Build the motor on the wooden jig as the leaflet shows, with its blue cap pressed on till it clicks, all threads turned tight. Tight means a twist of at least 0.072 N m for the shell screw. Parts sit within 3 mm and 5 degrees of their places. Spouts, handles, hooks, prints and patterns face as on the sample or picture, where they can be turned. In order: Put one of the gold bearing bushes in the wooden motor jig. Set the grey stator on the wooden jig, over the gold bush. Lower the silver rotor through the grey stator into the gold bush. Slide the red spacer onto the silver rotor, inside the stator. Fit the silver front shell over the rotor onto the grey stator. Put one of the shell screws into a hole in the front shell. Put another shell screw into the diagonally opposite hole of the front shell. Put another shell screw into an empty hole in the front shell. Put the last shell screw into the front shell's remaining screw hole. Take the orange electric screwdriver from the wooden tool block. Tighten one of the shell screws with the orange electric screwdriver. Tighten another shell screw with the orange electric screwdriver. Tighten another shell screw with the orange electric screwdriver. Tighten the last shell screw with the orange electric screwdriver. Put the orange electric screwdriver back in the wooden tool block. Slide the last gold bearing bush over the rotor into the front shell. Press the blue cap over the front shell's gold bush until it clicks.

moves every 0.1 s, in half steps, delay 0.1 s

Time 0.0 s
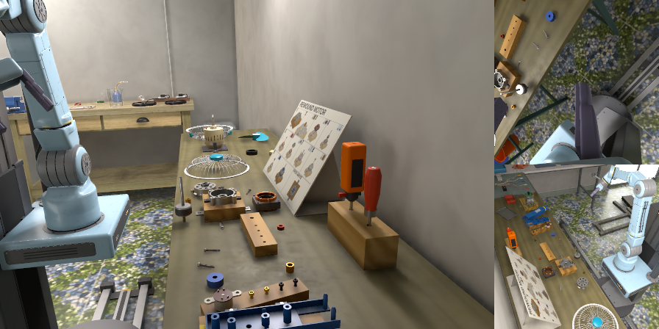C516 R406524385560579492449530419072e370469470

hold
B500499503
B500495512
B500490525
B500486537
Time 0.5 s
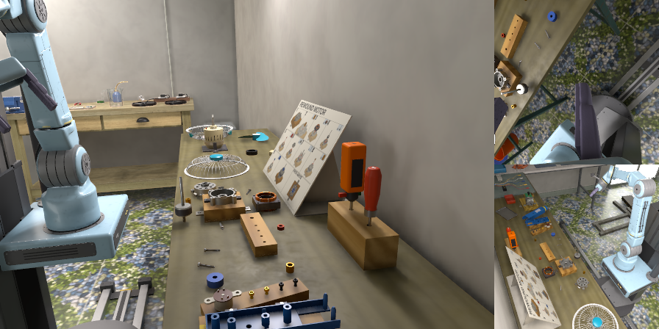C516 R408524385561579493451530418072e370469469

B499481549
B498477558
B497474566
B496472571
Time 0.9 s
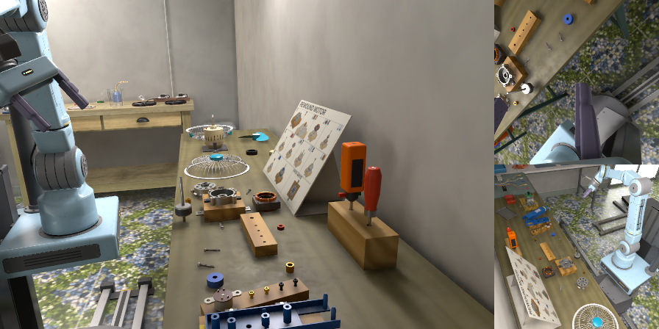C516 R428524387561579504467530411072e375469462

B494471573
B492470577
B490471577
B489473572
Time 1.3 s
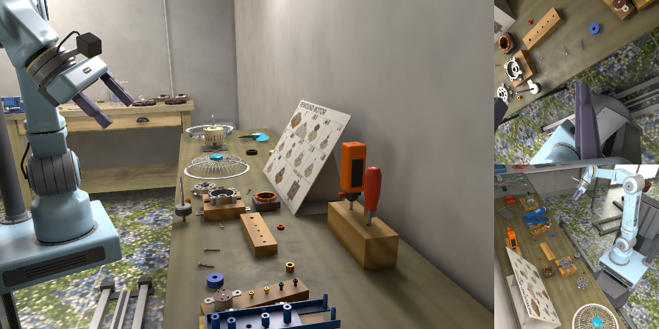C516 R447524392559579516486530406072e379469456

B489476566
B489478562
B489482554
B490487542
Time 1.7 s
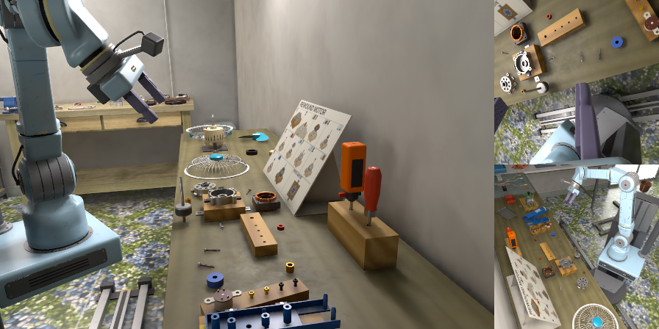C516 R463524401554579529506530405072e384469448

B494491530
B496494519
hold
hold
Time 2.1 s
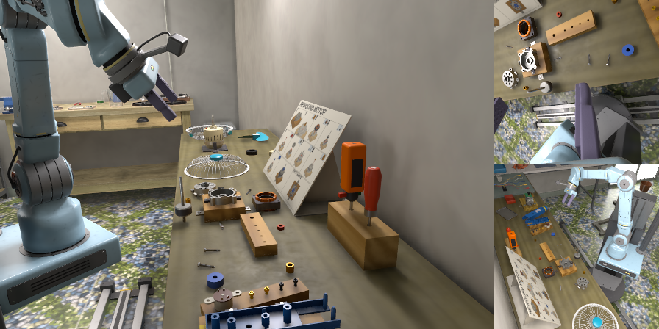C516 R466524404552579532512530405072e385469446

hold
hold
hold
hold
R515504499497502501500
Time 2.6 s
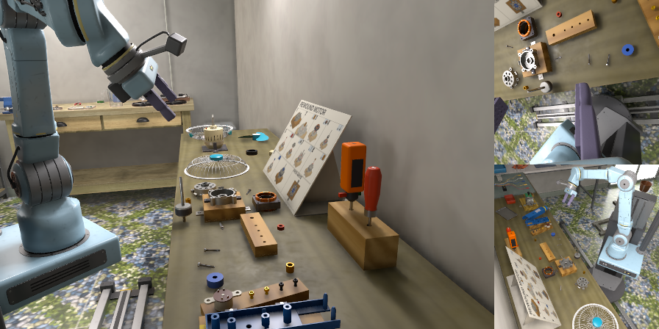C516 R466524404552579532512530405072e385469446

R534512499495504502500
R553530499492506506500
R566548499487508506500
R574562500485510507500
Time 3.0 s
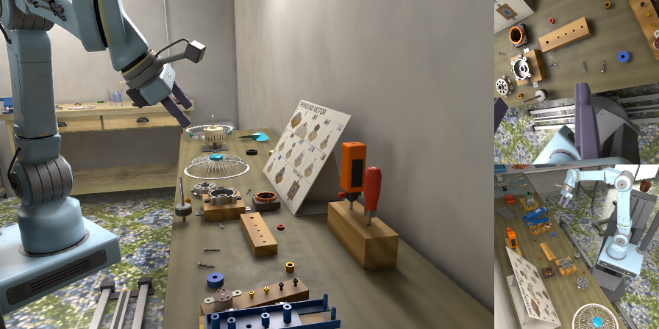C516 R477530404550583525507525403072e391470444

R576570500487510508460
R576574500487510508460
R575578498487508508460
R570580499487508506469
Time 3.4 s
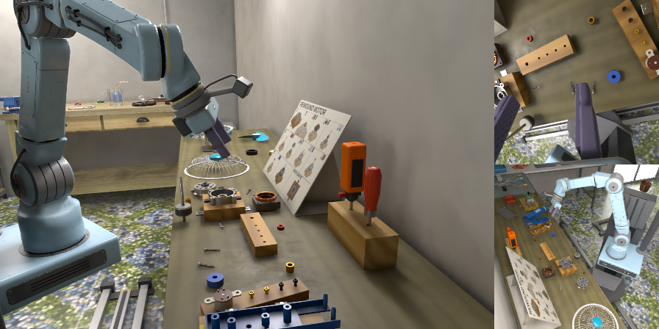C516 R493546404546588513499515401045e405475440

R565582497489508507500
R561584500489508507500
R559588499489506507500e571542490
R555592500491506508500e571548490
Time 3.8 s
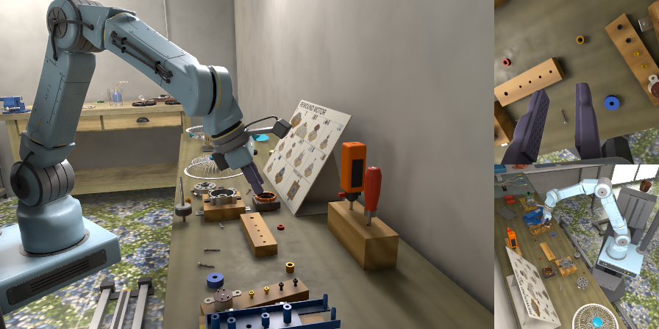C516 R507564404541591504493507400028e421484439

R547594497492506506500e568550493
R538590500494504504500
R530586500495502502500
R520574498497502503500
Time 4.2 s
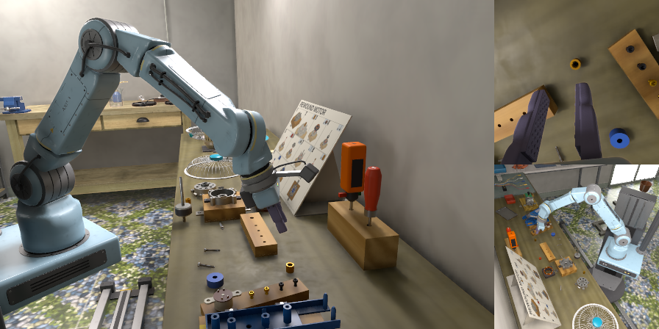C516 R516584403537593498490502401028e435494437

R511558499
R504538499
R500526500
R500514500
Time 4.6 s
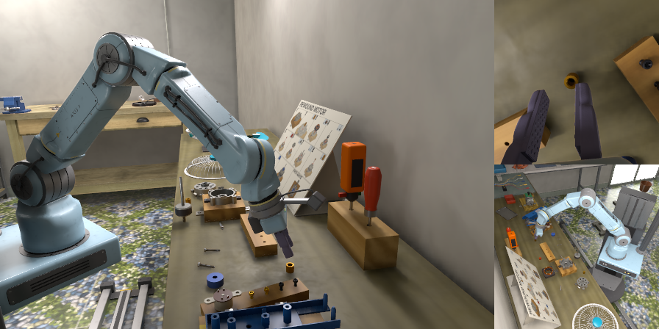C516 R517594403537593497489501401028e439499436

R500504500
hold
hold
R503516499498500499500
R504530499
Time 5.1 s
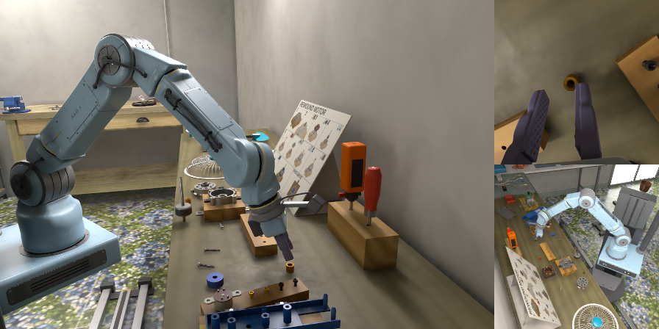C516 R517594403537593497489501401028e440500436

R504530501
R499518502
R499510502
hold
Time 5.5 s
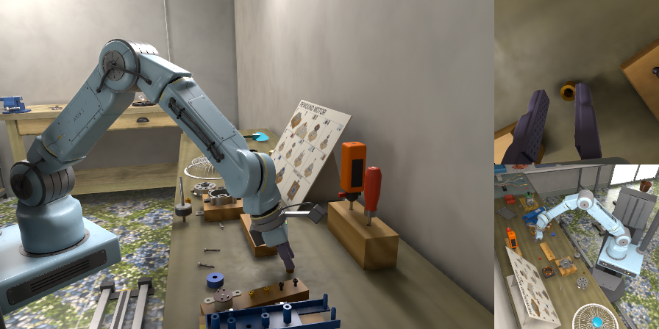C516 R518600403537593496489500401028e442502435

hold
hold
R500500500500500500484
hold
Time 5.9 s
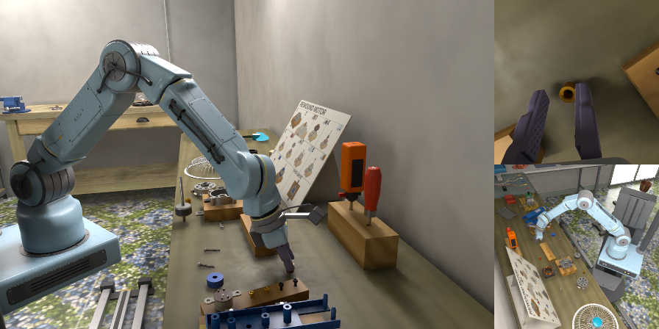C516 R518600403537593496489500401024e442502435

hold
hold
R500500500500500500494
hold
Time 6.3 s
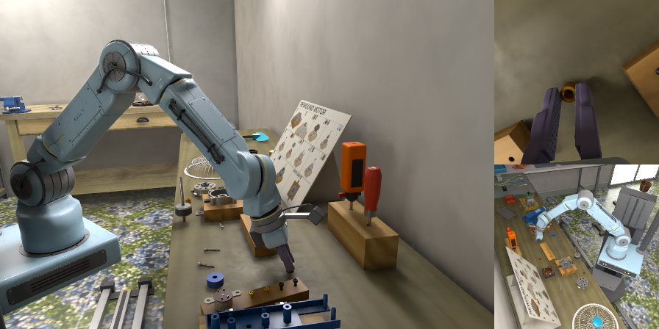C516 R518600403537593496489500401015e442502435

hold
R499482502
R495464509
R485450533500496500500
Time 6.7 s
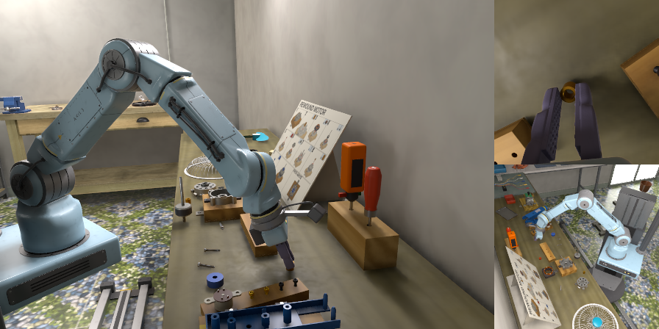C516 R517596404537593496489500401015e440500437

R472448558500494500500e459450533
R461454578500492500500e455446540
R456466586500492500500e455450546
R456474591500492500500e457456547
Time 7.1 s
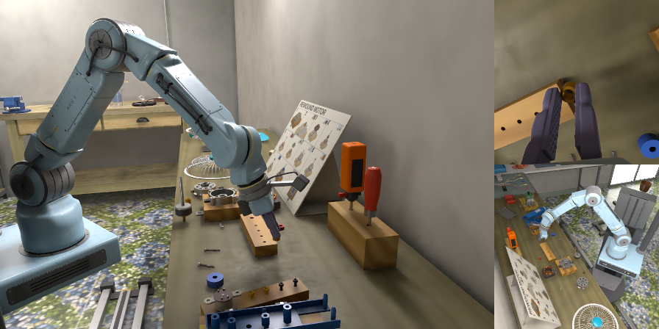C516 R510587420538593498495500400015e431489445

R456480593499490502500
R453484594499490502500
R453488594500490500500
R453490596502490501500
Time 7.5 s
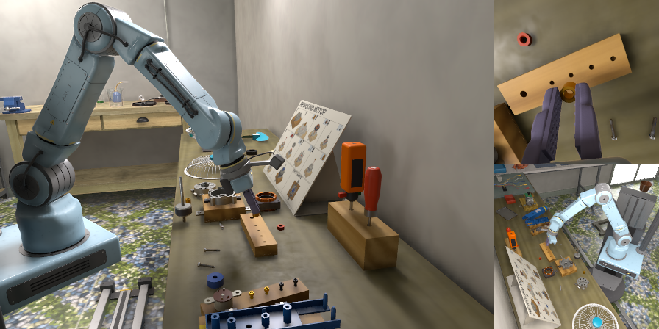C516 R499583441537593501502500400015e422481456

R453494594502490501500
R453496594500490500500
R453498596500490500500
R456502591500492500500
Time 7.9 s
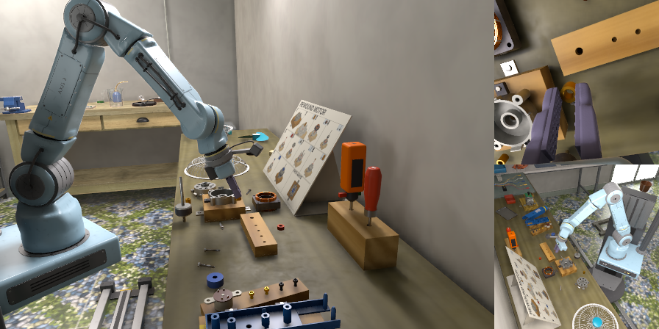C516 R489582461537593504510500400015e413476465

R459504583500492500500
R466504569500492500500
R473508554501494503500
R483510537501496503500
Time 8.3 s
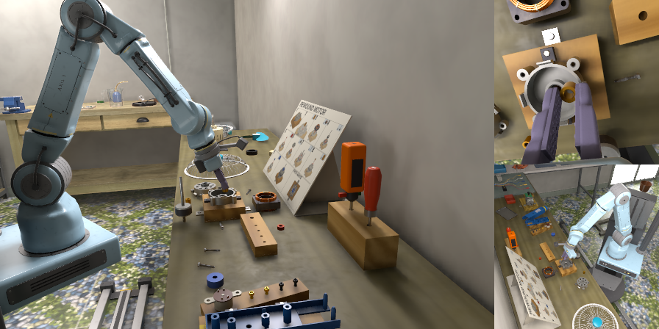C516 R481583477537593506515500401015e408475473

R490508522500498500500e498502518
R495504509
hold
hold
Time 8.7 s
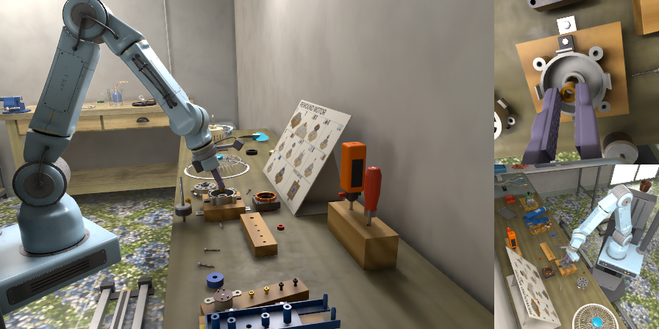C516 R480584480537593506516500401015e408475475

hold
R500512500
R500522500
R502522501
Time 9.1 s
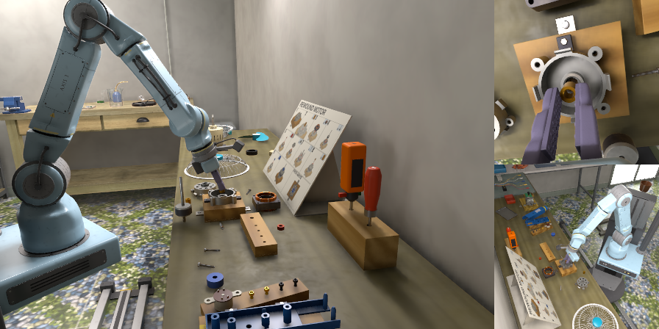C516 R480587480536593506516500401015e410476475

R502516501
R500514500
R500514500
R500508500
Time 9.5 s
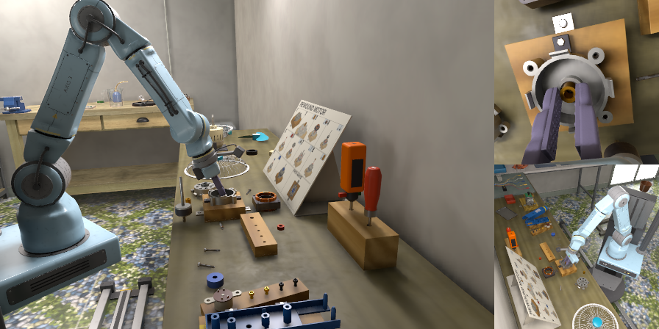C516 R480590480536593506516500401015e413477474

hold
hold
R500502500500500500510
R500502500500500500507
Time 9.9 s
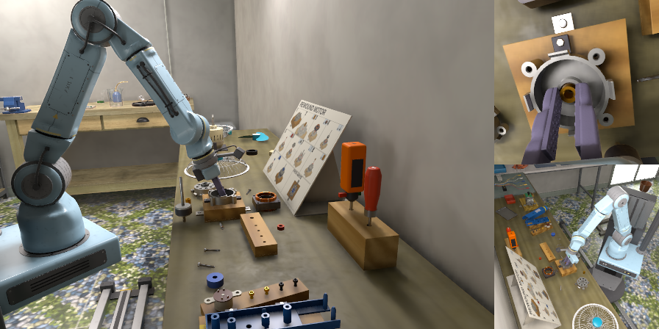C516 R480590480537593506516500401016e413477474

hold
hold
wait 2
R501494498
R501486496
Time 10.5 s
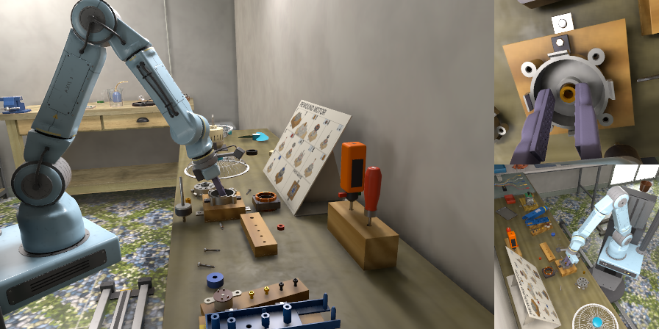C516 R480590480537593506516500401022e412477474

R501478496
R504476499
R519480500
R540488499
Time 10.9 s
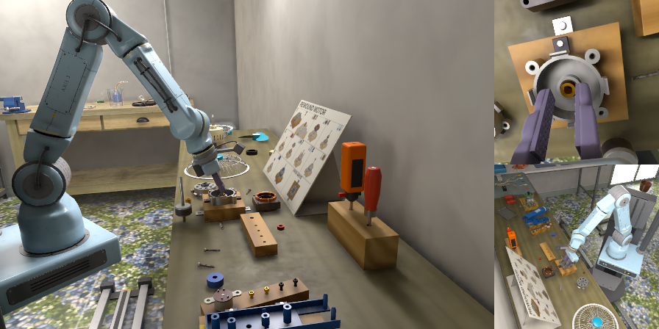C516 R481585479537593506516500401022e410476475

R566498497499500502500
R584504497499500504540
R588508496499500504540
R583510499499500502540
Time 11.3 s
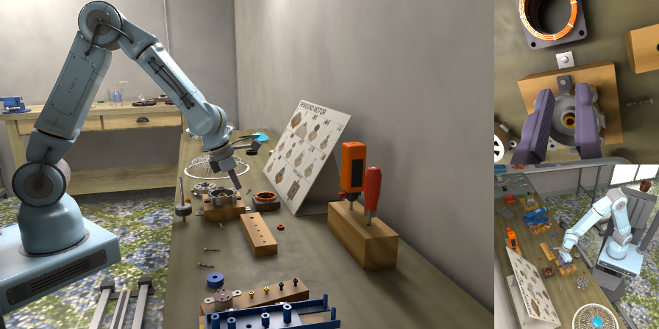C516 R496585479535594506516500401025e421482478

R570512499500500500540
R553514499500500500529
R535512497
R522512499
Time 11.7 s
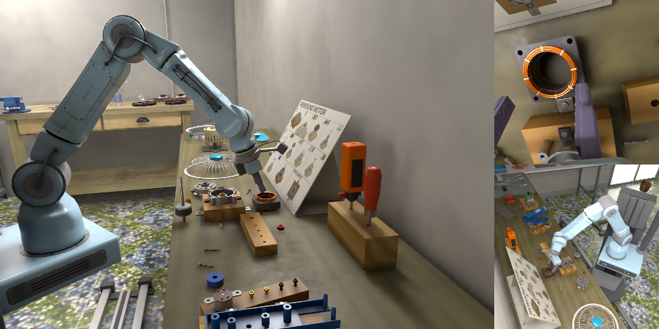C516 R510588478534594506516500401072e430488479

R508506501500500500500
hold
hold
hold
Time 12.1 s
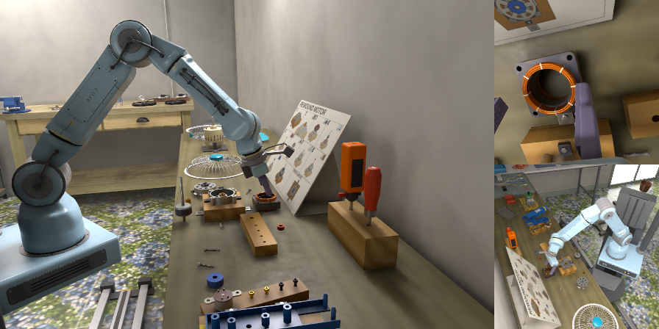C516 R512589478534594506516500401072e431489480

R500516500
R500530500
R499530502
R499520504
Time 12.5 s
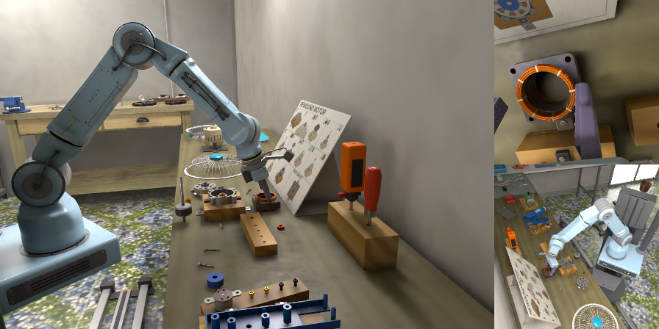C516 R512593478534594506516500401072e433491480

R499510502
hold
hold
hold
R500500500500500500483
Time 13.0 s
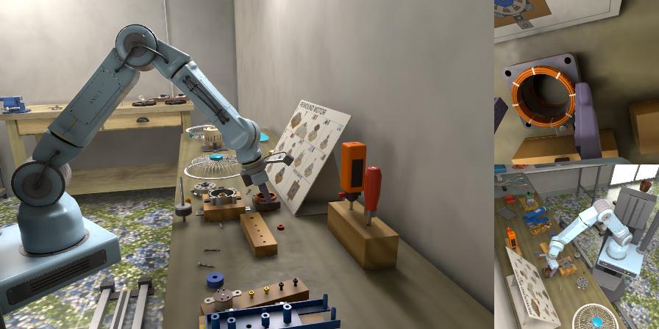C516 R512595479534594506516500401072e434492480

hold
hold
hold
hold
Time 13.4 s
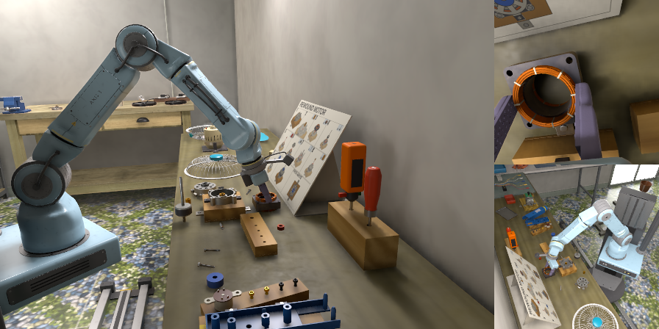C516 R512595479534594506516500401059e434492480

hold
R500500500500500500490
hold
hold
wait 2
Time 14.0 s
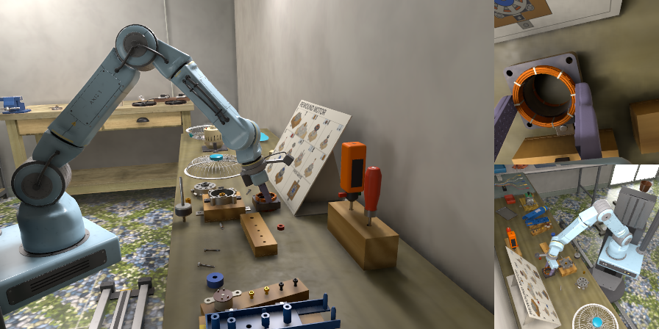C516 R512595479534594506516500401059e434492480

hold
R498482499e491490495
R496460501e478480497
R484430499e457464496
R466414495e437454493
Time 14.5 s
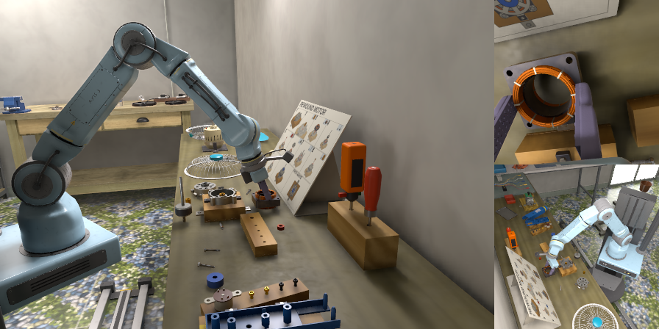C516 R511590479534594505516500401059e429488479

R440416490
R419432489500502500500
R409458488
R408480485502502501500
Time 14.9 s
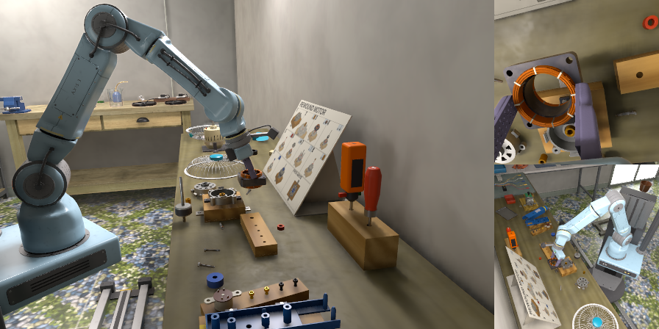C516 R499575477534594505516500401059e416479478

R422504486502504501500
R443518493
R467524497
R484518497
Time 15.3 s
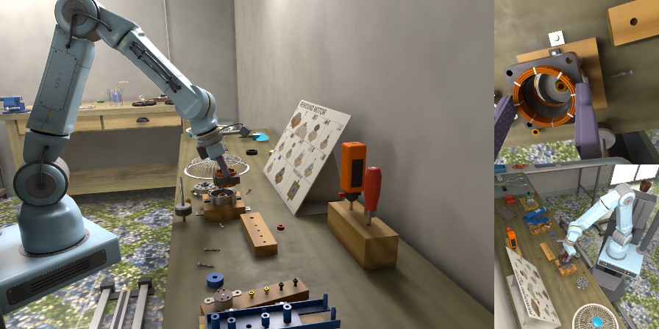C516 R482576474534594504514500401059e404473474

R494510498
hold
hold
hold
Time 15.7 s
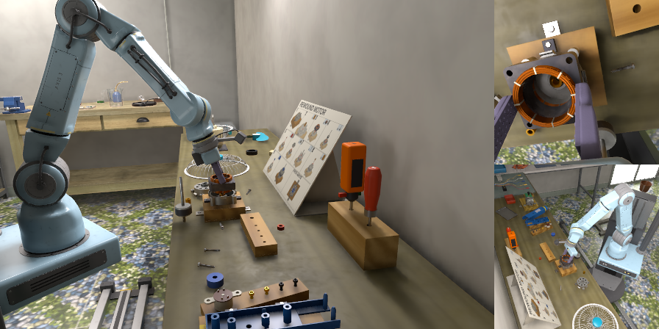C516 R481578474534594504514500401059e405473474

R499506502
R499514502
R500516500502500501500
R500512500
R500510500
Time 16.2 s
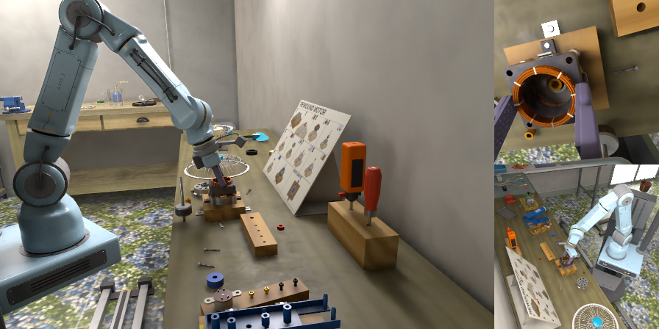C516 R481581474534594505514500401059e407475474

R499508502
hold
hold
R500502500500500500510
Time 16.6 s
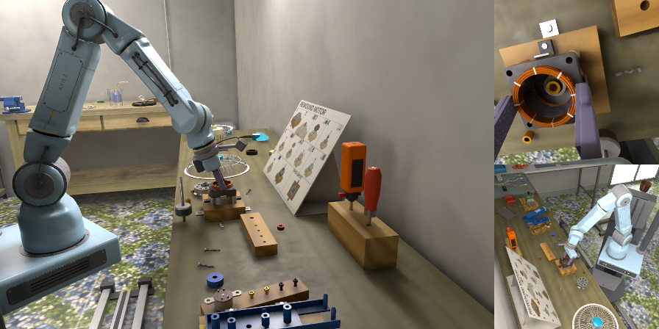C516 R481583474534594505514500401059e408475474

R500502500500500500509
hold
hold
hold
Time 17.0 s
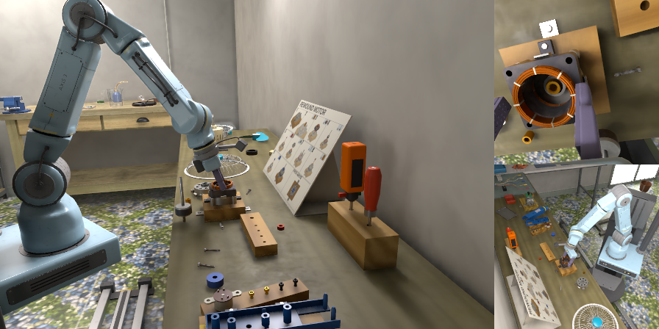C516 R481583474534594505514500401068e408475474

hold
R501492498
R499480496
R490464492500498500500
R477454492499496502500
R455454485499492502500
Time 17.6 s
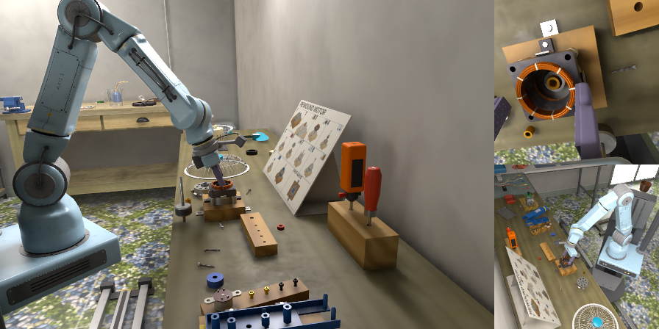C516 R480577473533594505515500401068e402472473

R435460480501486504460
R426470475501486504460
R430482476499486504460
R439492481498488506467
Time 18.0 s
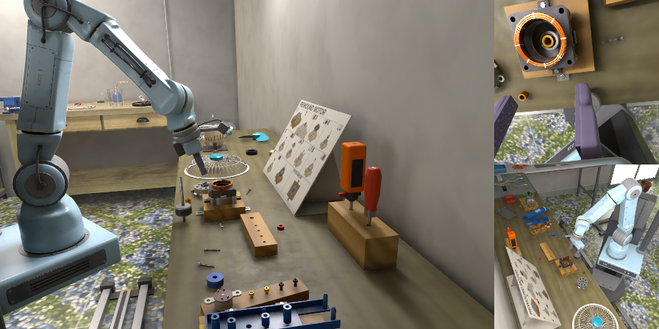C516 R466570469530595508524501403048e386468466

R452496486499492504500
R470500490499494502500
R481502494499496502500
R492502497
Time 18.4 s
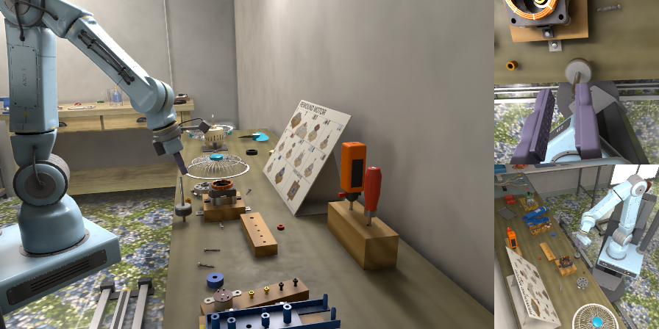C516 R457569466528596510530501405022e380467463

hold
hold
hold
R500514500
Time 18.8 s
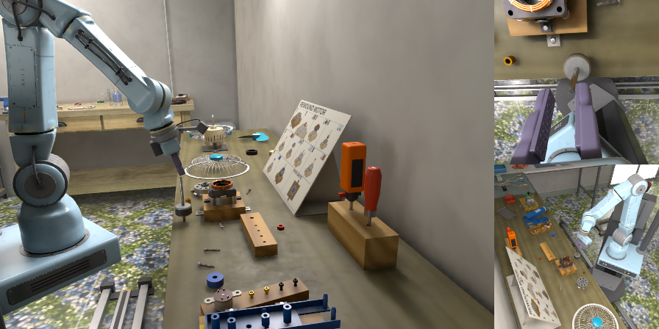C516 R456569466527596509530501405022e380467463

R500526500
R499534502
R499534502
R499526502
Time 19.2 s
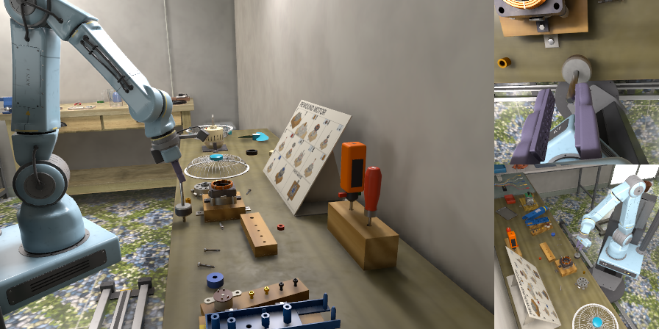C516 R456576466527596509530501405022e386468465

R499516502
hold
hold
hold
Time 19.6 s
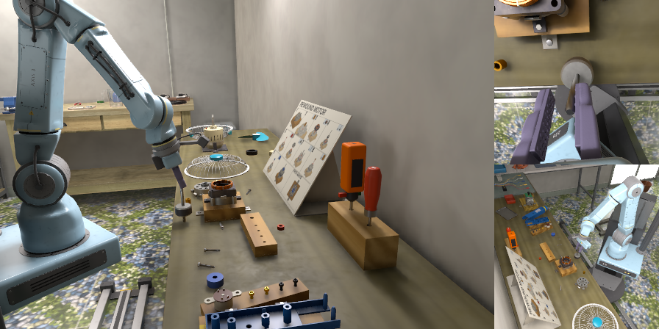C516 R456578466527596509530501405022e387468466

R500500500500500500478
hold
hold
hold
hold
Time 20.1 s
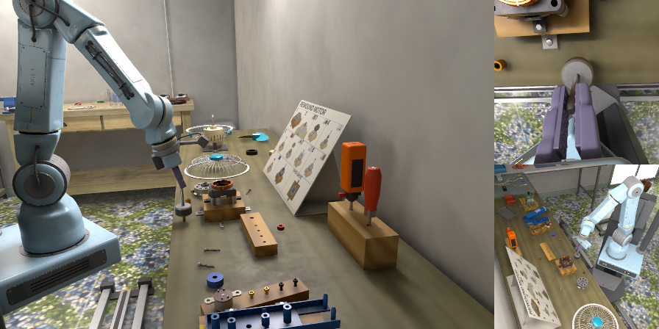C516 R456578466527596509530501405008e387468466

hold
hold
hold
R502484501
R504464501
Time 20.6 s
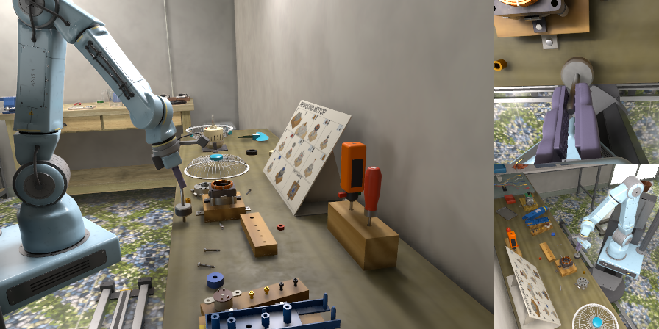C516 R456578466527596509530501405007e387468465

R512442508500498500500
R525426515500496500500
R542420525500494500500
R552422533501492498500
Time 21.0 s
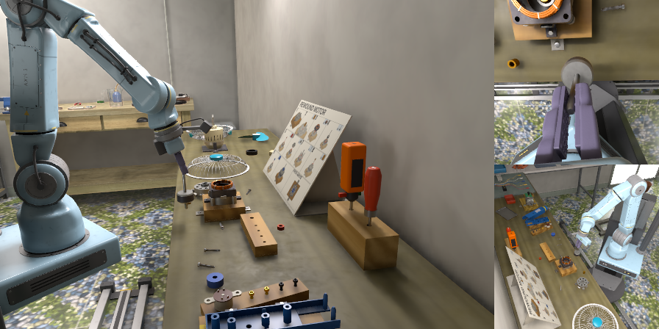C516 R460564468527596510532501405007e380467464

R563434538501492498500
R565448539500492500500
R563474538500492500500
R554500533501492498500
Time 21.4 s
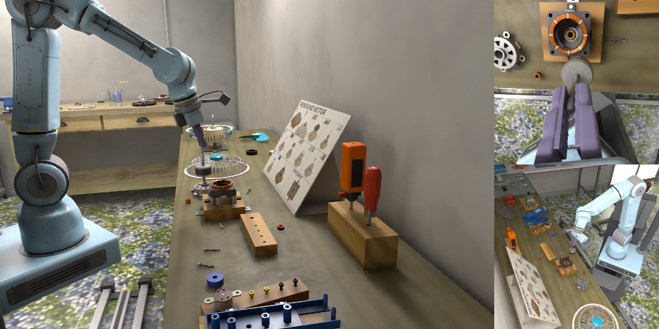C516 R473552477526596512538501407007e388468468

R538522524501494498500
R521536513
R509532505500498500500
R502522501
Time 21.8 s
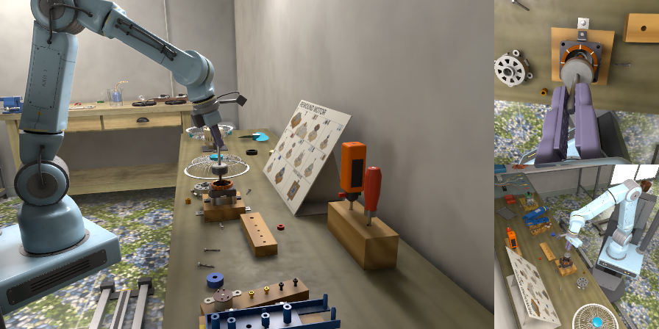C516 R481557481526596513541501409007e396470472

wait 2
R500498500
hold
R500500500
R498510499498500499500e506500496
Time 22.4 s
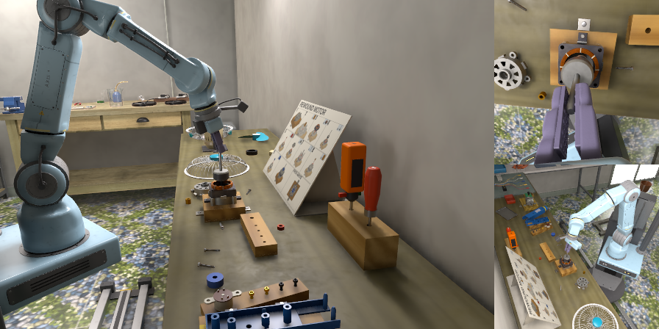C516 R481559481526596513542501409007e396470472

R498520499e510502497
R500520500
R500518500
R500516500
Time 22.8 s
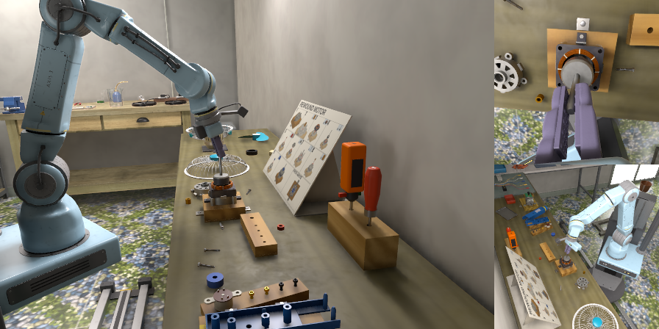C516 R481563481526596512541500409007e399471472

R498514499
R498514499
R500516500
R500516500
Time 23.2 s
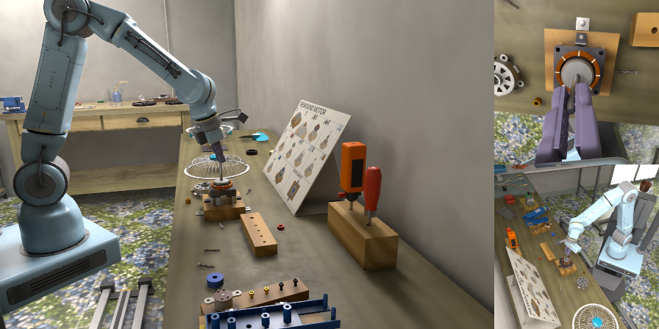C516 R481567481527596512542500409007e401472473

R500512500
hold
hold
hold
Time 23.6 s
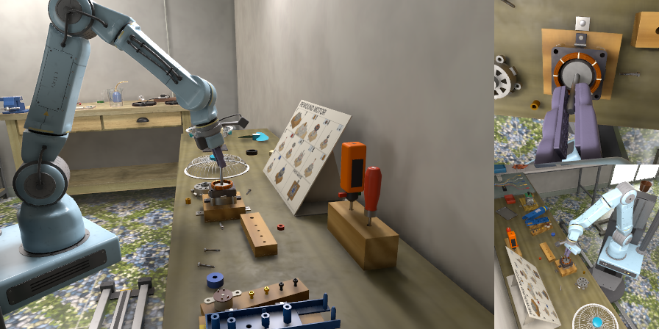C516 R481570481526596512541500409007e402472473

R500500500500500500513
hold
hold
hold
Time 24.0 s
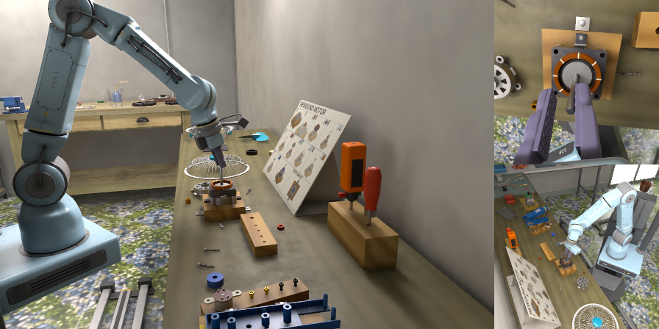C516 R481570481526596512541500409020e402472473

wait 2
R501484496
R503468491
R505452491
R511450491501502498500
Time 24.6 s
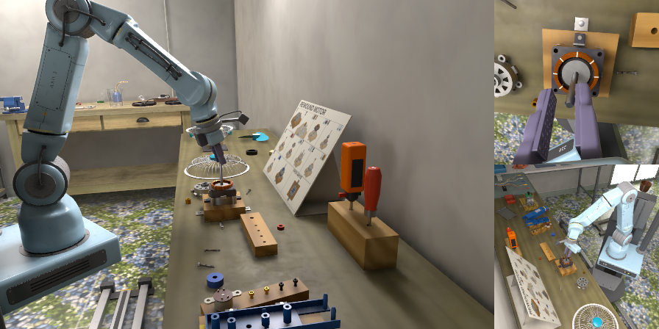C516 R481566480526596512542500409020e400471472

R527468477501506496500
R547492461502508494500
R567520447503512491500
R574538438504514489510
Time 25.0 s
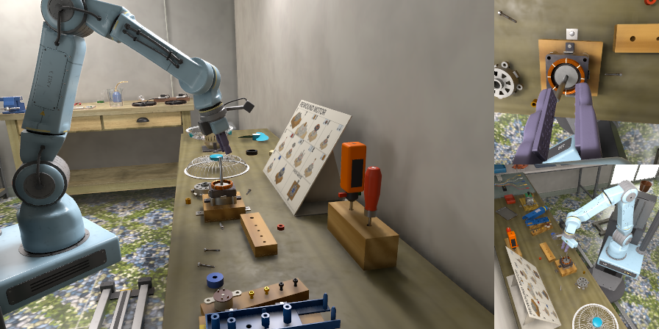C516 R489560474530595512537500407020e404473471

R574552438503514491500
R573562440504514489500
R568568443504512489500e577538467
R563572445503512491500e575542460
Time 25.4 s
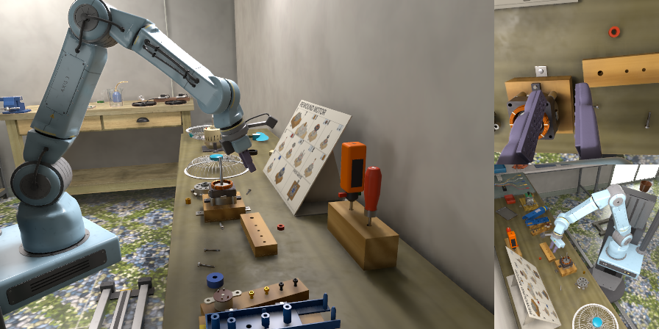C516 R505571461539592511527500404030e420480467

R558576452503510491500
R548576464501508492500
R533568471500506494500
R521558482501504496500
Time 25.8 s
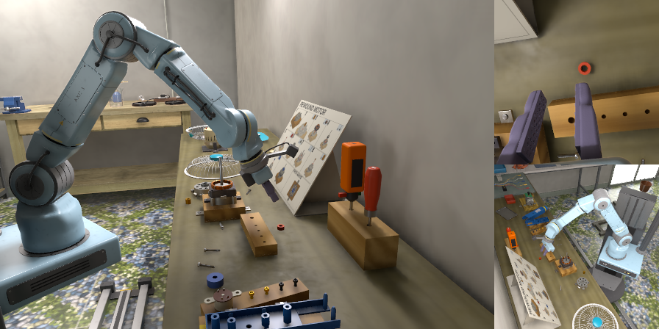C516 R516588451544589509520500402030e434490460

R511540491
R505526498
R500514500
hold
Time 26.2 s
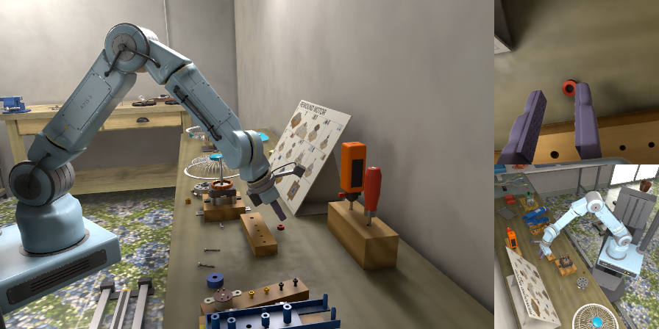C516 R519595449546589509519500402030e438493457

R500500500
hold
R500502500
R500514500
R500528500
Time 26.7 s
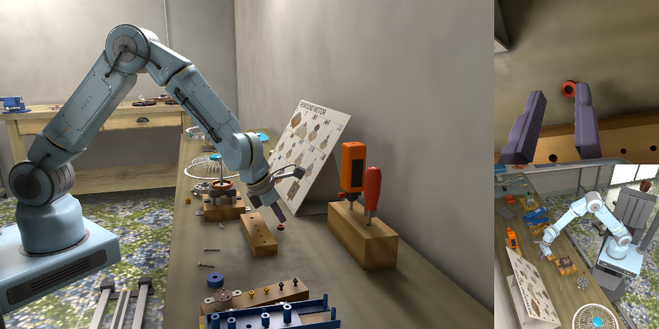C516 R518596449546589509519500402030e439494456

R499528502
R499520504
R499512502
hold
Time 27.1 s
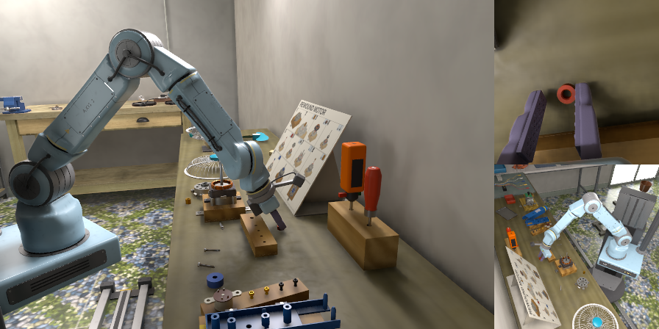C516 R518601450546589509519500402030e440496454

hold
hold
R500500500500502500484
hold
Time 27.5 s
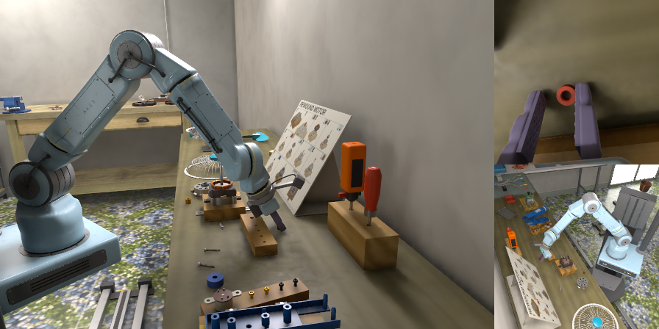C516 R518602450546589509519500402030e441496454

hold
hold
R500498500500500500494
hold
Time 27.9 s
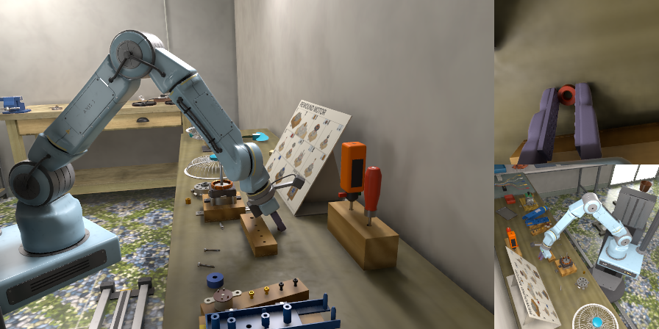C516 R518602450546589509518500402017e441496454

R500500500
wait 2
R499480502
R497458503
R491432508
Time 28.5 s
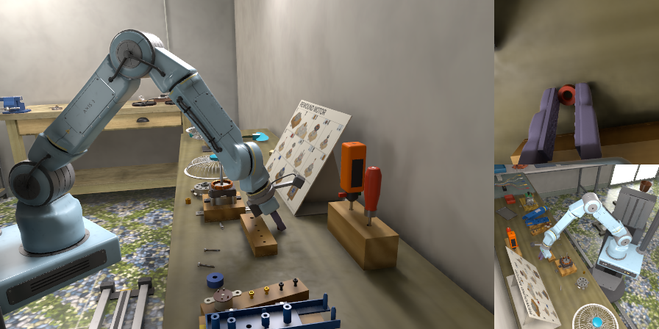C516 R518599450546589509518500402017e438494456

R483420513
R468410527
R454412535500502500500e424446537
R445420545e419448534
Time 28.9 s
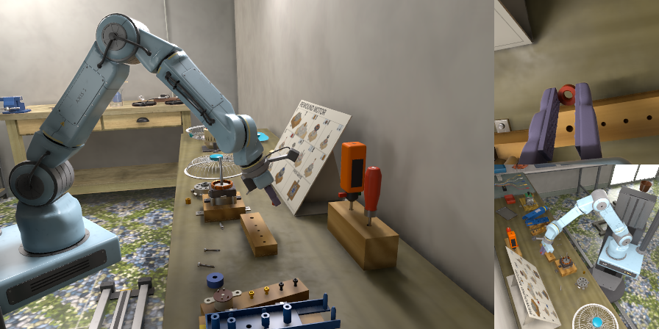C516 R513581454546588509518500402017e425483465

R437430548
R430440556
R425448559
R428460558500502500500
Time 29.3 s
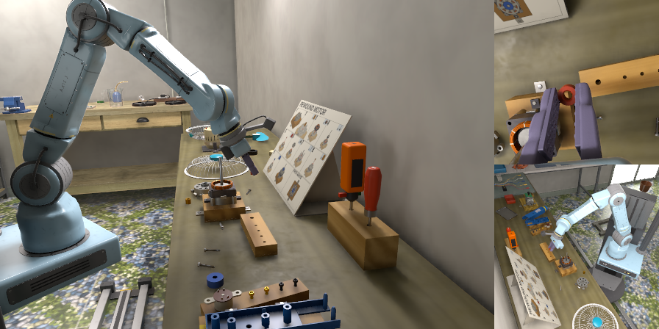C516 R498566466546588508517500402017e406473471

R431470555
R439478549
R450486540
R468496525
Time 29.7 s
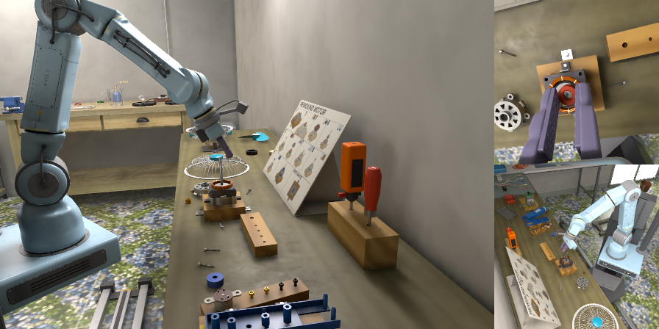C516 R485560476547588508517500401017e394470472

R480500516
R491502508
hold
hold
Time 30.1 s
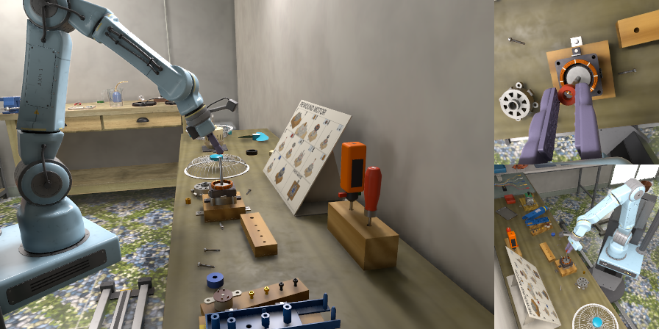C516 R480560480546588508517500401017e389469472

hold
R501510498499500502500
R501518498
R500522500
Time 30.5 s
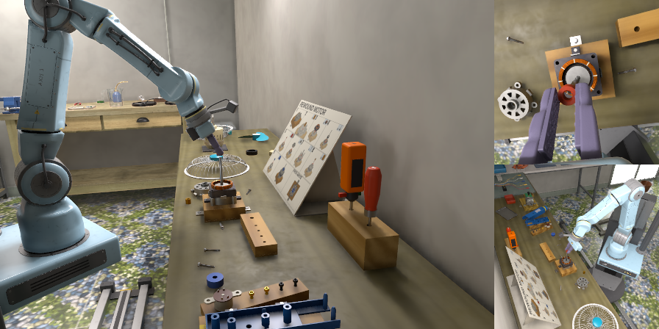C516 R480562480545589508516500401017e391469472

R500522500
R500532500
R500542500
R500546500
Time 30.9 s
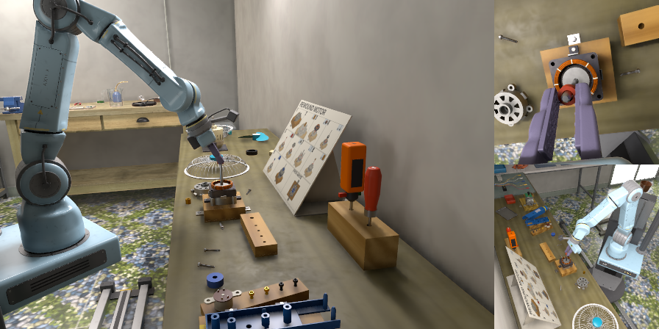C516 R480569480545589508516500401017e395470474

R500546500
R500544500
R500534500
R500524500
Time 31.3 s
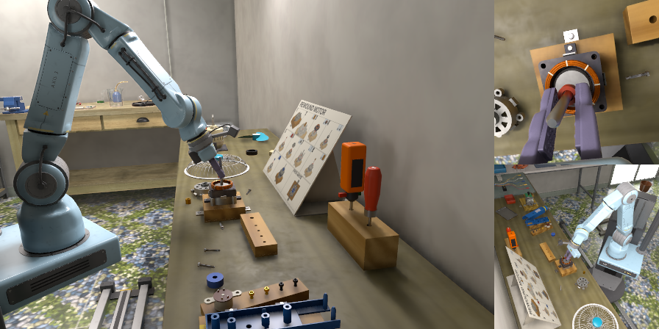C516 R480578480545589508516500401017e402472474

R499518502
R499516502
R500512500
R500506500
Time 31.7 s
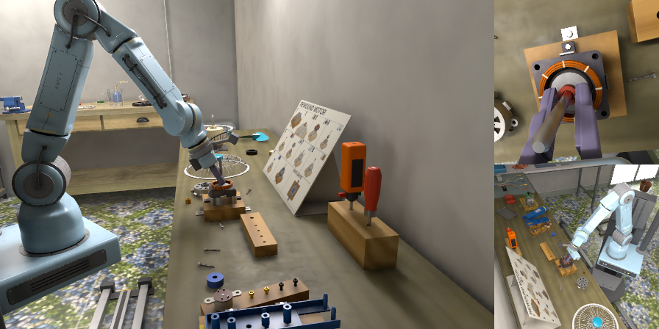C516 R480581480545589508517500401017e405473473

hold
hold
R500500500500500500510
R500500500500500500504
hold
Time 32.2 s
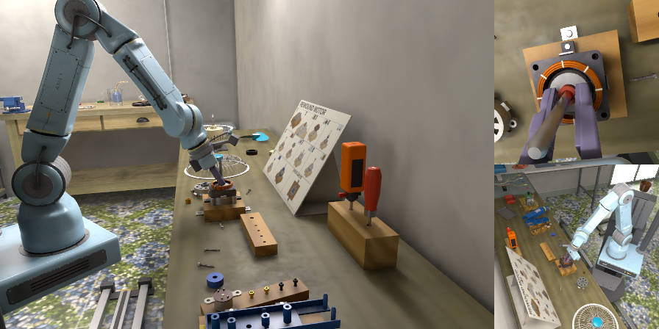C516 R480582480546589508517500401020e405473472

hold
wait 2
R500488500
R501474498
R501458498
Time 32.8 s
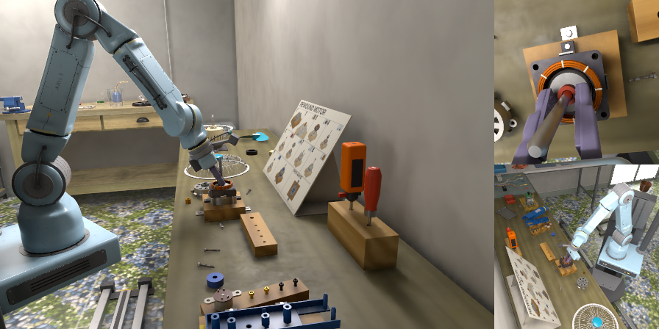C516 R480580480546589508516500401021e403472473

R501446498
R500440500
R499438502e456488491
R498444506
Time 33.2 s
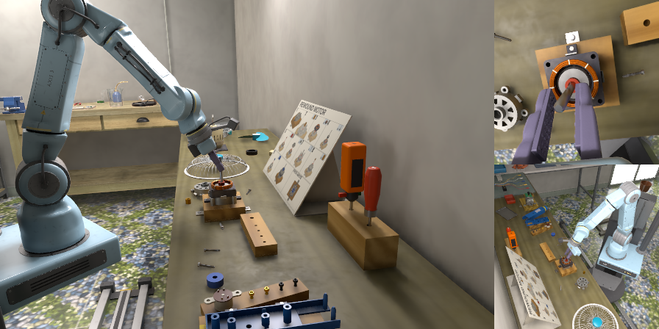C516 R480570480546589508517500401021e396470474

R493452515499496502500
R485478539498488506500
R475504561497482508500
R469528578497478509500
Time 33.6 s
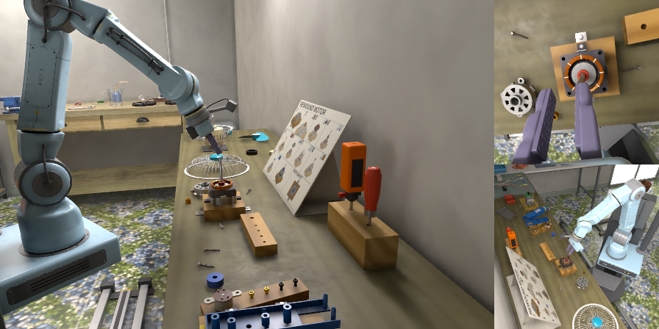C516 R478561486543590510522500403021e389469473

R465546585497476509500
R465560583497476509500
R467564579497476509519
R470566568497478508500
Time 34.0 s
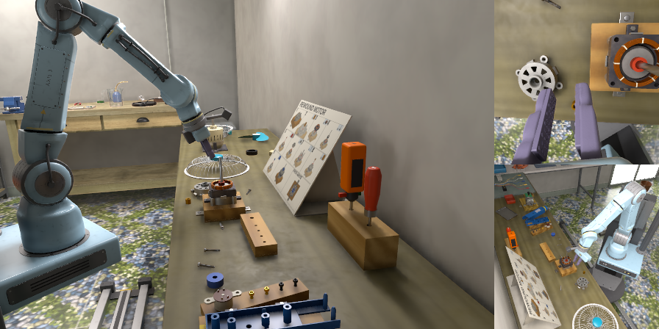C516 R471571503534593514539500408021e394471481

R476568557497482508500
R482562540498488506500
R488552528499492504500
R493534515
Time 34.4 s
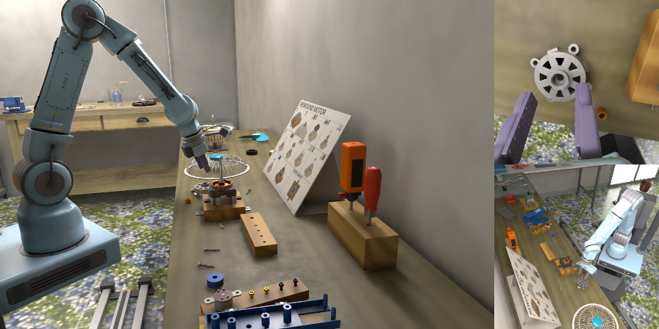C516 R466585514528595516550500413040e402475489

R497524508
R499512502
hold
hold
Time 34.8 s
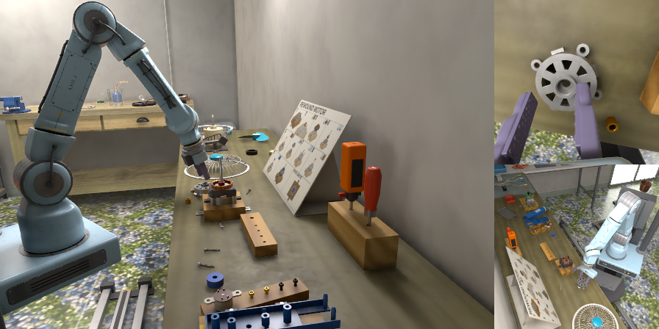C516 R465590516527595516551500414040e404477490

hold
R500514500
R500528500500498500500
R499530502
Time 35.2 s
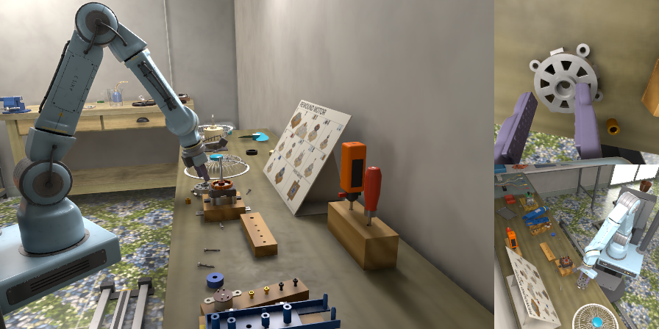C516 R465593516527595516551500414040e407478490

R497520501
R497510501
hold
R500500500
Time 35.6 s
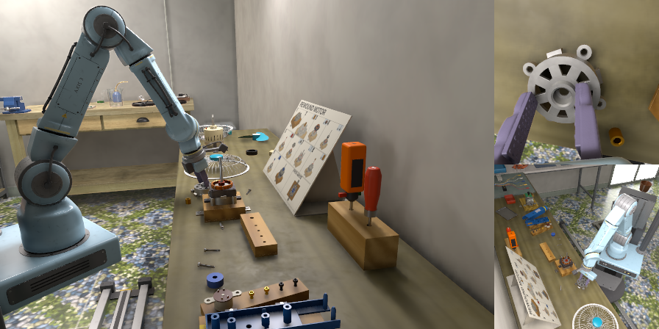C516 R465595516527595516551500414040e409479491

hold
R500500500500500500481
hold
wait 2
R500500500500500500492
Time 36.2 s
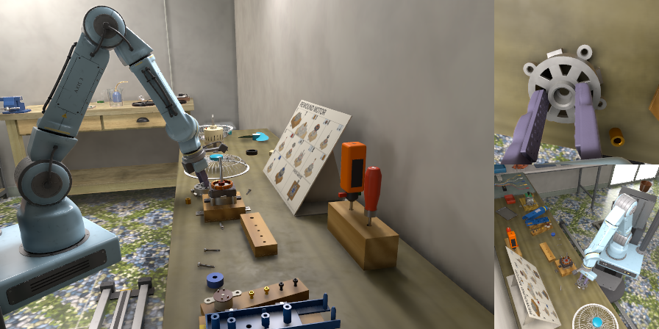C516 R465595516527595516551500414025e409479491

hold
hold
hold
R500480500
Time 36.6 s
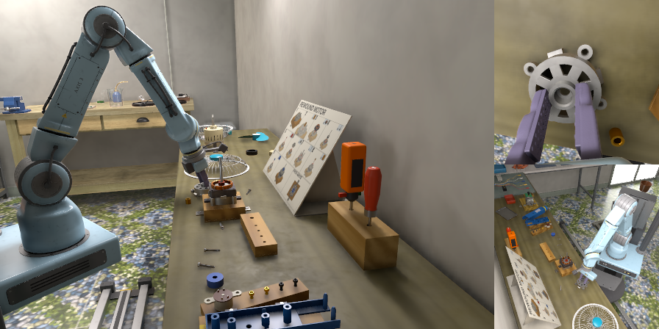C516 R465595516527595516551500414025e409479491

R501458498
R501434496500502500500e450476485
R504418493500504500500e443472476
R508402484500506500500e438472466
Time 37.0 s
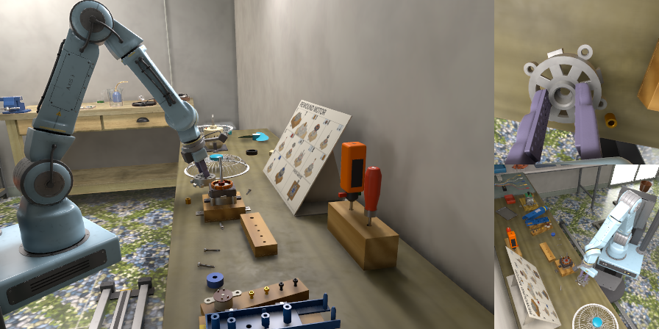C516 R465585516527595516551500414025e402476489

R512398472500510500500
R517404457500516500500
R522410446500520500500
R528426431498526499500
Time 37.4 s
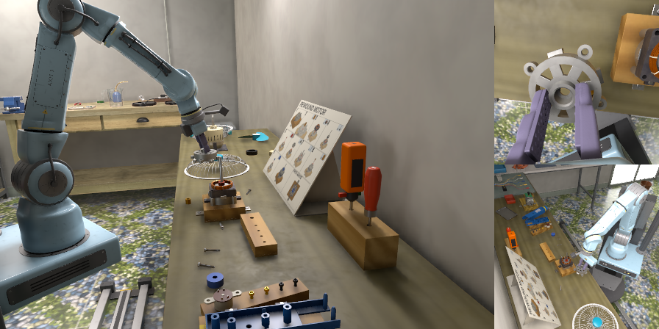C516 R469561507529595513541500409025e388469478

R534444419498532499500
R536464413500532500500
R536480413500532500500
R530498426500528500500
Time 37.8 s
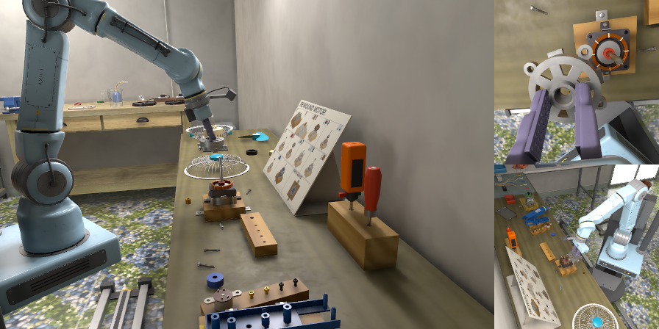C516 R476552488531595506518500402025e387469474

R524506441500522500500
R515510461500516500500
R510510478498508499500
R504506489498504499500
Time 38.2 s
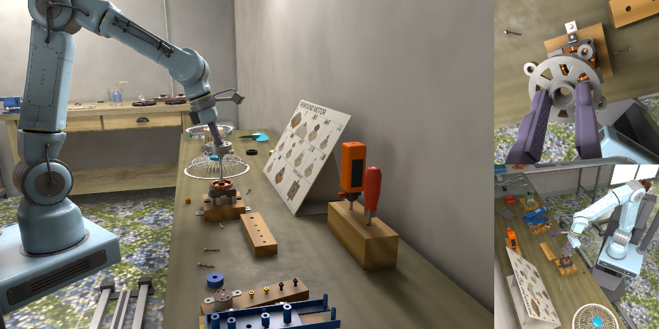C516 R480554479532595502506500400025e391469475

hold
hold
hold
R499512502
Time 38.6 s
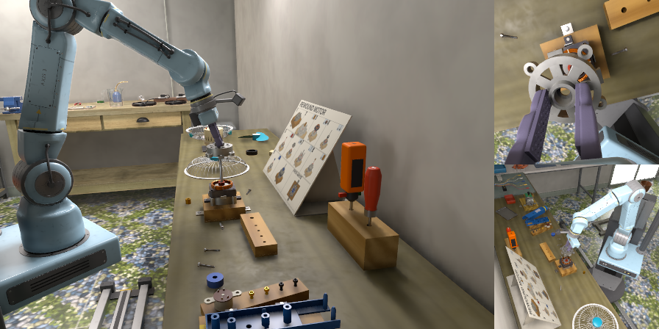C516 R480554478532595501505500400025e391469475

R500526500
R500530500
R500526500
R499524502
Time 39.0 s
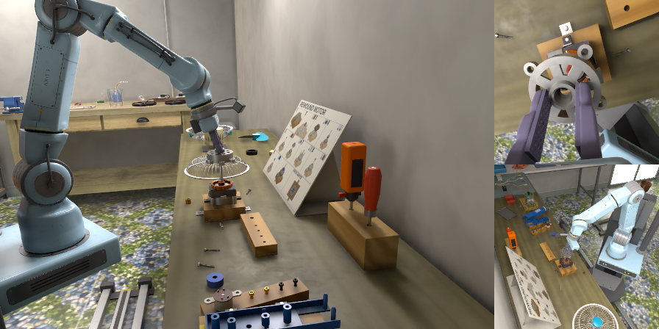C516 R480560478532595501505500400025e393470477

R500528500
R500538500
R500548500
R500548500
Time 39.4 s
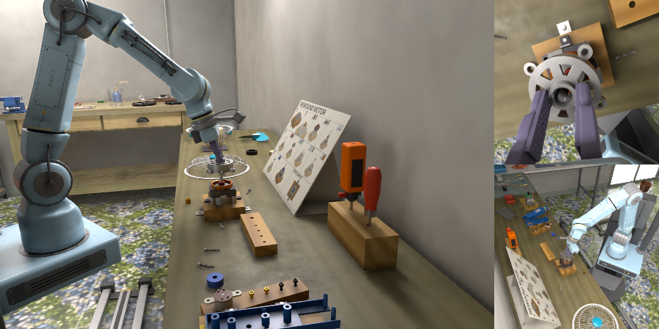C516 R480568479532595501505499400025e398472480

R501542498
R500530500
R500522500
R500516500
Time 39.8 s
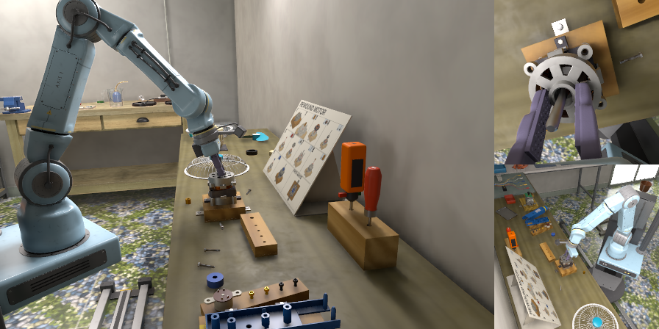C516 R480575478532595501505499400025e402474481

R500514500
hold
hold
hold
R500500500500500500510
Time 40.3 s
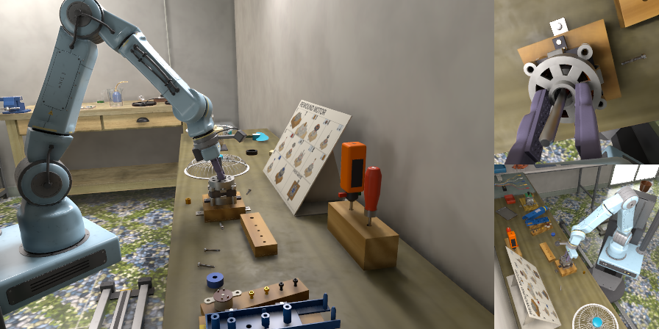C516 R480577478532595501505499400025e403474482

R500500500500500500508
hold
hold
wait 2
R501482498
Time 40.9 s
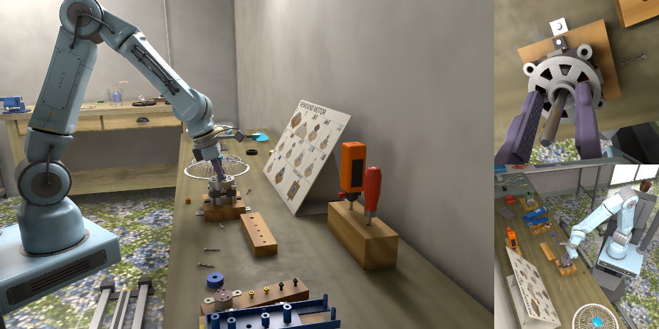C516 R480577478532595501505499400033e403474482

R501462496
R499440496
R499428497
R498434489
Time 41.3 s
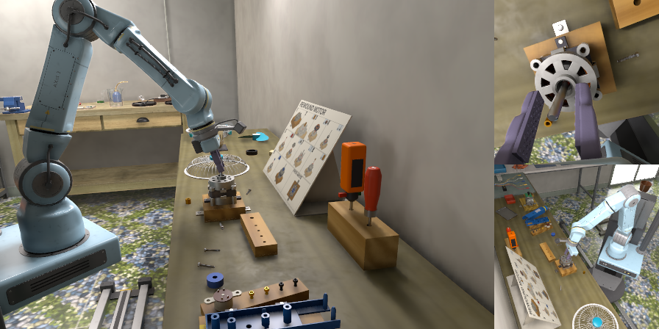C516 R480568478532595501505500400033e396471479

R498452474
R495482446
R491508421
R491530408501502498500
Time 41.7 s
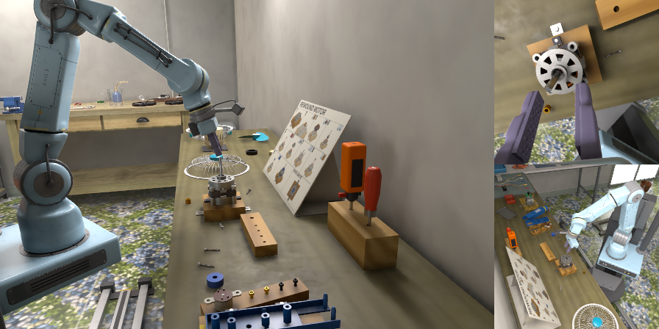C516 R479560469532595501505500400033e393470473

R489544403501502498486
R488552405
R489556409
R492564413501502498500
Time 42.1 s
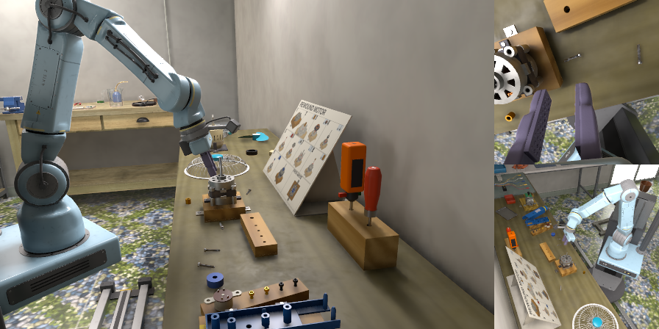C516 R477569449533595501504500400019e400471469

R491570415
R490572423
R492570436
R495566452
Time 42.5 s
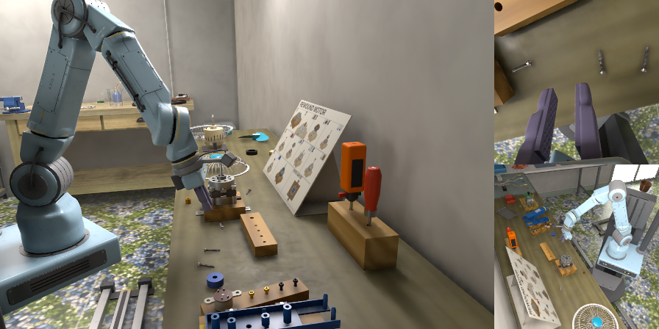C516 R475585431533594501503500400019e413476458

R497556472
R496540486
R498526493
hold
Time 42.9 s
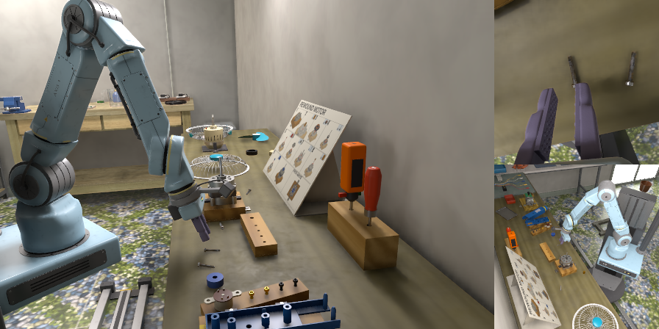C516 R474596425533594501503500400019e420480451

R500502500
hold
hold
R500510500
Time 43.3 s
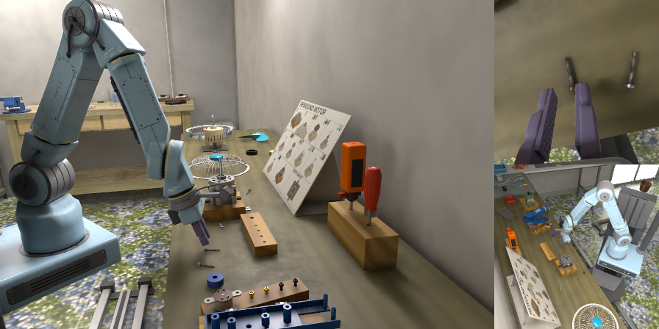C516 R474597425533594501503500400019e420480451

R500520500
R502522501
R501518503
R499514502501500498500
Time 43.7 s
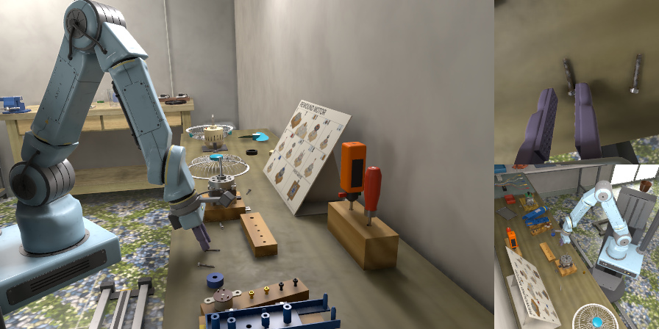C516 R474600425533594501503500400019e422482448

R500510500
hold
R499502502
hold
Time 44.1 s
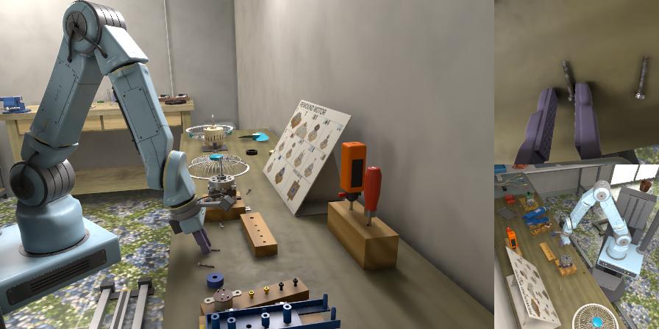C516 R474602426534594501503500400019e422483445

hold
R500500500500500500481
hold
hold
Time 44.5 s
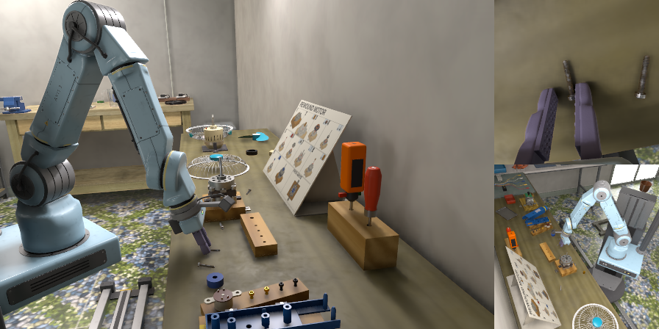C516 R474602426534594501503500400013e422483445

hold
hold
hold
hold
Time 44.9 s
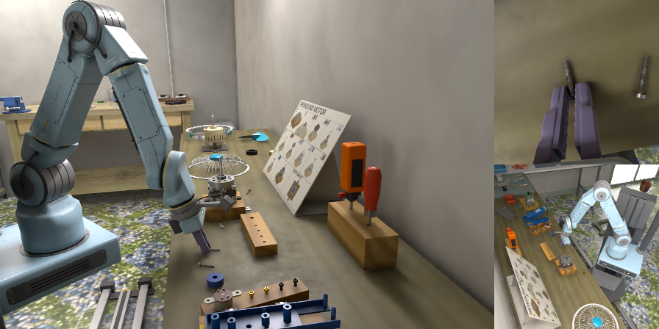C516 R474602426534594501503500400008e422483445

hold
R500484500
R501466503499498502500
R502452513500496506500
R504446518501492511500
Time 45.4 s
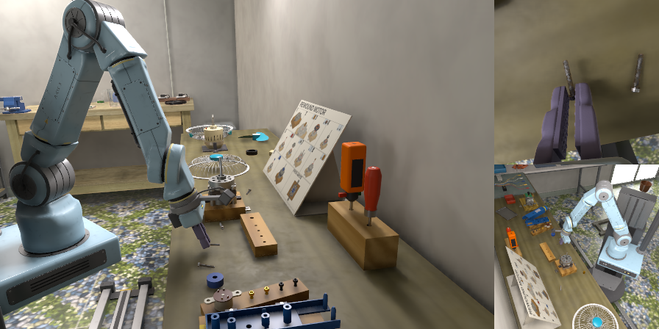C516 R474596427532595502505501400008e420480453

R505444523499490515500
R507442530497486522500
R508442539495482528500
R509438547493478532500
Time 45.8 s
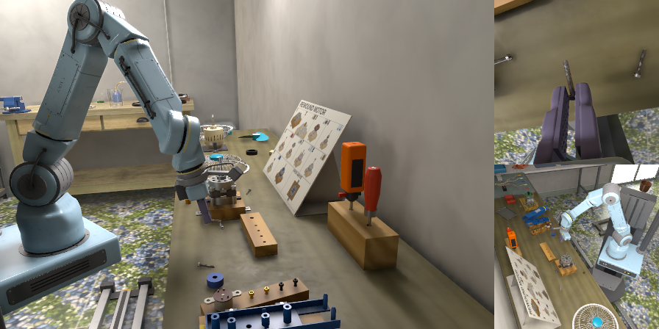C516 R476583433517598503515501401008e416478466

R512434559491472539500
R513436568486468546500
R513442572482466547500
R513448572481466544500
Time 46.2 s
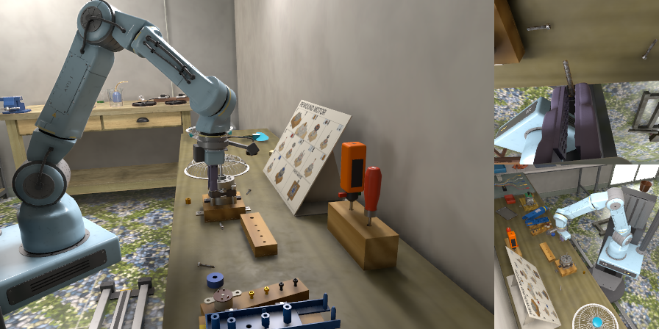C516 R478569447486599494537500407008e418480477

R515454575478466545500
R515462573474466544500
R517468575473464543500e540542556
R515476575469464540500
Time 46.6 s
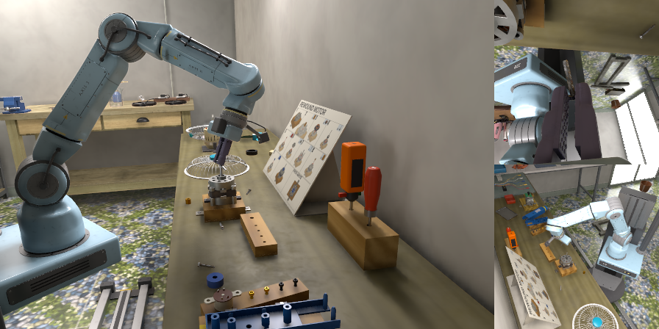C516 R481559463460587470559499419008e425487489

R515484575468464538500
R515494575467466535500
R515508575463466534500
R512526570464466532500
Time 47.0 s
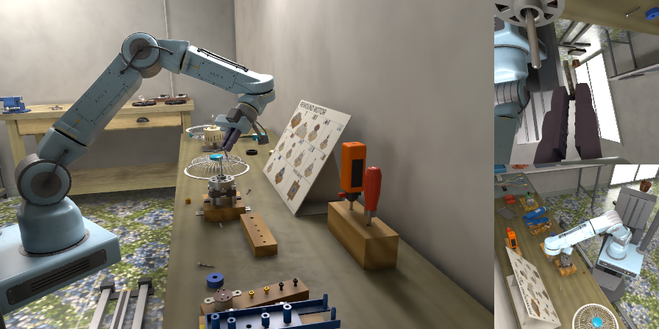C516 R484557479453563438578498437008e431499505

R512546559468470525500
R509556543475478519500
R504556525484488509500
R502546511494494504500
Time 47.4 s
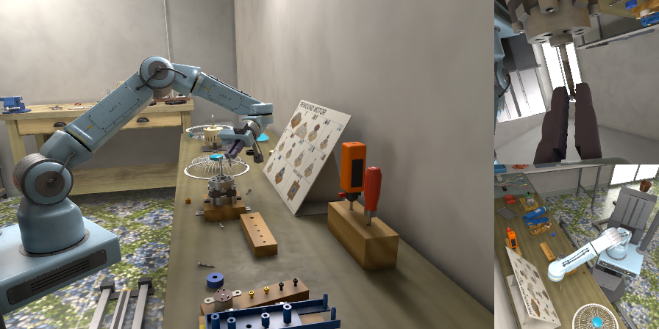C516 R486568489457543420587498451008e434513518

R501534504
R500522500499498502500
R501510498
R500502500500500500500
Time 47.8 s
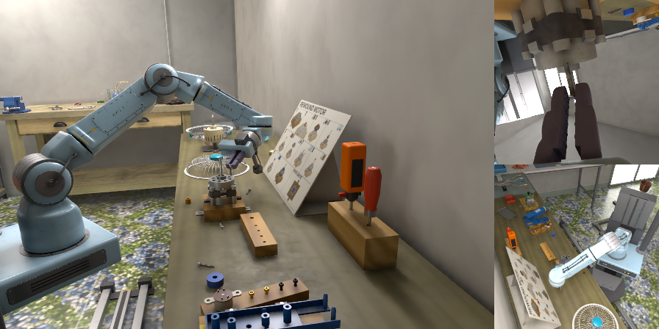C516 R486573489458541419588499453008e435515519

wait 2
R500502500
R500506500
R500510500
R500510500
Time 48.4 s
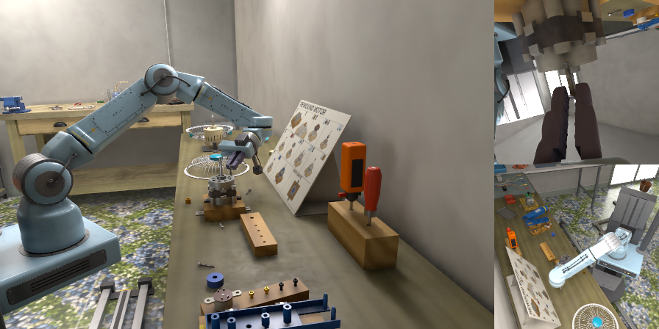C516 R486573490458541420588499453008e436516519

R500510500
R500512500
R500512500
R500510500
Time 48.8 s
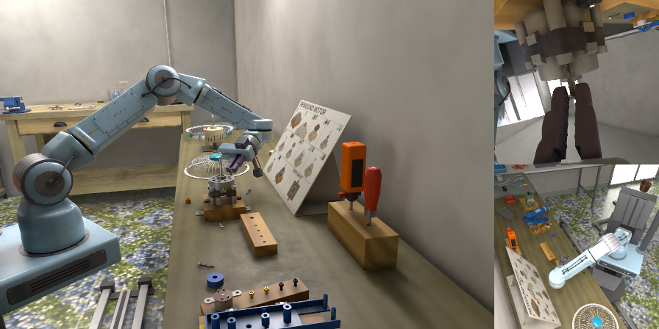C516 R486576489457541420588499453008e436517519

R500510500
R500512500
R500512500
R500510500
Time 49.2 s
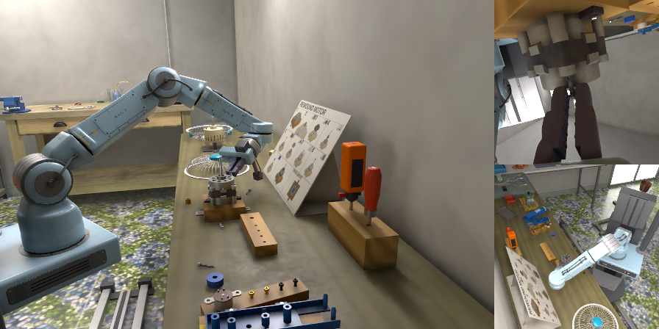C516 R486578489457541419588499453008e437518520

hold
hold
hold
R500500500500500500510
R500500500500500500506
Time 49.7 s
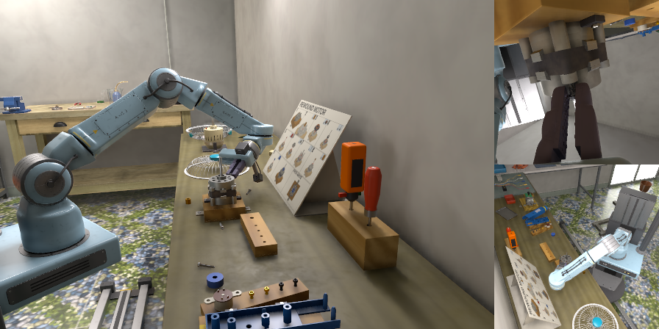C516 R486579489457541420588499453008e437518520

hold
hold
hold
hold
R502492505503500497500
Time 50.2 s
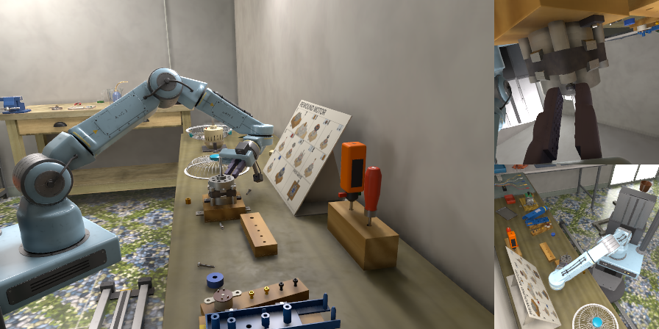C516 R486579489458541419588499453014e437519520

R509486511511498493500
R514492526525496488500e495468477
R520506541537494483500e494460468
R522516552548492478500
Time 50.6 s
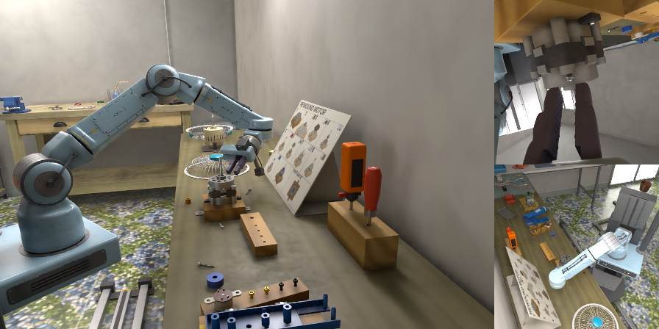C516 R489578493462554425589499455014e436513516

R526524560555490474505
R526530562557490475500
R527534562559490476500
R526538560556490477500
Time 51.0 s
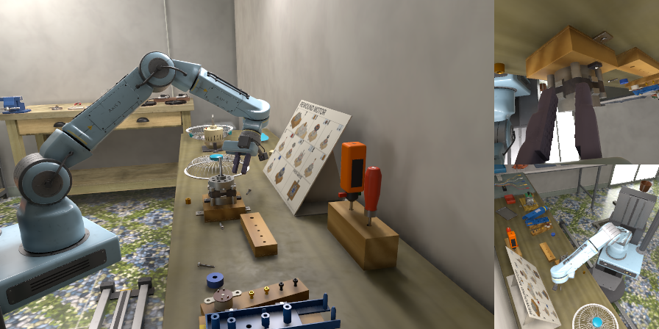C516 R493583505477582447592500460019e434506510

R524542555553490480500
R520546547546492484500
R516544535536494487500
R509536522522496493500
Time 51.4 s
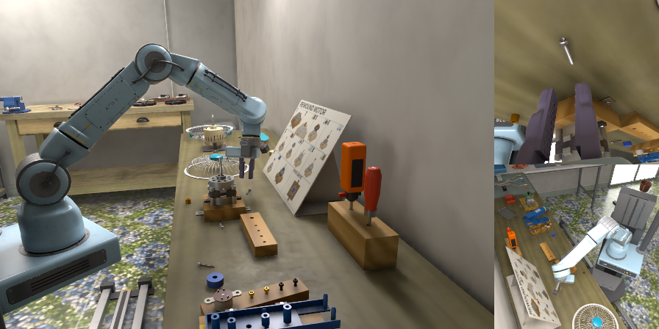C516 R499593517494599484594500466019e436501501

R503526510511498498500
hold
hold
R500500500
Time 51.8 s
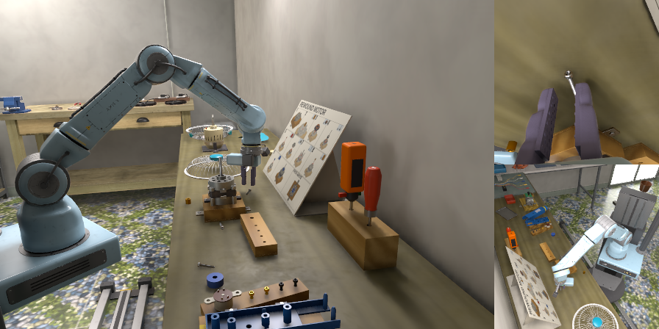C516 R500597519497600492595500467019e437502500

hold
R500502500
R500510500
R500518500500498500500
R499520502
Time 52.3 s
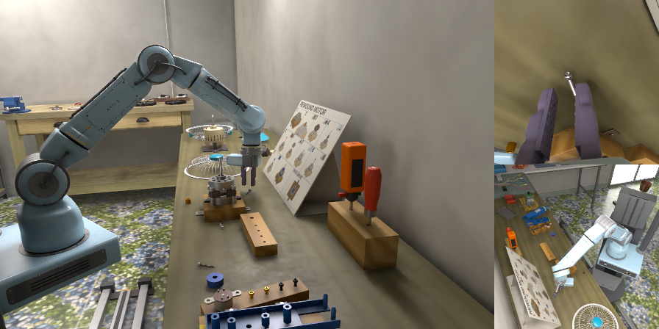C516 R500599519497600492595500468019e438503501

R497518501
R497516501
R498510499
R500506500
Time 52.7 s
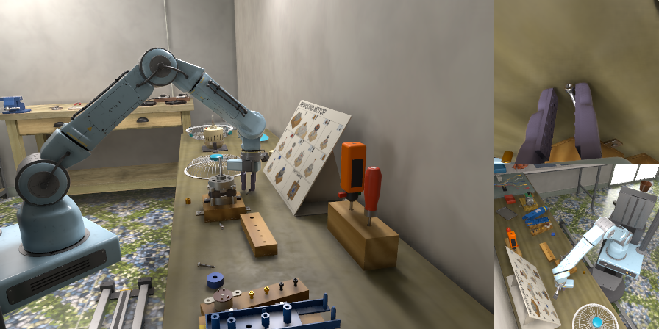C516 R500602520497600492595500468019e438504501

R500502500
hold
hold
R500500500500500500481
hold
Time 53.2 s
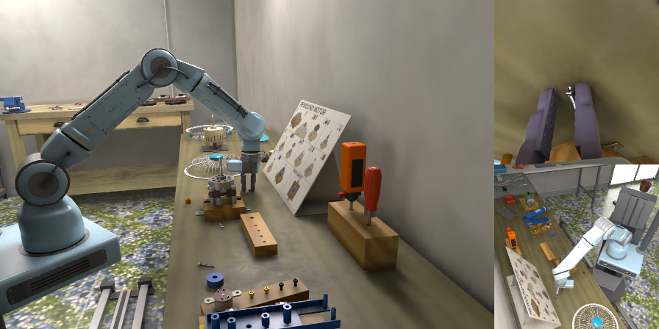C516 R500603520497600492595500468018e438504502

hold
hold
hold
hold
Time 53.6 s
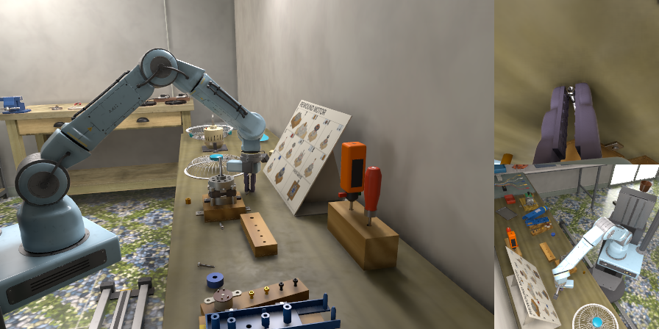C516 R500603520497600492595500468008e438504502

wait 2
R500482500
R497460497503500499500
R483436488508500496500e470452464
R465424478515502494500
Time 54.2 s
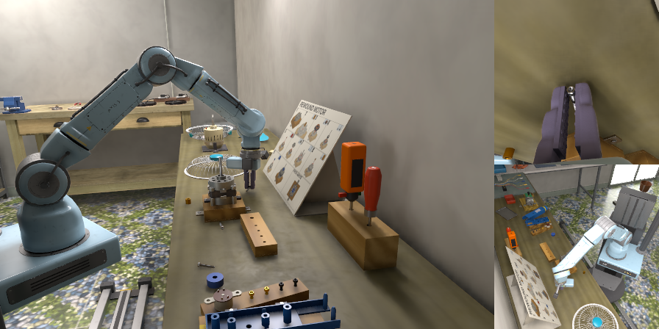C516 R499597519498600493595500468008e435499498

R451422464524502491500
R441430457533502490500
R439440450538504488500
R440448448541504486500
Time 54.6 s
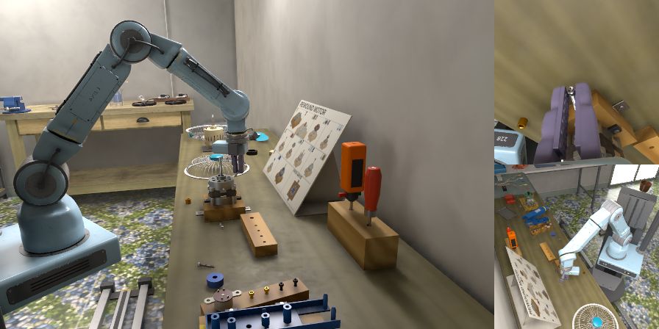C516 R488581511505599513594500467008e420481480

R448462453541502486500
R458470456537502485500
R465476459534502486500
R466478457536504487500
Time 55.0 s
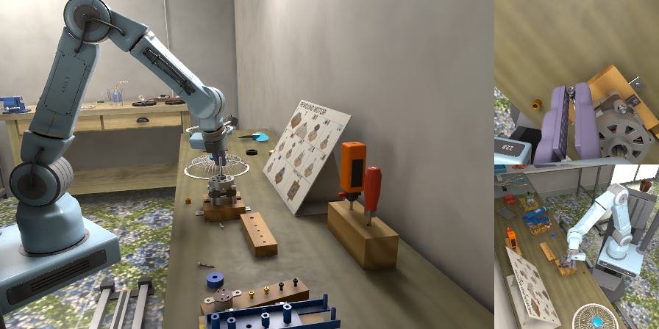C516 R477573501516590540593499464008e407473464

R472482457537504485500
R477484456537502483500
R483486456538502481500
R488488454541504480500
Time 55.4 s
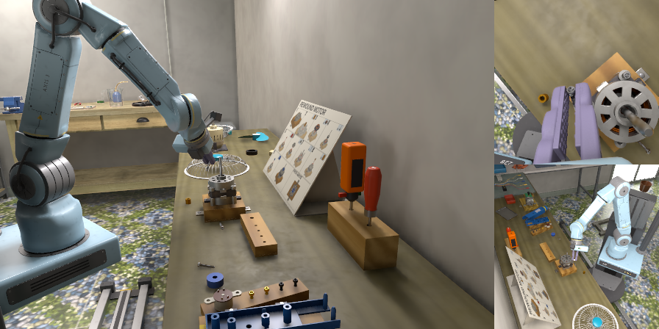C516 R471569491527573562592498461008e402472453

R493490453543504479500
R502496450546504476500e535528421
R511502449550506472500e551544399
R520510454544506475500
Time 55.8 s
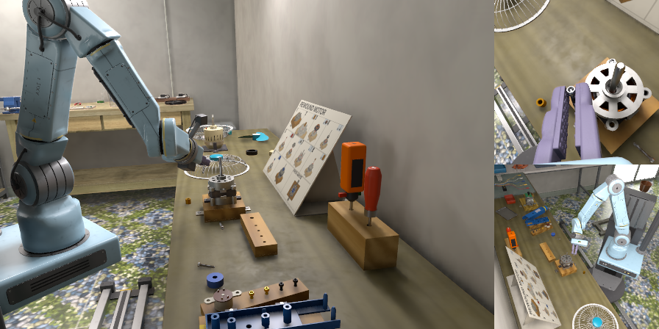C516 R470568481541543581590497457008e408478437

R524518466534504480500
R520522477524502485500
R511522487513500492500
R504514495503500497500
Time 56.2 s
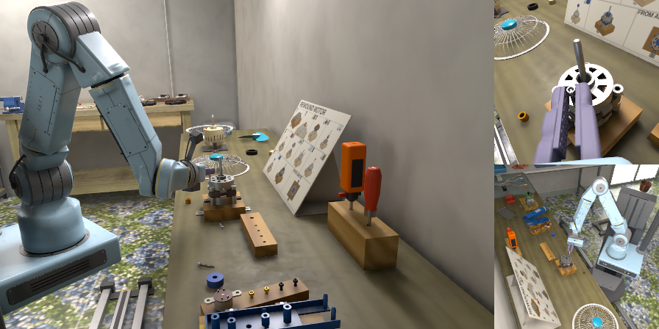C516 R475571474547517587588495453008e419489422

R502506501
hold
hold
hold
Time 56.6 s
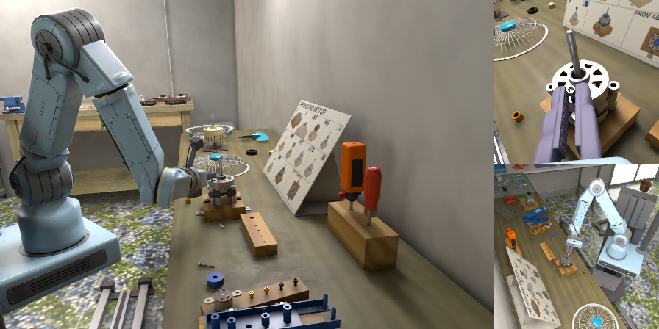C516 R475573474547517587588495453008e419489421

R500502500499500502500
R500508500499500504500
R500510500
R500510500
R500512500
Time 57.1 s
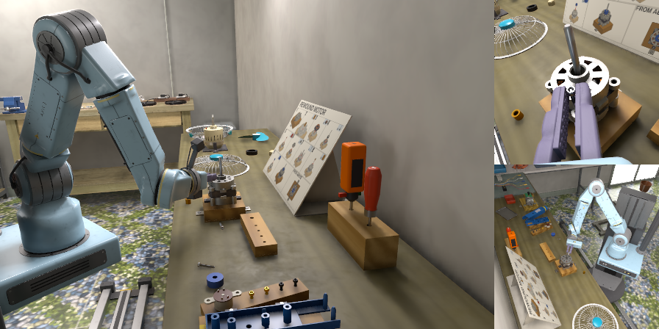C516 R475575474547518586588496453008e420490421

R500512500
R500512500
R500510500
R500510500
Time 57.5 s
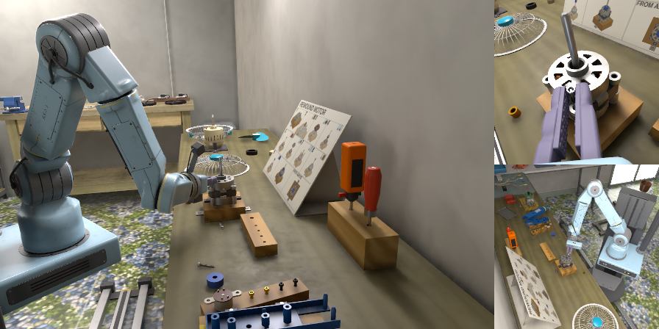C516 R475577474547518586588496453008e422492420

R500512500
R500510500
hold
hold
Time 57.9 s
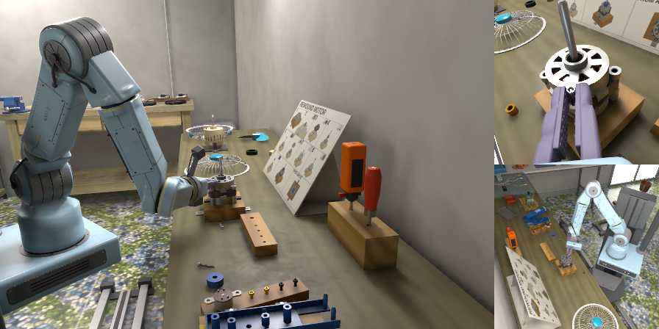C516 R475579474547518586588496453008e423494419

R500500500500500500510
R500500500500500500506
hold
hold
hold
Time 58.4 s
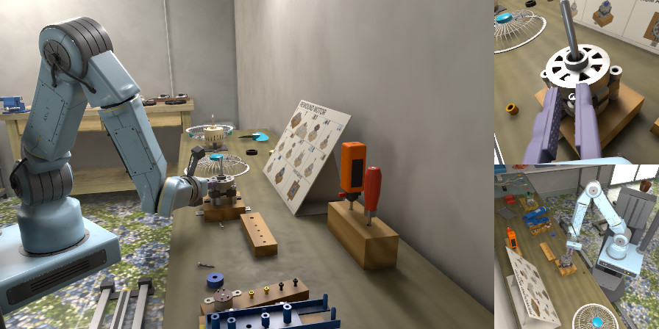C516 R475579474547518587588496453014e423494419

hold
R503494497497496501500
R505486491492492504500
R508490484485482507500
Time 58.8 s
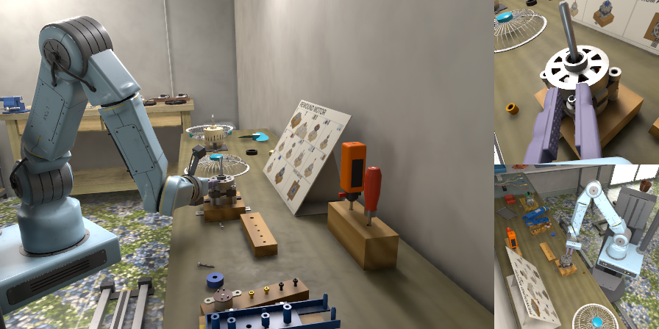C516 R476578473544521587590496456014e422492421

R510498476477470511500
R515508467470462513500
R515514463464458513500
R515522461461454510500
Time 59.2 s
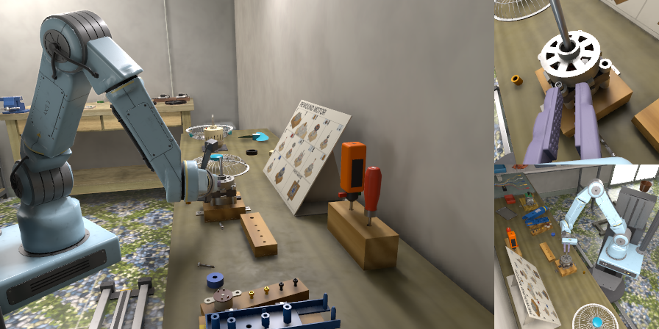C516 R478578467522539590597497477014e422490424

R515530463459454507505
R514542465463458504500
R512550466464460500500
R508554475473470497500
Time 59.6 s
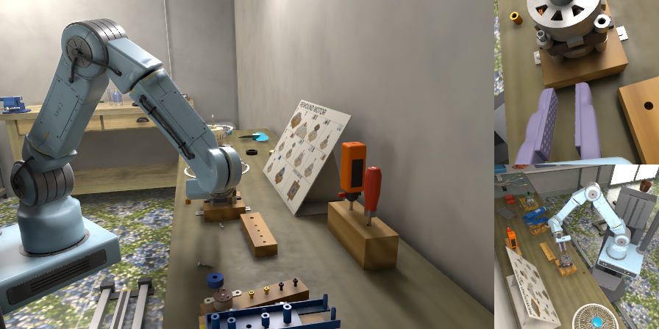C516 R481587458489566574599500514019e431494429

R505552485484482497500
R503542492492490499500e521522494
R501528498
R500512500
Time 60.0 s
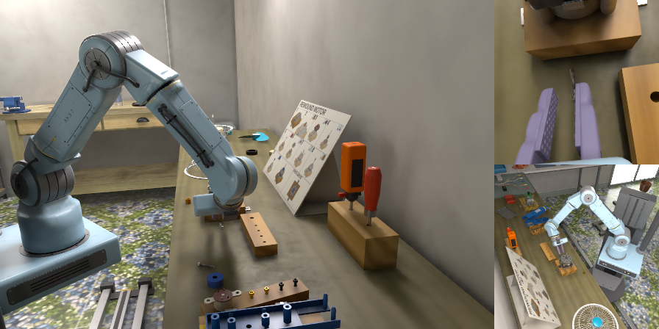C516 R482596456483572568597501523019e436499429

hold
hold
R498514499
R498528499500502500500
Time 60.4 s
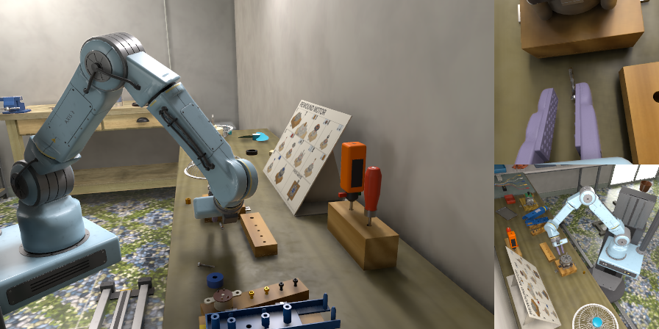C516 R482597456483572568597501523019e437500428

R498528499
R497518501
hold
R498502499
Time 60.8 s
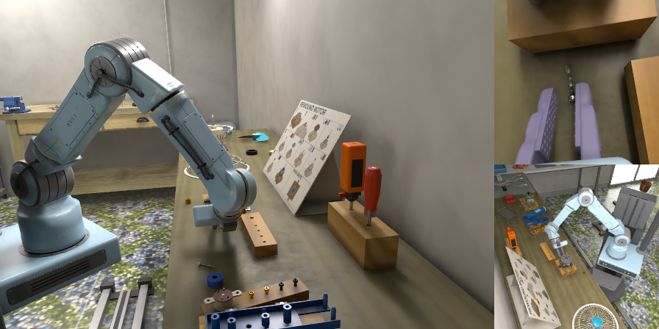C516 R481602456484572568597501523019e438502428

hold
hold
hold
R500500500500500500481
hold
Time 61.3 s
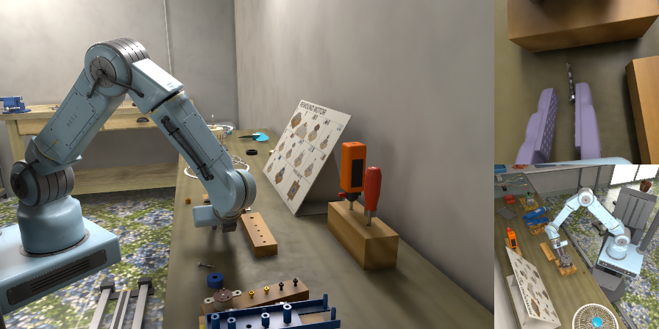C516 R481602456484572568597501522019e438502428

hold
hold
hold
hold
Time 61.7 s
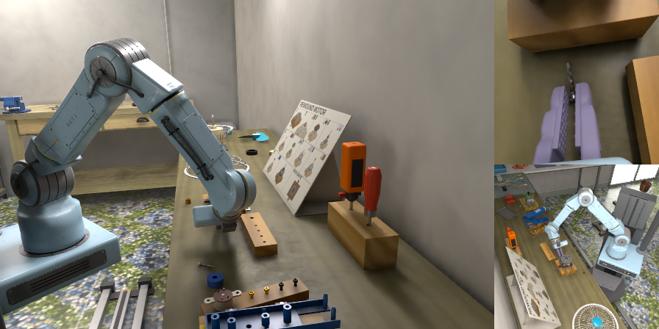C516 R481602456484572568597501523008e438502428

hold
hold
R500482500
R500460500
R496440501496500499500
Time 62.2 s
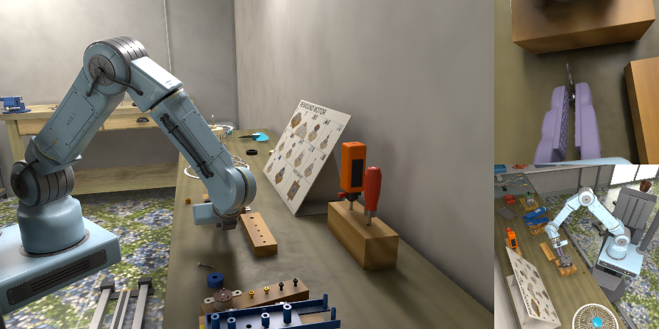C516 R481598456484572568597501522008e436499429

R488430504492496497500
R463432515477490494500
R441440524461484489500
R433452534451480483500
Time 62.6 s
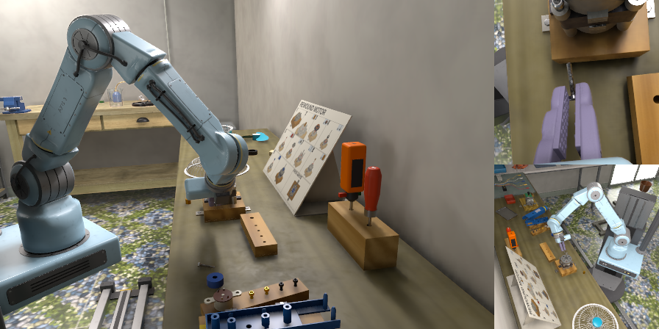C516 R474583459484583554596500529008e423485440

R442464535445478481500
R452472541446478479500
R464476543445478475500
R476482545446478473500
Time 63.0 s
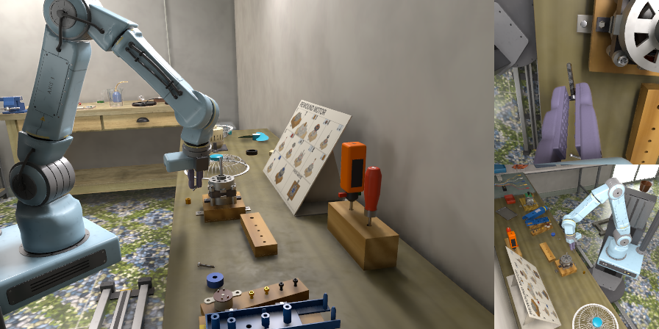C516 R463576467493599514590500544008e404473459

R487484544448478472500
R498488544453478471500
R506490544455480470500
R517492544458482467500
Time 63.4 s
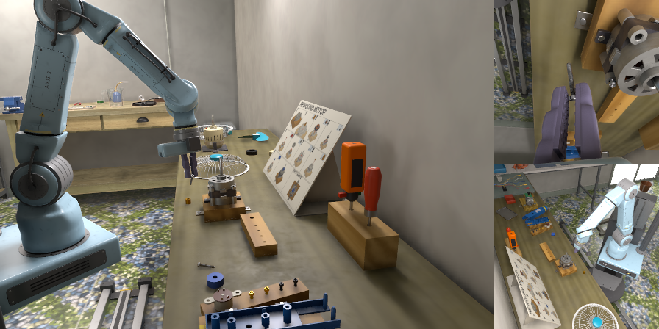C516 R462574477515596478581501559008e396470470

R525492544461482466500
R532496543464482469500e521510539
R536498538469484473500
R531498527480490478500
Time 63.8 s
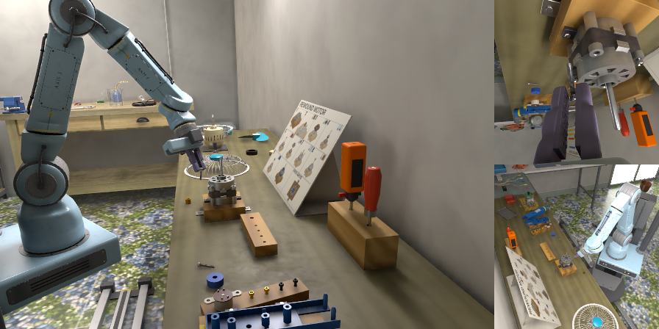C516 R467573485538583459573500568008e397471476

R523500520486492485500
R514502509
hold
hold
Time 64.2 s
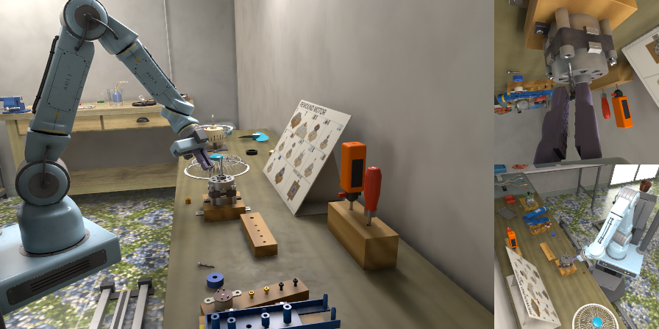C516 R471573489547576454570500571008e402474482

R498500499498500499500
hold
R500500500500500500500
hold
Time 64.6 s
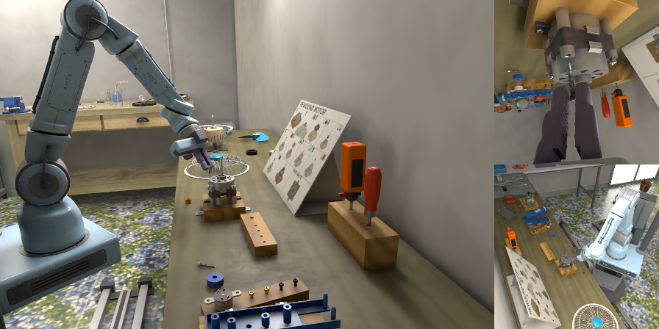C516 R471573489547575454570500572008e402474482

R500502500
R500506500
R501510498
R501512498
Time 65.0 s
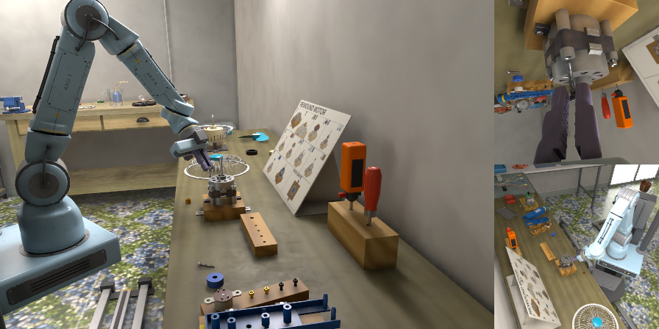C516 R471574488547575454570500571008e402474483

R500512500
R501512503
R500510500
R500510500
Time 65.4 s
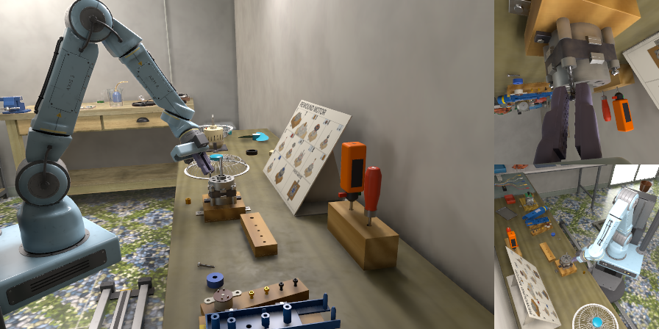C516 R471577488547575454570500572008e404475484

R500510500
R500512500
R500512500
R500512500
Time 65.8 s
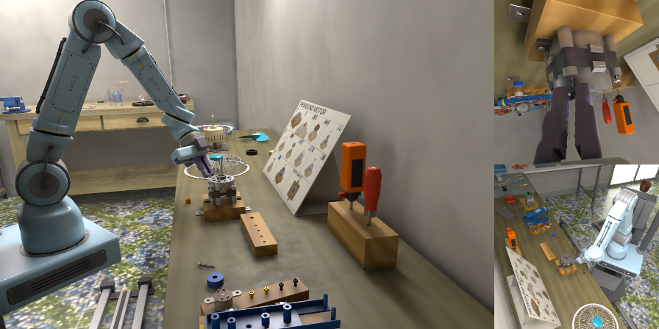C516 R472579488547575454570500572008e406476485

R500510500
hold
hold
hold
R500500500500500500510
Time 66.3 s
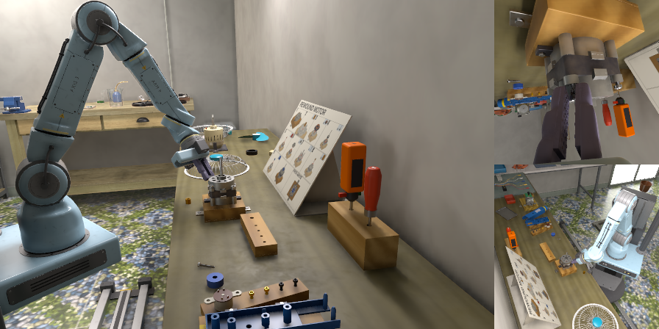C516 R471580488547575454570500572008e406476485

R500500500500500500506
hold
hold
hold
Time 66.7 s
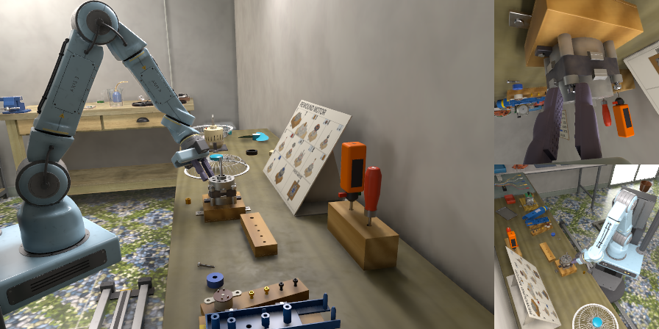C516 R472580488547575454570500572014e407476485

hold
R501484498
R501468490502498501500
R501464465505492504500
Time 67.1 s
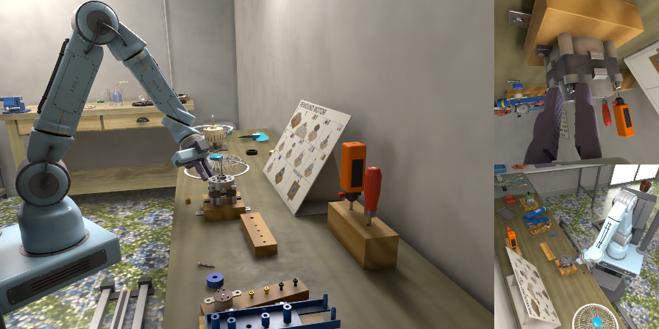C516 R472578488547575454570500572014e404475483

R502474437506486506500
R501486416508482509500
R500498407507480511500
R501510399507480511500
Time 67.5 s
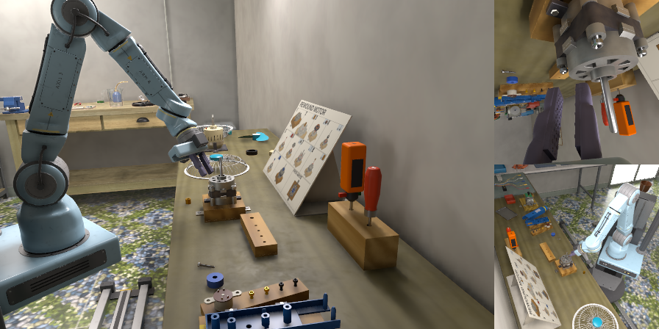C516 R472574474548580464561500579014e397471472

R500516401508480513505
R501520403508480513500
R501522403507480511500
R500522420505482510500
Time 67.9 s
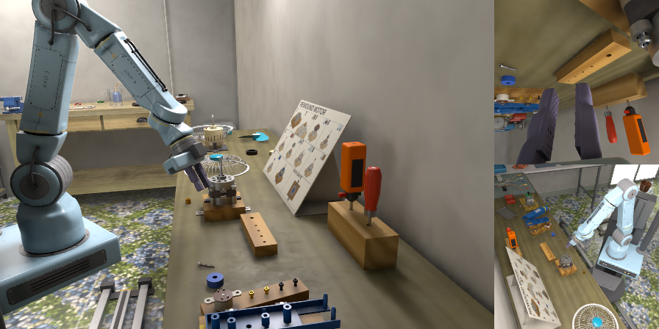C516 R472577455545586474550500586019e397470466

R501518441502486507500
R501516448502488507500
R500518449502490507500
R500520445504490508500e516510448
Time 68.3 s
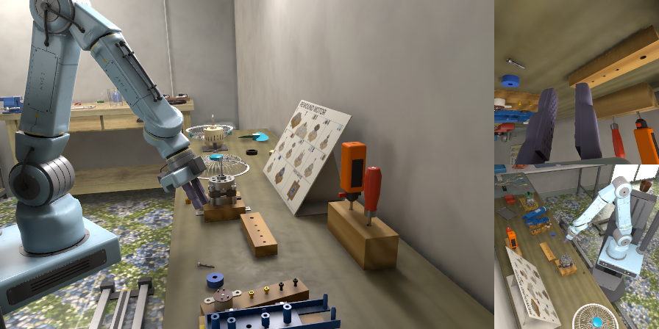C516 R472581439542589482539500592019e401472454

R501522448504488508500
R500522443502486507500
R499532434501486509500
R500540430503486510500
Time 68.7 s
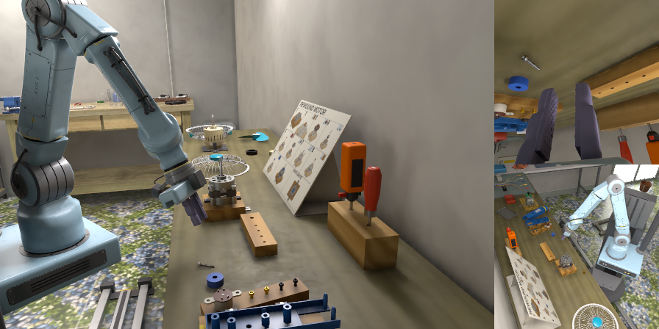C516 R472586426538592488531500595019e405476439

R499540441503488510500
R499536453500490506500
R501530473499494504500
R500522487
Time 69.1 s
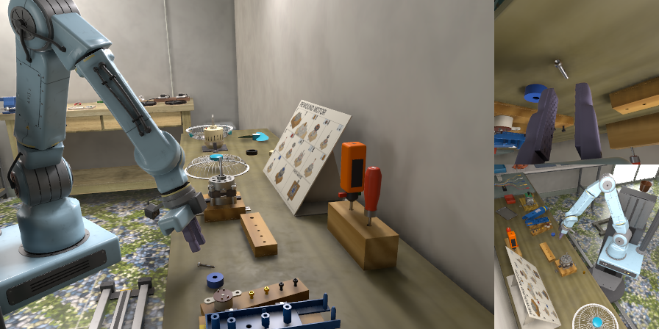C516 R472595415533594492522500597019e408481426

R499512496500500500500
hold
R500500500
hold
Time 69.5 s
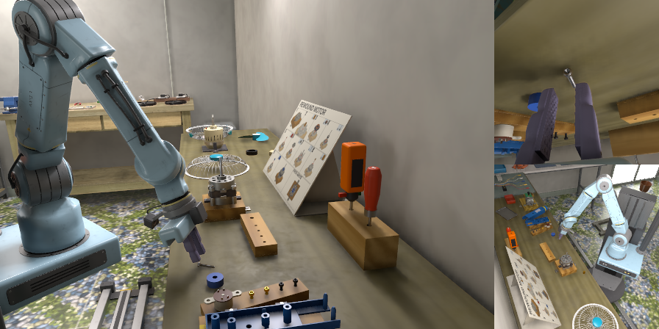C516 R472597414533594493522500598019e410482426

hold
R501512498
R501526498
R501528498
R499518497
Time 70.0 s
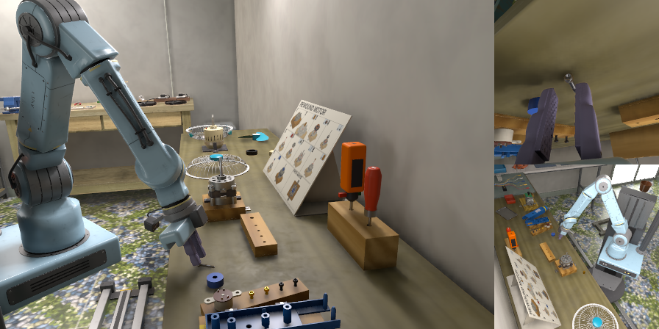C516 R473601413533594493522500598019e413484426

R499508497
hold
hold
R500500500500500500481
hold
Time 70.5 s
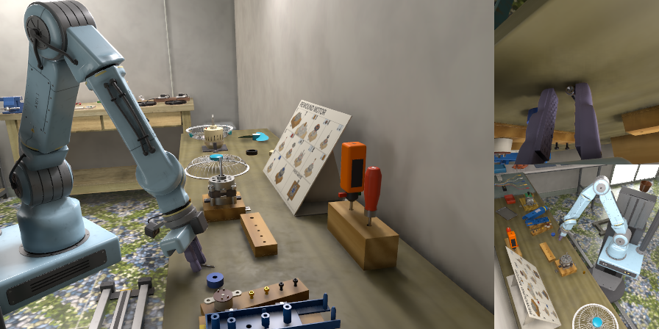C516 R472602413533594492522500598019e414484426

hold
hold
hold
hold
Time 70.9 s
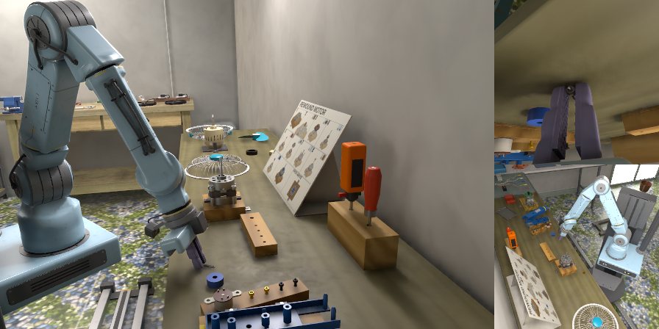C516 R472602413533594492522500598008e414484426

hold
hold
R499484502
R501464504501500503500
R505442516502504511500e463478504
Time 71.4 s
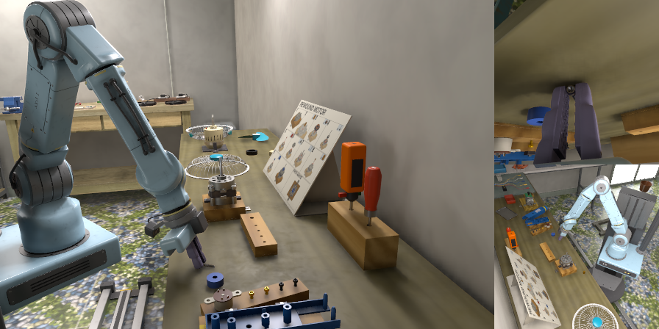C516 R472600413532594493522500598008e411483426

R510432533505508523500e473478518
R512438551508510532500e498486531
R515446560512514538500e522496541
R519454568517514544500e542506544
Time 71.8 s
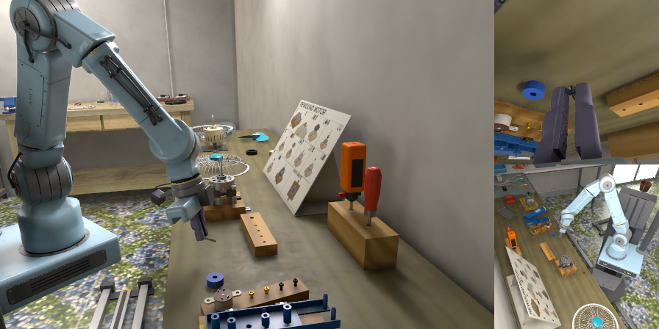C516 R474587421514599495529500596008e409480432

R518460572518514546500e554516535
R518468576520516547500
R520474579524518548500
R522476579526520549500
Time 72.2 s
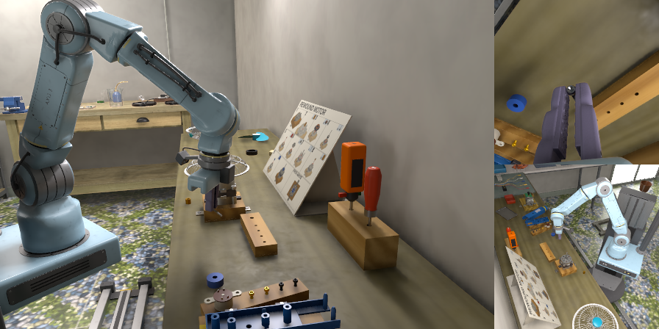C516 R478578437481598510540499592008e422485437

R520480583528520550500
R520484585531518551500
R522488584534520550500
R521492581533520545500
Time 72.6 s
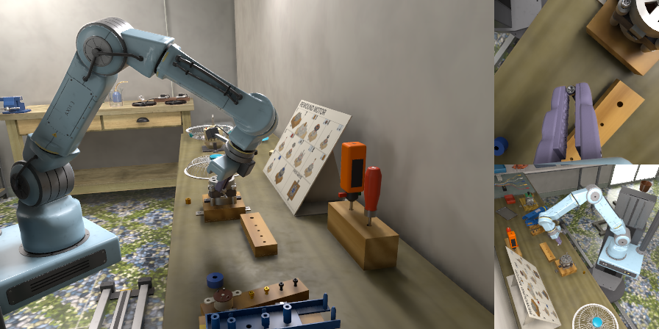C516 R483573455450580534553497584008e437497437

R518496576533518541500
R517498567530516536500e548560484
R515502554528514531500e535552484
R510504539520512522500
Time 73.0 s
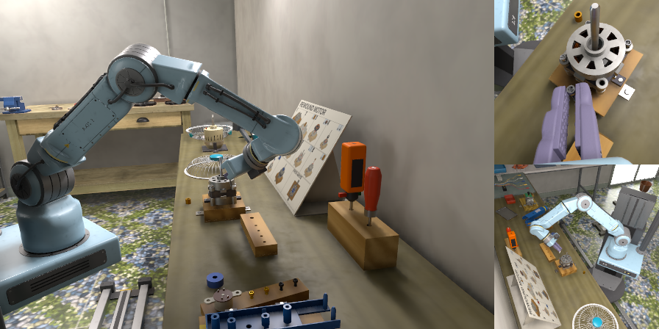C516 R487572471437552557565496576008e448509434

R506506527514508513500
R503504516508504507500
R502504507503502503500
hold
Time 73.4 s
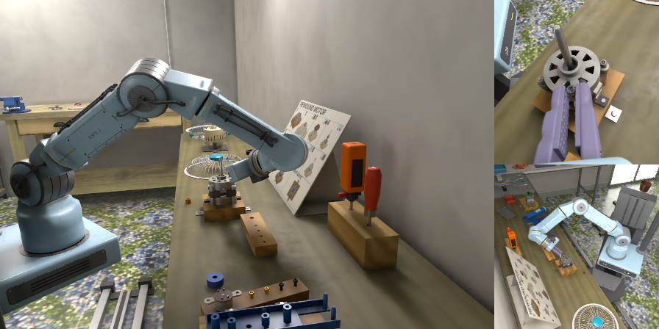C516 R488573476436541565569495572008e450513434

hold
hold
hold
R500504500497500497500
R500508500495500496500
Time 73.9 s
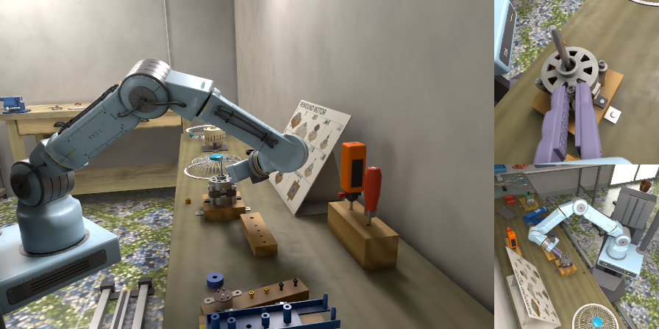C516 R488573477436542564569495572008e450513435

R500510500
R500512500
R500512500
R500512500
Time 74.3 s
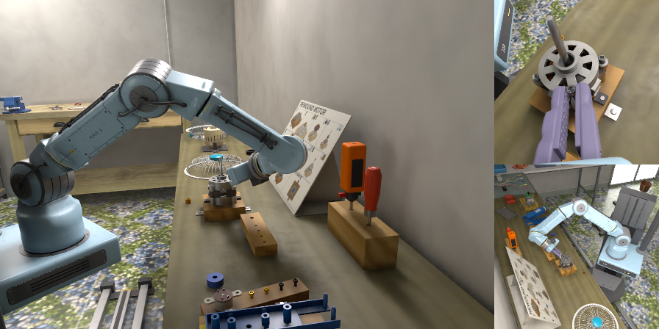C516 R488576477436543564569496572008e450513435

R500512500
R500512500
R500510500
R500510500
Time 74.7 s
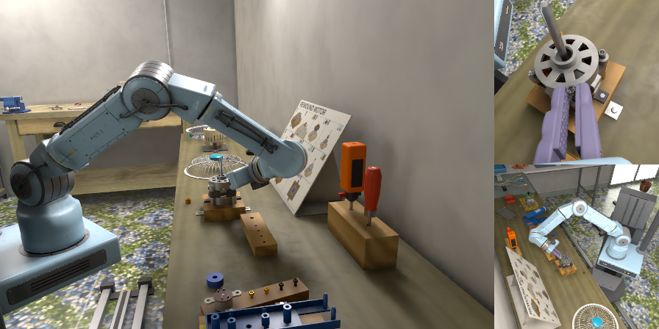C516 R488578477436543564569495572008e451514435

R499510502
hold
R500502500
hold
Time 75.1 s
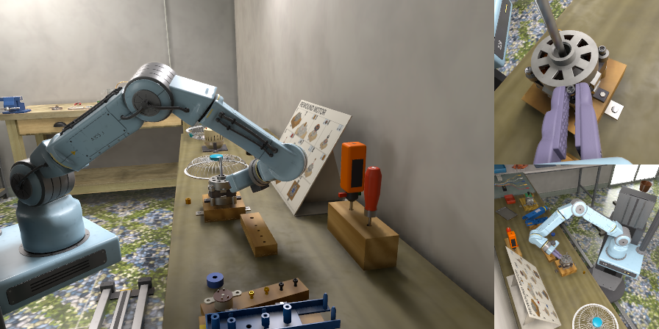C516 R488580477436543564569496572008e452515435

hold
R500500500500502500510
R500500500500500500506
R500500500500500500500
hold
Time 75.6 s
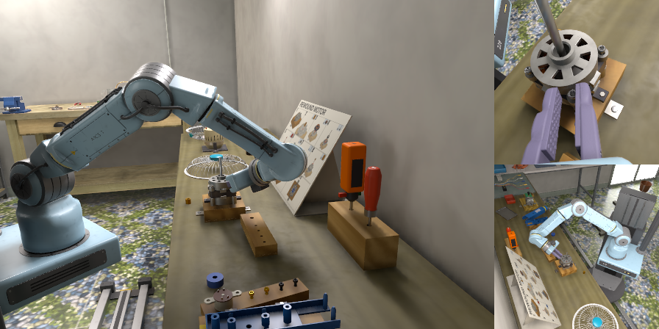C516 R488580477437543564569496572014e452515435

hold
hold
R502480501500502500500
R507460498498506499500
R519436487497518497500
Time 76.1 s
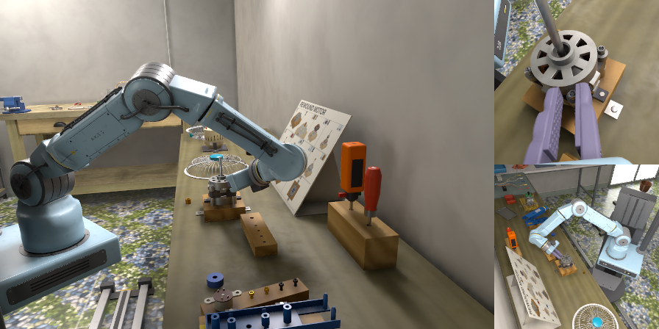C516 R489577477437543565570496571014e450513435

R533424477495532496500
R546424465491548495500
R557436458489558494500
R562448454487562495500
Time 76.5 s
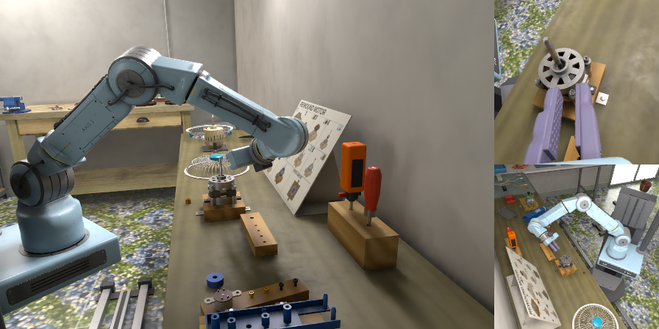C516 R497562471459549577587496549014e442502435

R562460455486562497540
R563468458486562497540
R562472455487562500540
R562476455487564502534e478474516
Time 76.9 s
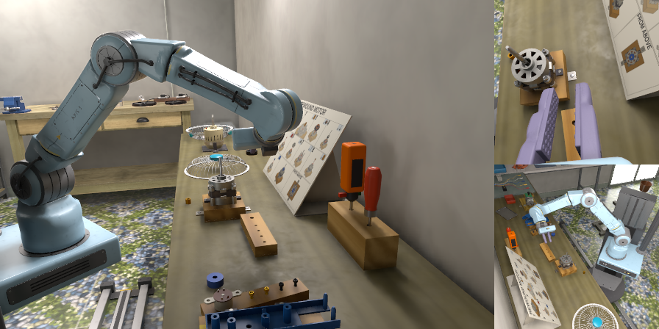C516 R510553461498558581600497504030e436495438

R562480455486564504500
R561482457488564504500
R565484459487564506500
R564488456487562508500
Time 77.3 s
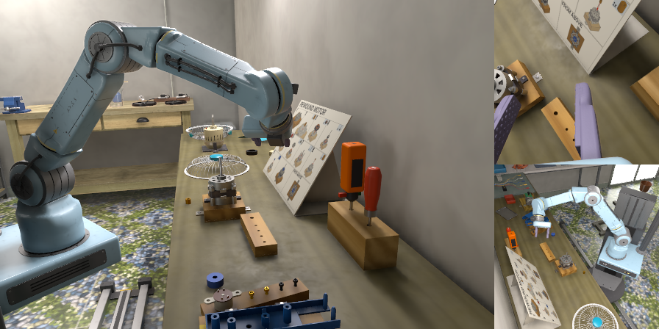C516 R522549452529565570593499463058e433492442

R564490456489562509500
R561492457490564509500
R561494457490564509500
R560496459492560512500
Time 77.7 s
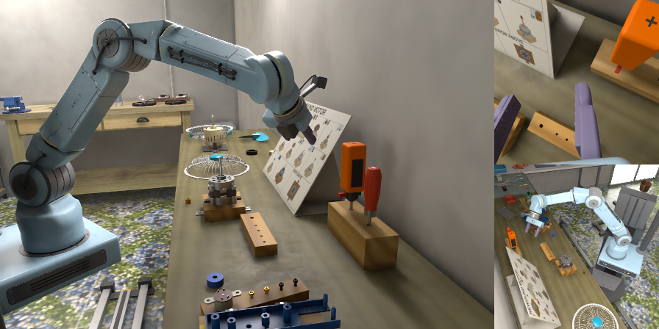C516 R537545441554573542561500421058e437492452

R557500462494556513500
R549504468496548511500
R538506475497540508500
R527508482496528505500
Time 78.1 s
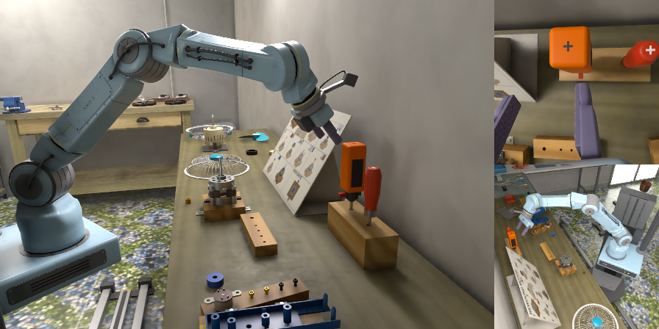C516 R549545433558579517527501404058e445500458

R516508491497516503500
R508506496
hold
hold
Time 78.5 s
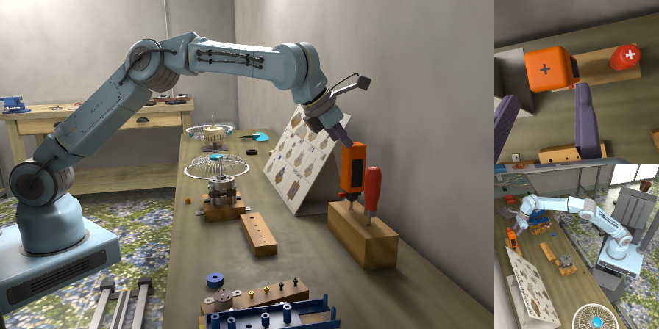C516 R552546432558581510516500401058e447502459

hold
R508514501
R518526504
R527538507
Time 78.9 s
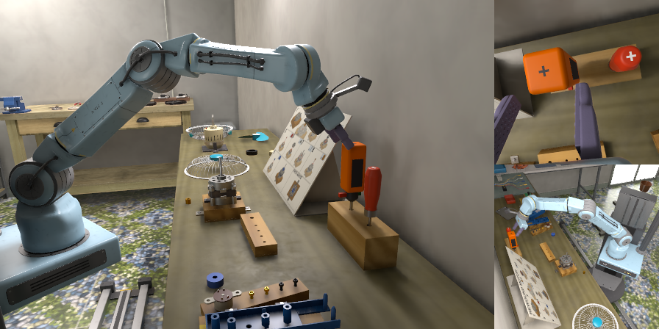C516 R554549432558581510516500401058e448504459

R531542508
R529540508
R523532508
R515520507
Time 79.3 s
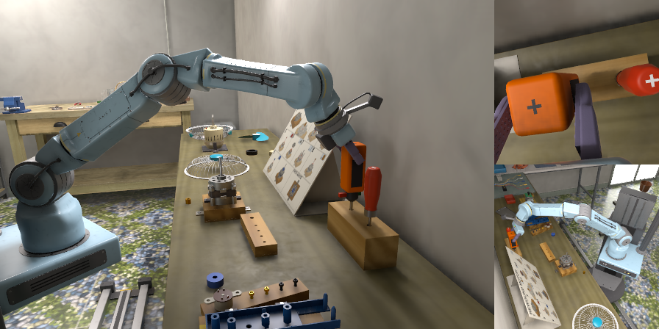C516 R559557434558581510516500401058e454511459

R509514505
R505508504
hold
hold
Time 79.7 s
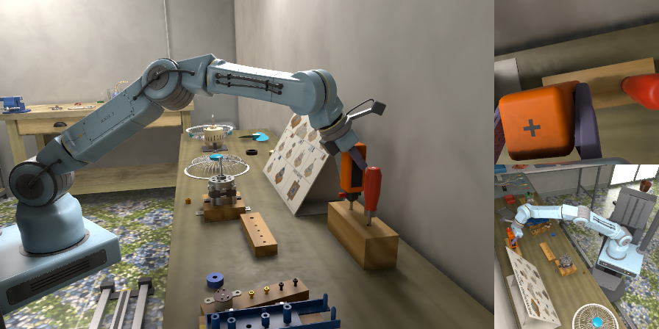C516 R561559435558581510516500401058e455513459

hold
R500498500500500500460
R500500500500500500460
R500500500500500500460
R500500500500500500460
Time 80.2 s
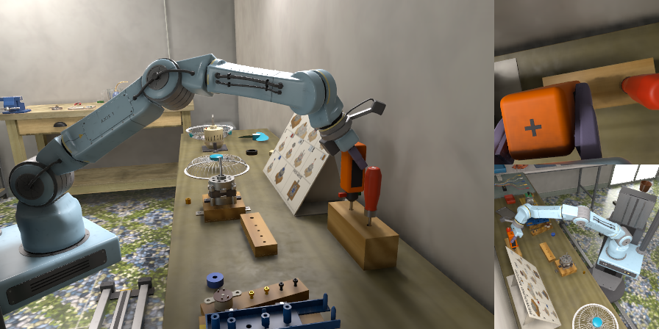C516 R561559435558581510516500401042e455513459

R500500500500500500490
R500500500500500500490
R500500500500500500490
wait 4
R498492499
R498484499
R498476499
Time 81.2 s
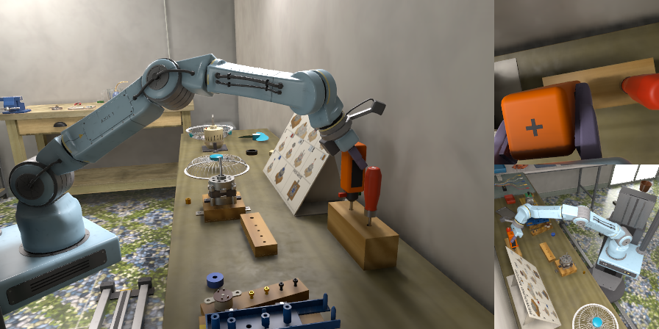C516 R561558434558581510516500401042e455513459

R498474499
R498476499
R498476499
R500476500
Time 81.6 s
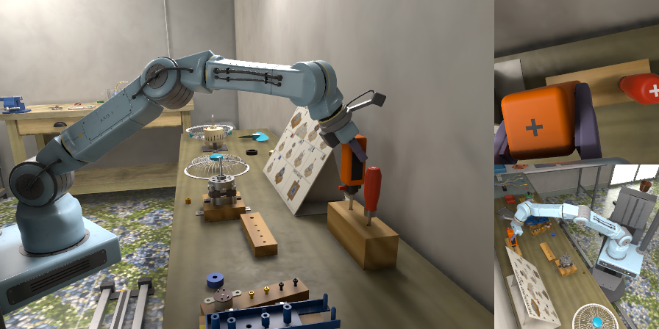C516 R560553434558581510516500401042e454512458

R500478500
R500478500
R498478499
R500476500
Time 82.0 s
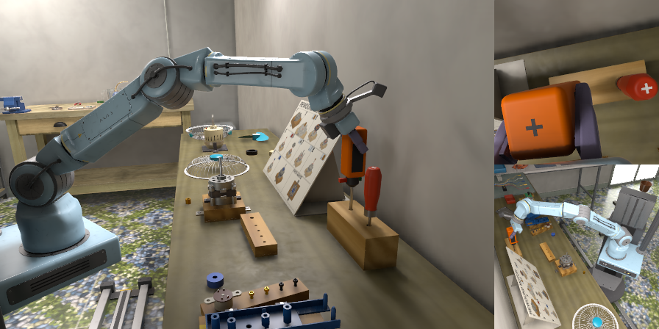C516 R561549434558581510517500401042e454512458

R500478500
R500480500
R498478499
R498470499
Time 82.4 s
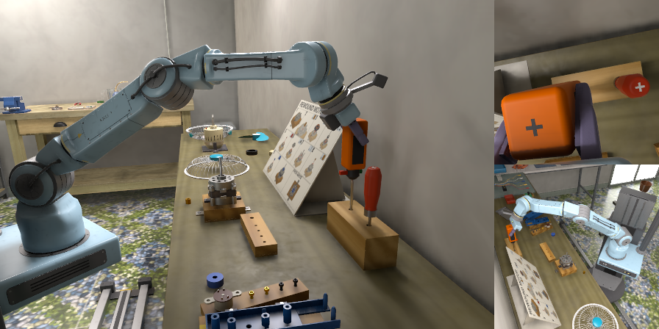C516 R561544434558581509517500401042e454512456

R492466504
R471460516500498500500
R445458530500494500500
R426464543502492501500
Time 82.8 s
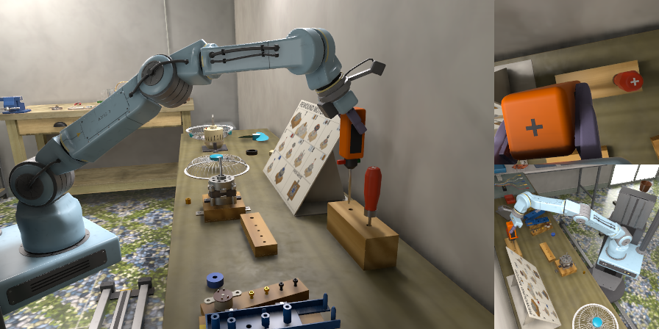C516 R556537436558581510518499402042e448504460

R419478546502490501500
R409486551500490500500
R402488553500490500500
R402490553501490503500
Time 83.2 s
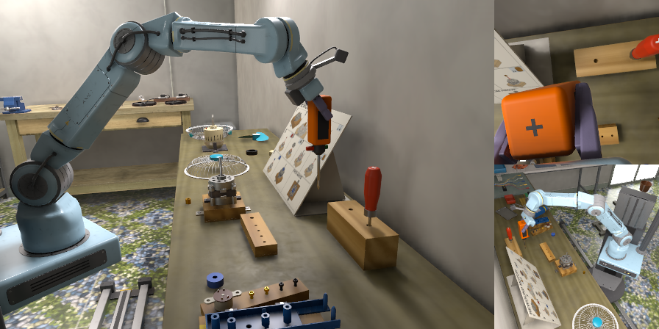C516 R538532447558580514525499403042e429486469

R402492553501488503500
R404496554501488503500
R403498556499490502500
R406502553500490500500
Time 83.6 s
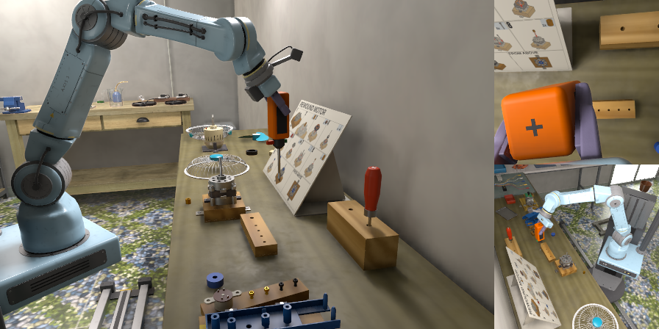C516 R519531457556581519532500405042e413477471

R407504551502490501500
R422504543501492503500
R437506536499492502500
R456508525500494500500
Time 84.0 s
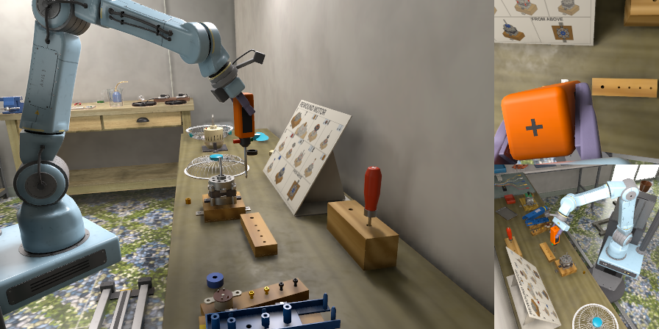C516 R498533469554581523539500408042e391469468

R474508514
R489504509
hold
R498498499
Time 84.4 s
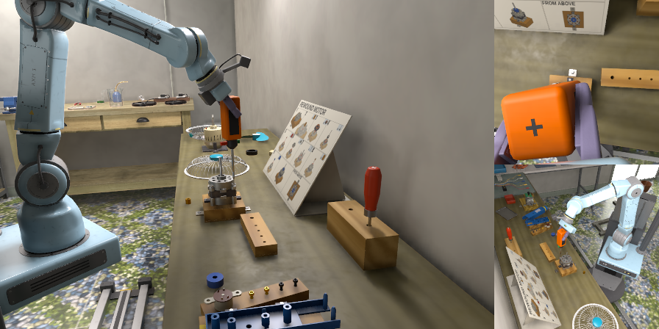C516 R493534472554581524541500409042e388468467

hold
hold
R500504500
R500512500
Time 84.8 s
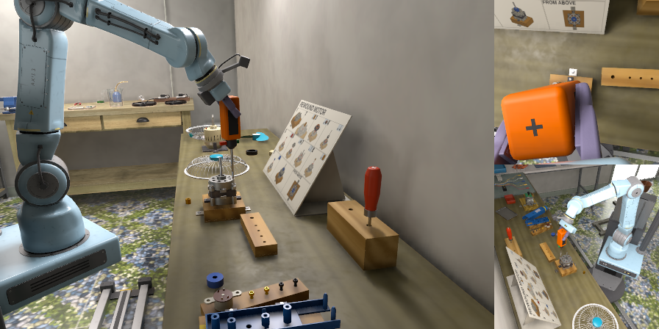C516 R493535472554581524541500409042e388468467

R500514500
R500512500
R500510500
R500510500
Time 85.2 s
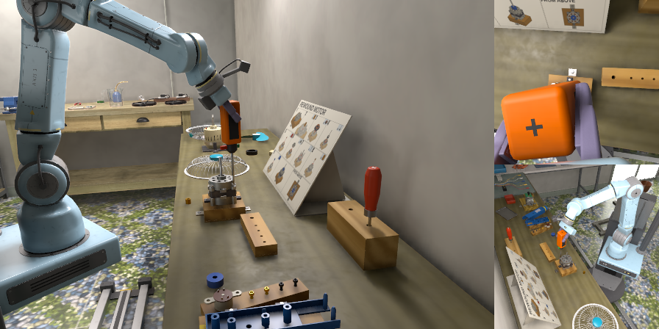C516 R493537472554581524541500409042e389468467

R500508500500498500500
hold
hold
R500510500
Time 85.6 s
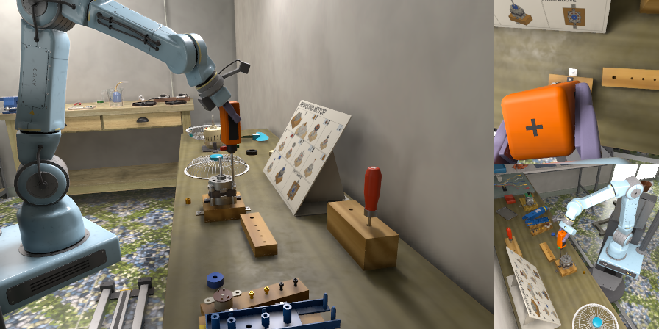C516 R493537472554581525542500409042e389468467

hold
hold
hold
hold
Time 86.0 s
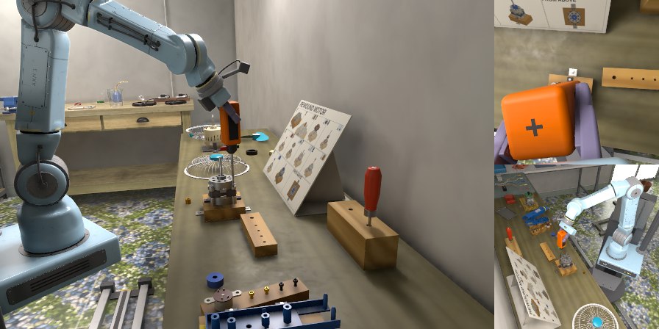C516 R493538472554580525542500409042e389468467

hold
hold
R502510501
hold
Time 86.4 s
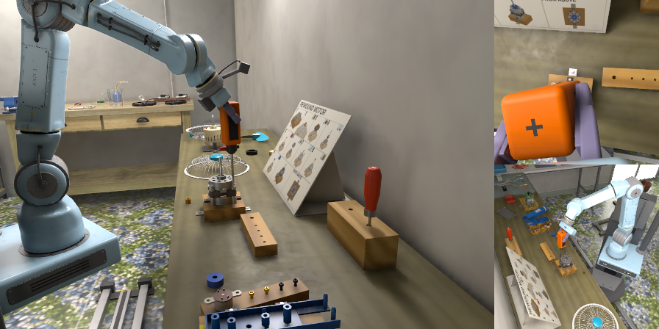C516 R493538472554580525542500409042e389468467

hold
hold
hold
hold
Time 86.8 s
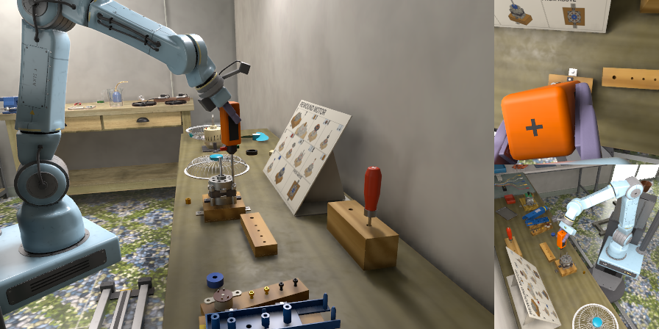C516 R493538472554581525542500409042e389468467

hold
hold
hold
hold
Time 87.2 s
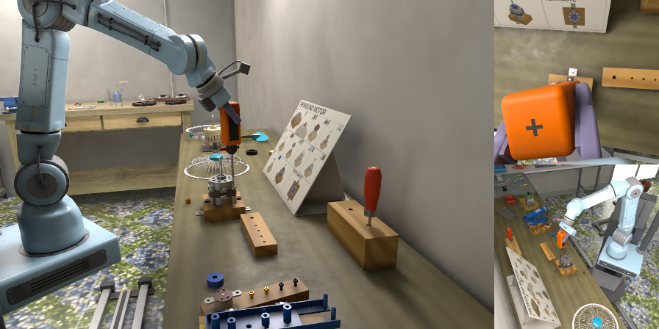C516 R493538472554581525542500409042e389468467

hold
R502510501
hold
hold
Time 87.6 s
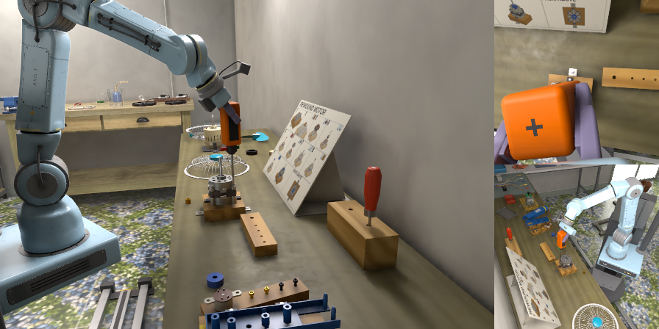C516 R493538472554581525542500409042e389468467

hold
hold
hold
hold
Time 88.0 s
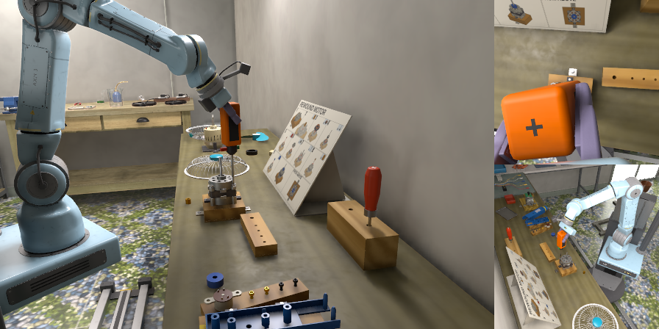C516 R493538472554581525542500409042e389468467

hold
hold
hold
hold
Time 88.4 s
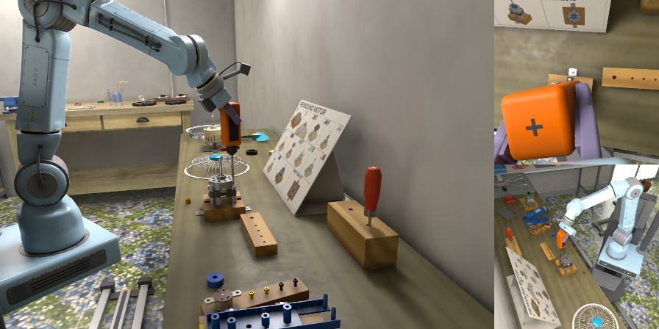C516 R493538472554581525542500409042e390468467

hold
hold
R499510502
hold
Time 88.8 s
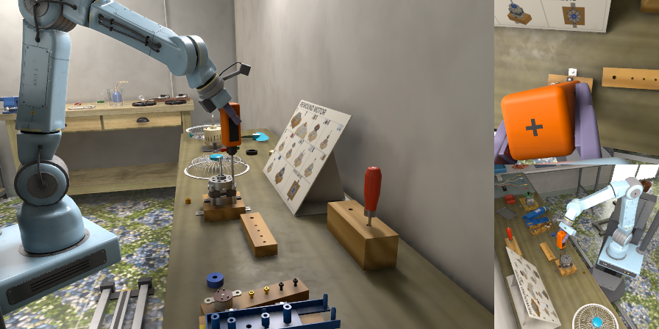C516 R493539472554581525542500409042e389468467

hold
R502508501
hold
hold
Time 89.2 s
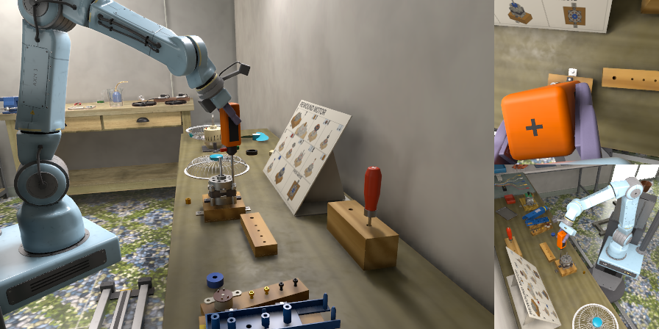C516 R493538472553581525543500410042e390468467

hold
hold
hold
R501488498
R496470499
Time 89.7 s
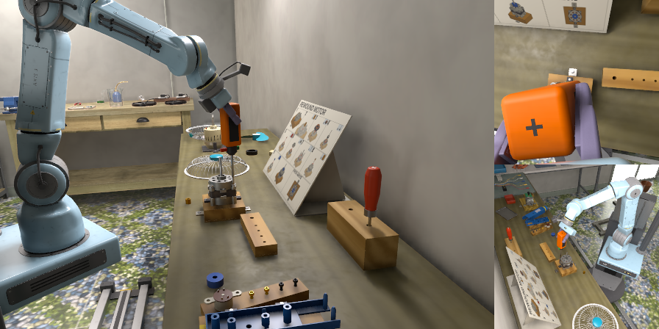C516 R493539472553581525543500410042e389468467

R472456495
R443450487
R434484488
R444504491
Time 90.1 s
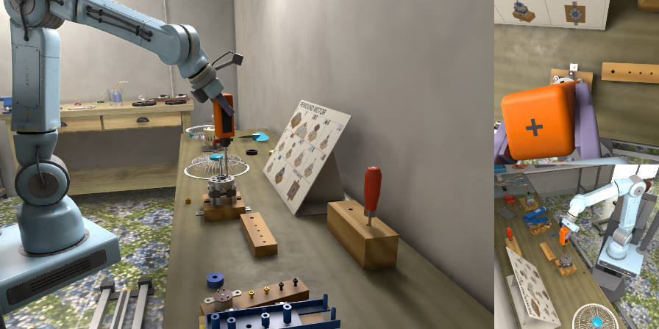C516 R485532470554581524542500409042e378467462

R461512495
R482516498
hold
hold
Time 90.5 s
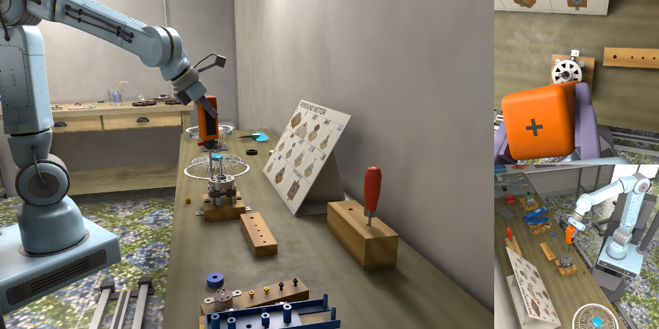C516 R479534470554581525542500409042e374466459

R500500500
hold
hold
R498504499
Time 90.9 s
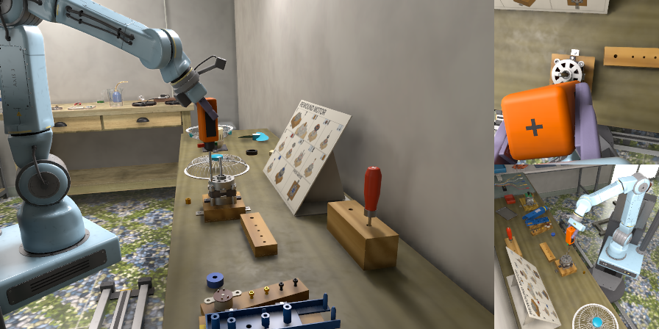C516 R479535470554581524542500409042e374466460

R500512500
R500512500
R500510500
R498510499
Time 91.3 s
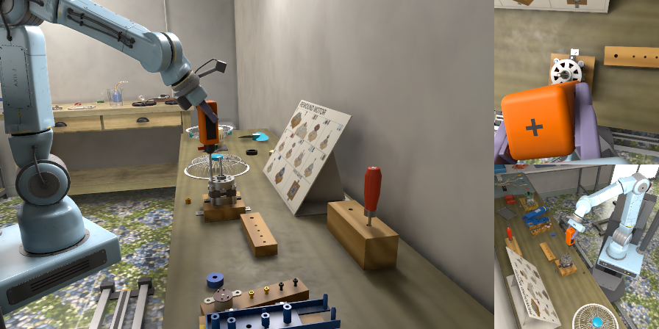C516 R479537470554581524542500409042e375466460

R500508500
R500508500
hold
hold
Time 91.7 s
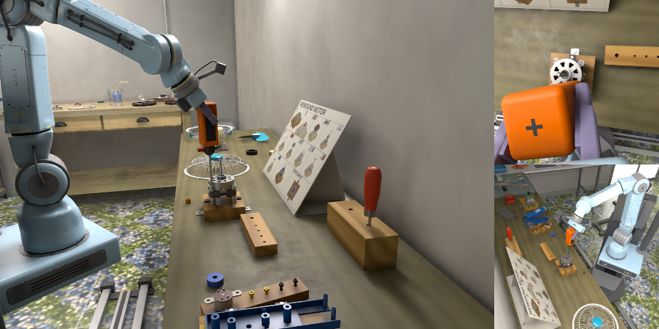C516 R479537470553581525542500409042e375466460

hold
hold
hold
R501508503
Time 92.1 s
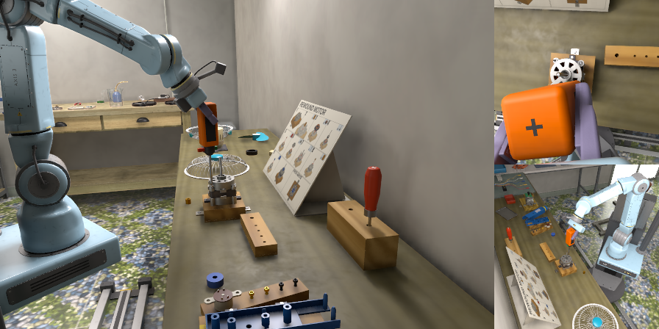C516 R479538470554581525542500409042e375466460

hold
hold
R502508501
hold
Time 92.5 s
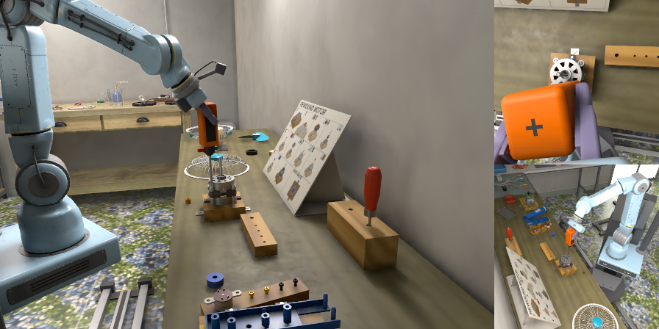C516 R479538470553581525542500409042e376466460

hold
R499508502
hold
R501508503
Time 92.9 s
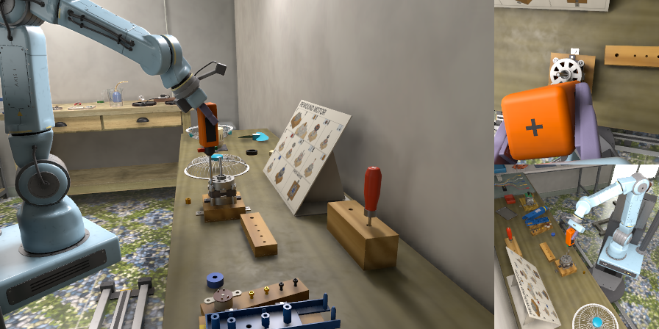C516 R479538470554581525542500409042e375466460

hold
hold
hold
R502508501
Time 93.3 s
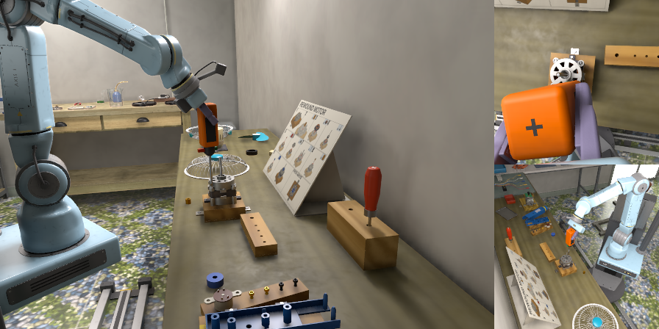C516 R479538470553581525542500409042e376466460

hold
hold
R501508503
hold
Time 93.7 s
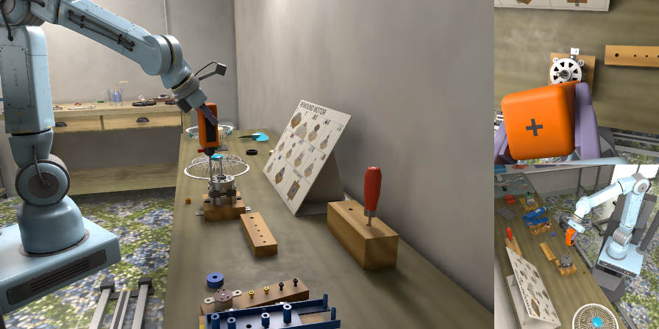C516 R479538470553581525542501409042e376466460

hold
hold
hold
R502508501
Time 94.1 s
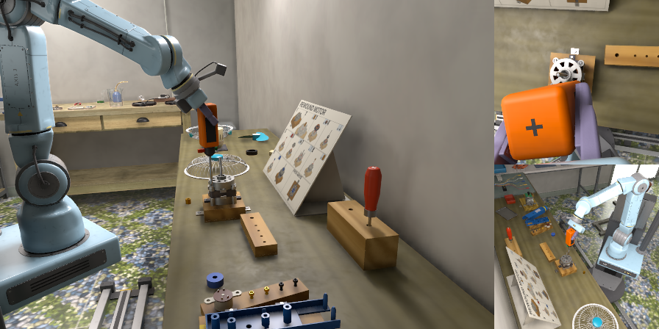C516 R479538470553581525542500409042e376466460

hold
R501508503
hold
hold
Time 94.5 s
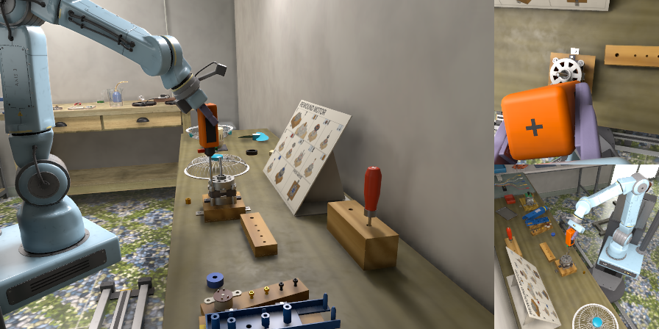C516 R479538470553581525542500409042e376466460

hold
R502508501
hold
hold
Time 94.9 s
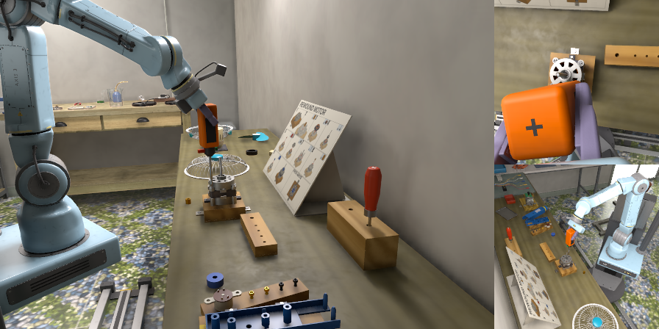C516 R479538470553581525542500409042e376466460

R499508502
hold
hold
hold
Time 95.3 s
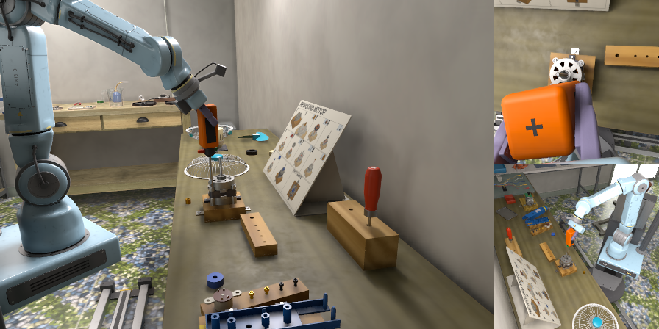C516 R479539470554581525542500409042e376466460

hold
R502508501
hold
hold
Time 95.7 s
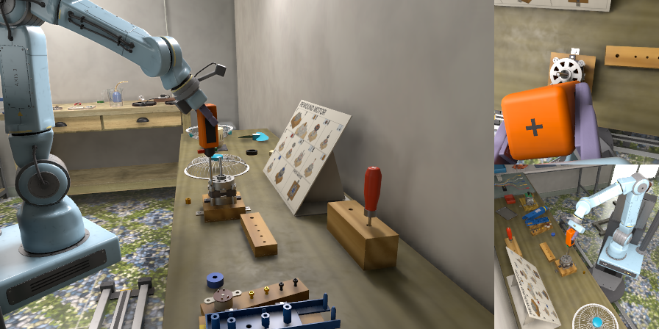C516 R479539470553581526544500410042e376466460

R503506499
R502488501
R501468504
R497456528
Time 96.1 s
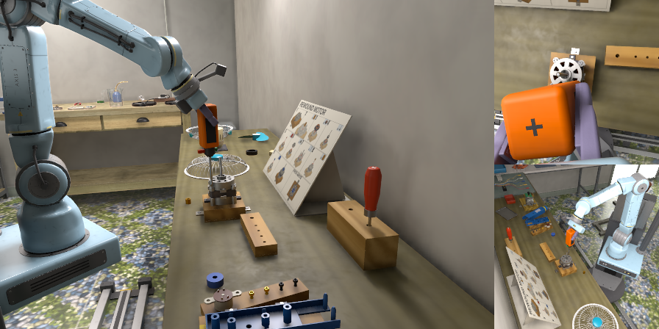C516 R479539470553581525543500410042e376467460

R489450551
R487486563
R491502558
R492510535
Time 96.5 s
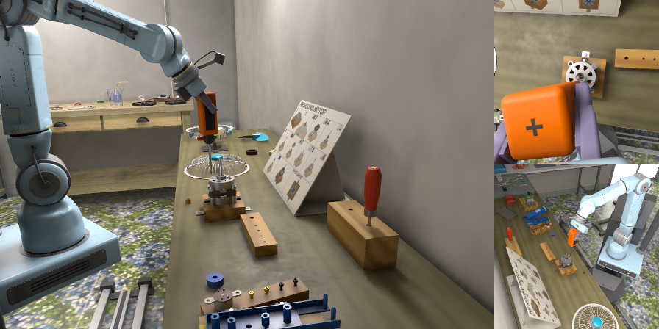C516 R477532481554581524542500409042e372466460

R497514514
R499510502
hold
hold
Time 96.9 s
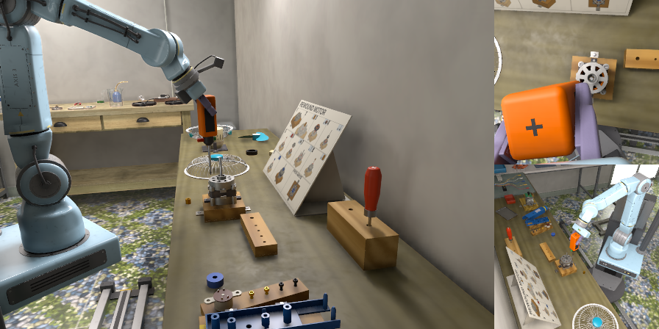C516 R477534484554581524542500409042e373466460

hold
R500506500
R500512500
R500512500
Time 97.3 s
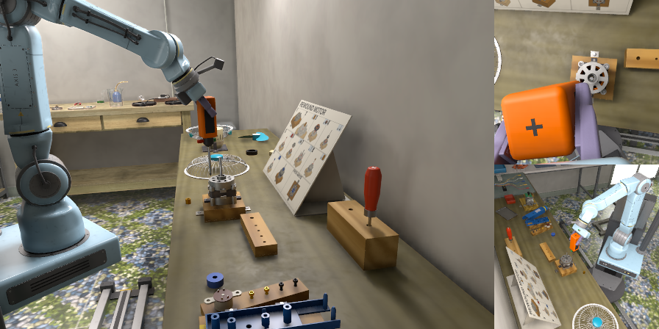C516 R477536484553581525542500409042e373466460

R498510499
R498510499
R500508500
R500508500
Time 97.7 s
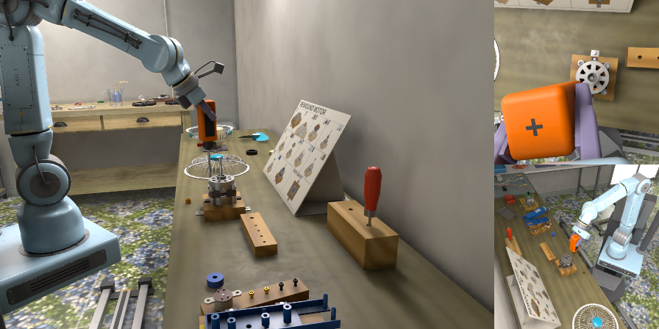C516 R476537484553581525542500409042e374466461

hold
hold
hold
hold
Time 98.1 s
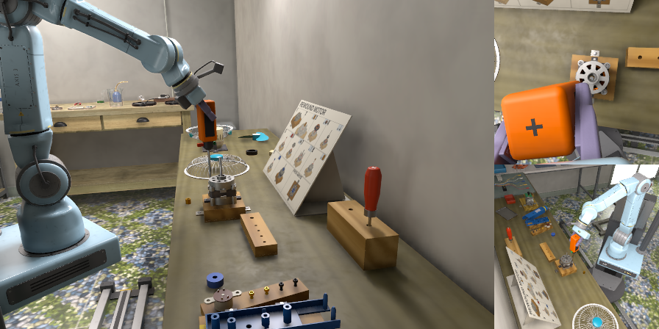C516 R476538484553581525542500409042e374466461

R502508501
hold
hold
hold
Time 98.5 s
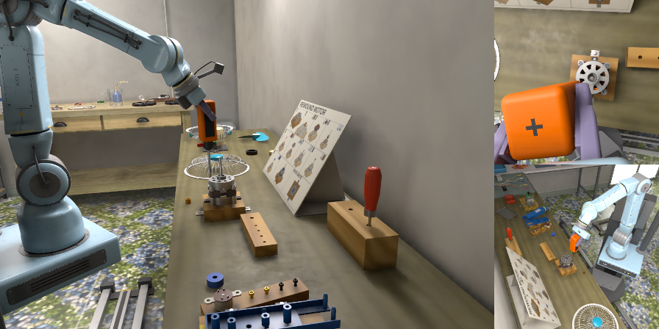C516 R476538484553581525542500409042e374466461

hold
R501508503
hold
hold
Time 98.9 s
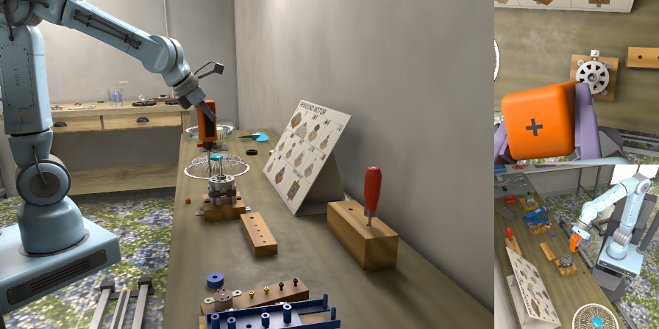C516 R476538484553581525542500409042e374466461

hold
R502508501
hold
hold
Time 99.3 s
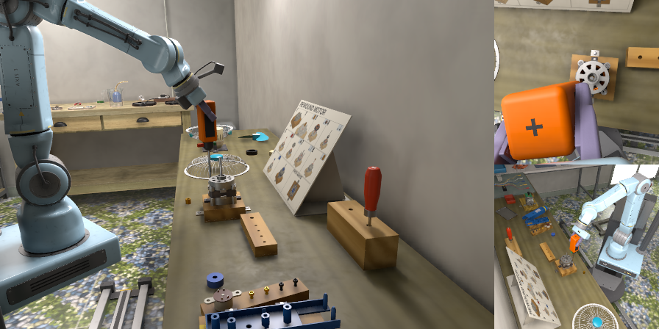C516 R477538484553581525542500409042e374466461

hold
hold
hold
R500508500
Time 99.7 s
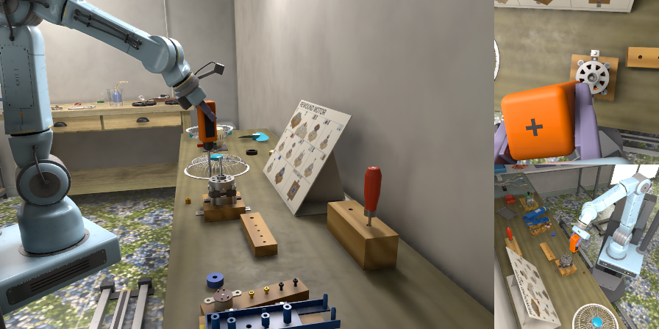C516 R477538484553581525542500409042e374466461

hold
R501508503
hold
hold
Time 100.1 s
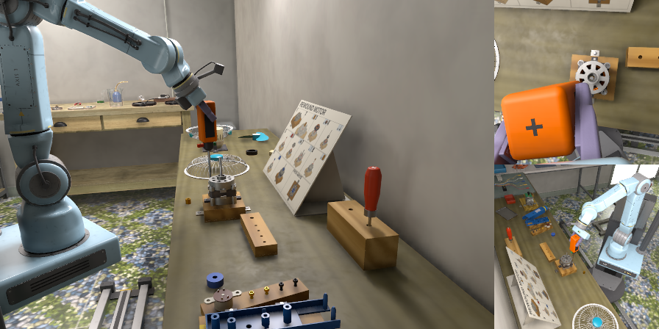C516 R477538484553581525542500409042e374466461

R502508501
hold
hold
hold
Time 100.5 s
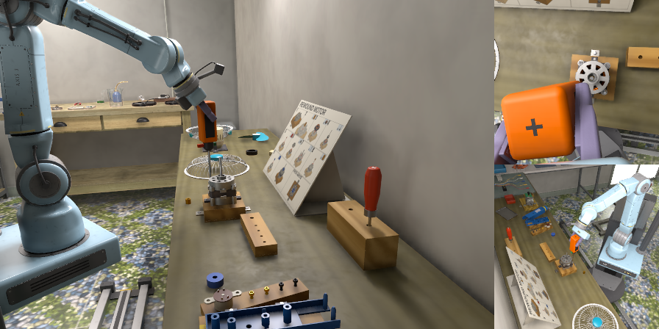C516 R477538484553581525542500409042e374466461

hold
R501508503
hold
hold
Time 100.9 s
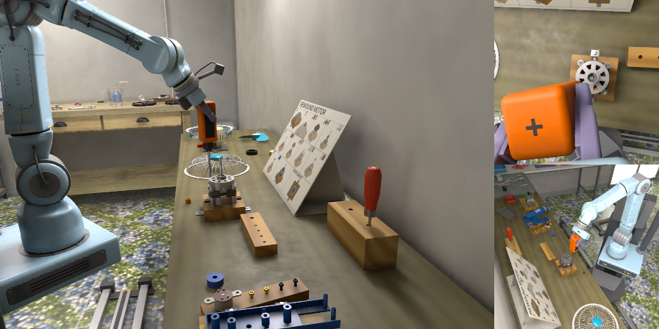C516 R477538484553581525542500409042e374466461

R502510501
hold
hold
hold
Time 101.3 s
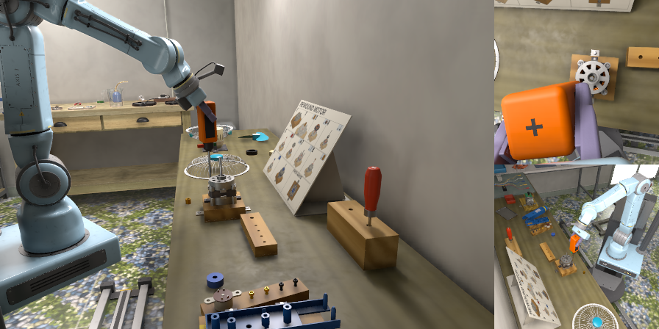C516 R477538484553581525542501409042e374466461

hold
hold
hold
hold
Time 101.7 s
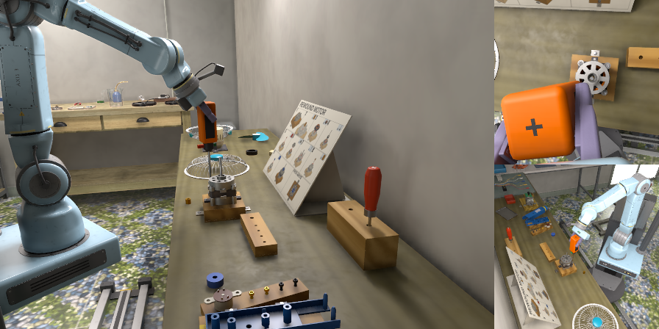C516 R477539484553581525542500409042e375466461

hold
hold
hold
R502488501500504500500
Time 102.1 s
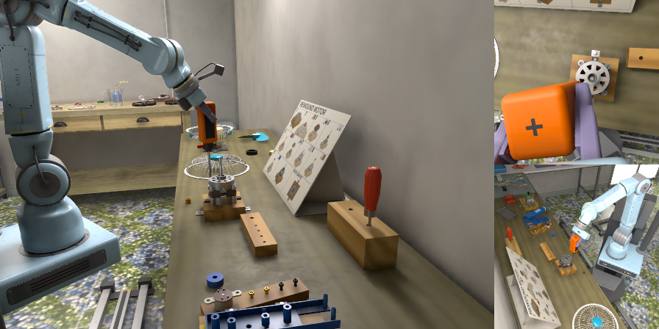C516 R477539484553581526544500410042e375466461

R506468500
R530456504
R551464507
R564488511
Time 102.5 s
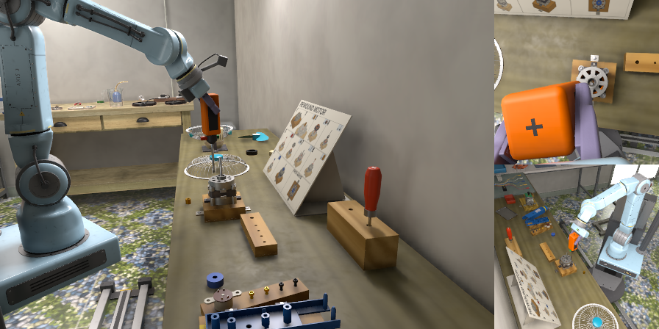C516 R483532485553581525542500409042e378467463

R556500509
R536510506
R514516503
R500508500
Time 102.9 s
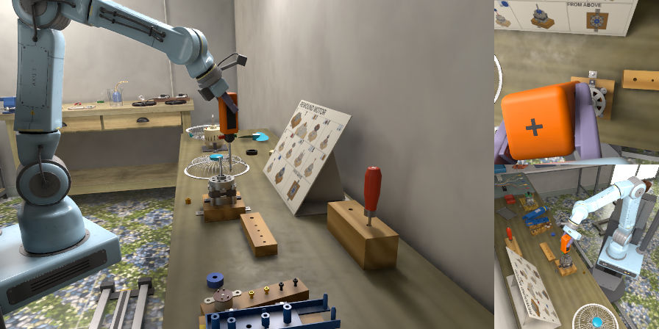C516 R491534486554581524542500409042e386468468

hold
hold
hold
R498506499
R498512499
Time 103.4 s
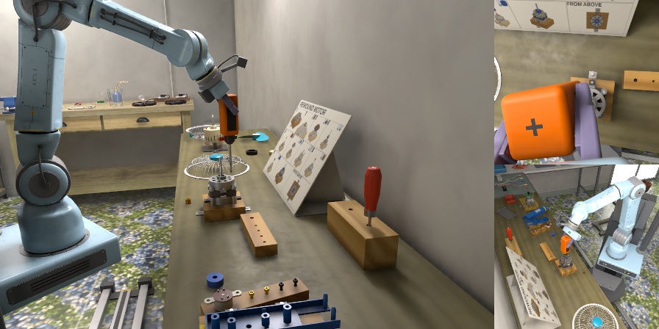C516 R491535486554581525542500409042e386468468

R500512500
R500508500500500500500
R500508500
R498508499
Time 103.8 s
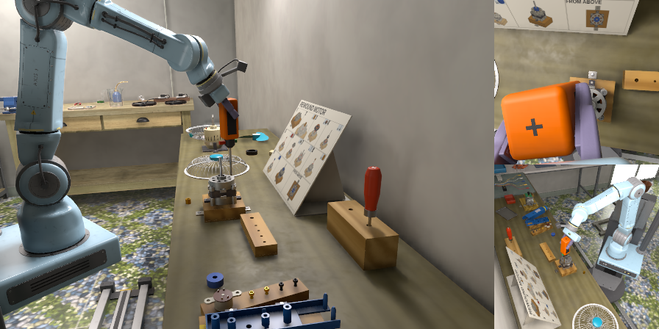C516 R491537486553581524542500409042e387468469

R500508500
hold
hold
hold
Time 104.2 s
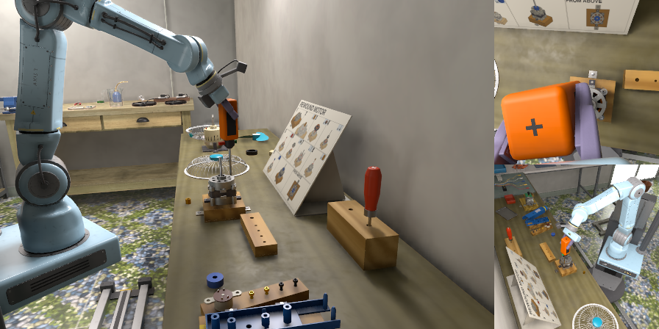C516 R491537486554581525542500409042e387468468

hold
hold
hold
hold
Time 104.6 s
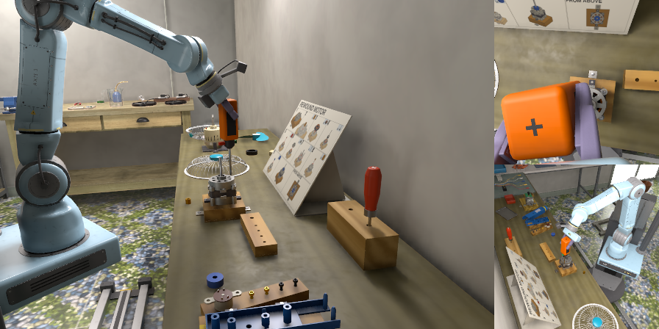C516 R491538486554581525542500409042e387468468

hold
R502508501
hold
hold
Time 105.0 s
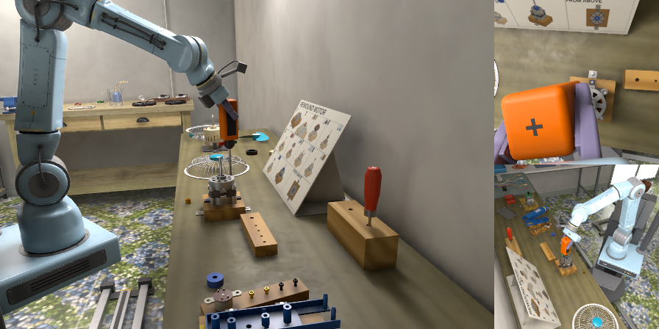C516 R491538486553581525542500409042e387468468

hold
hold
hold
hold
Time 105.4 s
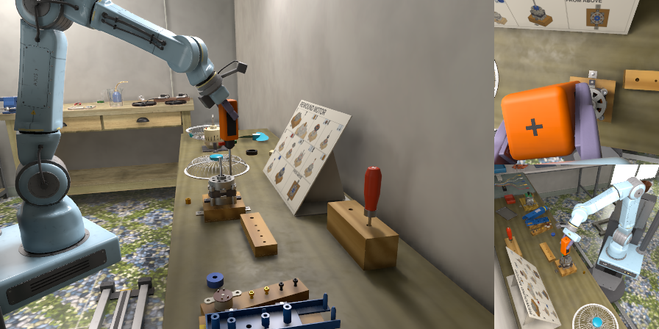C516 R491538486553581525542500409042e387468469

hold
R501508503
hold
hold
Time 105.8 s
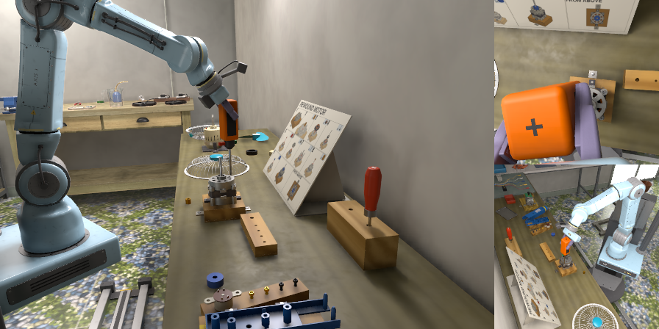C516 R491538486553581525542500409042e387468469

hold
R502508501
hold
hold
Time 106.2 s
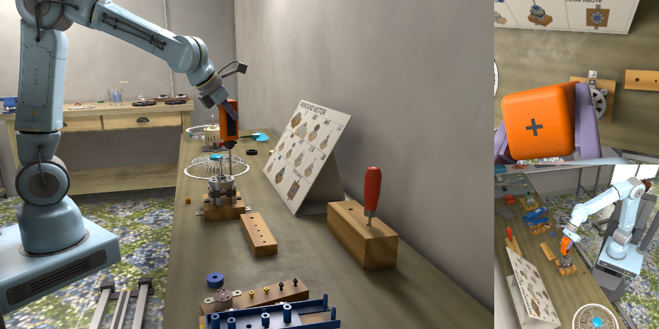C516 R491538486553581525542500409042e387468469

hold
hold
R501508503
hold
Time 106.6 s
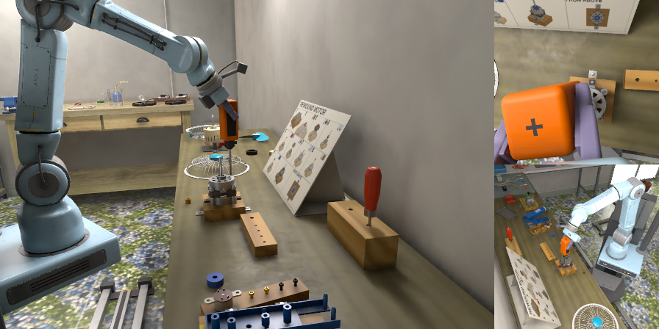C516 R491538486553581525542500409042e387468469

hold
hold
R502508501
hold
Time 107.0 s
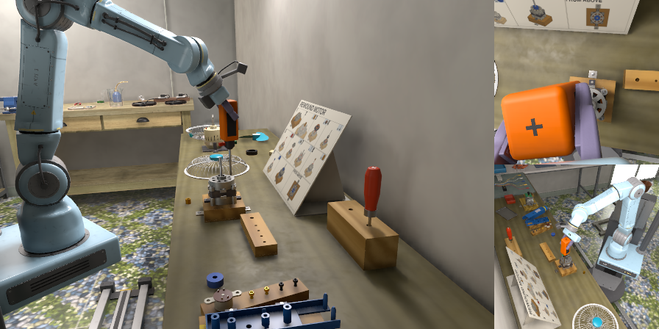C516 R491538486553581525542500409042e387468469

hold
R501508503
hold
hold
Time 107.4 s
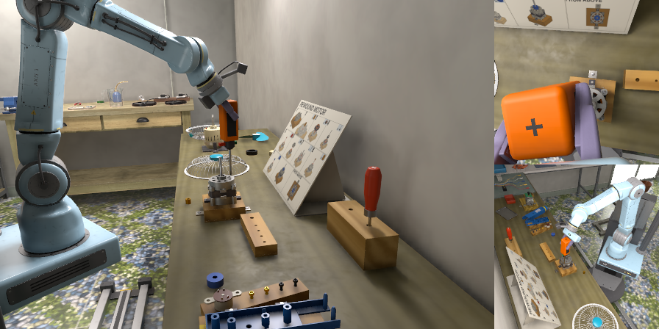C516 R491538486553581525542500409042e387468469

hold
R502508501
hold
hold
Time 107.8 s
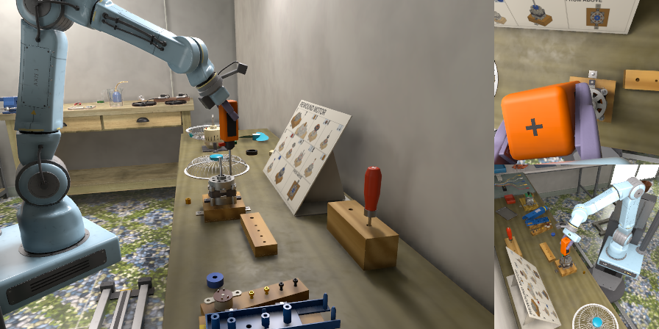C516 R491538486553581525542501409042e388468469

R501508503
hold
hold
hold
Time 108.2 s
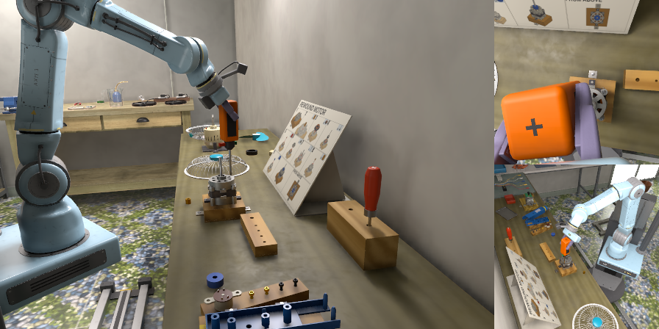C516 R491538486553581525542500409042e388468469

R502510501
hold
hold
hold
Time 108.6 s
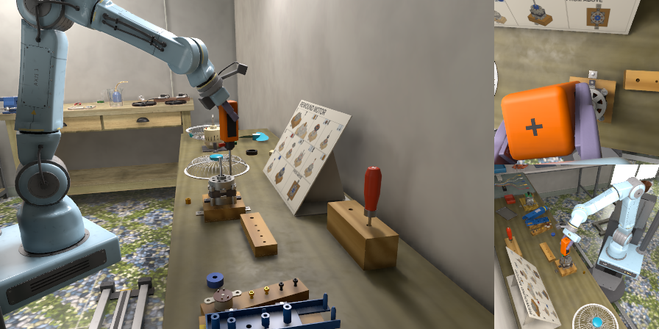C516 R491539486553581525542500409042e388468469

hold
hold
R502492501
R504474499500504500500
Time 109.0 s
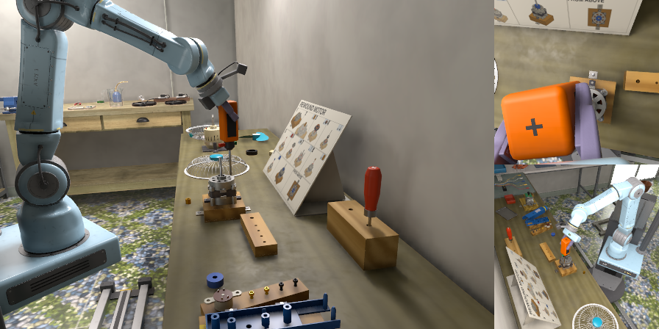C516 R491539486553581525543500410042e388468469

R508456494
R513444487503504499500
R532470475502504501500
R556482460500506500500
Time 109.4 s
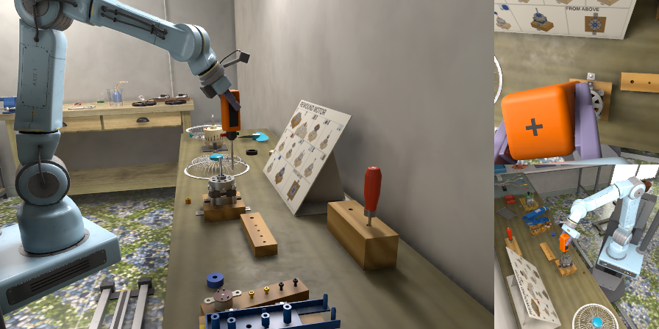C516 R495530484554581525541501409042e389468469

R574490445500508500500
R582494439500508500500
R588500435500510500500
R586502434501510498500e582532494
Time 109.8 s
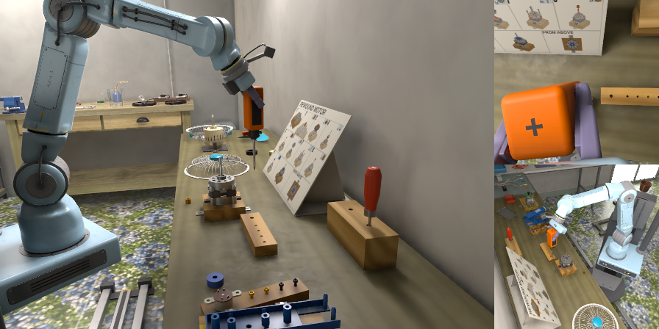C516 R512529471555581521535501406042e405473472

R586506434501510498500e584536489
R585508436500510500500e585542487
R585508438498510499500
R585510436498508499500
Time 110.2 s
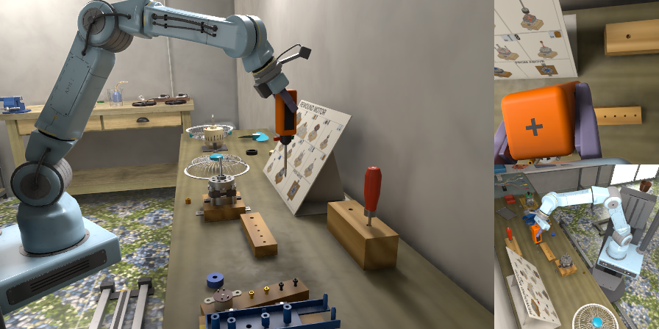C516 R531531457556581516528500404042e424482469

R586512434501508498500
R585514436501510498500
R581516441501510498500
R573518447500508500500
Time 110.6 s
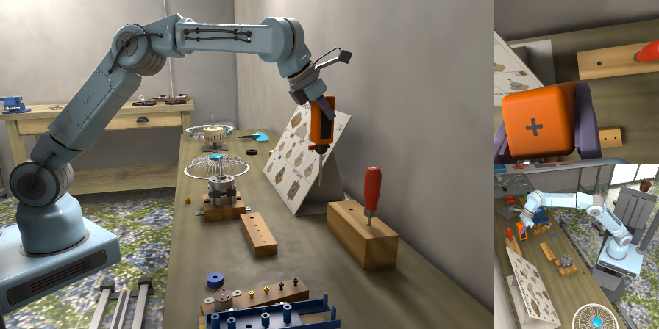C516 R550534443557581512521500402042e443498462

R560520455500506500500
R548520466499506497500
R530516481
R517512489
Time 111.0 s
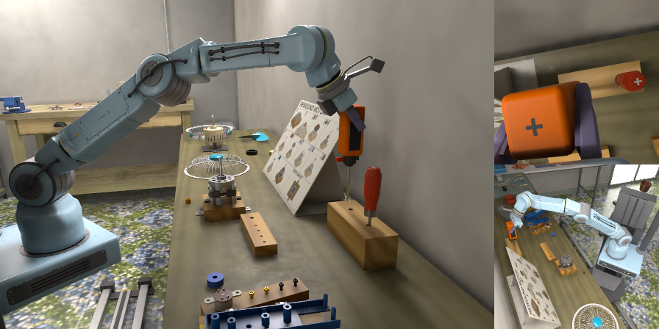C516 R561539435558581509517499402042e454512454

hold
R501500498
hold
hold
R498506499
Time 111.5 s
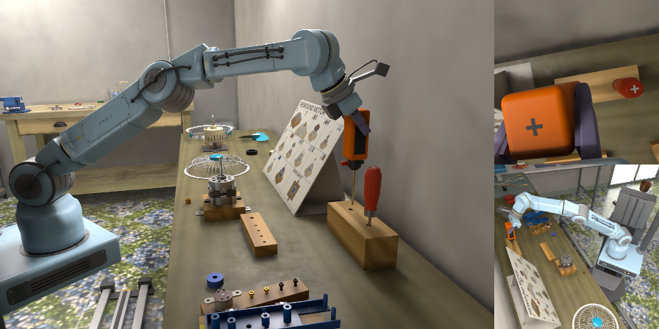C516 R562540435558581509517499402042e455514454

R497516501
R497522501
R497524501
R500530500502500501500
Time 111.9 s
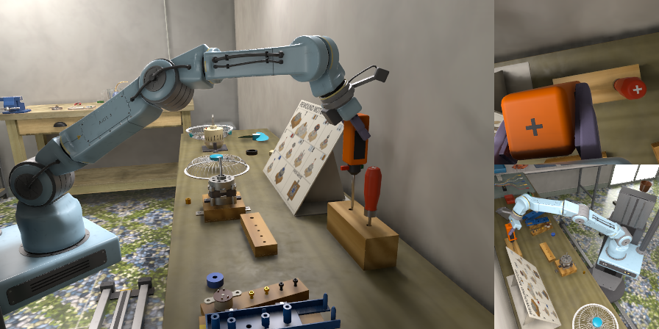C516 R561544435558581509517499402042e454512455

R502540501
R500544500
R499540502
R500530500
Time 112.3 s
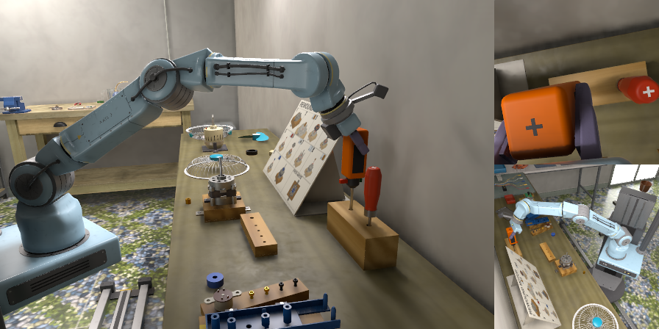C516 R561553435558581510517500402042e454512456

R500522500
R500516500
R500512500
R500506500
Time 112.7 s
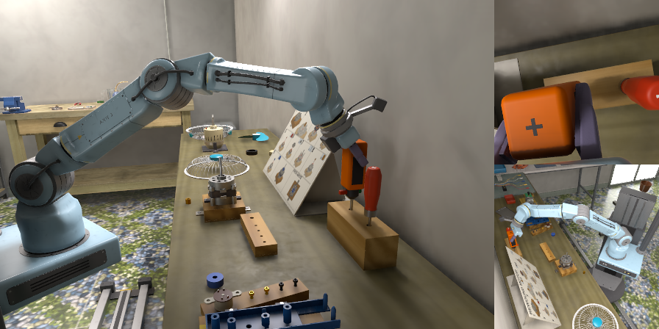C516 R561558435558581510517500402042e454513457

hold
hold
R500500500500500500514
hold
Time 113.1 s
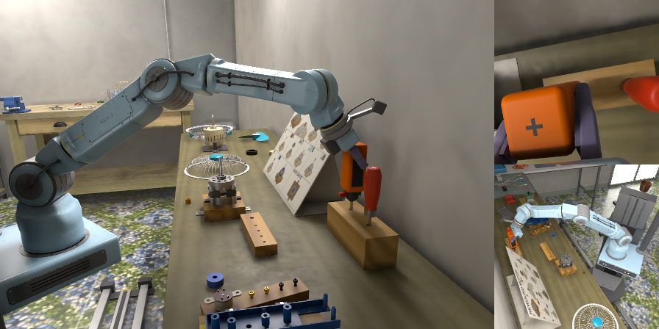C516 R561559435558581510517500402042e454513457

hold
R500500500
hold
hold
R494488494
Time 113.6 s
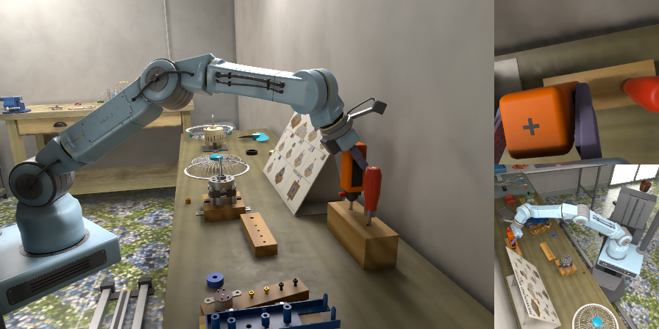C516 R561558435558581510517500402056e454513457

R486472487
R471456486
R463450492
R465448497
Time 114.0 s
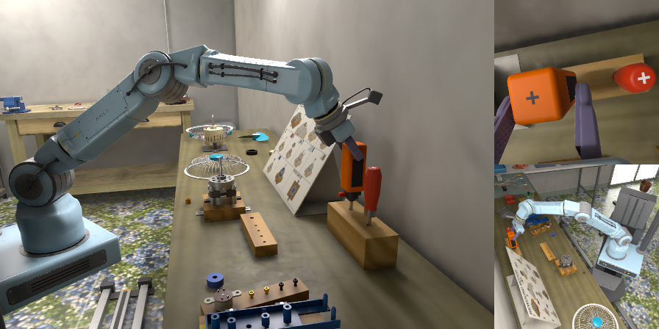C516 R556550432558581510517500401056e450506456

R468456500
R461466514499496504500
R447472531500492506500
R429484548500490506500
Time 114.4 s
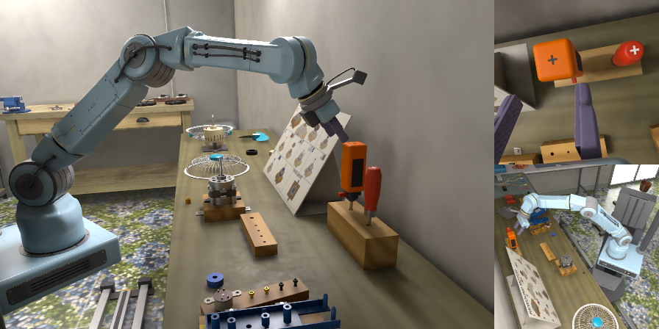C516 R547542435556582511520500402056e442497459

R415494558497488508472
R406500565497486509500
R406508565499486510500
R405514563499486510500
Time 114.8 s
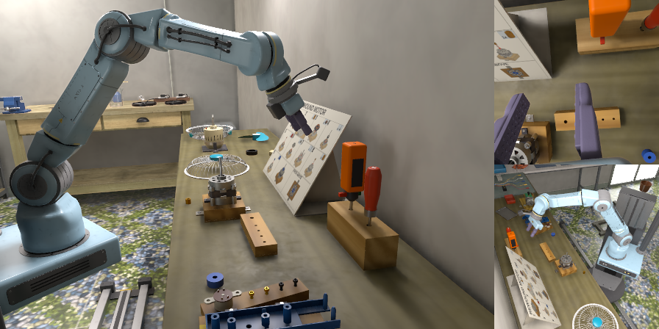C516 R527542449550585515530500405036e425483466

R407518561497486509500e428456513
R407520563496486511500e427462511
R409522562497488509500
R411528563497488509500
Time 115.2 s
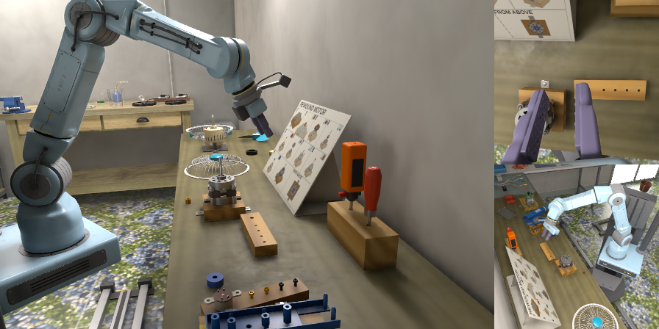C516 R507546462543589518539500408028e409475469

R409530562497486509500
R410536560497486509500
R412538559497488509500
R414542560495486509500
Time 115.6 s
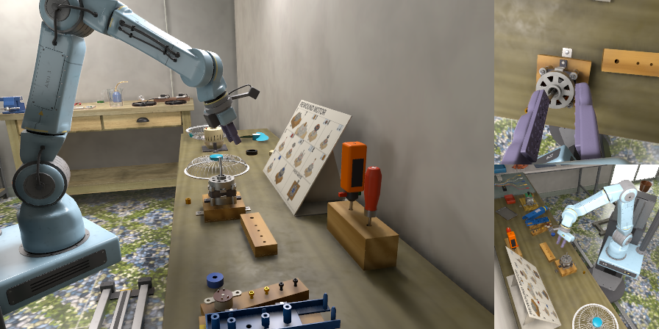C516 R487554475535592519548500412028e396470470

R415548558495486509500
R417556556496488507500
R422560554497490508500
R426568551497490508500
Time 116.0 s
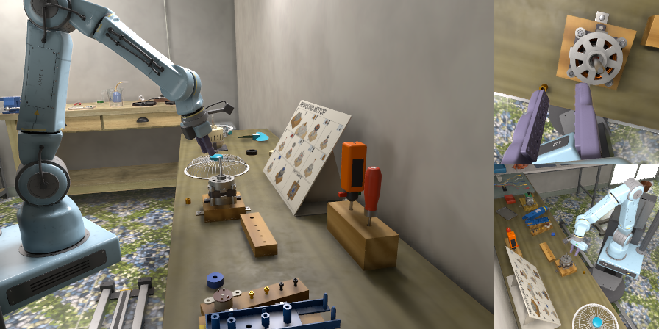C516 R471564486529594519555500417028e390469470

R432576544496490507500
R445582538496490505500
R458582530499492504500
R473574518499496502500
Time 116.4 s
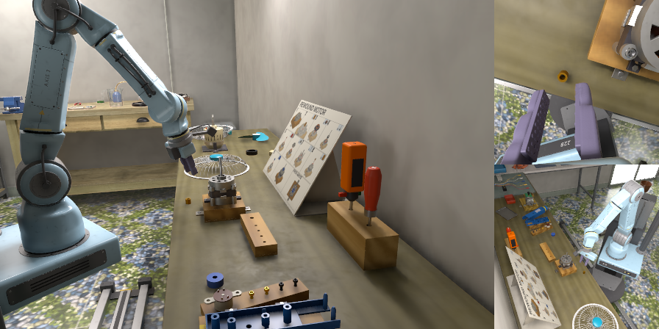C516 R457583496523595519562500421028e395470476

R484560509
R492544504
R497532501
R500516500500498500500
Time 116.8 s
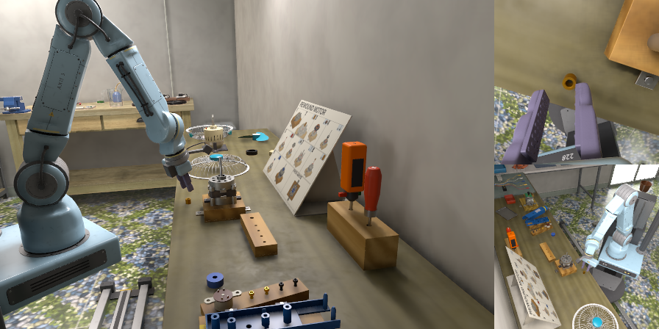C516 R455593497523596518562500422028e404473477

R500504500
hold
hold
R499514502
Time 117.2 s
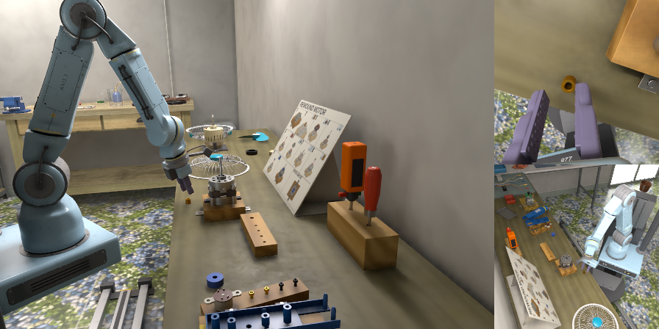C516 R455594497523596518563500422028e404474477

R499528502
R499530502
R497522501
R497512501
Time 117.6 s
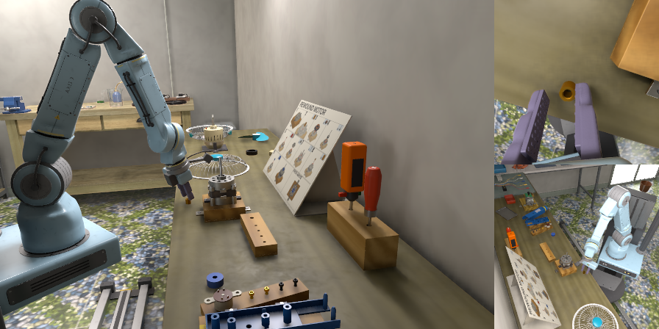C516 R454600498523596518563500422028e412476473

hold
hold
hold
R500500500499500502484
hold
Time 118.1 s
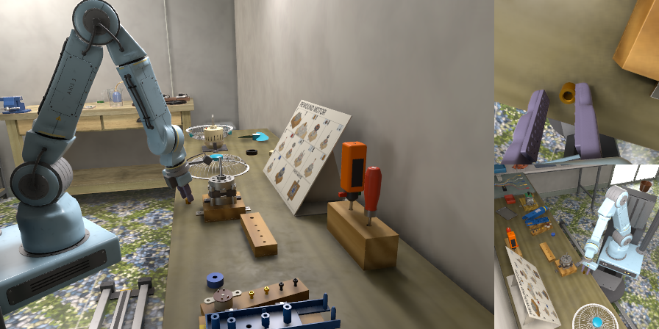C516 R454600498523596518563500422028e413477473

hold
hold
R502500501500500500494
hold
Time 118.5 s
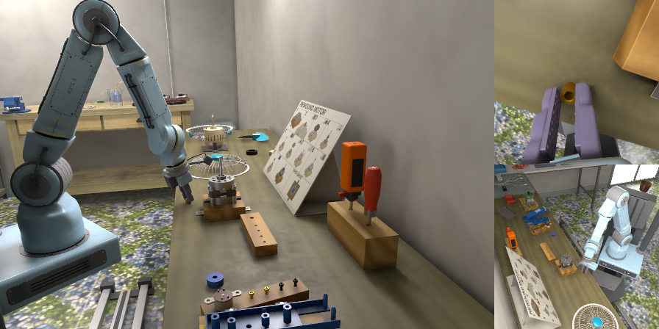C516 R454600498522596518563500422015e412477474

R500500500
hold
hold
R502482501e478490509
R504462499
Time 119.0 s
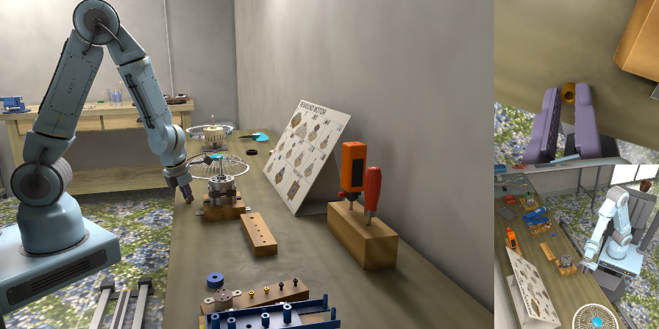C516 R454599498522596518563500422015e411476474

R505446498500504500500
R508440494500506500500
R514430490500508500500
R525420481500514500500
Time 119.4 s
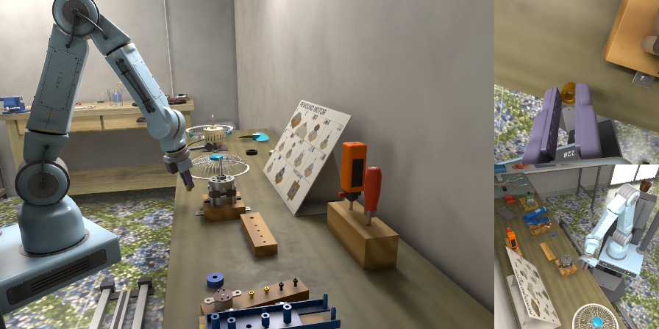C516 R456585497523596518560501420015e396471478

R539414473500520500500
R552414465497528501500
R560422459497534501500
R563436458498534499500
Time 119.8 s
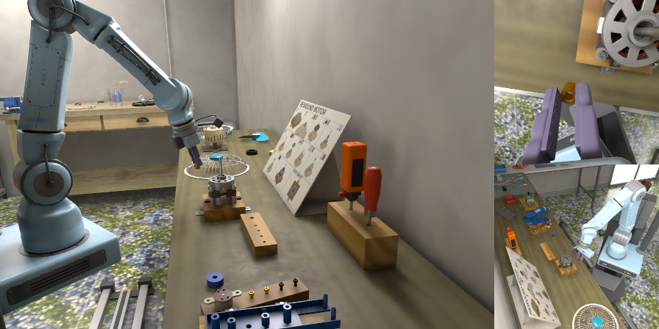C516 R467567490525596512542501409015e389469474

R561450457501534498500
R555464464500530500500
R546476471500524500500
R530490481498516499500
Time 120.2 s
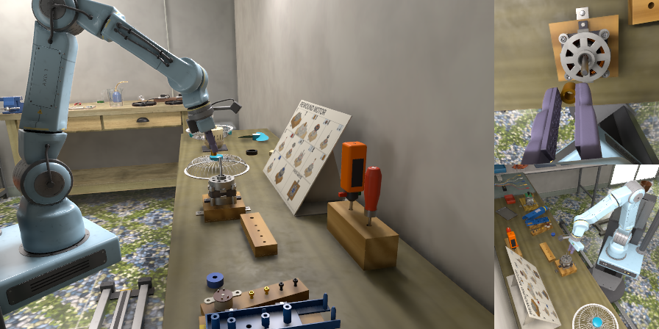C516 R479558482527596507521501402015e393470476

R517498487500510500500
R508500494500504500500
R503500499
hold
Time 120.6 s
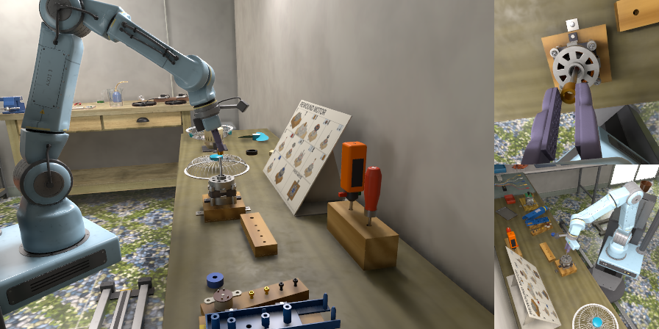C516 R481558480528596505517500401015e395471477

hold
R498510499501500498500
R498518499
R500522500
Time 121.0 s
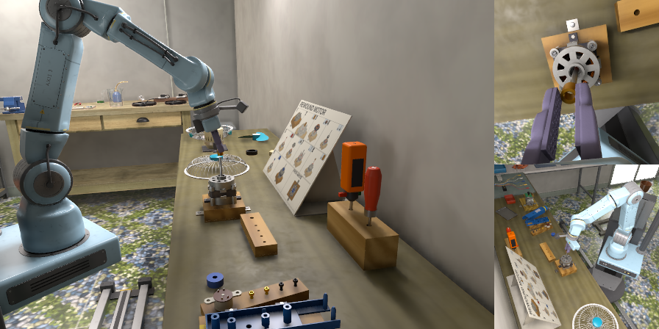C516 R481559480528596505516500401015e395471477

R500524500
R500534500
R500542500
R503542499
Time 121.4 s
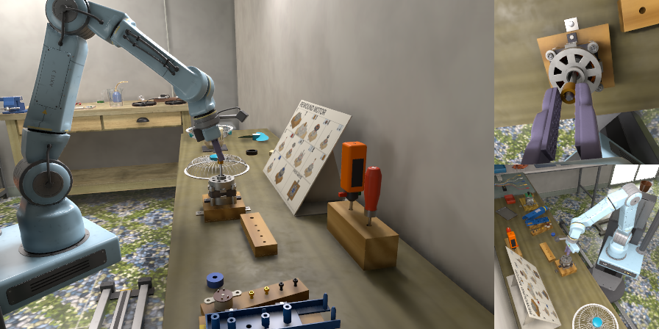C516 R481567480528596505516500401015e399472480

R500536500
R500528500
R500518500
R500514500
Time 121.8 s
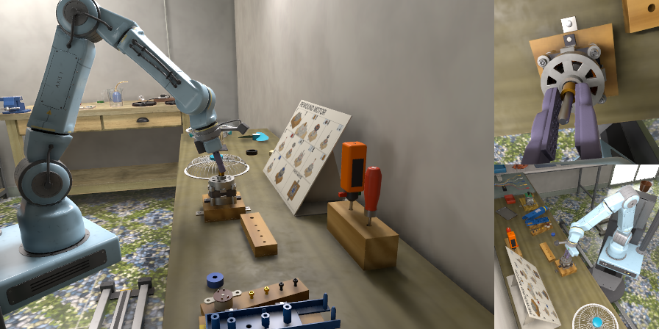C516 R481573480529596505517500401015e402474481

R500514500
hold
hold
hold
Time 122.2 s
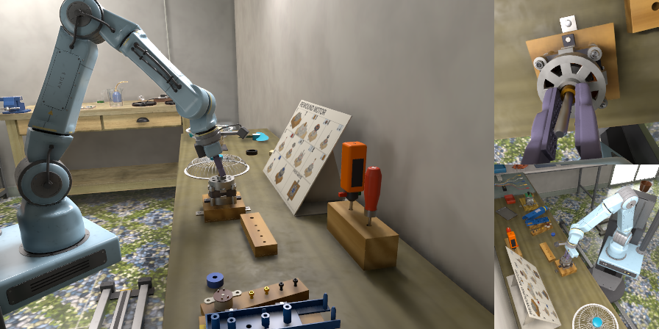C516 R481575480529596505517500401015e403474481

hold
R500500500500500500510
R500500500500500500509
hold
hold
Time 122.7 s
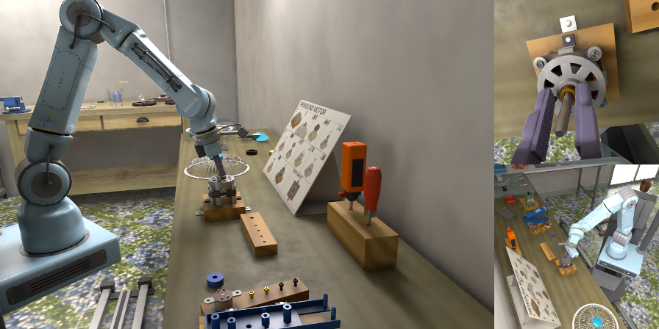C516 R481575480529596505517500401024e403474481

hold
hold
R501482498
R501464496
R501448496
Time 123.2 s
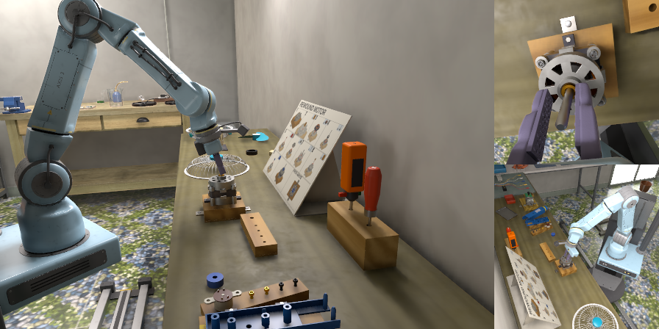C516 R481571479529596505517500401024e401473481

R501442498
R500448494500502500500
R499462483
R500482458500506500500
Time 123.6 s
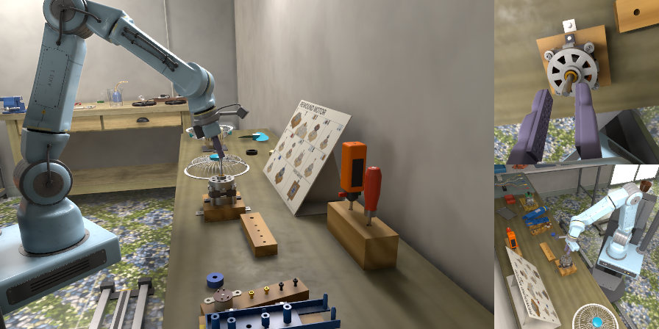C516 R481560478529596505516500401024e395471477

R500496432501510498500
R501506411501514498500
R498514400500516500522
R499520398498514499500e522504474
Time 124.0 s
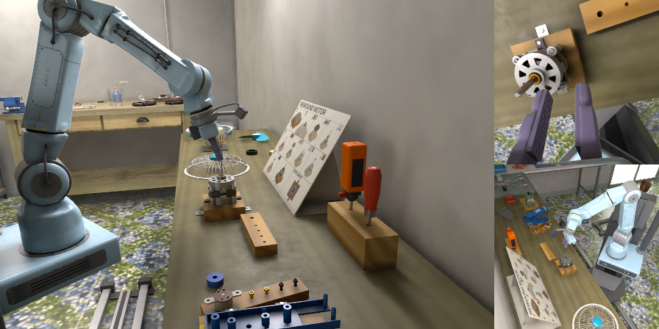C516 R481561460530595502506501400025e397471473

R501524399499514497500
R499526398501516498500
R498530400501514498500
R499532398499514497500
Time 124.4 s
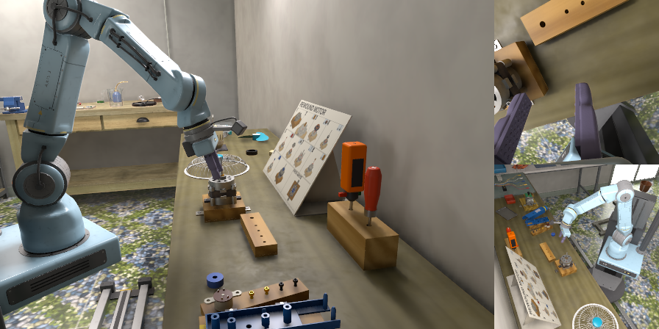C516 R481567437531595499495501400046e404472467

R500534401498514499500
R499538403498514499500
R499540404501514498500
R499544404501514498500
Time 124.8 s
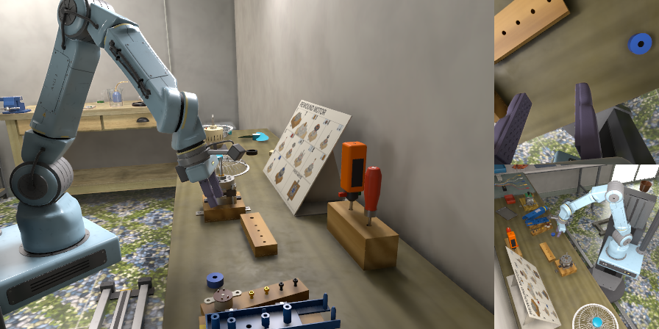C516 R480574419531595496486500401046e412476462

R499546409499514497500
R501550418498512499500
R499552428500510500500
R499550447501508498500
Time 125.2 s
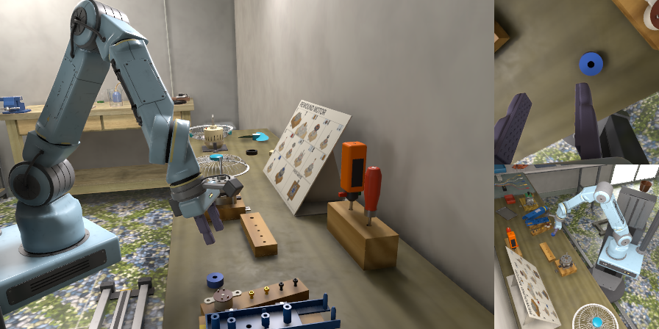C516 R480586398531595492475500403046e425484449

R498546463499506497500e521522458
R499534483e512514470
R500522494e508510484
R501510498500500500500e504506493
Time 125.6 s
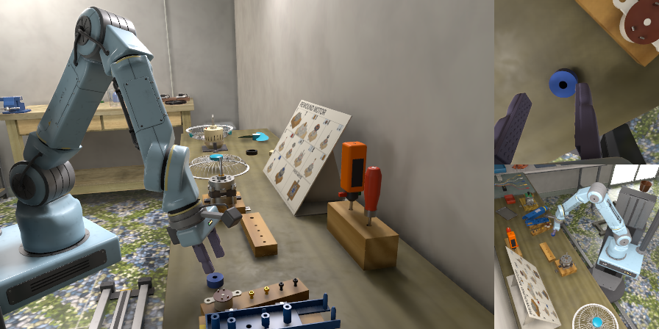C516 R480594392532594491473500404046e428488442

hold
hold
hold
R499510502
R499522502
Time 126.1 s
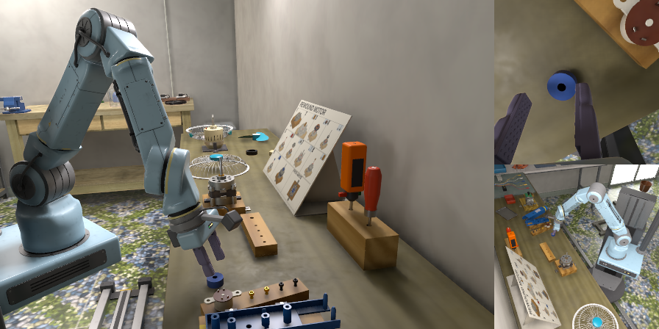C516 R480595392532594491473500404046e429488442

R500528500
R501526503
R501520503
R501514503
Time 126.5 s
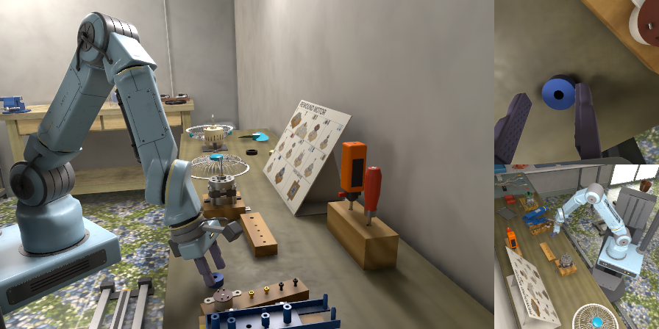C516 R480601393532594491473500404046e431490439

hold
hold
hold
R500500500500500500460
R500500500500500500460
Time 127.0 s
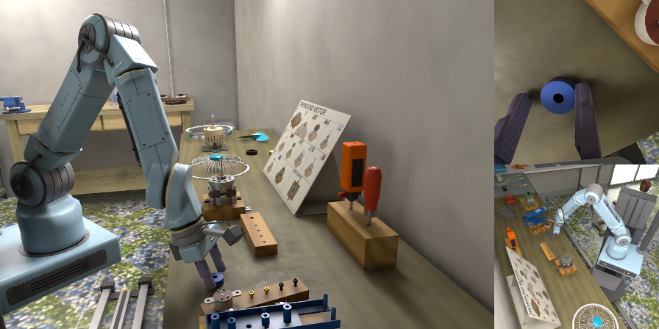C516 R480602393532594491473500404046e431491439

R500500500500500500460
R500500500500500500465
hold
hold
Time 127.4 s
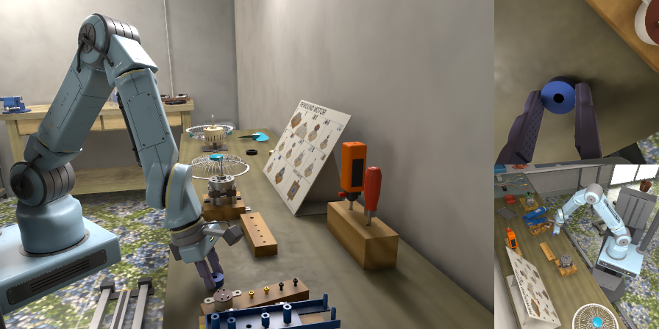C516 R480602393532594491473500404031e431491439

hold
hold
R499482502
R501460504
R501438515500498500500
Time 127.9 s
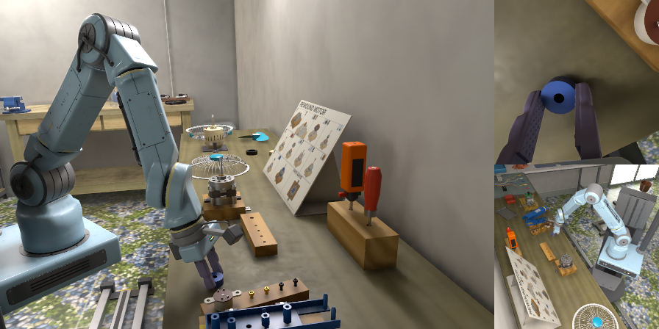C516 R480599393532594491473500404031e430489441

R500424530500496500500
R498418548500494500500
R499422565500490500500
R501432578500488500500
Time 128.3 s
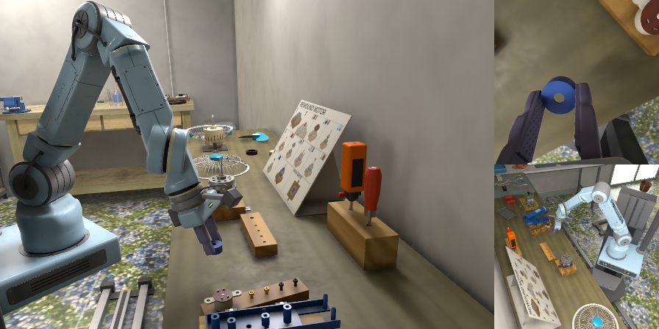C516 R480582401533594492477500403031e420480453

R501442585499488502500
R501450591499486502500
R501454597502486501500
R500462599502486501500e444478527
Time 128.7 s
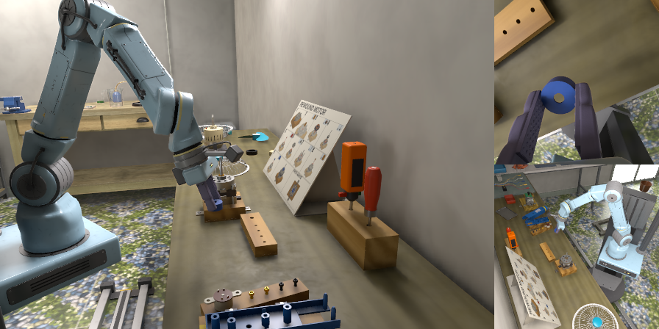C516 R480570421533594495487500401031e408474464

R499466601500484500500
R501470602500484500500
R501476604500484500500
R500480606500484500500
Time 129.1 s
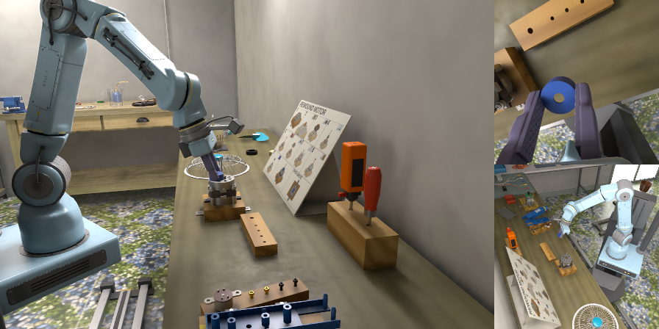C516 R480562443533594499498500400031e398471469

R499482603500484500500
R501486602502486501500
R501490596502486501500
R501496578500488500500
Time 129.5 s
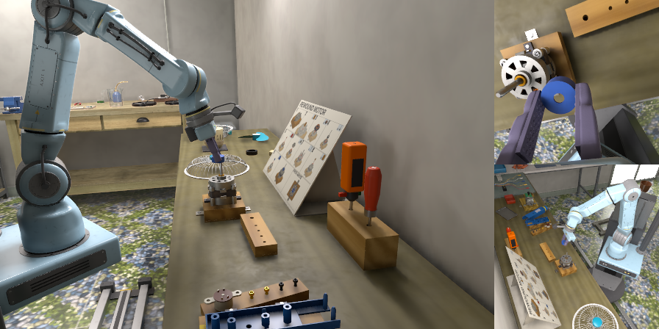C516 R480559462533594503508500400031e394470472

R500500561500490500500
R500504542500494500500
R500506525500496500500
R501504511
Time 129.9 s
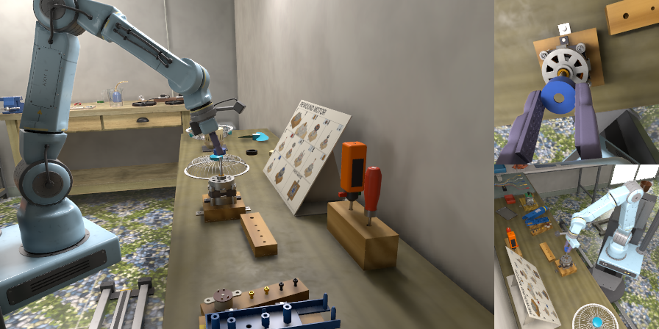C516 R480559477533594505516500401031e393470475

hold
hold
hold
R500512500501500498500
R502526501
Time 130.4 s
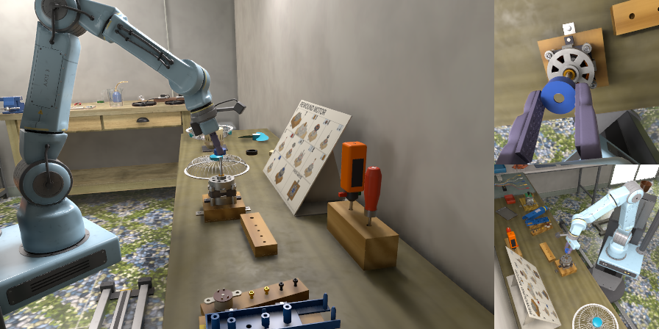C516 R481560478533594506516500401031e393470475

R502528501
R500526500
R498528499
R500534500
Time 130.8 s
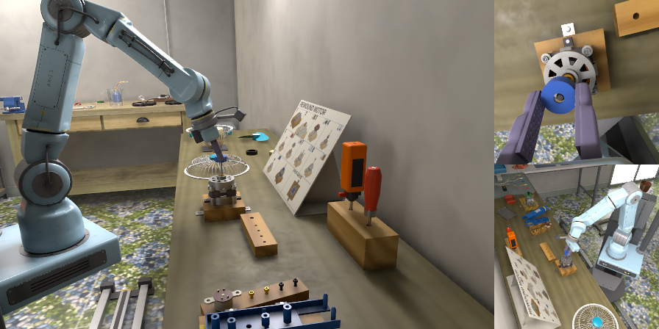C516 R481566478533594506516500401031e397471477

R501536498
R501536498
R500530500
R500522500
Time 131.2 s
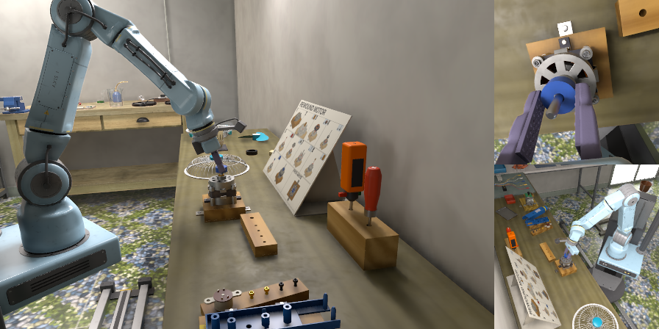C516 R481574478533594506516500401031e402473479

R498516499
R500518500
R500516500
R500516500
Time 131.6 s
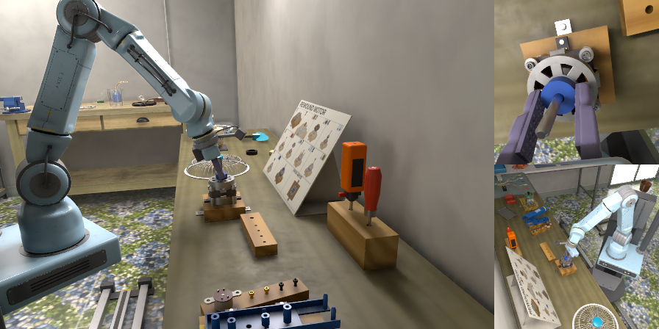C516 R481577478534594506516500401031e403474479

R500520500
R500524500
hold
hold
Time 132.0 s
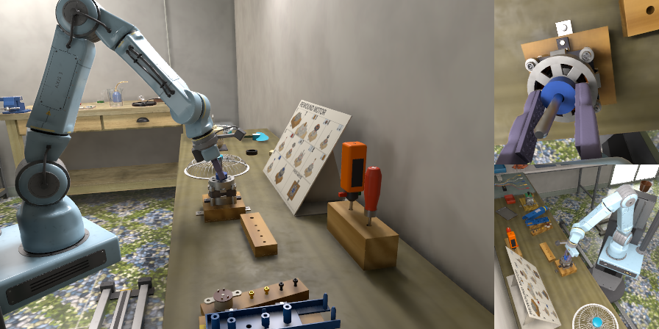C516 R481577478535594507516501401031e403473478

R500528500
R500530500
R500532500
R500534500
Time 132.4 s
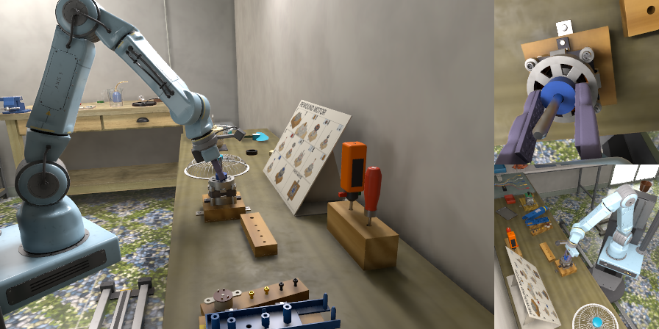C516 R481577478535593507516502401031e404474478

hold
hold
R500520500497500501500
R500506500500500500500
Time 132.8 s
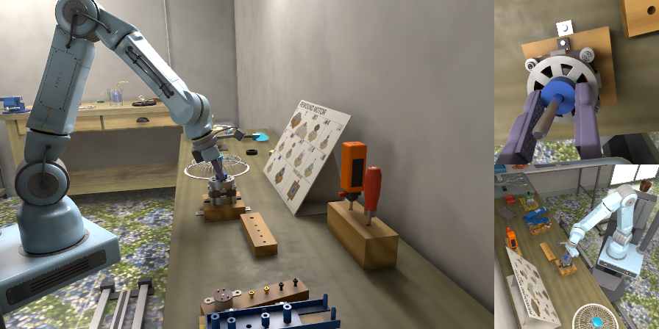C516 R481577478535593508516502401031e403473478

R500500500
R500498500
R500496500
hold
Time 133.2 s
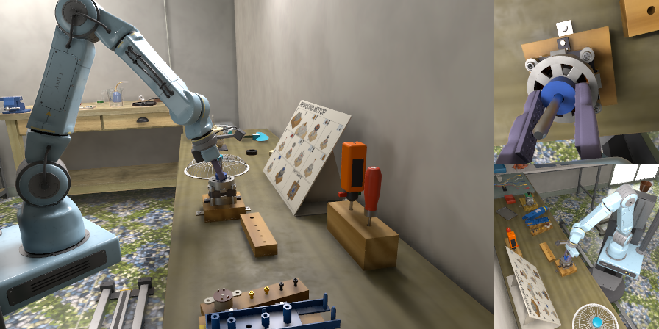C516 R481577478535593507516501401031e403473478

hold
R500500500
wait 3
R500500500500500500510
R500500500500500500509
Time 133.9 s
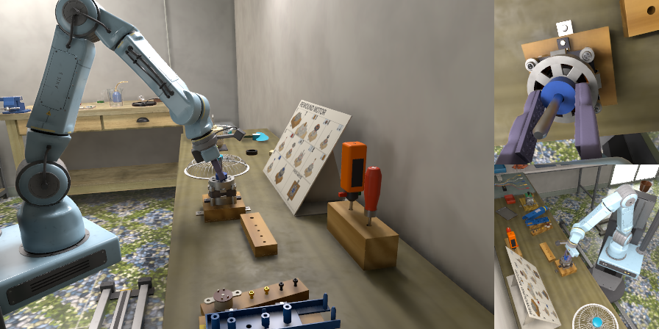C516 R481577478535593507516502401031e403473478

hold
hold
hold
hold
R501488498
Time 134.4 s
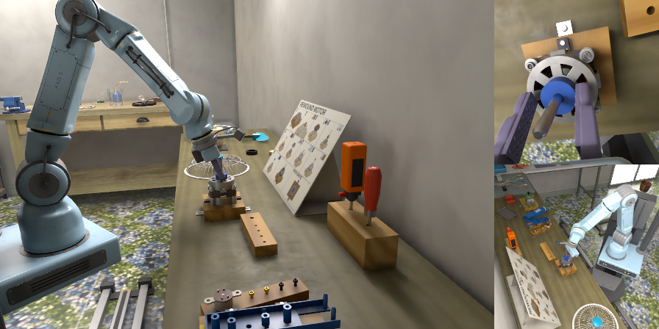C516 R481577478535593507516502401040e403473478

R499472496
R497456497
R494444498
R484430497
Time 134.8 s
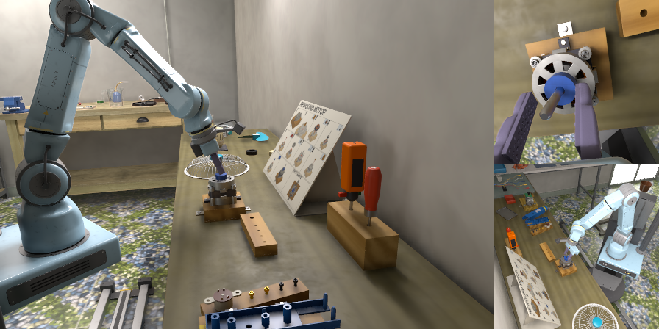C516 R480570477535593507517502401040e397471476

R472422495500500500510
R461428495
R458440494
R460458495
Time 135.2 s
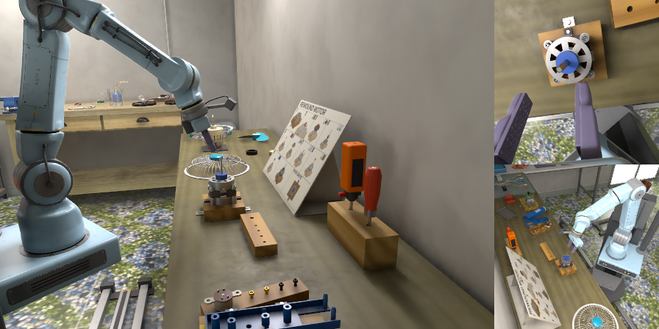C516 R474554476535593508517502401050e382467467

R464472494
R473484497
R482492498
hold
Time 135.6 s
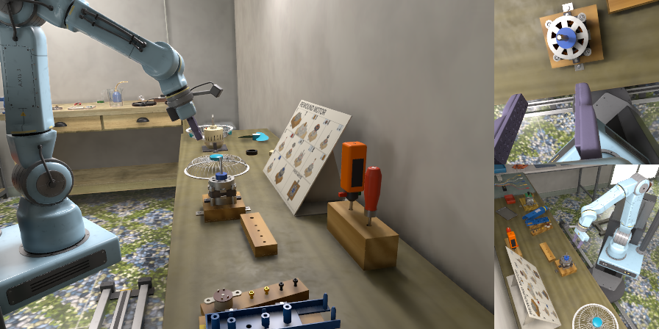C516 R467548475535593508517502401050e375467460

R498500499
hold
hold
hold
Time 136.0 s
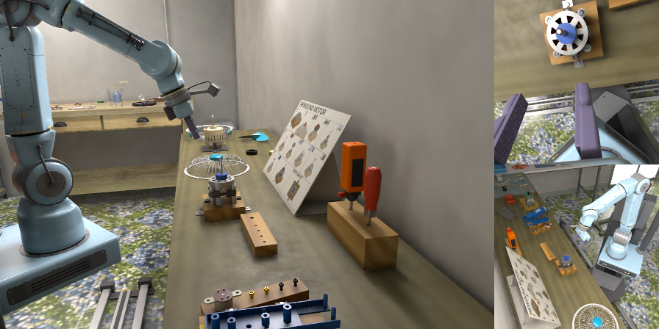C516 R466548475535593508517502401050e375466460

hold
hold
hold
hold
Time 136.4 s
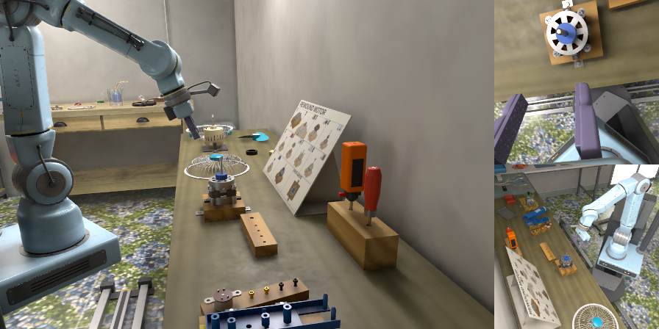C516 R466548475535593508517502401050e375466460

hold
hold
hold
hold
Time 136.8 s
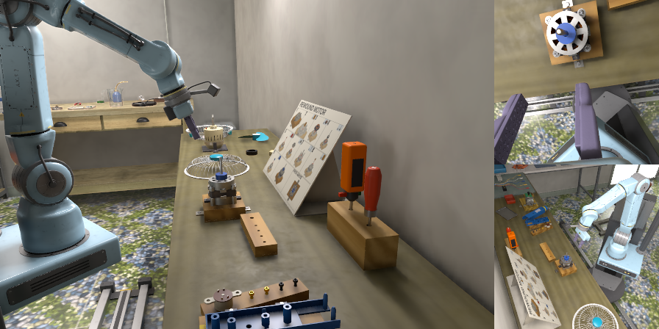C516 R466548475535593508517502401050e375466460

done
